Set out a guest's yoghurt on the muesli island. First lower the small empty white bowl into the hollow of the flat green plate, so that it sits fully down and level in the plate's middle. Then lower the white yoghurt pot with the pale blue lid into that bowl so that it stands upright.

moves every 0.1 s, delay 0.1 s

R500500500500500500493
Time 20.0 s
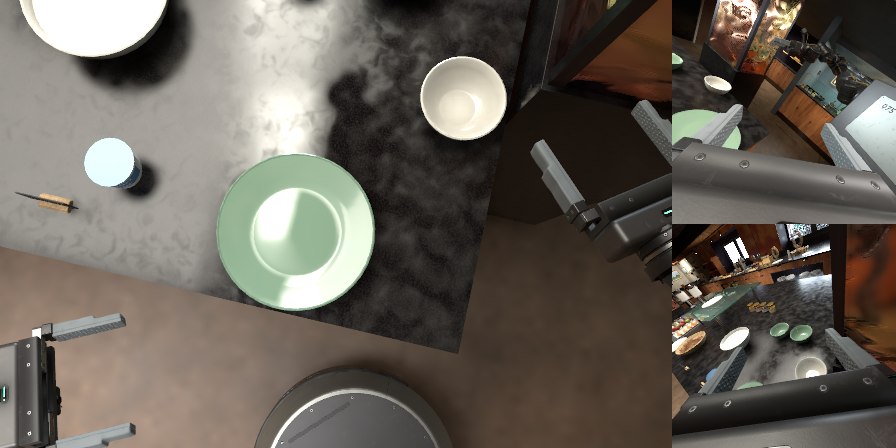C583 R567654295461529587592511538110e650621205 L447672232597507523524465409110e368674150

R498507501500500499500
R494517504499500498480
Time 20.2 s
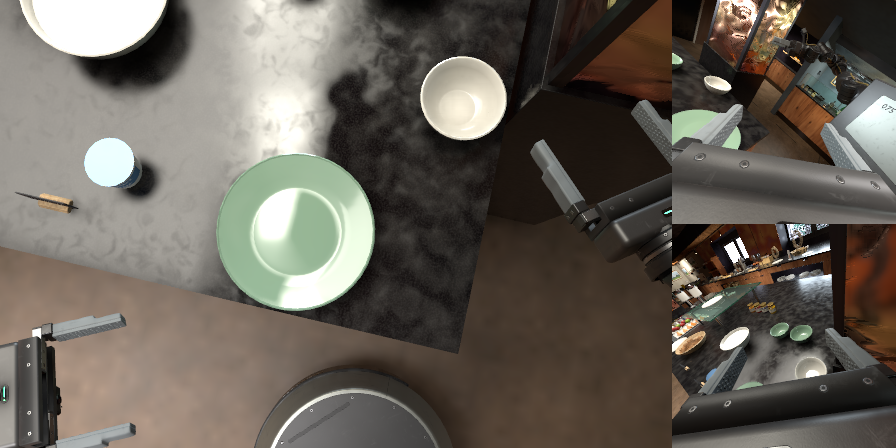C583 R567654295461529587592511537110e650621205 L447672232597507523524465409110e368674150

R489532508498501496500
R486544512497501493484
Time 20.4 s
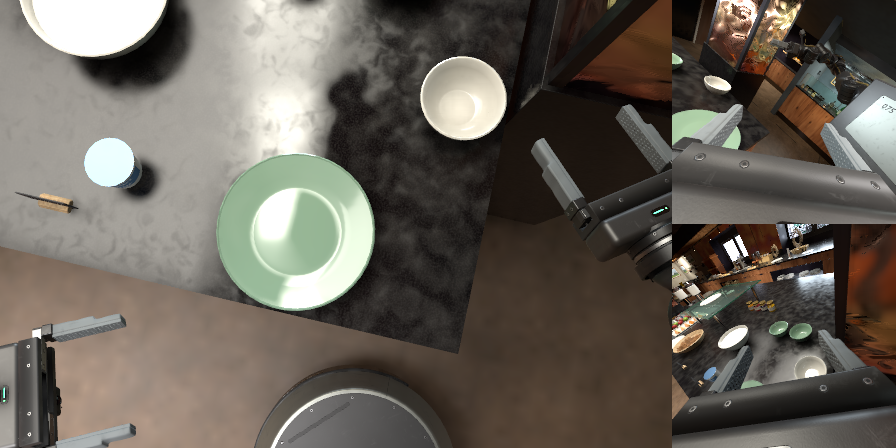C583 R566658296461531587592510537090e650623207 L447672232597507523524465409110e368674150

R483553514496501491500
R483556514495501490486
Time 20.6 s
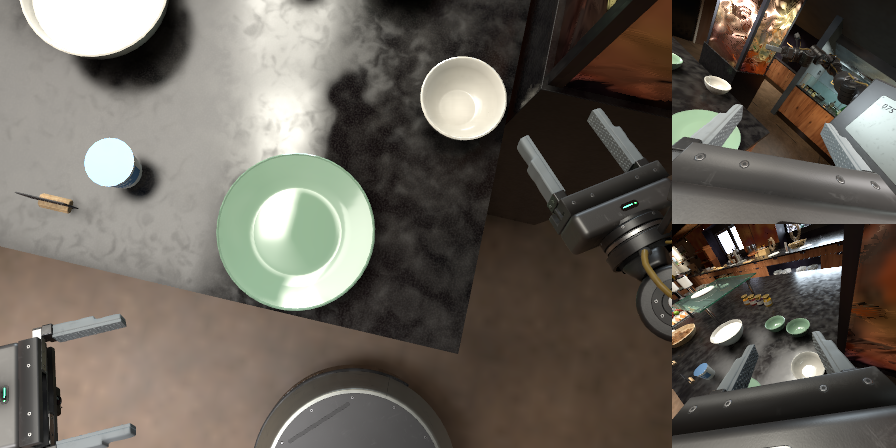C583 R563668298464534587593506537076e649627215 L447672232597507523524465409110e368674150

R482557513495502489500
R483556513495502488486
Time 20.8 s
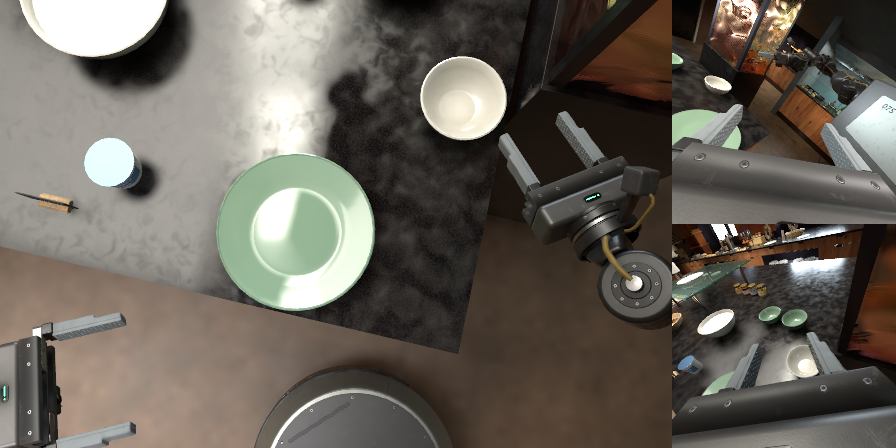C583 R559679301467540586593500536062e646634224 L447672232597507523524465409110e368674150

R482557512494502488500
R483557513494502488497
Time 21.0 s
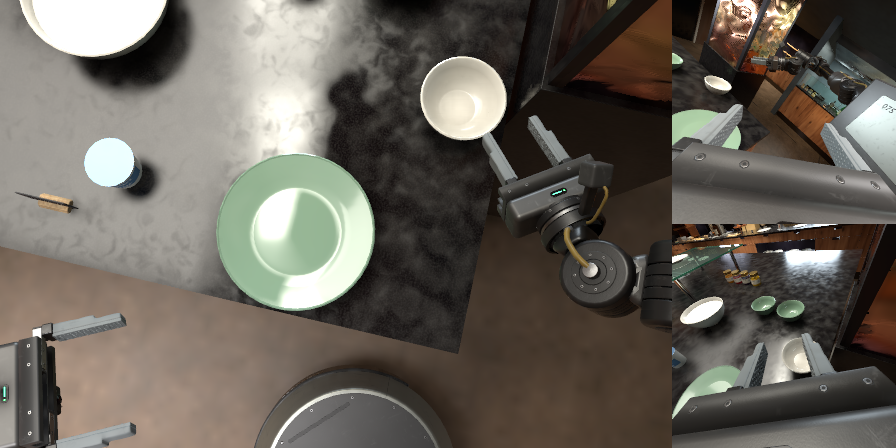C583 R556690304471545585594494535049e642643233 L447672232597507523524465409110e368674150

R483557513494502488500
R483557514495502488500
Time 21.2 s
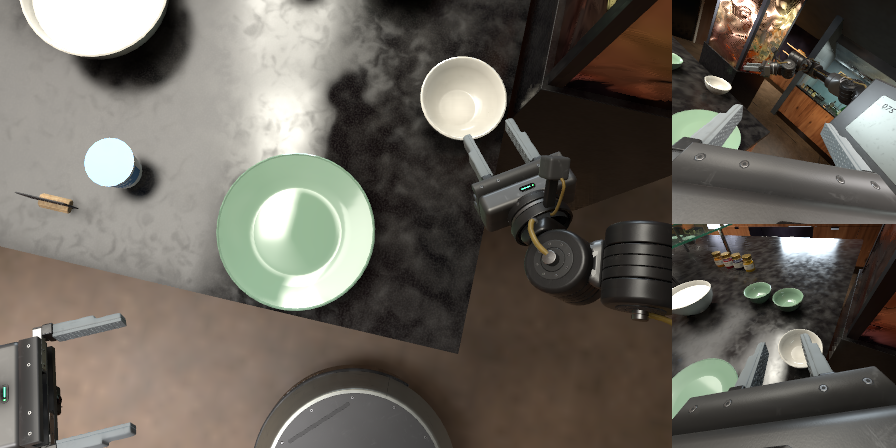C583 R552701306476550583593488534046e636654241 L447672232597507523524465409110e368674150

R482557514495501489500
R483557514495501489500
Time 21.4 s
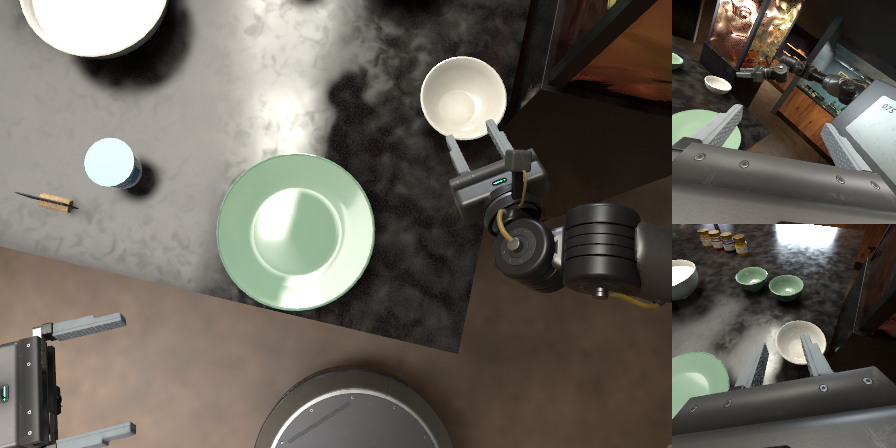C583 R549712309481555581592482534046e629664247 L447672232597507523524465409110e368674150

R485553516496501491500
R486548518497501493500
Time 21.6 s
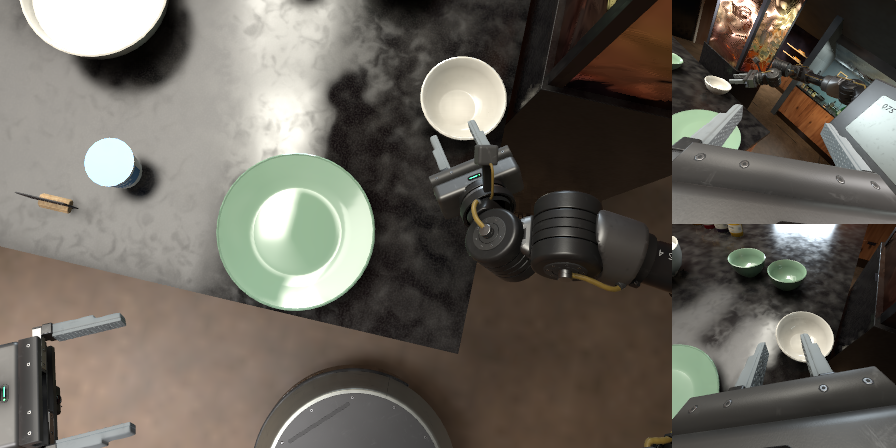C583 R545723312486559580591476534046e624672250 L447672232597507523524465409110e368674150

R490537518
R494525515e490511502
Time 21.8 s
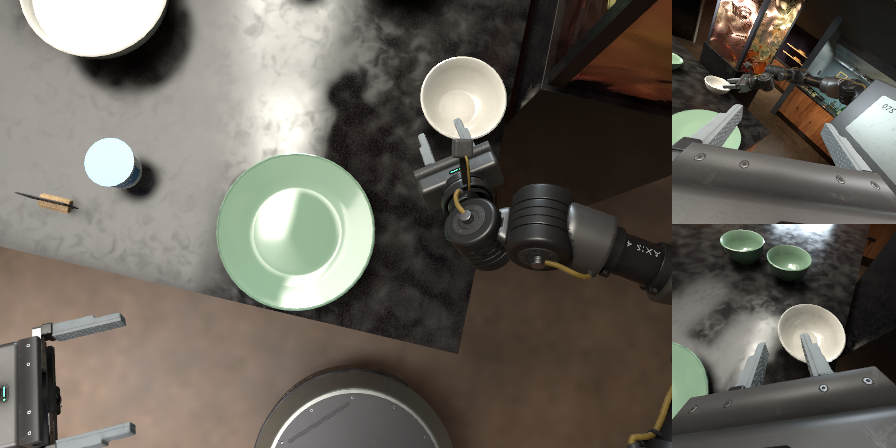C583 R542733316489561578590473534046e619679251 L447672232597507523524465409110e368674150

R498512511e495502502
R499505507
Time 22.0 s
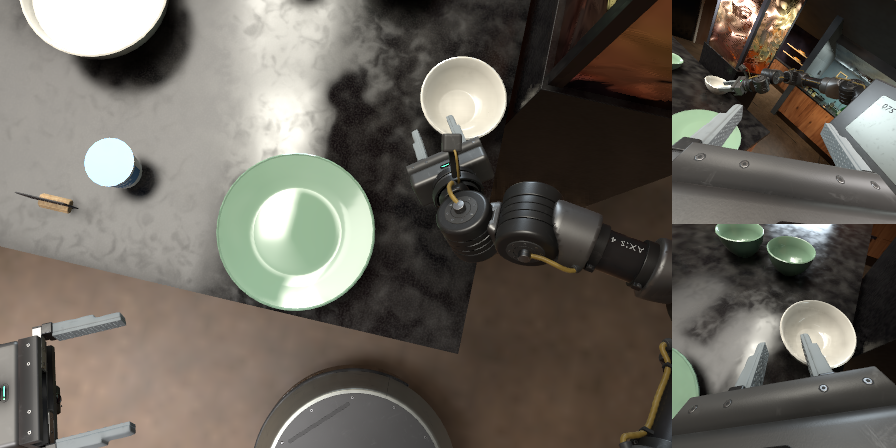C583 R541737319490561578590472534046e616682252 L447672232597507523524465409110e368674150

R499502503500500500500
R500500502
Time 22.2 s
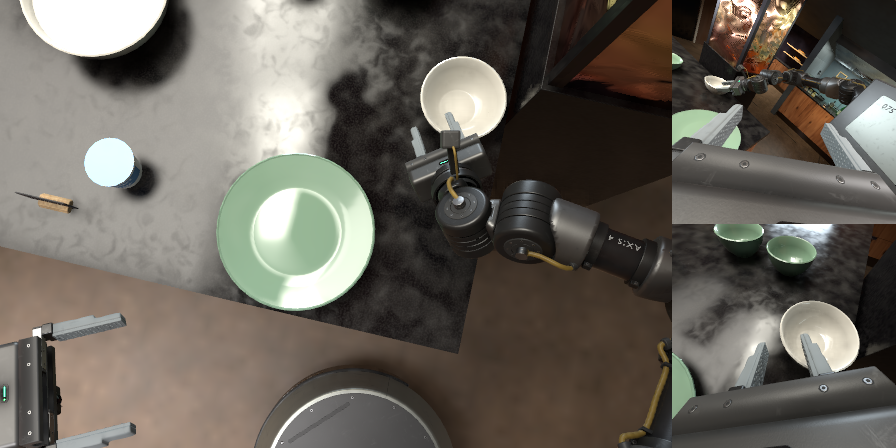C583 R541738320489561578590473534046e616682252 L447672232597507523524465409110e368674150

R500499501
hold
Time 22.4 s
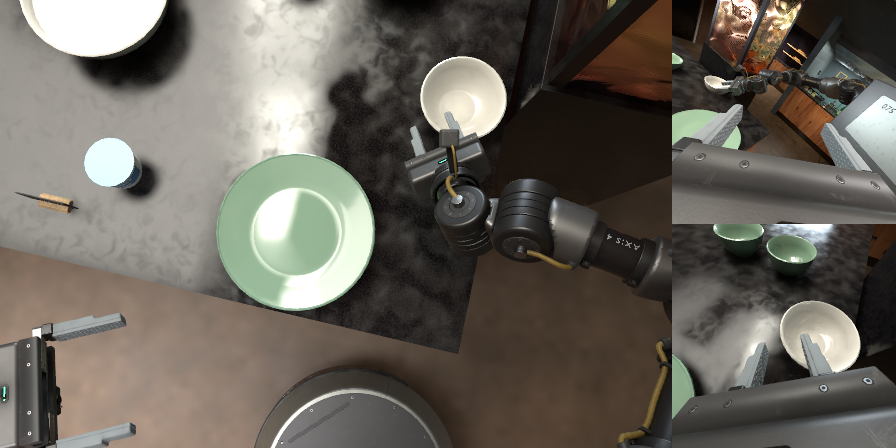C583 R541738320490561578590472534046e615682252 L447672232597507523524465409110e368674150

hold
R499506508
R498512516
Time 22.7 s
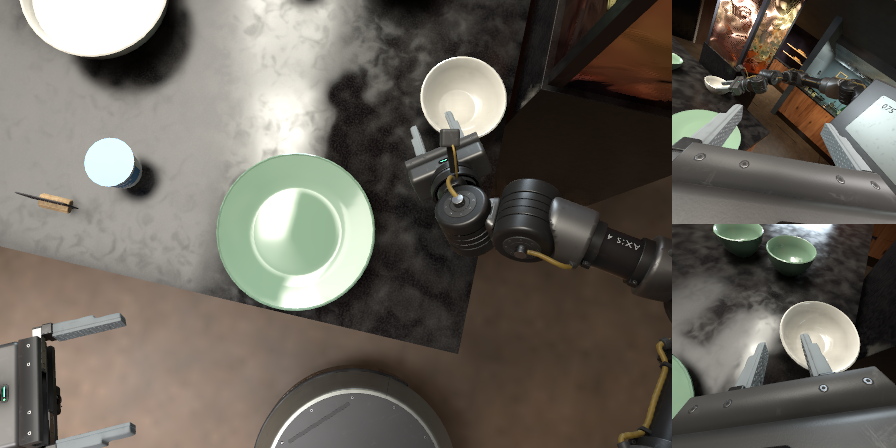C583 R541738320490561578590472534046e616682252 L447672232597507523524465409110e368674150

R497517522
R497517522
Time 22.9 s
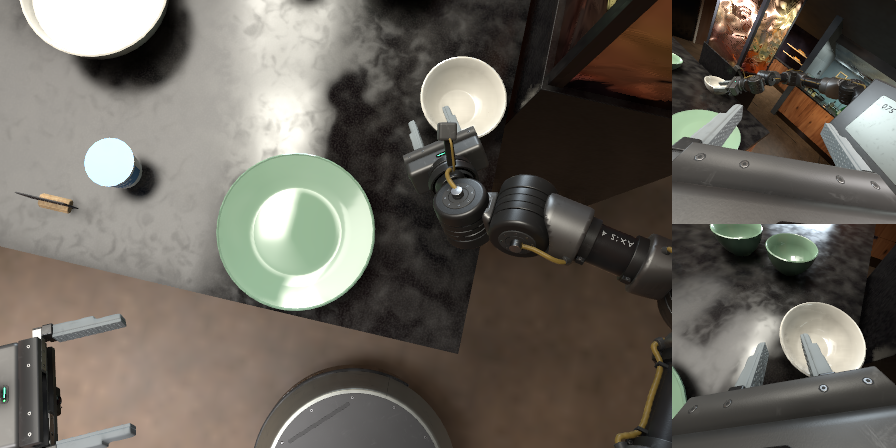C583 R541741324490561578590472533046e614684253 L447672232597507523524465409110e368674150

R497514517
R499509511
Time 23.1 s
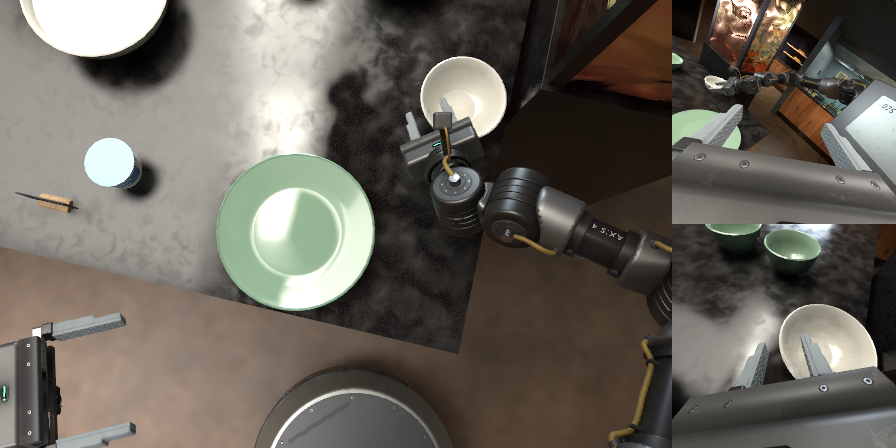C583 R540745328490561578590472533046e612685253 L447672232597507523524465409110e368674150

hold
R500501501
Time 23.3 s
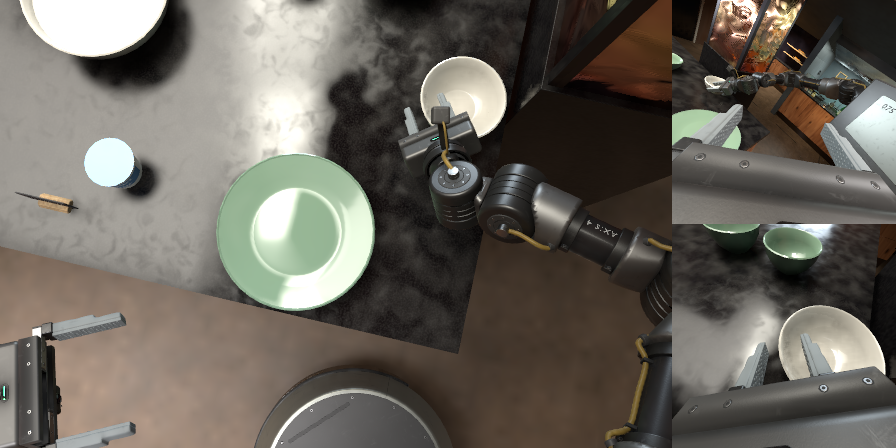C583 R540746330490561578590472534046e610686254 L447672232597507523524465409110e368674150

hold
R500500500500500501460
R500500500500500501460
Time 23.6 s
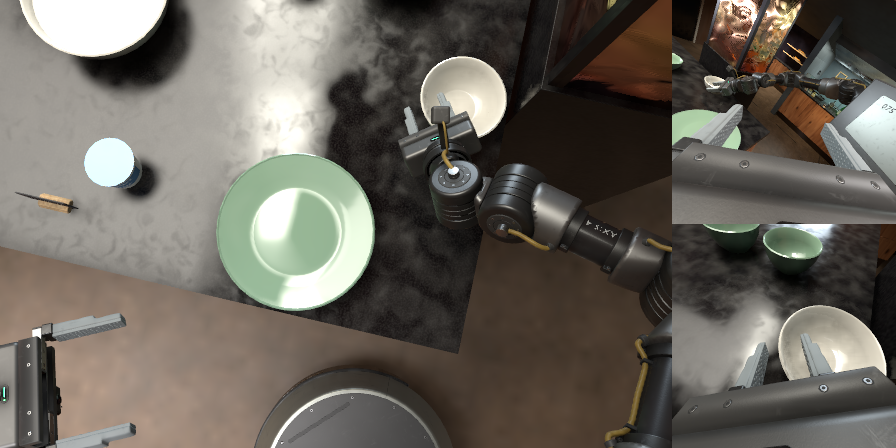C583 R540746330490561578590472534046e610687254 L447672232597507523524465409110e368674150

R500500500500500500460
R500499500500500500472
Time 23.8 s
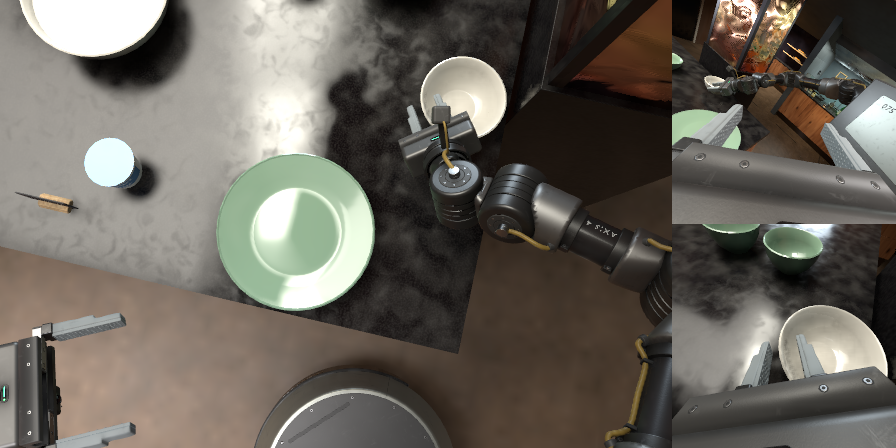C583 R540746330489561578590473534028e610687254 L447672232597507523524465409110e368674150

hold
hold
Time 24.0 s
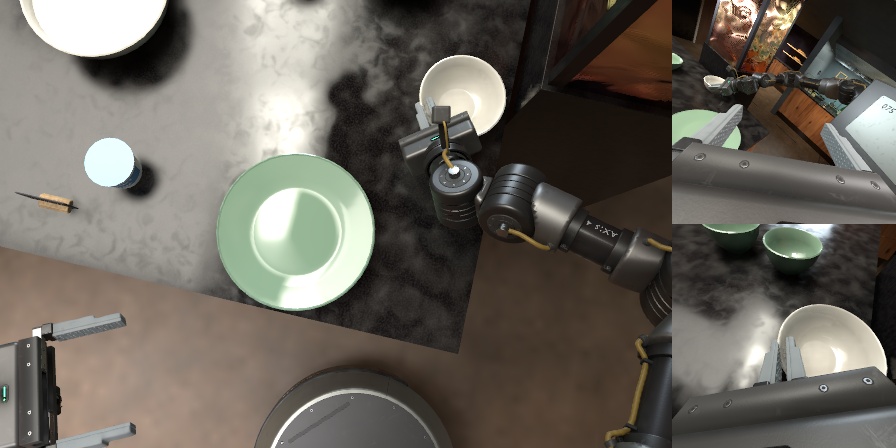C583 R540746330489561578590473534005e610687254 L447672232597507523524465409110e368674150

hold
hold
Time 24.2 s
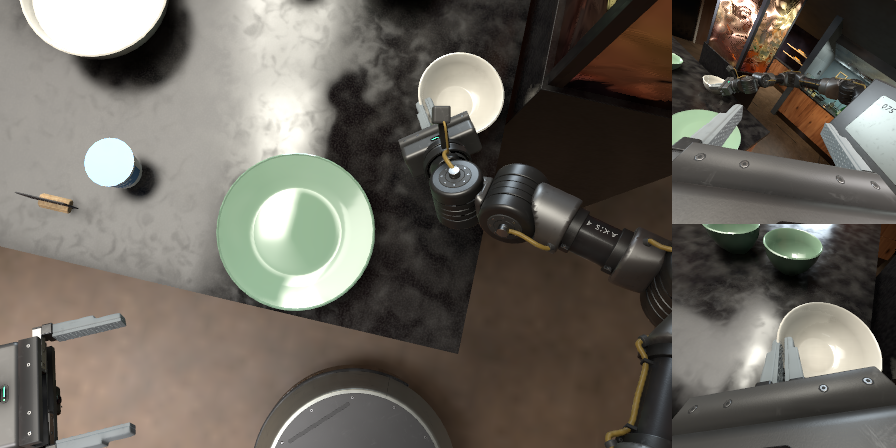C583 R540746330489561578590473534004e610687254 L447672232597507523524465409110e368674150

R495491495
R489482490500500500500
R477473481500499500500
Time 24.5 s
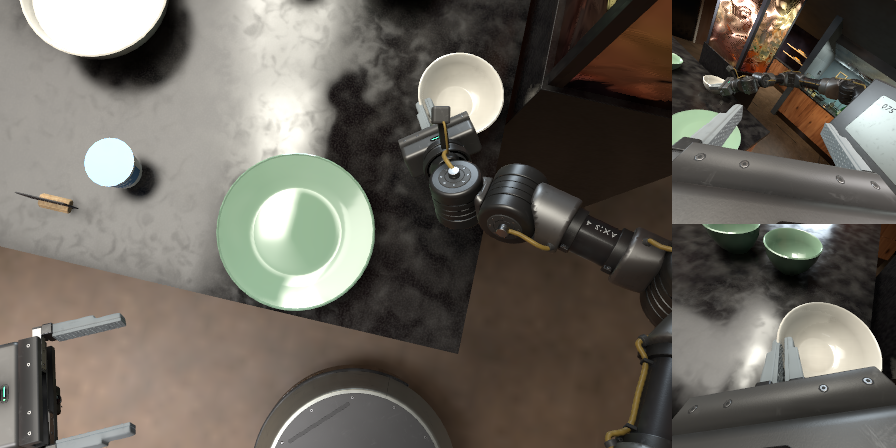C583 R539746330489561578590473534004e610686254 L447672232597507523524465409110e368675150

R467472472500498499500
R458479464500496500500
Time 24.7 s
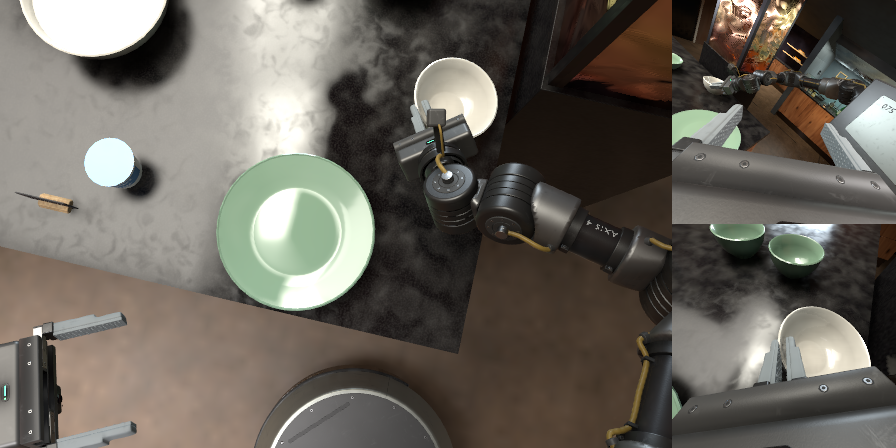C583 R536741327489561578590473534008e610686255 L447672233597507523524465409110e368675150

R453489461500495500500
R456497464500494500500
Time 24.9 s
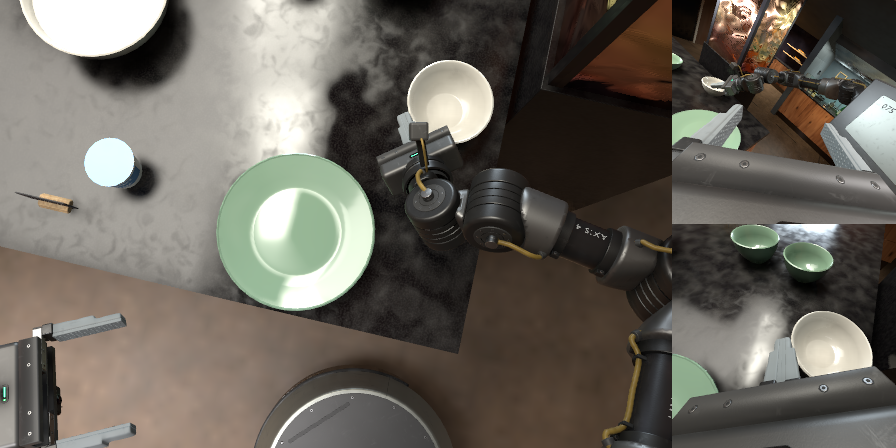C583 R528736320487561578589473536000e606688256 L447672232597507523524465409110e368674150

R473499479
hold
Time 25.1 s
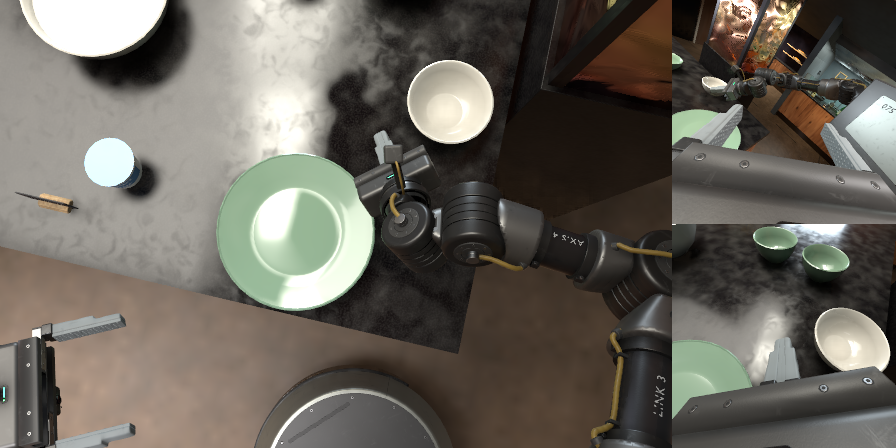C583 R519735312484561577588473540000e600692257 L447672232597507523524465409110e368674150

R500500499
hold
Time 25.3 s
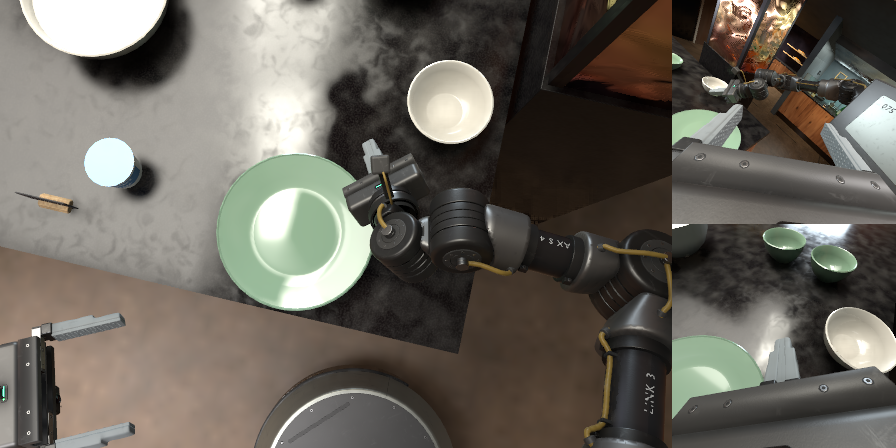C583 R516735310483561577587473541000e598694257 L447672232597507523524465409110e368674150

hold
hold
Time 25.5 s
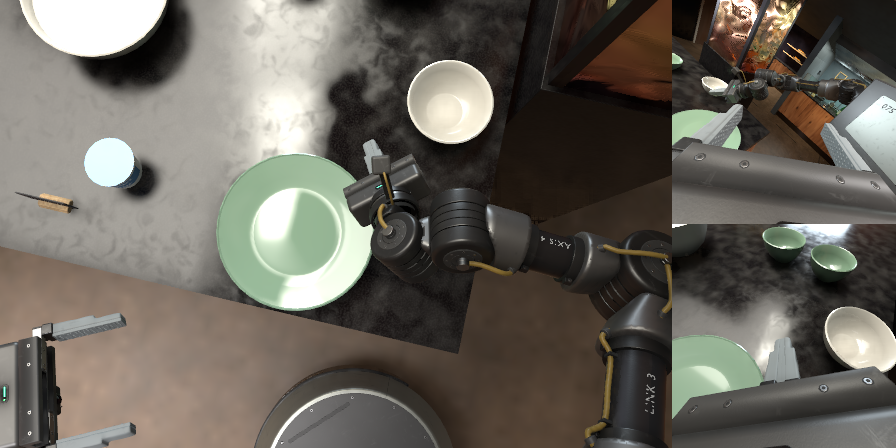C583 R517735310483561577587473541000e598694257 L447672232597507523524465409110e368674150

R507501505500503500517
R516503510500507500540
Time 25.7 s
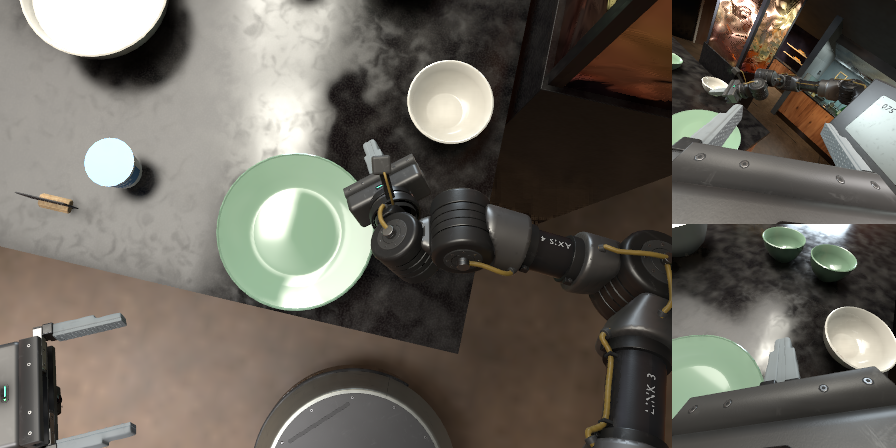C583 R517735310483561577587473541000e598694257 L447672232597507523524465409110e368674150

R524505514500511500540
R528506516500513500540
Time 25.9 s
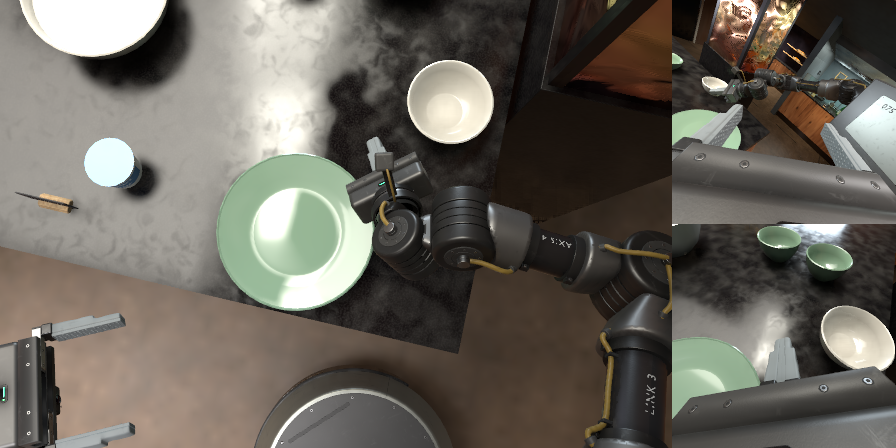C583 R519736312486561578589473537000e598694256 L447672232597507523524465409110e368674150

R528506516500513499533
R524504515500512499500
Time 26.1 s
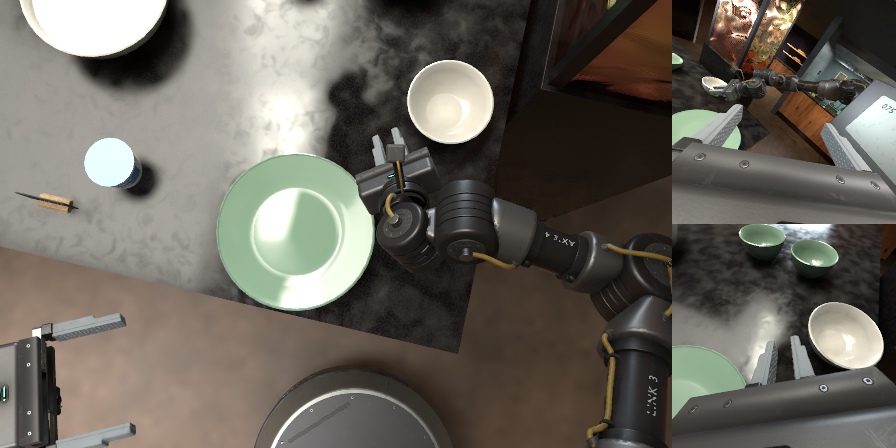C583 R525737315493561579592473529028e599695256 L447672232597507523524465409110e368674150

R518503511500509499500
R513503508500505500500
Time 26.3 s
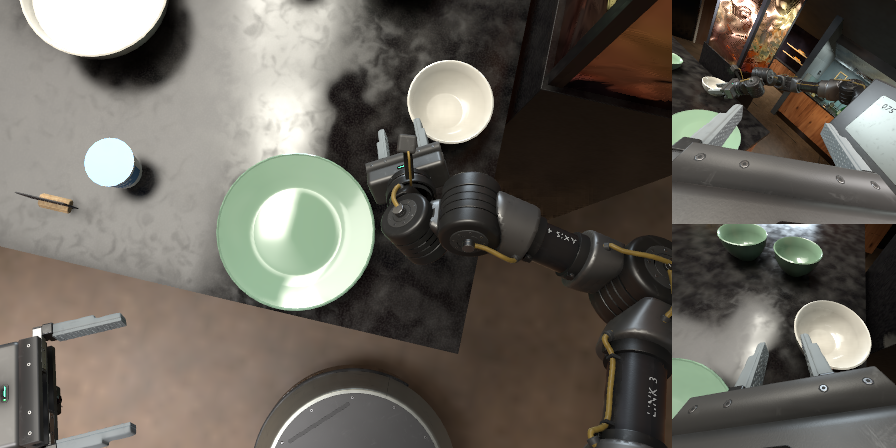C583 R530738318500561579594473522046e599696255 L447672232597507523524465409110e368674150

R508501505
R506501503
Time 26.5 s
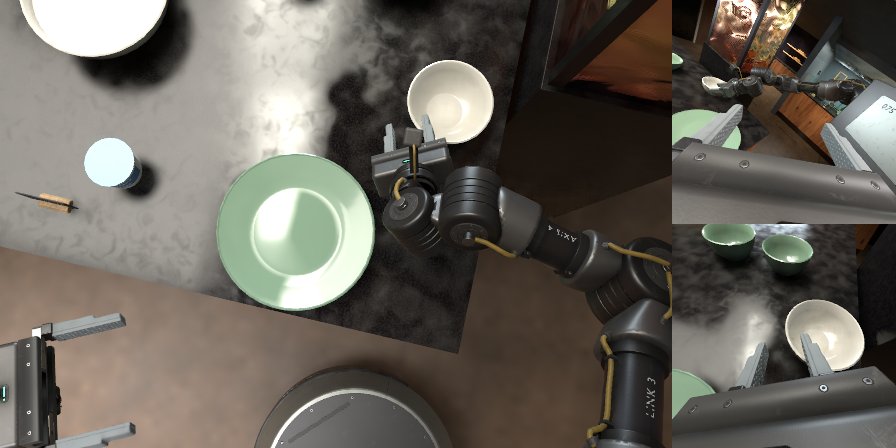C583 R532738320503562579594472518046e599696255 L447672232597507523524465409110e368675150

hold
R501500500
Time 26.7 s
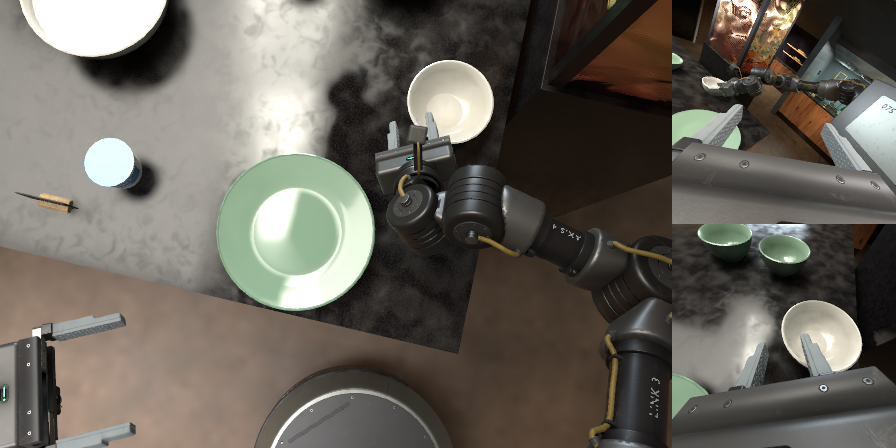C583 R534738321503561579595473518046e600695255 L447672232597507523524465409110e368674150

hold
hold
hold
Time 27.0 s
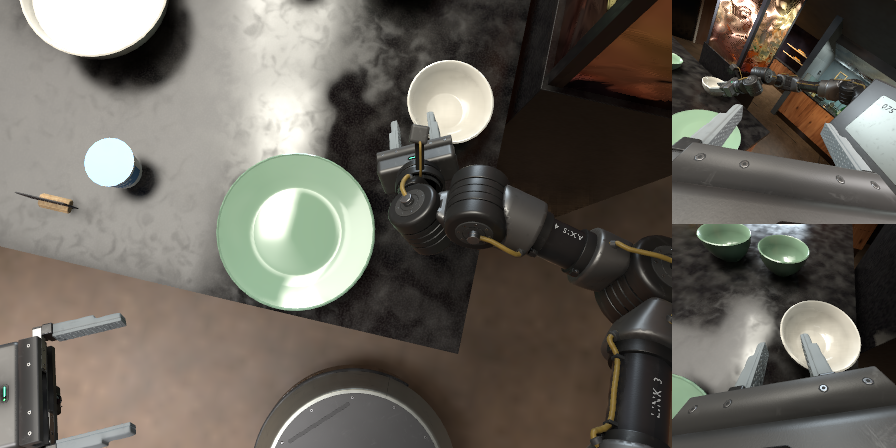C583 R534738321503561579594473518046e600694255 L447672232597507523524465409110e368674150

R500507508
R500513516
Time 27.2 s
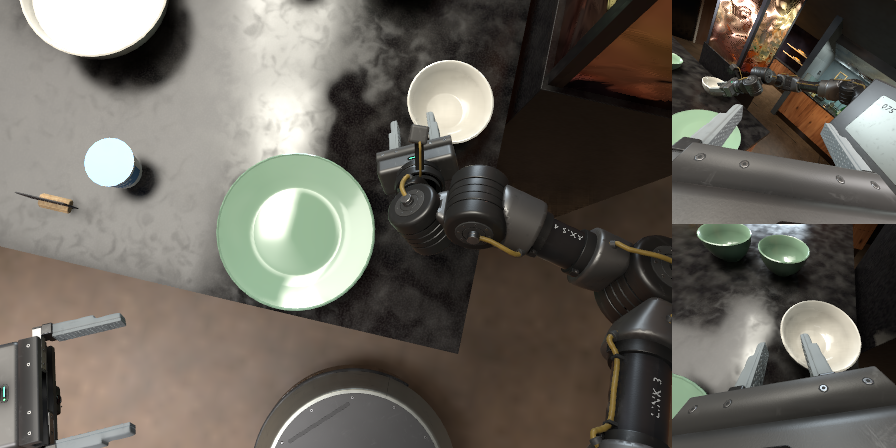C583 R534739321503561579594473518046e600694255 L447672232597507523524465409110e368674150

R502517523
R502516523
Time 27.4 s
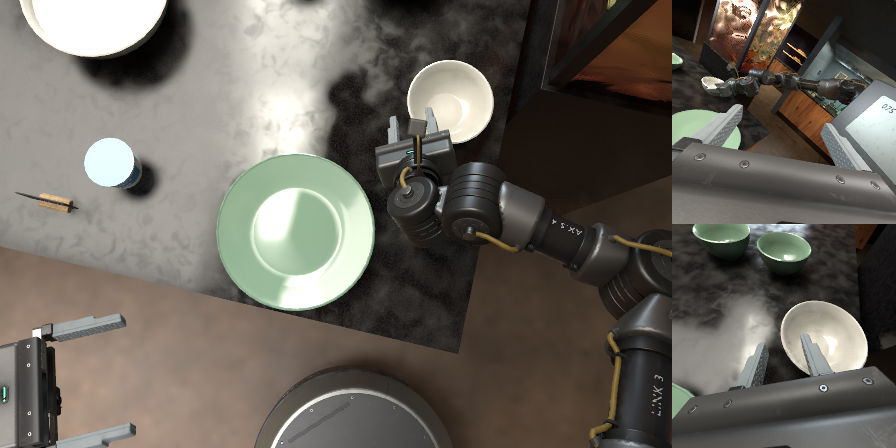C583 R534742325503561579594472518046e600692257 L447672232597507523524465409110e368674150

R502513518500500500500
R501507511
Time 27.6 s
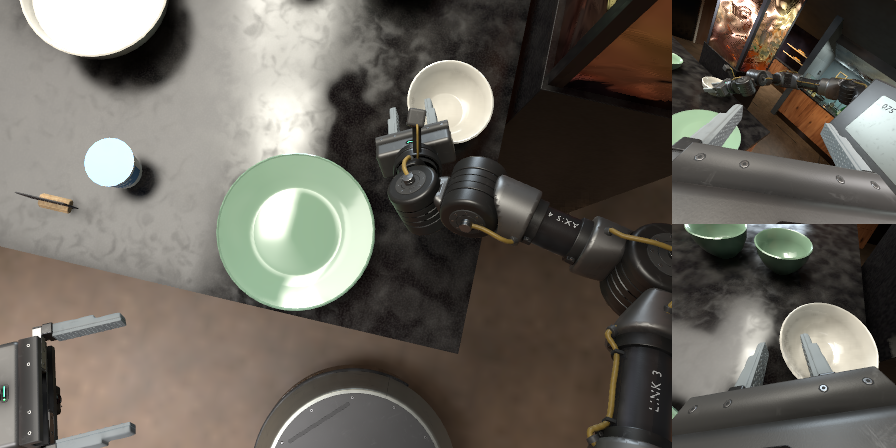C583 R534745329503561579594472518046e600690258 L447672232597507523524465409110e368675150

R500503505
hold
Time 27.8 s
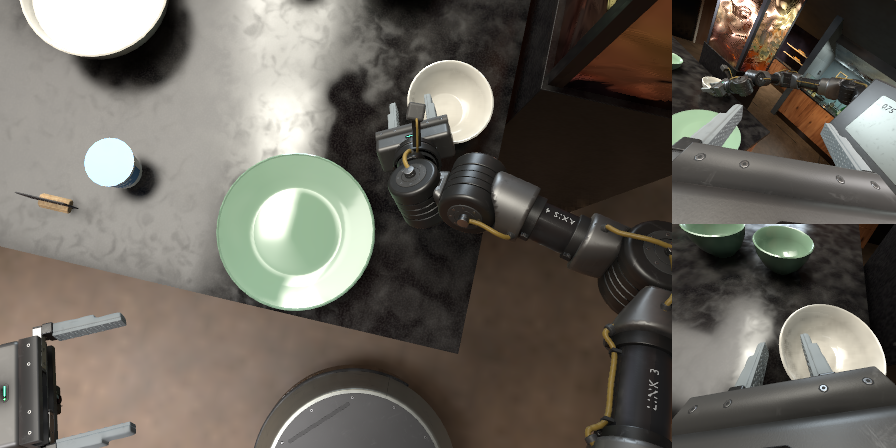C583 R534746331503562579594472518046e599689259 L447672232597507523524465409110e368675150

hold
R500500500500500500460
R500500500500500500460
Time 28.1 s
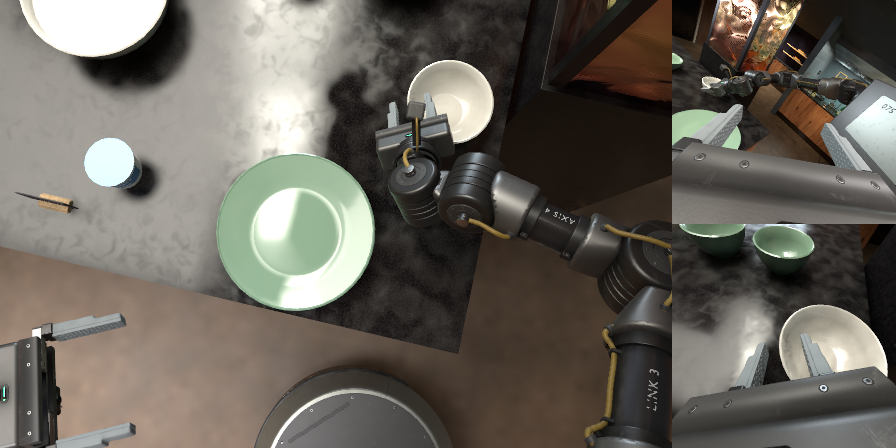C583 R534747331503562579594472518046e599689259 L447672232597507523524465409110e368674150

R500500500500500500460
R500499500500500500460
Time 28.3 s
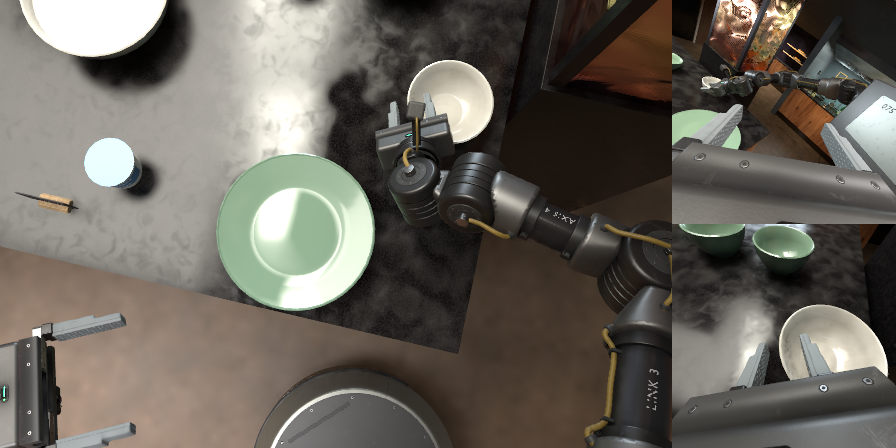C583 R534747331503562579594472518037e599689259 L447672232597507523524465409110e368674150

R500499500500500500471
hold
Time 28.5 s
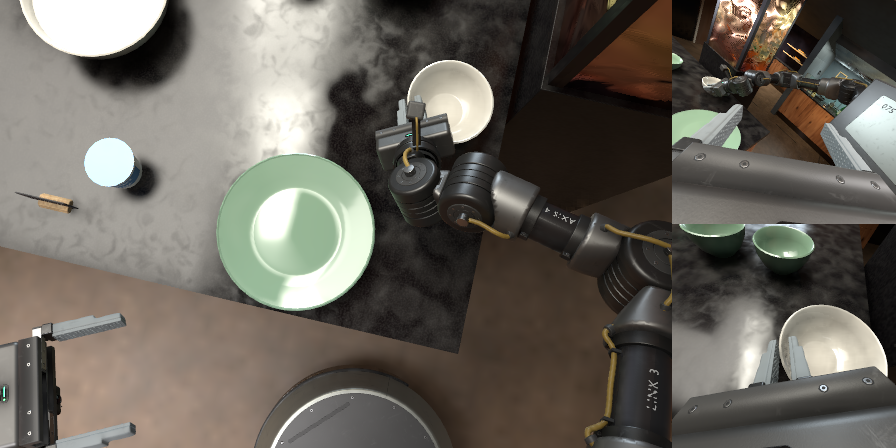C583 R534746331503562579594472518010e599689259 L447672232597507523524465409110e368674150

hold
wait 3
R499492498
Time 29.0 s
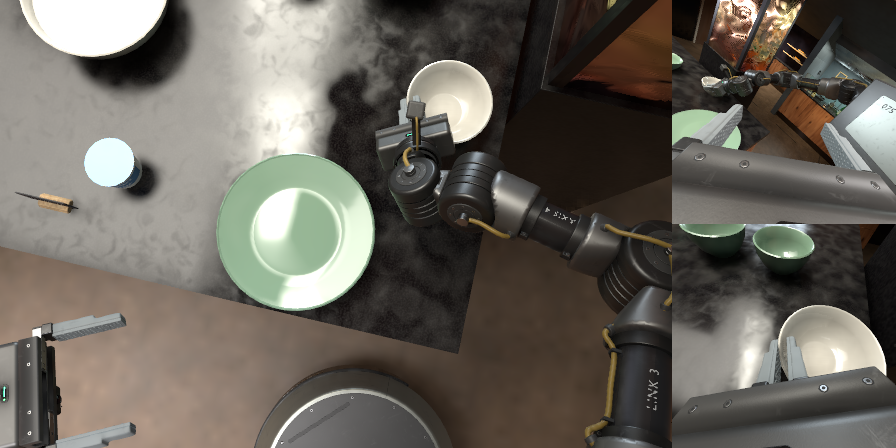C583 R534746331503562579594472518010e599689259 L447672232597507523524465409110e368674150

R498484497
R497479497
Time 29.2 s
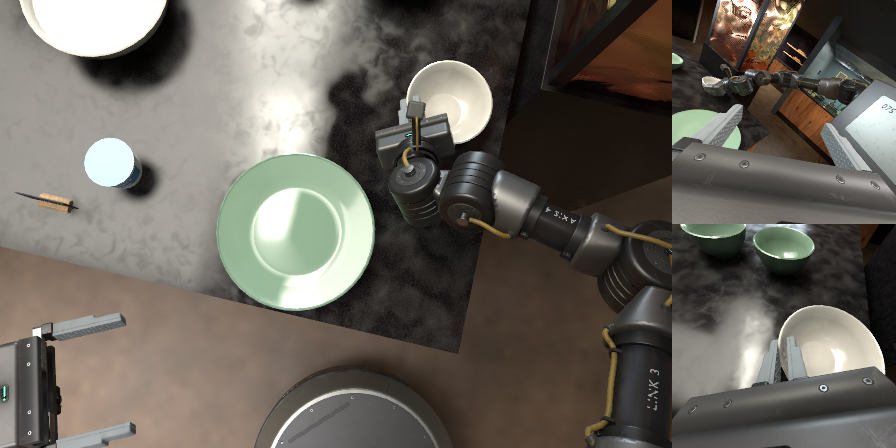C583 R534745331503562579595473518010e599689259 L447672232597507523524465409110e368675150

R497481497
R498488498
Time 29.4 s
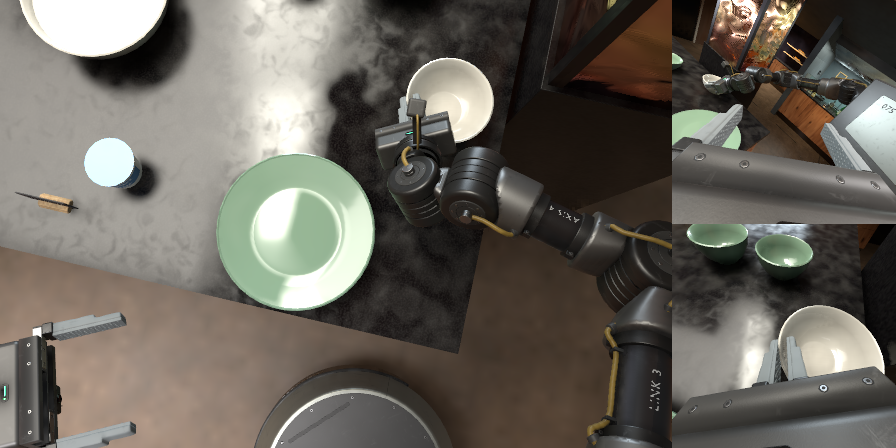C583 R533741330503562579595473518010e599689259 L447672232597507523524465409110e368675150

hold
hold
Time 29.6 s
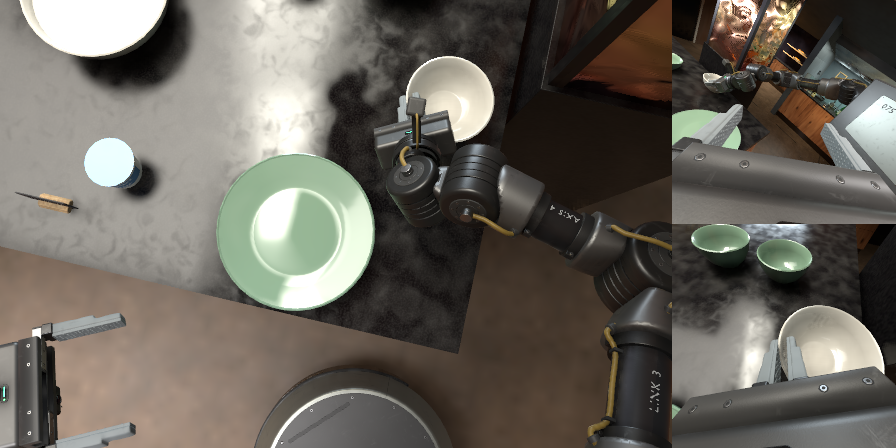C583 R533739330503562579595473518010e598690259 L447672232597507523524465409110e368674150

hold
R494492494
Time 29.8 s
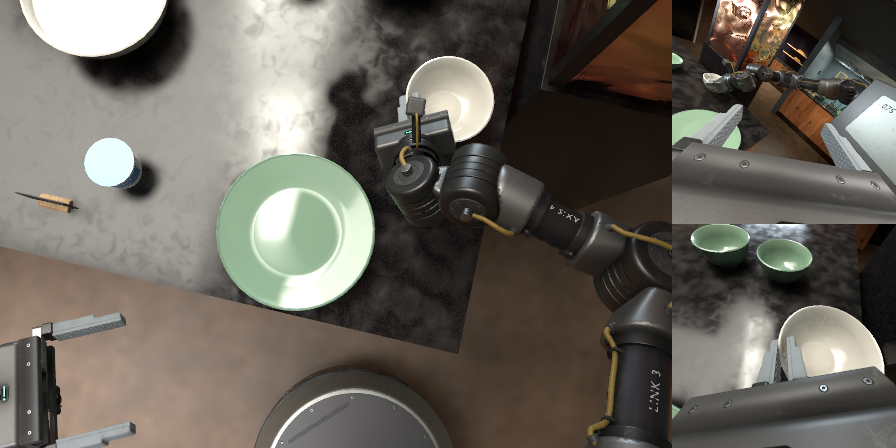C583 R533739330503562579595473518010e598690259 L447672232597507523524465409110e368674150

R487485488
R475480477501498499500
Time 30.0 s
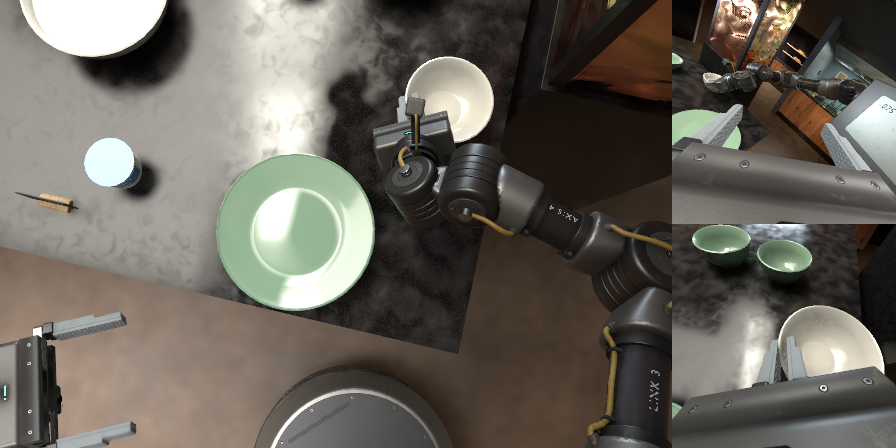C583 R532738329503562579595473518010e598690259 L447672233597507523524465409110e368674150

R466481470501495499500
R458487463500492499500e456556478
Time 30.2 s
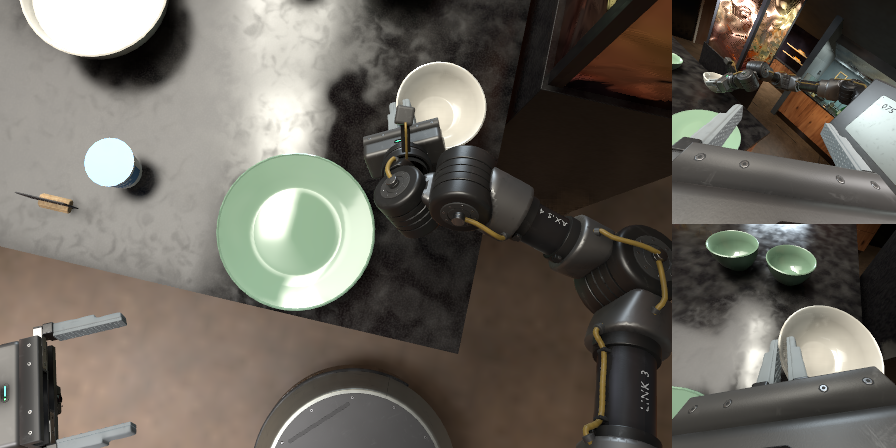C583 R527734324502561579594472519010e594694258 L447672232597507523524465409110e368674150

R457493462500491499500e455560466
R457499459500490499500e462552464
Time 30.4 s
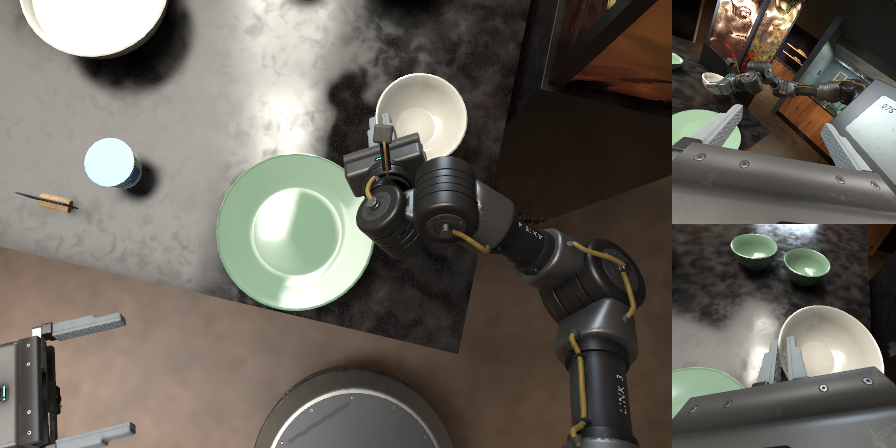C583 R518732317497562579593472525010e586703255 L447672232597507523524465409110e368674150

R456499458501489499500e468536471
R455499457501489500500
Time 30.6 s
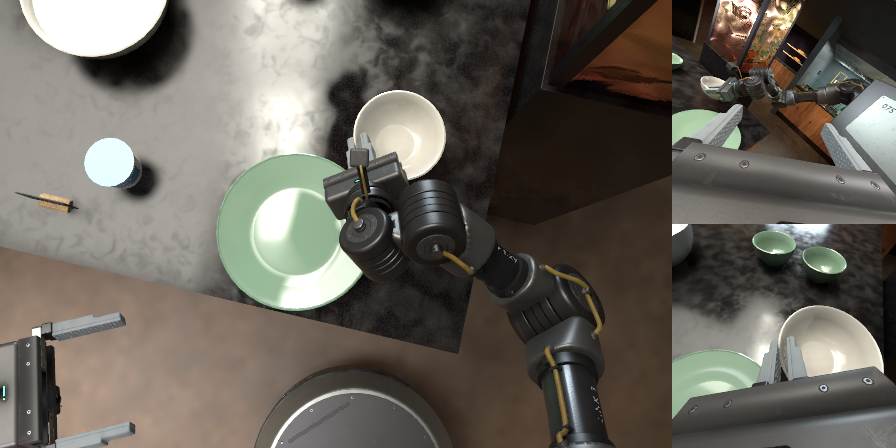C583 R510732310492562578591472531010e578715247 L447672232597507523524465409110e368674150

R454499458501489500500
R454500459500489500500
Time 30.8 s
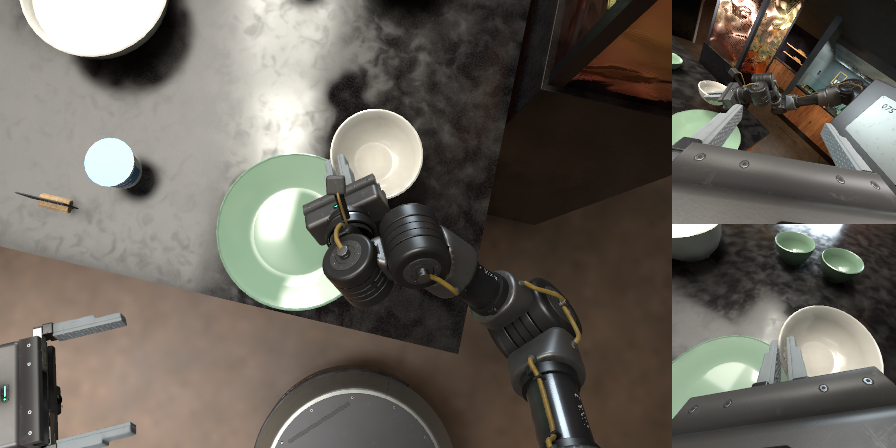C583 R501732301486561578588472538010e572720243 L447672232597507523524465409110e368674150

R454500459500489499500e471512487
R455501459500491499500e473508490
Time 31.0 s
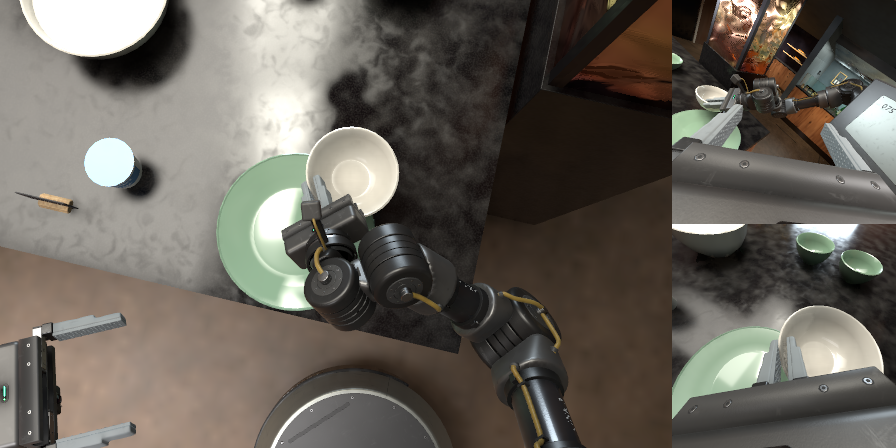C583 R492732293480561576585472544010e566723239 L447672232597507523524465409110e368674150

R456502459500493499500
R461509463
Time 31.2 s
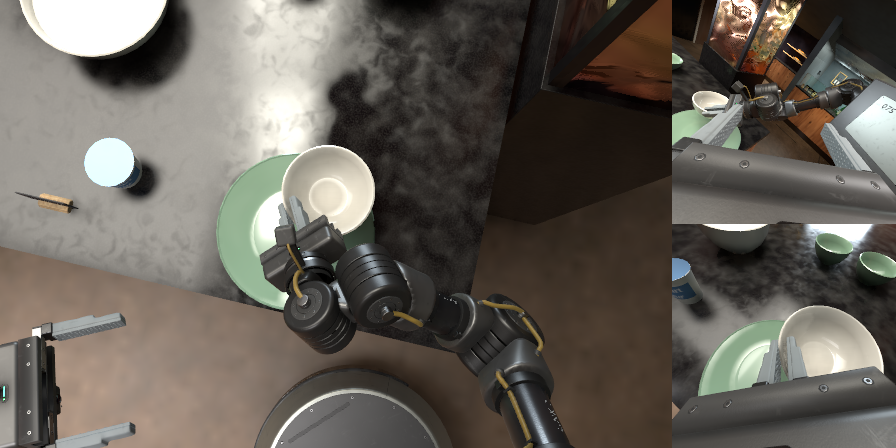C583 R484732285477562575582471549010e561725237 L447672232597507523524465409110e368674150

R469516470
R481519482
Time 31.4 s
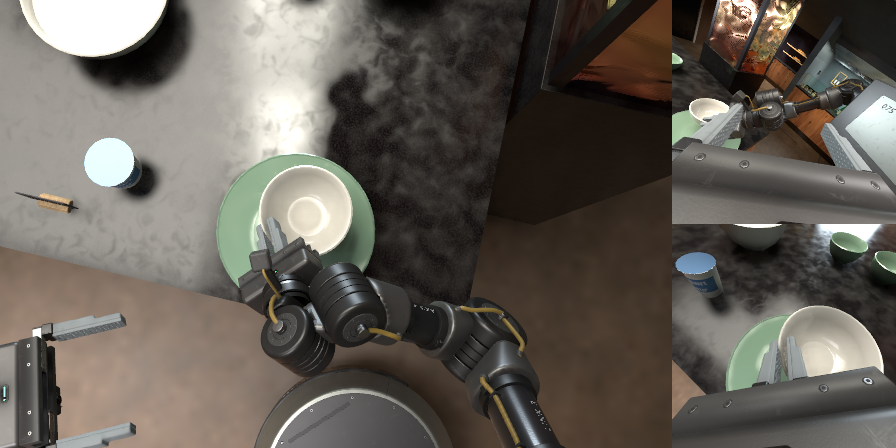C583 R476734278475562575581471551010e555726236 L447672232597507523524465409110e368675150

R491517492
R499512499
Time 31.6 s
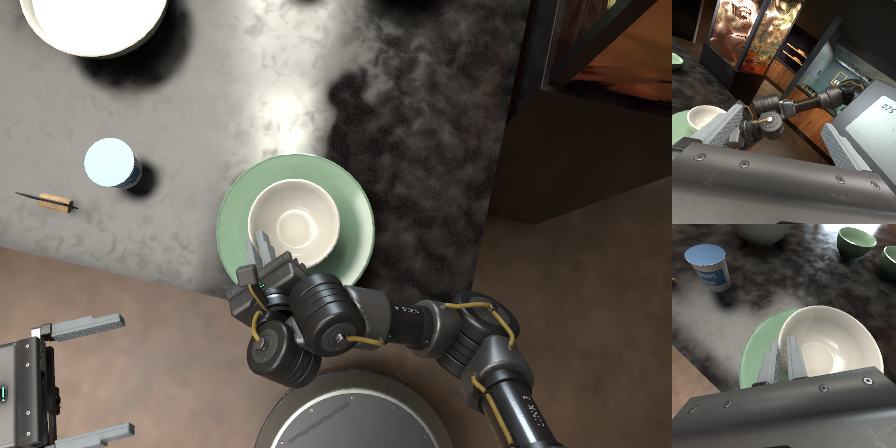C583 R472738275475561575581471551010e552724238 L447672232597507523524465409110e368675150

R502508500
hold
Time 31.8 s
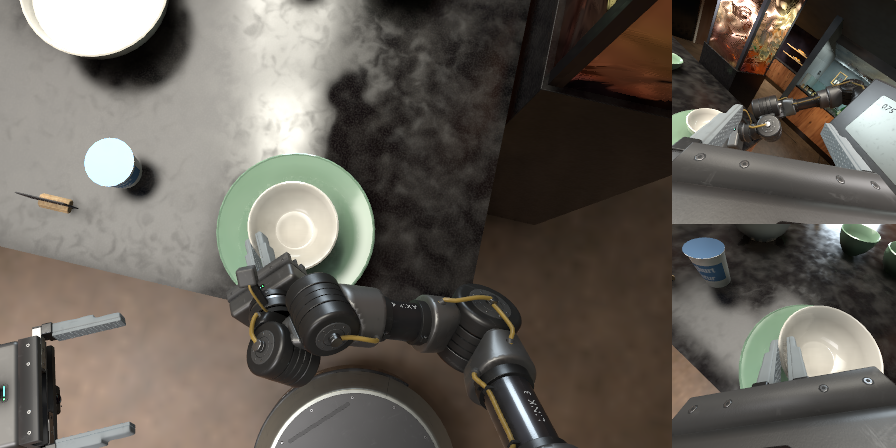C583 R472740275475562575581471551010e552722241 L447672232597507523524465409110e368675150

hold
hold
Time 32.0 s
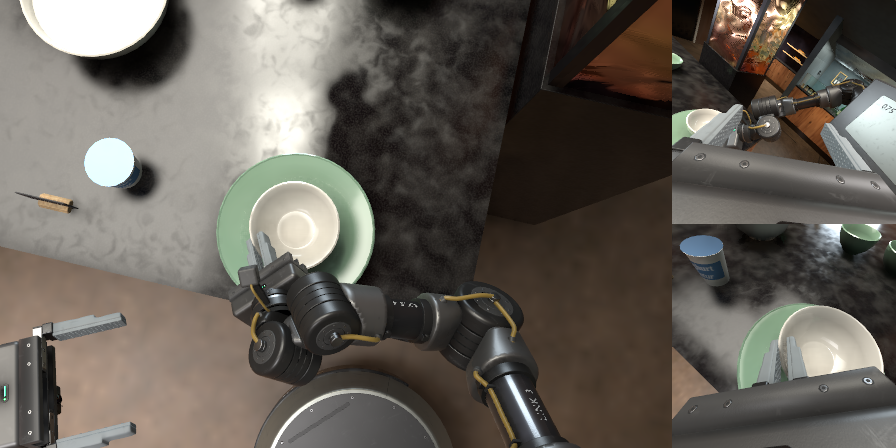C583 R473741275475562575581471551010e553721241 L447672232597507523524465409110e368675150

hold
R500500500501500500500
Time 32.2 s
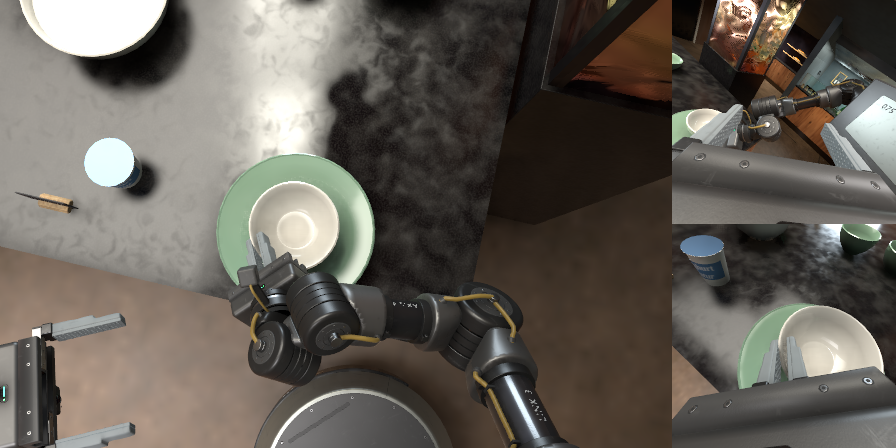C583 R473741275475562575581471551010e553721241 L447672232597507523524465409110e368675150

hold
hold
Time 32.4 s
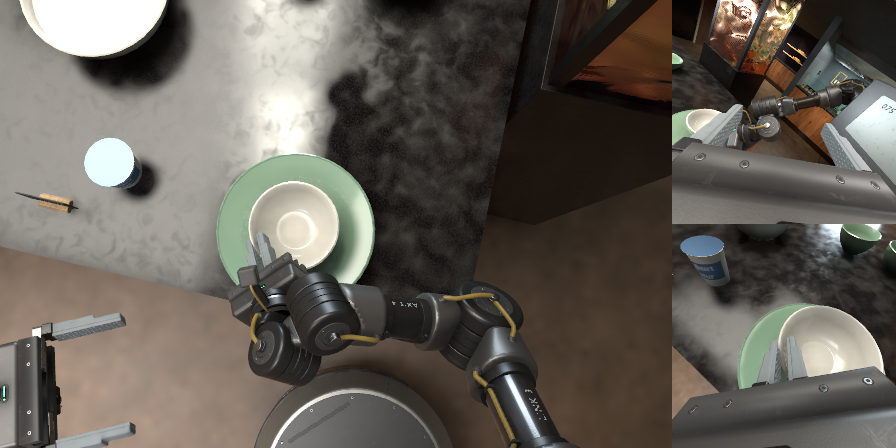C583 R473741275475561575581471551010e553721242 L447672232597507523524465409110e368675150

hold
R500500499
R500502499500500498500
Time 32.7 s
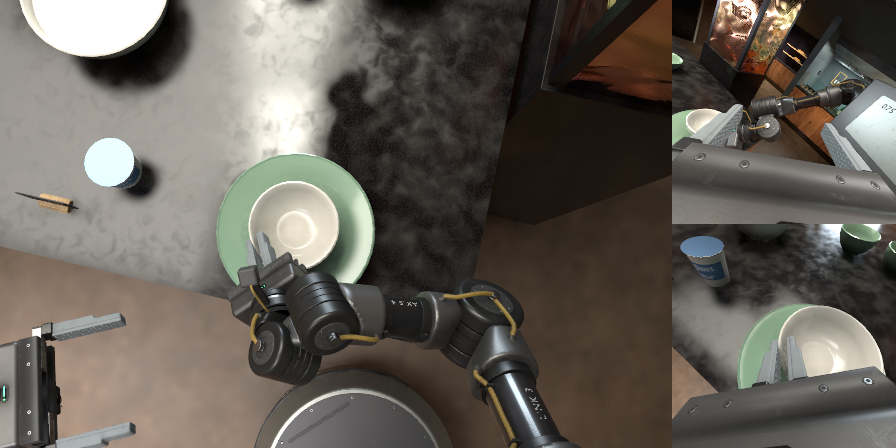C583 R473741275475561575581471551010e553721242 L447672232597507523524465409110e368675150

R500505499
R500506499500500498500
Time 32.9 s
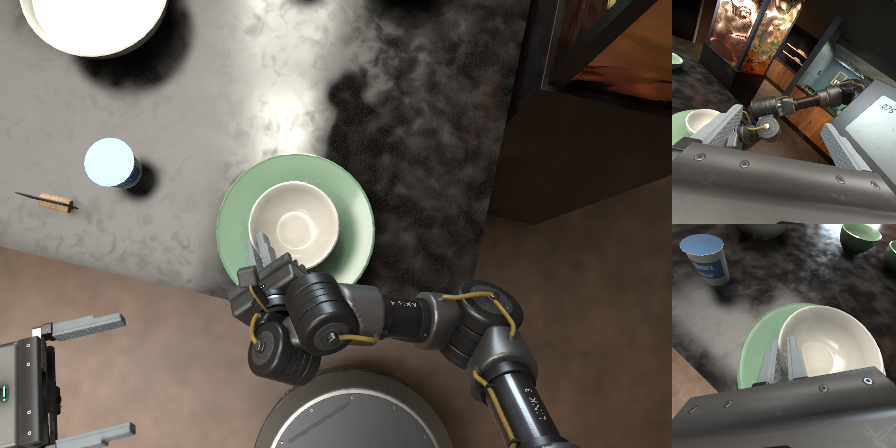C583 R473742275475562575581471551010e553721242 L447672232597507523524465409110e368675150

R500505499
R500504499
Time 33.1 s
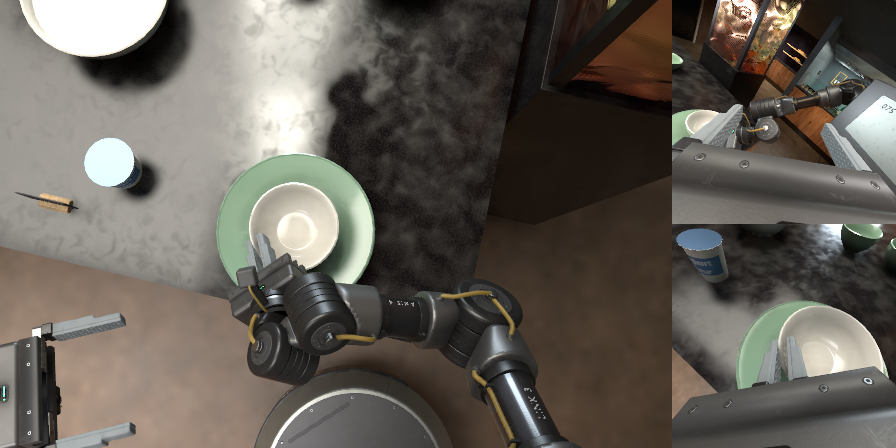C583 R473743274476562575581470551010e553720242 L447672232597507523524465409110e368675150

R501503500
R501502500
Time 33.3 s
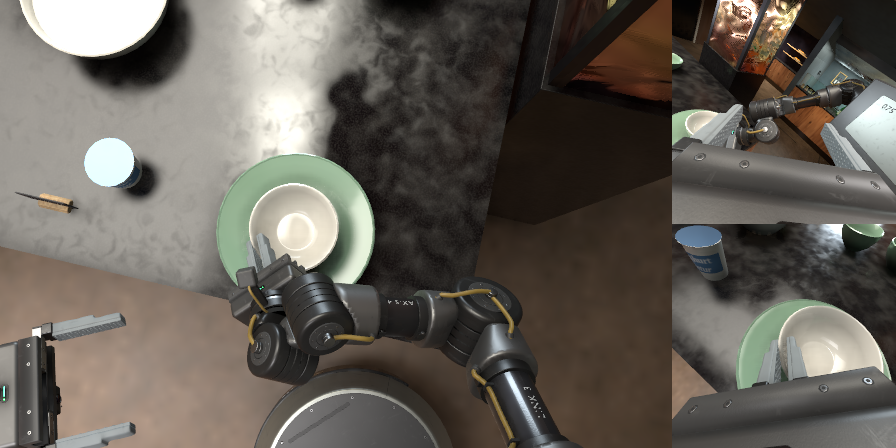C583 R472744274476562575581470551010e552720243 L447672232597507523524465409110e368675150

R501502500
hold
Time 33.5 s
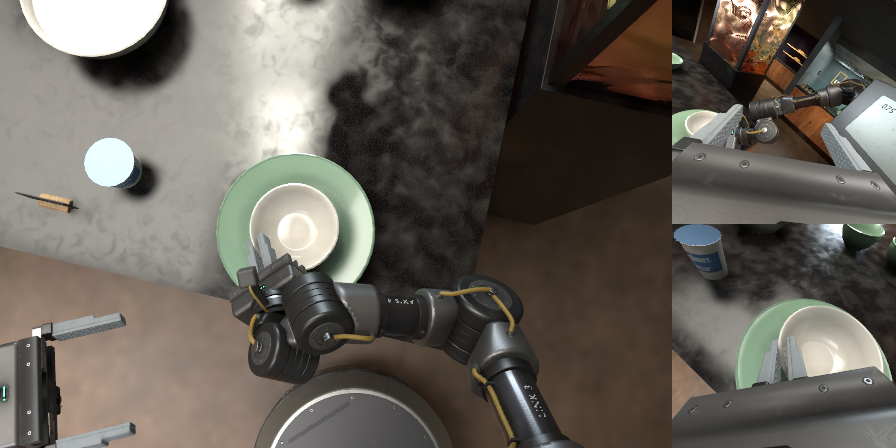C583 R473744274476562575581470551010e553719244 L447672232597507523524465409110e368675150

R500501500500500499500
hold
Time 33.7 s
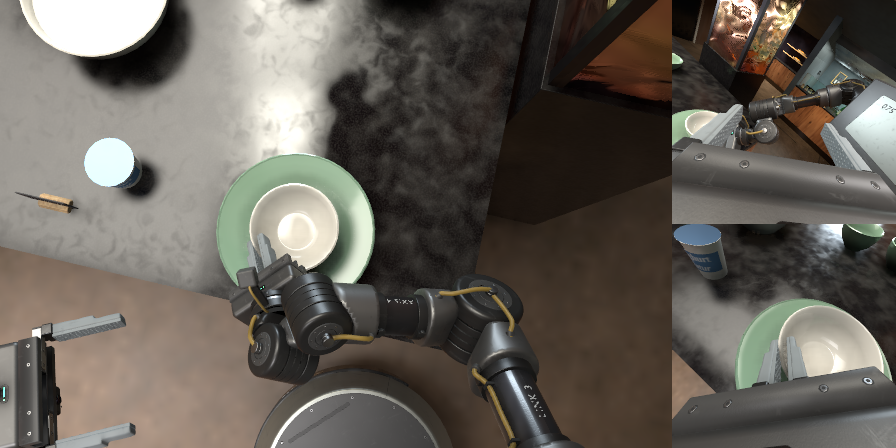C583 R473745274476562575581470551010e553719244 L447672232597507523524465409110e368674150

hold
R500499500
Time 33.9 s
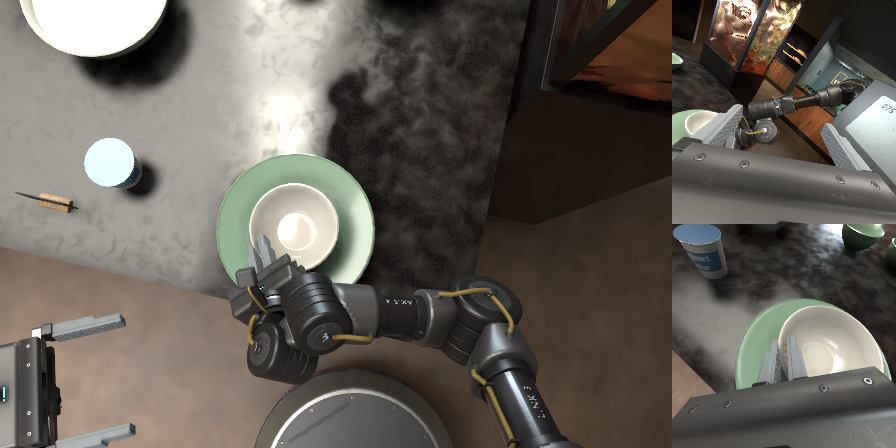C583 R472745274476562575580469551010e552719244 L447672232597507523524465409110e368675150

hold
hold
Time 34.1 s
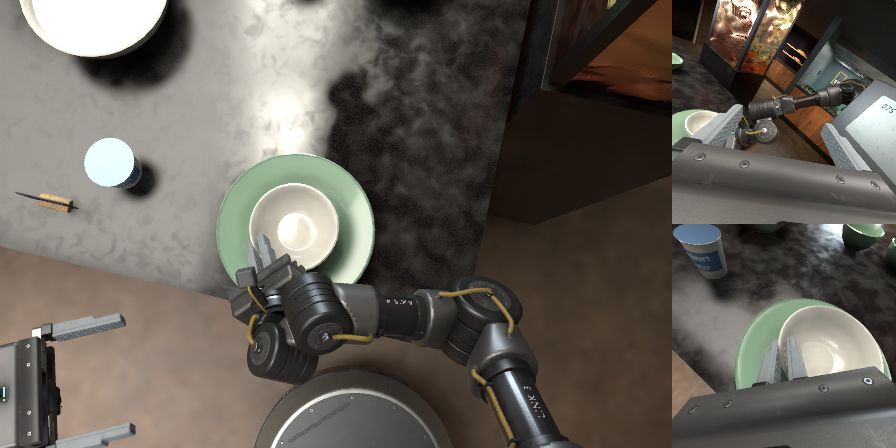C583 R472745274476562575580469551010e552719244 L447672232597507523524465409110e368675150

hold
hold
R500500500500500500530
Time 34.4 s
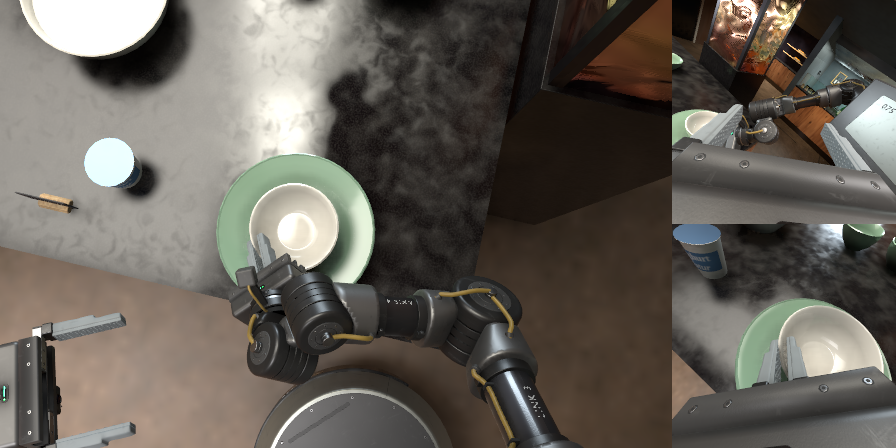C583 R472745274476562574580470551010e552720243 L447672232597507523524465409110e368675150

hold
hold
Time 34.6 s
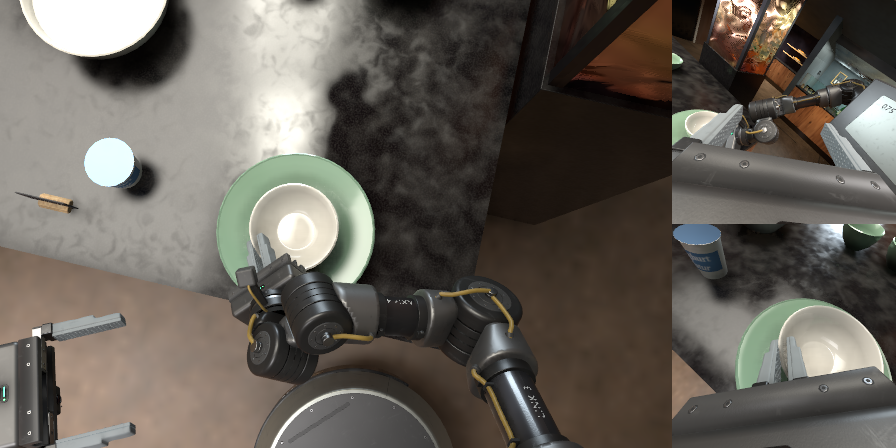C583 R472744274476562574580470551010e552720243 L447672232597507523524465409110e368675150

hold
hold
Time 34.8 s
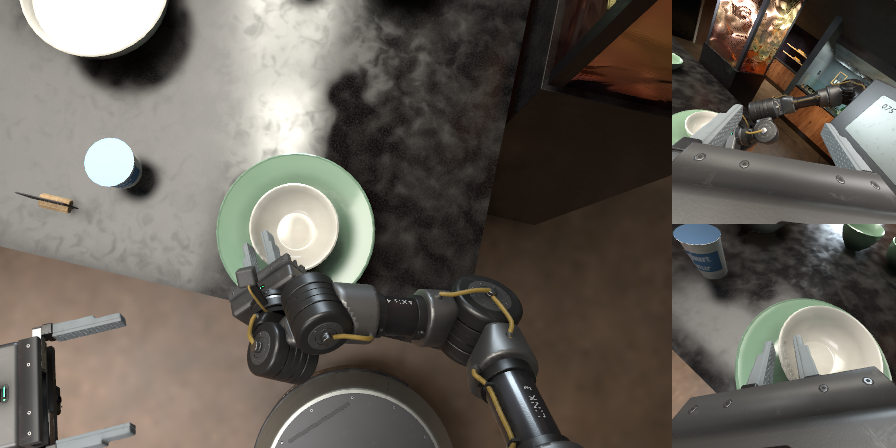C583 R472744275476562574580470551034e552719244 L447672232597507523524465409110e368675150

hold
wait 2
R500492494
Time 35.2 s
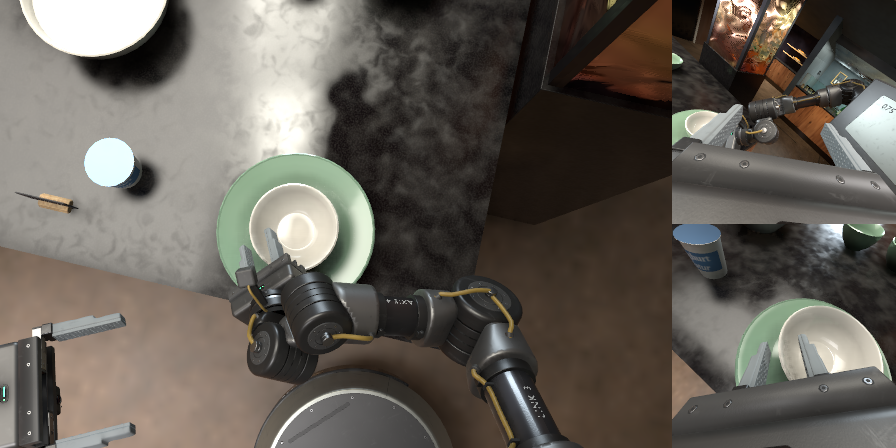C583 R472745275476562575580470551040e552720243 L447672232597507523524465409110e368675150

R499482489
R492472487500499501500
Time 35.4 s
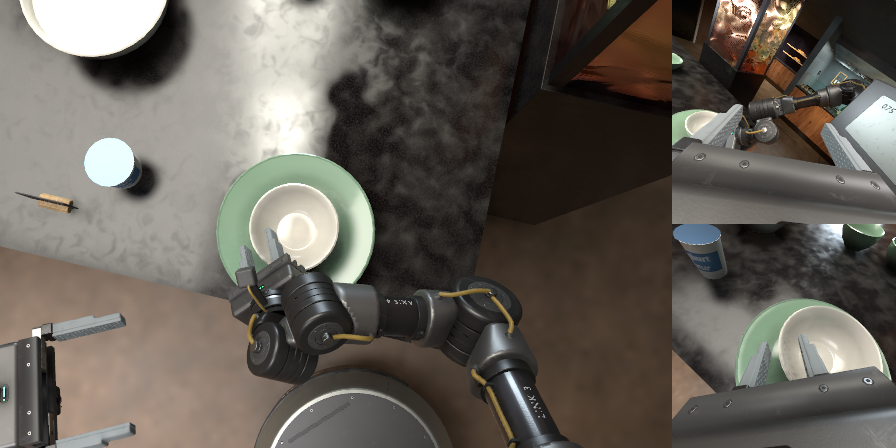C583 R472744274476562575580469551040e552721242 L447672232597507523524465409110e368675150

R482467492500499502514
R468473505498496504500
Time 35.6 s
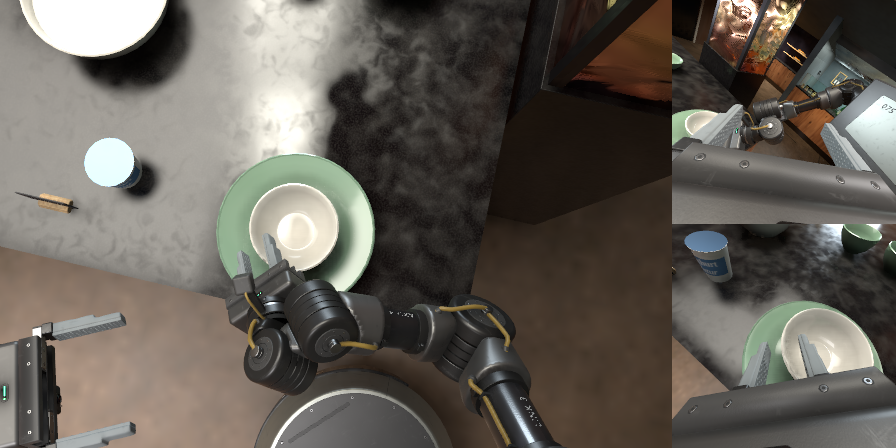C583 R472739271476563574580470552040e550725236 L447672232597507523524465409110e368675150

R457484519496493505532
R451492529495491507500
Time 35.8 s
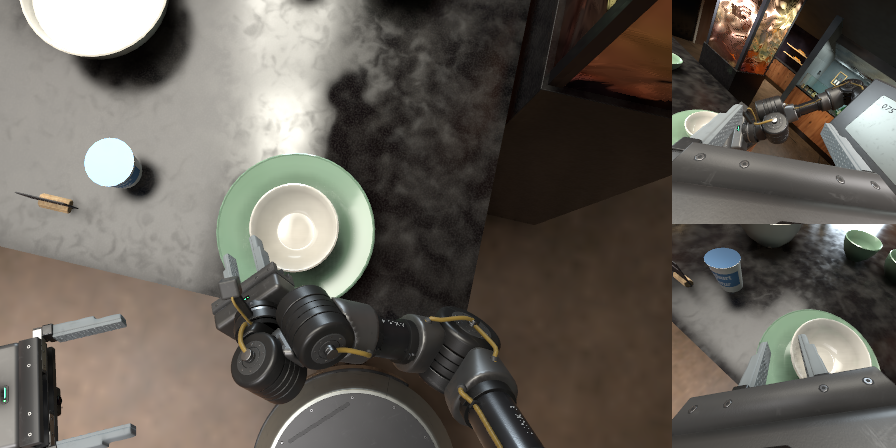C583 R466733271473563573580472554042e544726233 L447672232597507523524465409110e368675150

R451496530494490508533
R453497531493489509500e501429563
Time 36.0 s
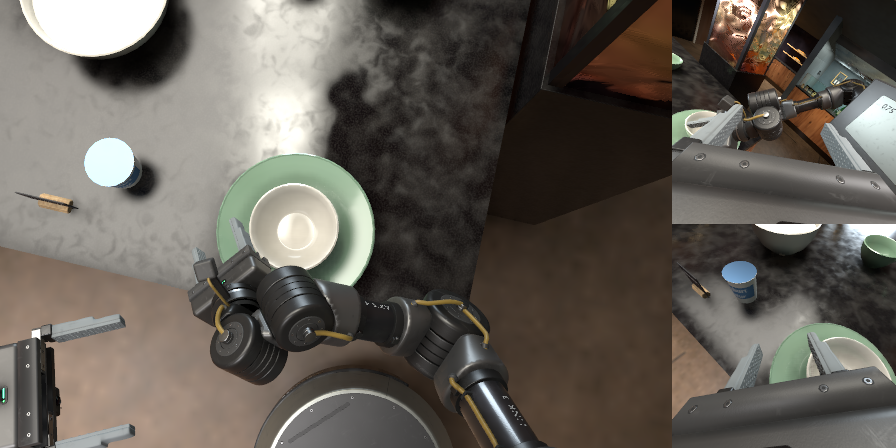C583 R456731276466564569577477559071e540718242 L447672232597507523524465409110e368675150

R455498530492489509518e500442544
R454497530493489509500e494459525
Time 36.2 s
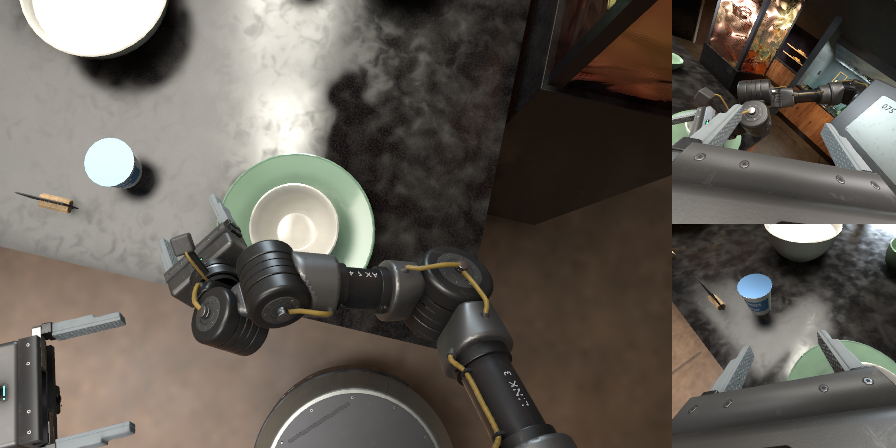C583 R447731282458565564574484565090e539704255 L447672233597507523524465409110e368675150

R453497530494489509500
R458501528496491507500
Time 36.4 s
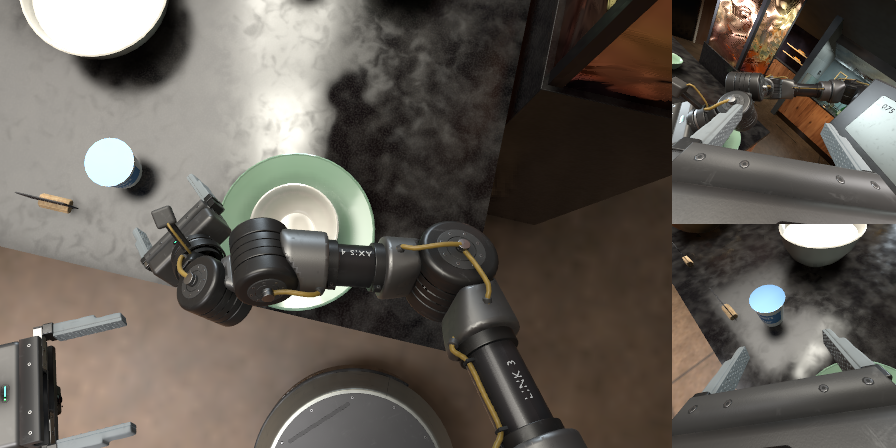C583 R437730288450565558570492570103e538695260 L447672232597507523524465409110e368675150

R465505525497494505500
R477508518
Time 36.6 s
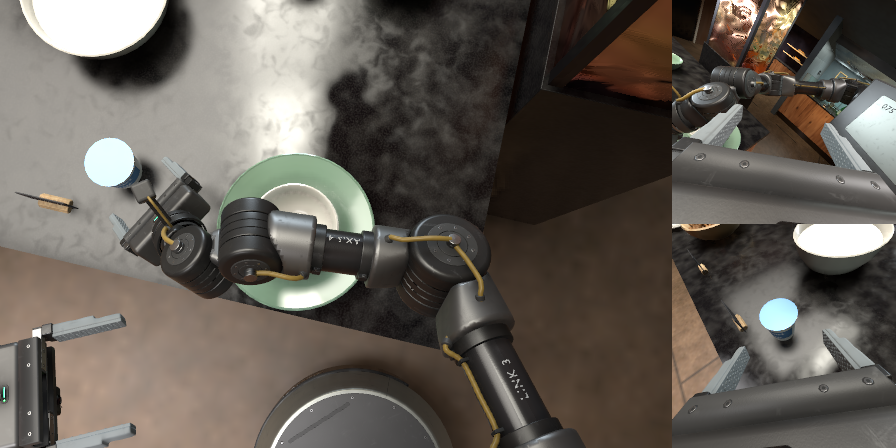C583 R429730293444564552566497575103e534691261 L447672232597507523524465409110e368674150

R487508511
R494506506
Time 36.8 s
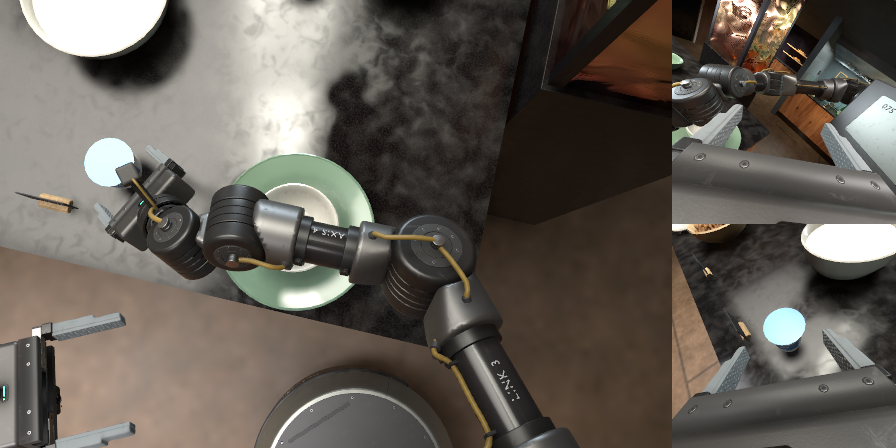C583 R423732297441564550564499577103e530689261 L447672232597507523524465409110e368675150

R496504503
hold
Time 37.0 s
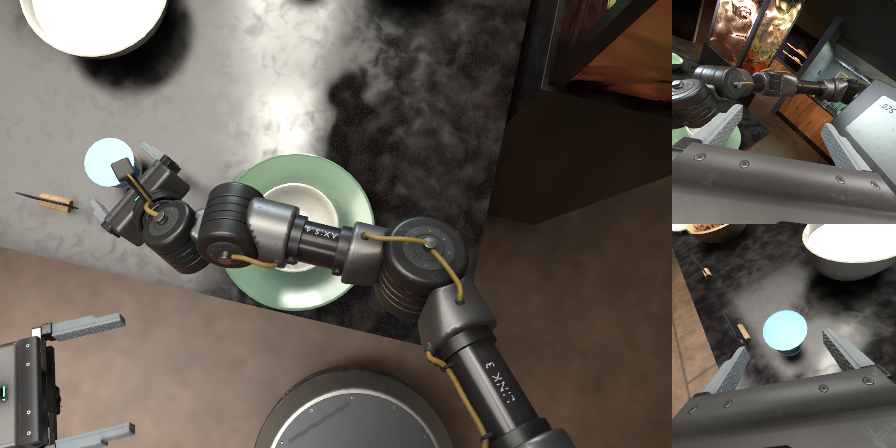C583 R421733299441564550564499577103e528689260 L447672232597507523524465409110e368675150

hold
hold
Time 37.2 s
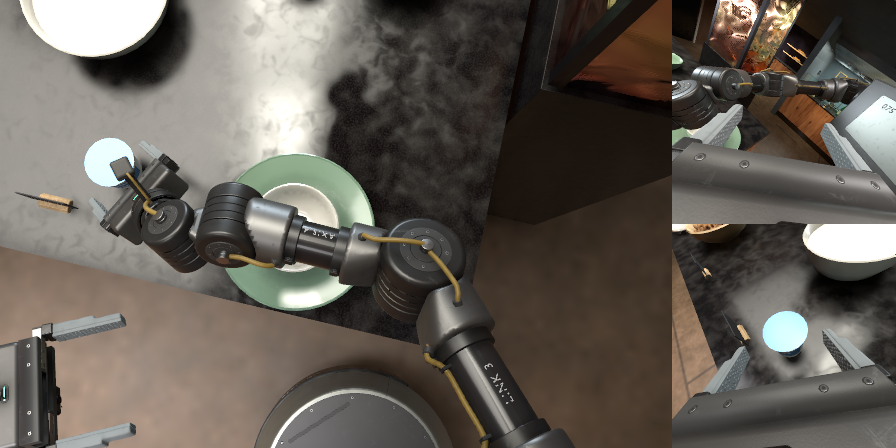C583 R421734299441564550564499577103e528689260 L447672232597507523524465409110e368675150

hold
R494508506499500500497
R486516513499500500492
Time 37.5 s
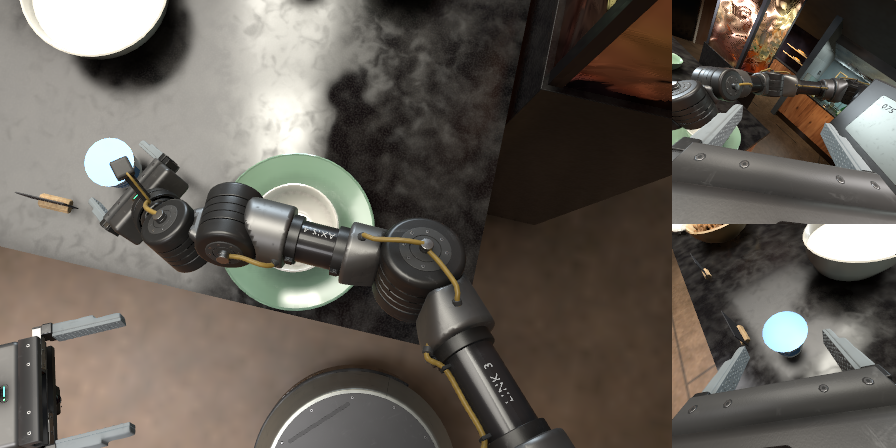C583 R421734299441564550564499577103e528689260 L447672232597507523524465409110e368675150

R480521518
R479521518
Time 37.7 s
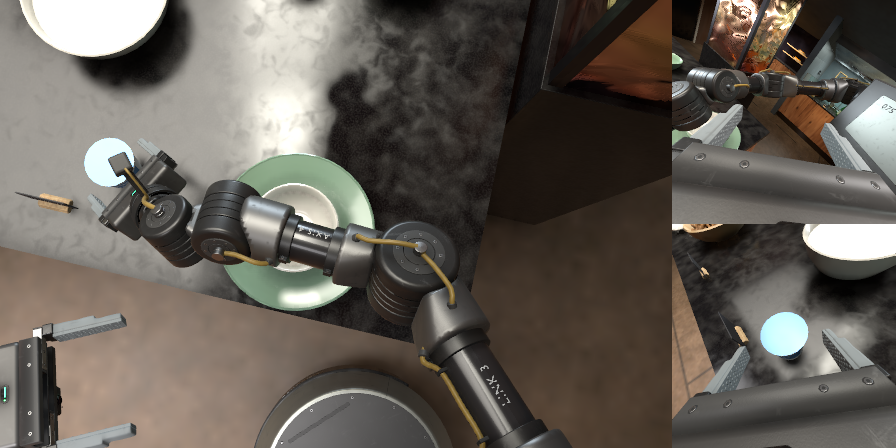C583 R419737301441564549564500577095e524689258 L447672232597507523524465409110e368675150

R483517514
R490510509500500501500
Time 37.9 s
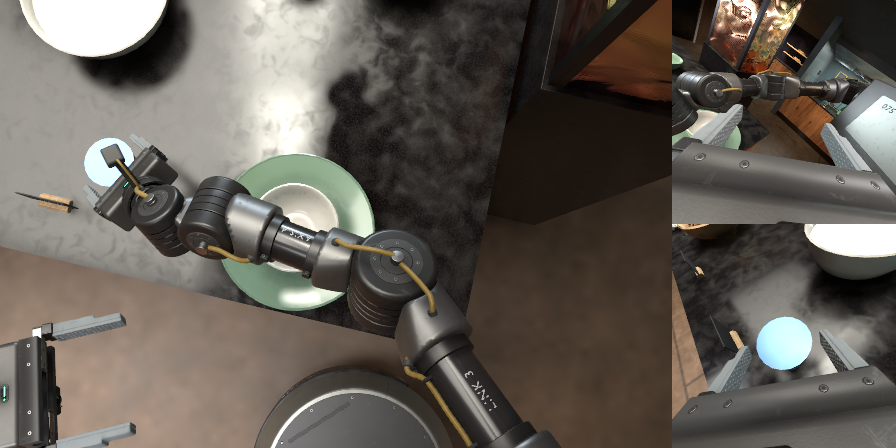C583 R415741305441564549564500577095e518688255 L447672232597507523524465409110e368675150

R496504504
hold
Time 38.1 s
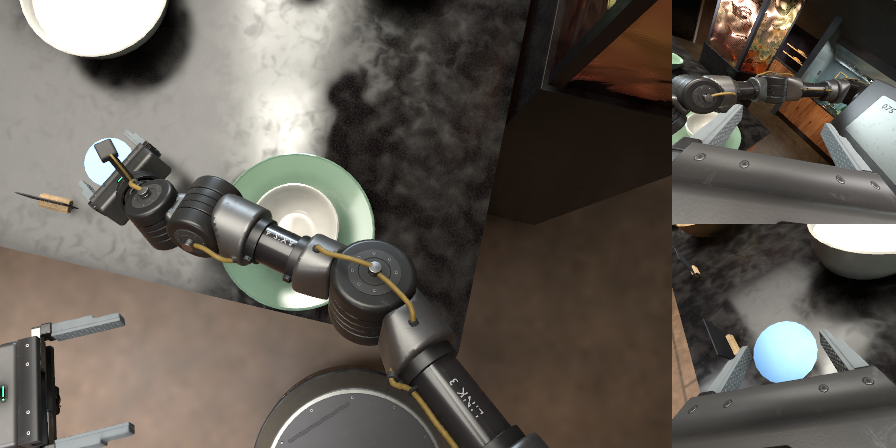C583 R412743307441564549564500577095e513687253 L447672232597507523524465409110e368675150

hold
R500500500500500500474
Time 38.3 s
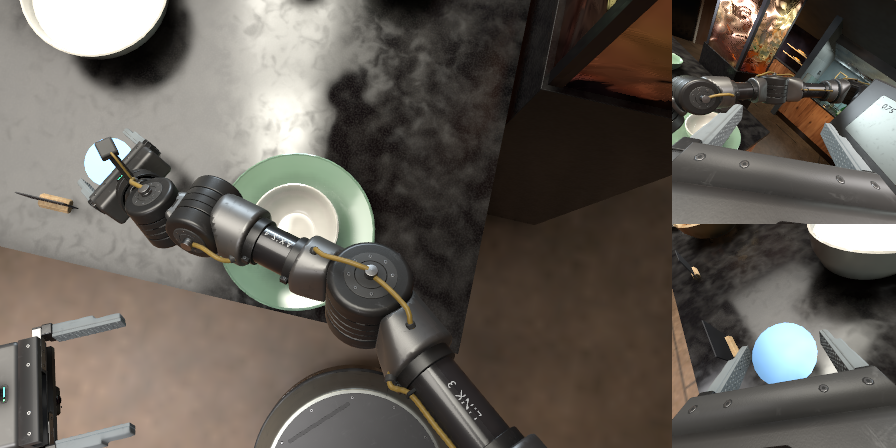C583 R412744307441564549564501577095e512687252 L447672232597507523524465409110e368674150

hold
R500500500
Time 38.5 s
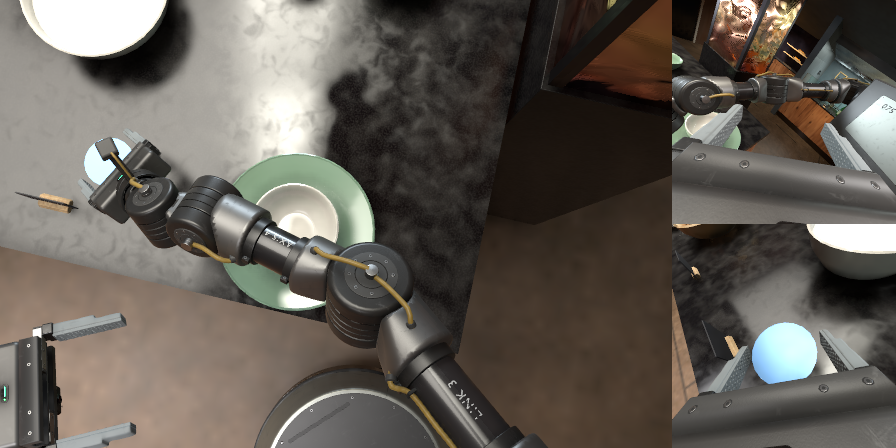C583 R412744307441564549564501577095e512687252 L447672232597507523524465409110e368675150

hold
hold
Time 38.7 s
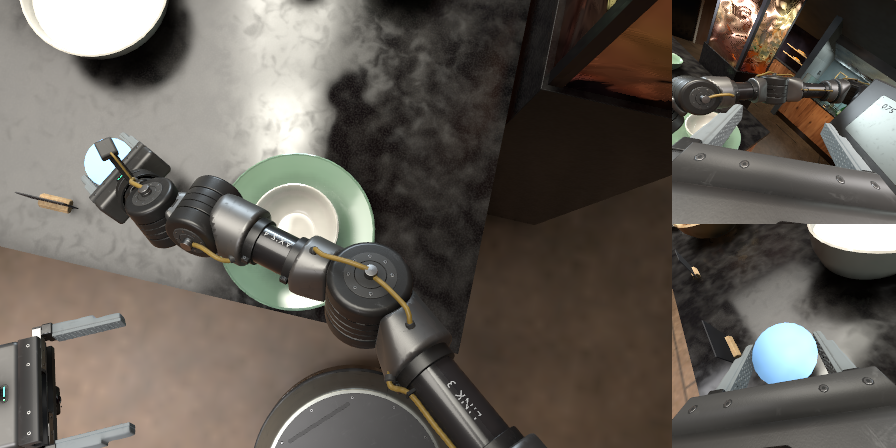C583 R412744307441564549564501577077e512687252 L447672232597507523524465409110e368675150

hold
hold
R500500500500500500490
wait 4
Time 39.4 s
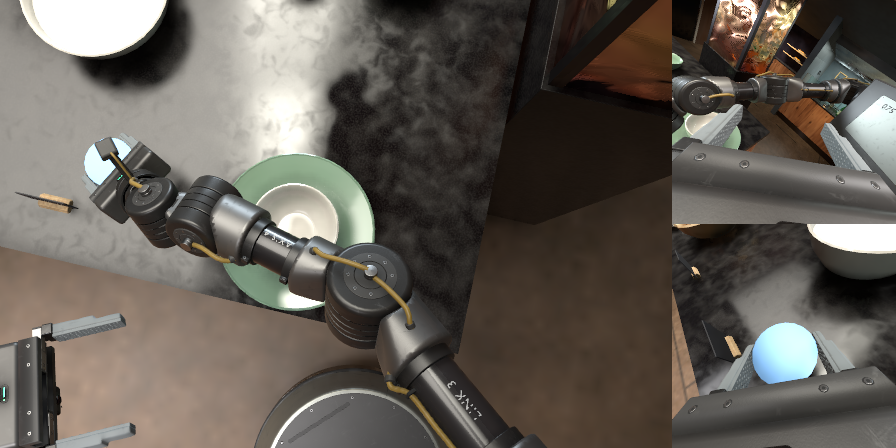C583 R412744307441564549564501577077e512687252 L447672232597507523524465409110e368675150

R503489499
R507477498
R512460496500499500500
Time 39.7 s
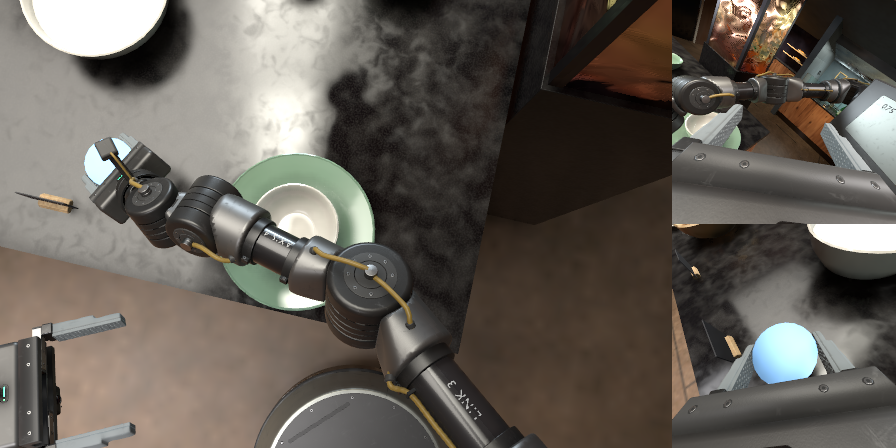C583 R412743307441564549564501577077e513687253 L447672232597507523524465409110e368675150

R517452493500497500500
R527449490500496500500
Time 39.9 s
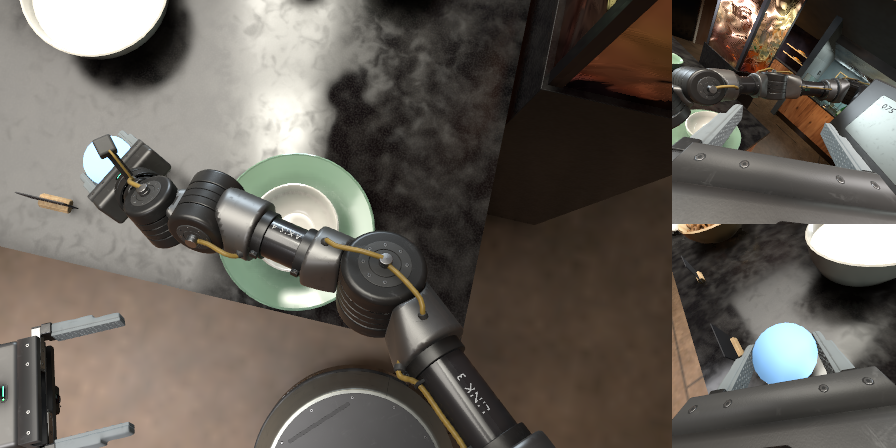C583 R414737307441564549564501577077e518685257 L447672232597507523524465409110e368675150

R537455487500495500500
R548470483500495500500e552504518
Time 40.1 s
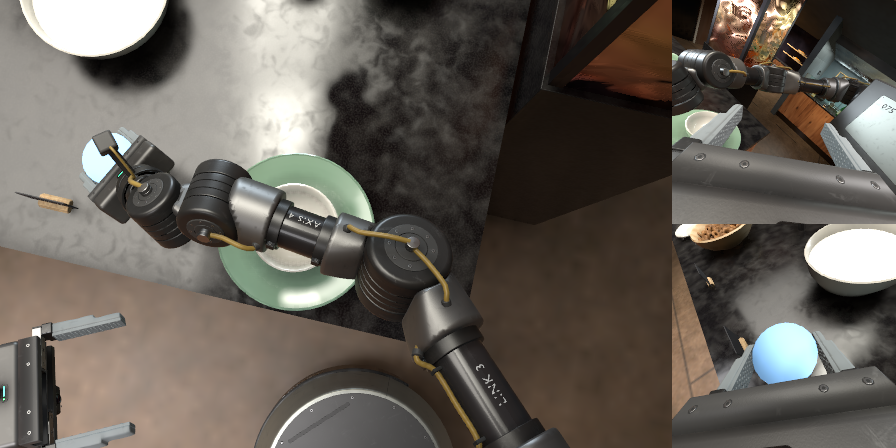C583 R418726305439564547562501578077e524683261 L447672232597507523524465409110e368675150

R554484481500494500500
R557494479500494500500
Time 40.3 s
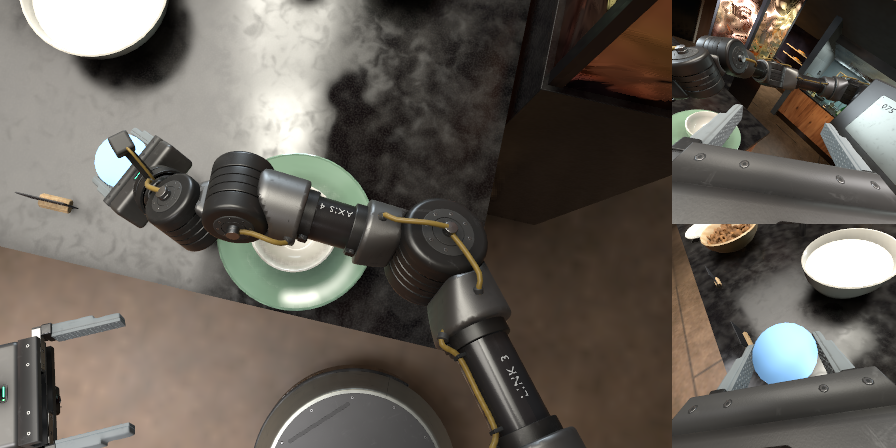C583 R427719302438564546559500580077e534683265 L447672232597507523524465409110e368675150

R558497479500494500500
R558499478499494500500
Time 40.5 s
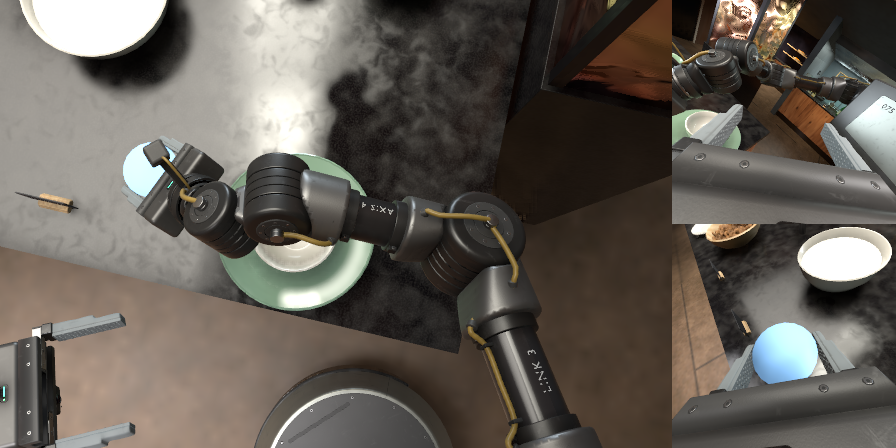C583 R438718298436564543556500583077e546685267 L447672232597507523524465409110e368675150

R558500478499494500500
R559500478499494500500
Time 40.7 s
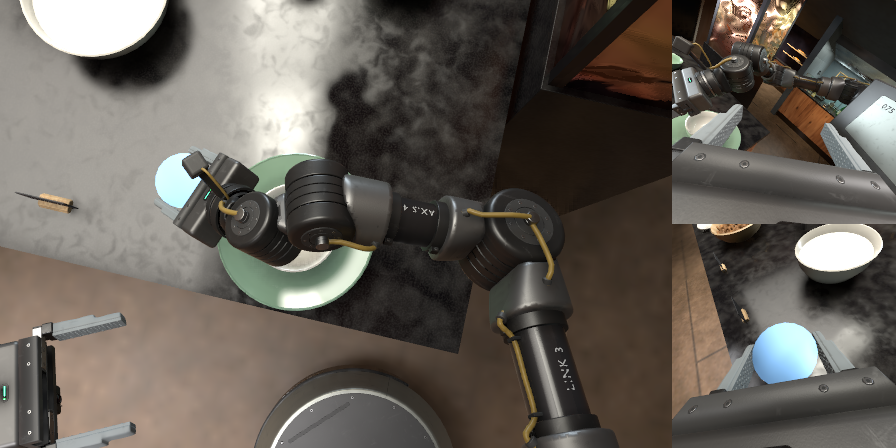C583 R450718294435564541553500585077e558686268 L447672232597507523524465409110e368675150

R558501478500495500500
R557508479500496500500
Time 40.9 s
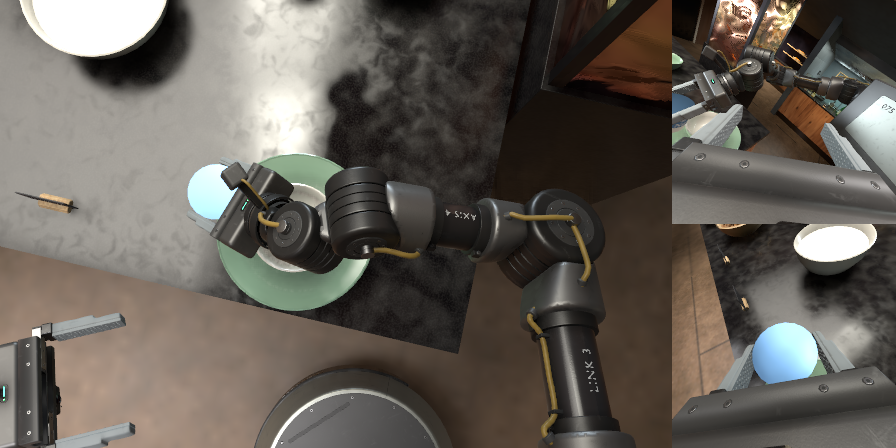C583 R461718289433564538550501587077e570686268 L447672232597507523524465409110e368675150

R553517480
R540531485
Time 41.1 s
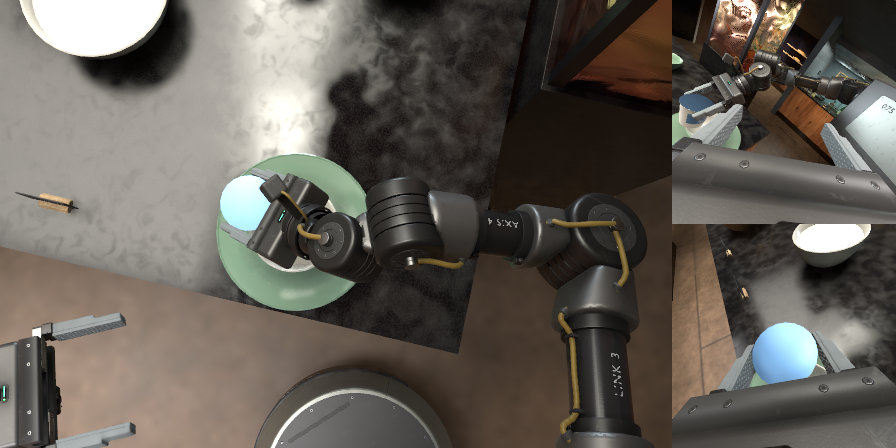C583 R472719286432564536547500588077e581686266 L447672232597507523524465409110e368675150

R525540490500499500500
R511538496
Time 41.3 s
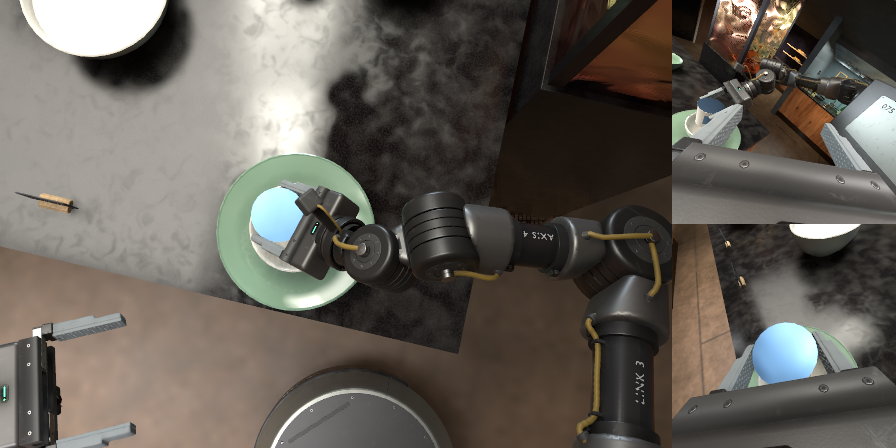C583 R481724282432564536547500588077e592688262 L447672232597507523524465409110e368675150

R504527499
R500515500
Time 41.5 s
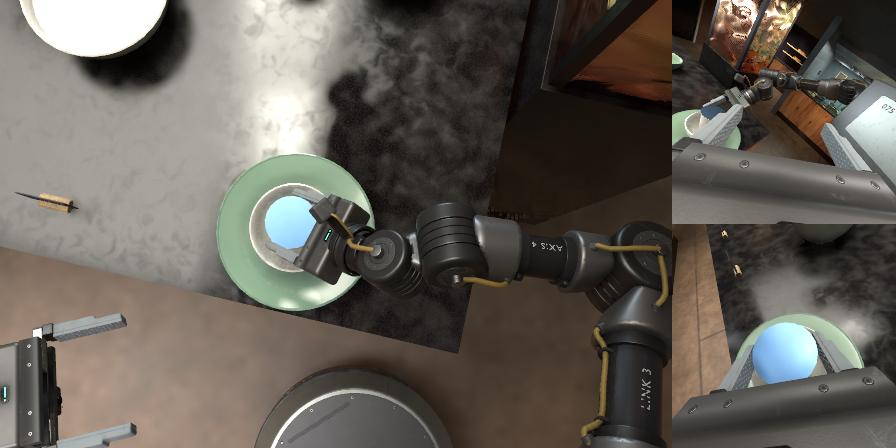C583 R484733281432564535546500589077e596693259 L447672232597507523524465409110e368675150

R500508499
R500503499
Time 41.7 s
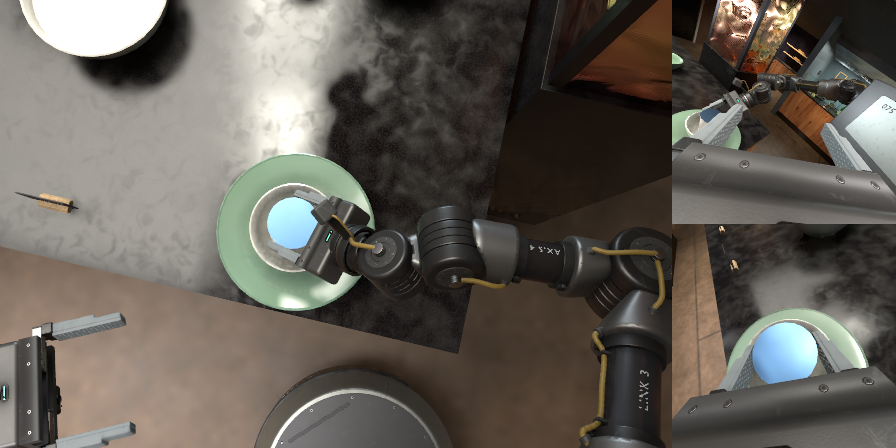C583 R484736281432564535546500589077e596695257 L447672232597507523524465409110e368675150

hold
hold
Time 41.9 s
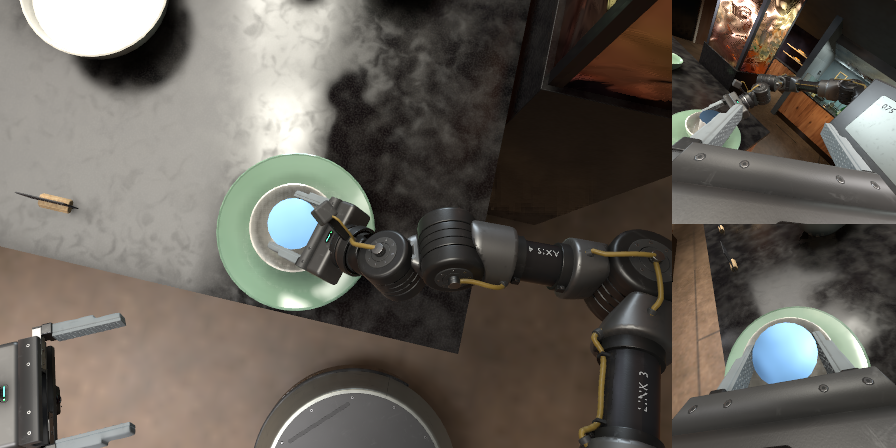C583 R484737281432564535546500589077e596695257 L447672232597507523524465409110e368675150

hold
R500500499
R500502499
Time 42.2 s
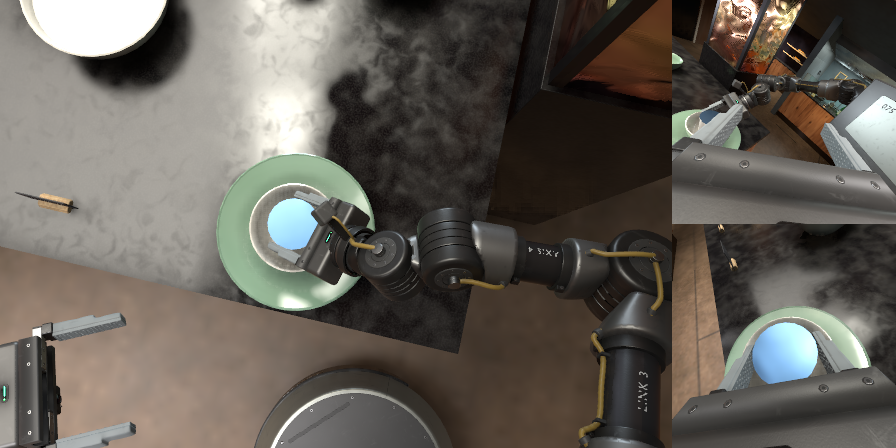C583 R484737281432564535546500589077e596695257 L447672232597507523524465409110e368675150

R500505498
R500506499
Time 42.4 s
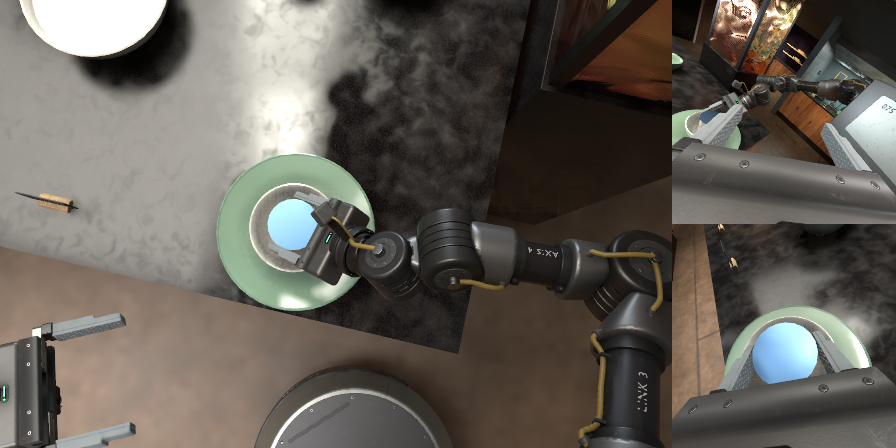C583 R484738281432564535546500589077e596695257 L447672232597507523524465409110e368675150

R500505499
R501504500
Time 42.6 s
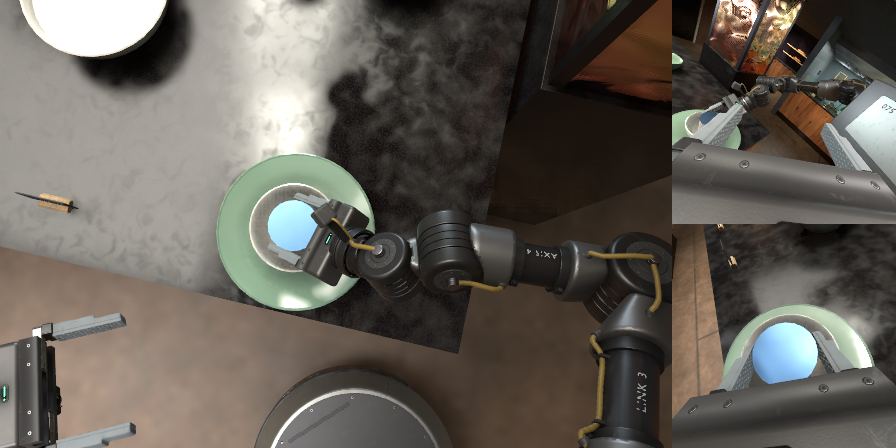C583 R484739281432564535546500589077e596696256 L447672232597507523524465409110e368675150

R501503499
hold
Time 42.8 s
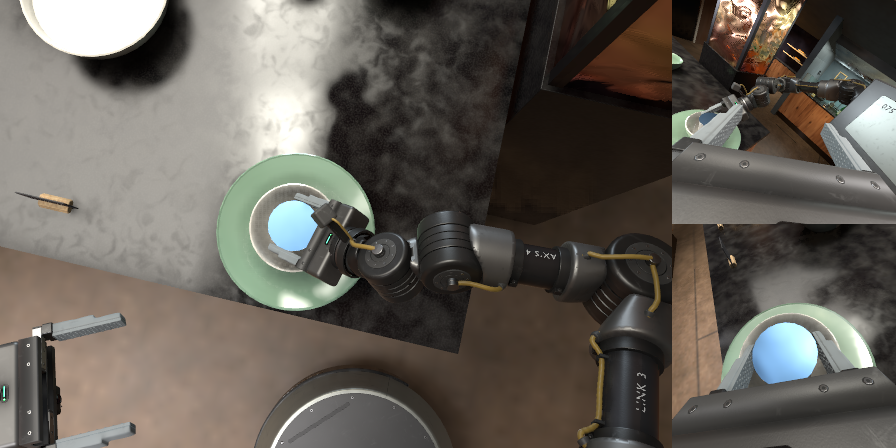C583 R484740281431564535546501589077e596697256 L447672232597507523524465409110e368675150

hold
hold
R500500500500500500500
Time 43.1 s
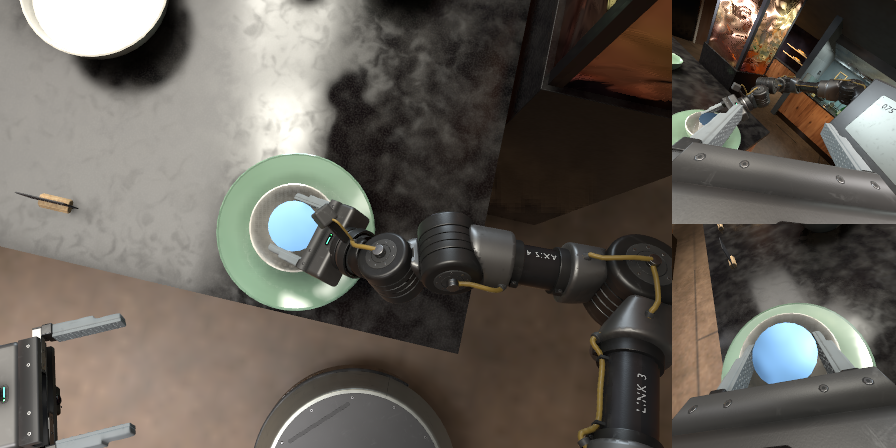C583 R484740281431564535546500589077e596697256 L447672232597507523524465409110e368675150

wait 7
R500500500500500500519
hold
hold
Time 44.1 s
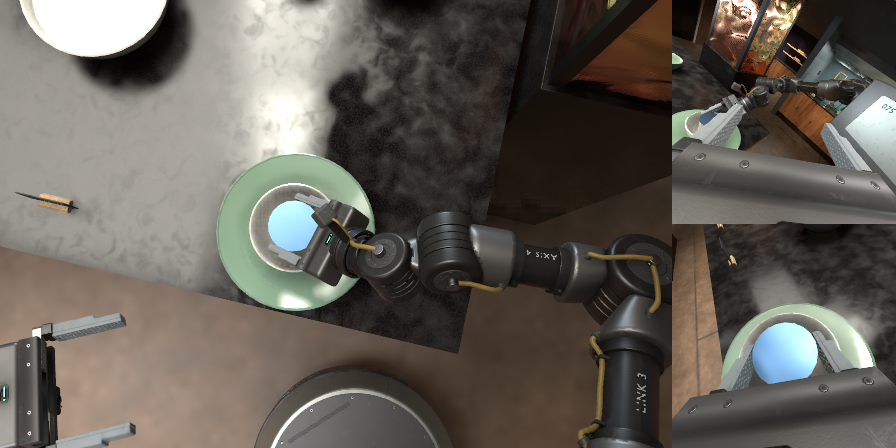C583 R484740281431564535546501589077e596697256 L447672232597507523524465409110e368675150

hold
hold
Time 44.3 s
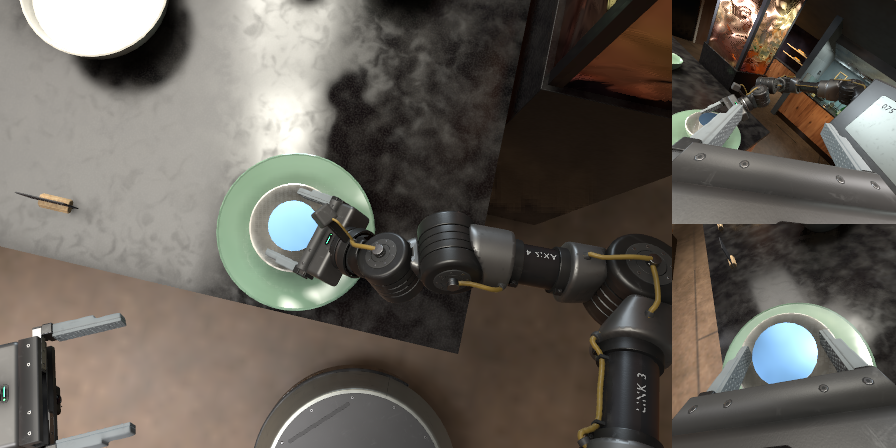C583 R484740281431564535546501589096e596697256 L447672232597507523524465409110e368675150

R501495499
R503487498
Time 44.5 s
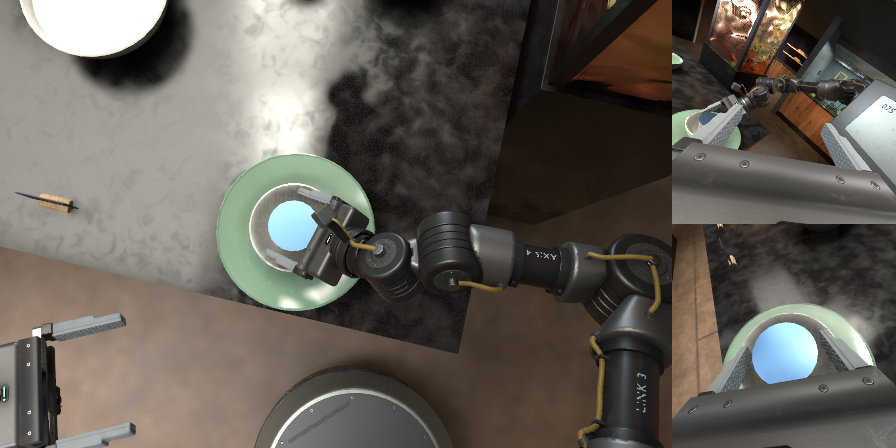C583 R484740281431564535546501589096e596697256 L447672232597507523524465409110e368675150

R506475498
R508465499
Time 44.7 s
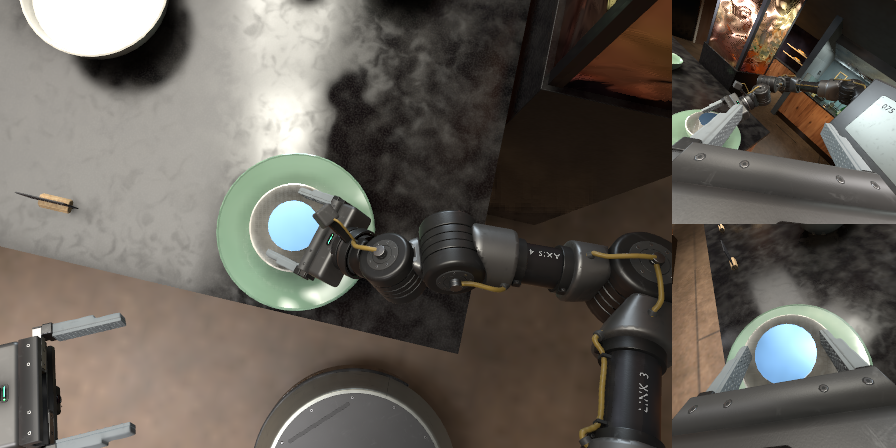C583 R485737280431564535546501589096e597696256 L447672232597507523524465409110e368675150

R510456503
R511452507
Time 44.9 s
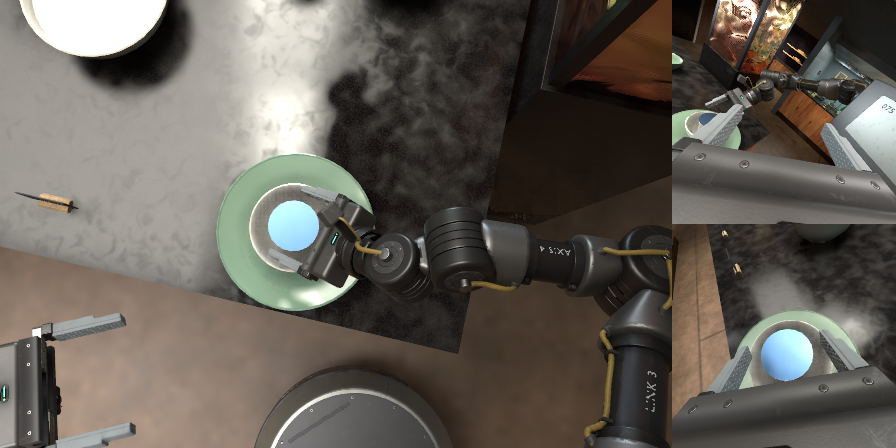C583 R486729280431563535546500589096e598692258 L447672232597507523524465409110e368675150

R511452511
R511452514
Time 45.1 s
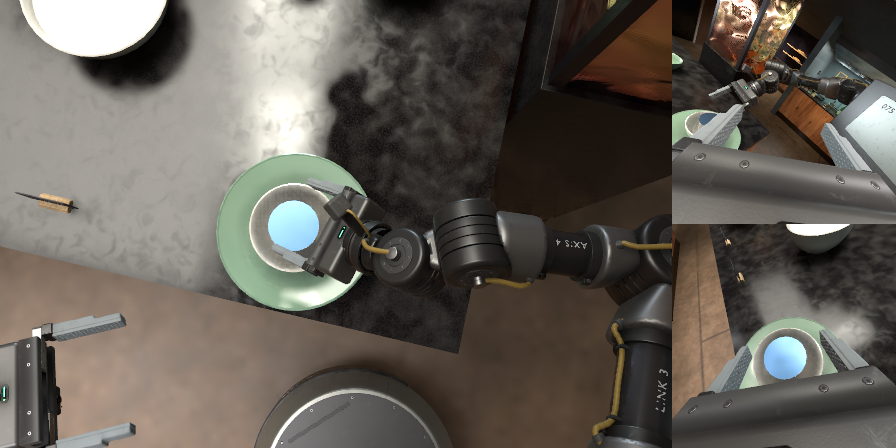C583 R489720282431563536546500589096e599686261 L447672232597507523524465409110e368675150

R510460513
R507472510
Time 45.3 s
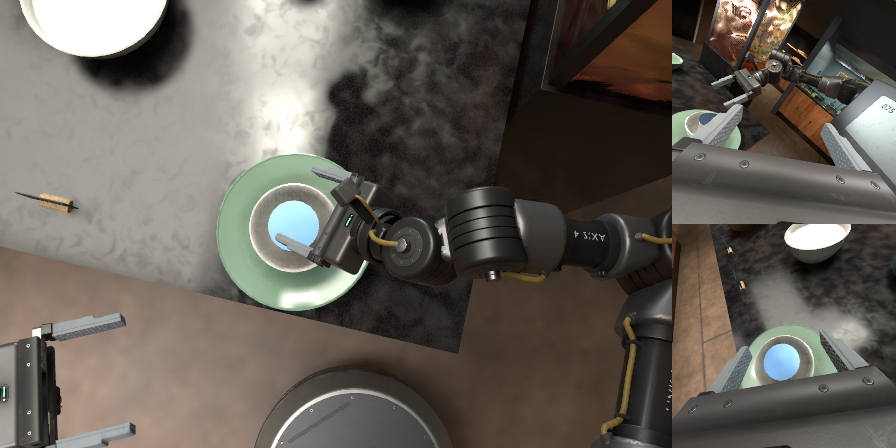C583 R491711285431563536546500589096e600679263 L447672232597507523524465409110e368675150

R504485505
hold
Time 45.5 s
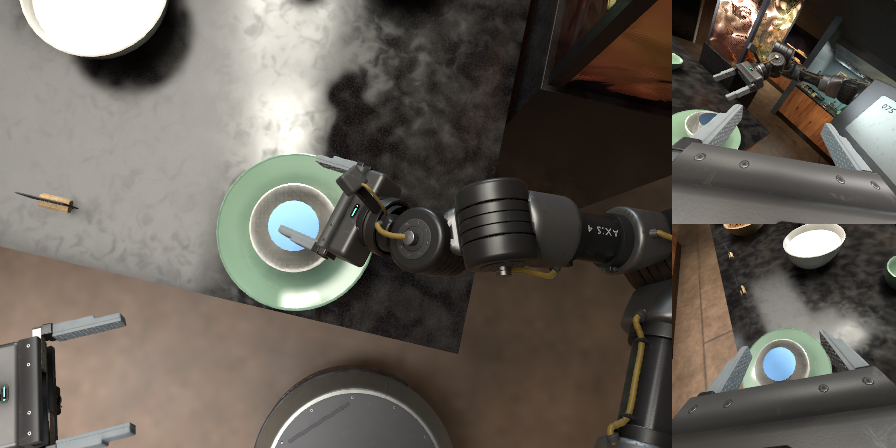C583 R492706286431564535546501589096e600675264 L447672232597507523524465409110e368675150

hold
hold
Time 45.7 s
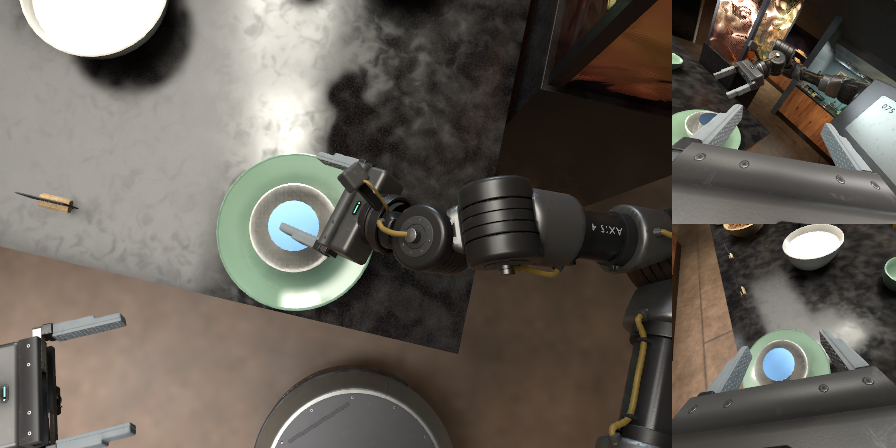C583 R492705287431564535546501589096e600674265 L447672232597507523524465409110e368675150

hold
hold
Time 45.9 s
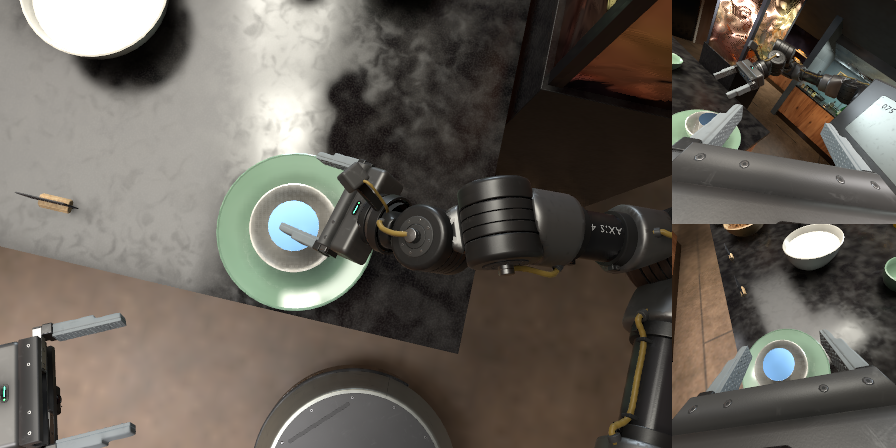C583 R492705287431564535546501589096e600674265 L447672232597507523524465409110e368675150

hold
hold
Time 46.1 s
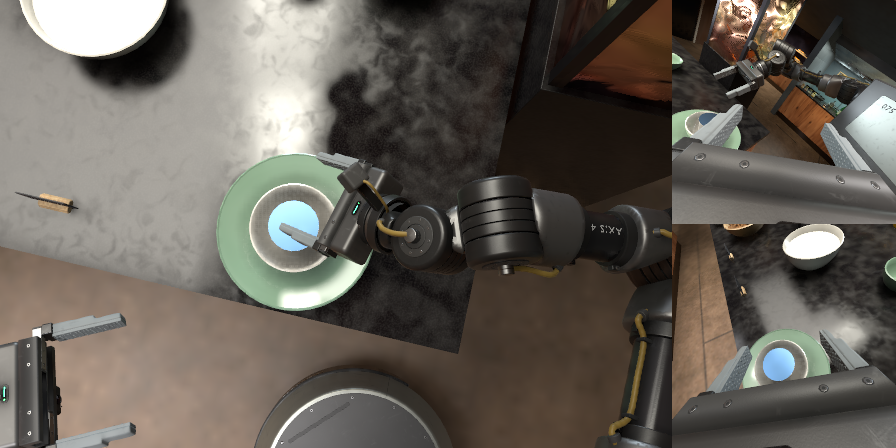C583 R492705287431564535546501589096e600674265 L447672232597507523524465409110e368675150

hold
hold
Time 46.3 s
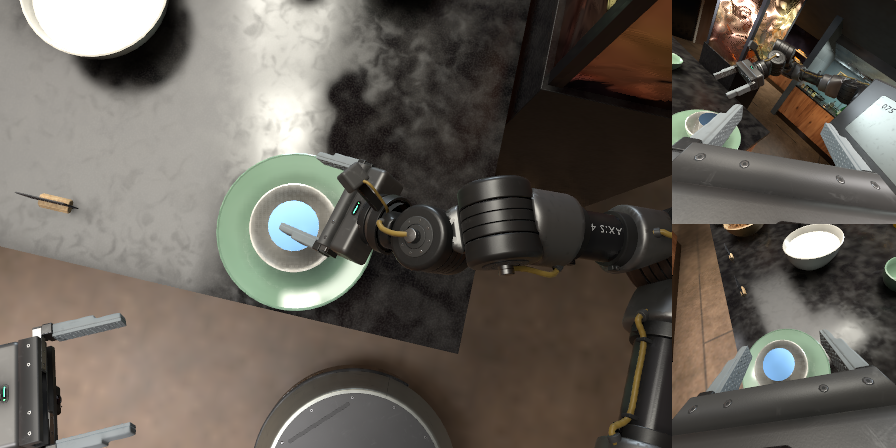C583 R492705287431564535546501589096e600674265 L447672232597507523524465409110e368675150

done
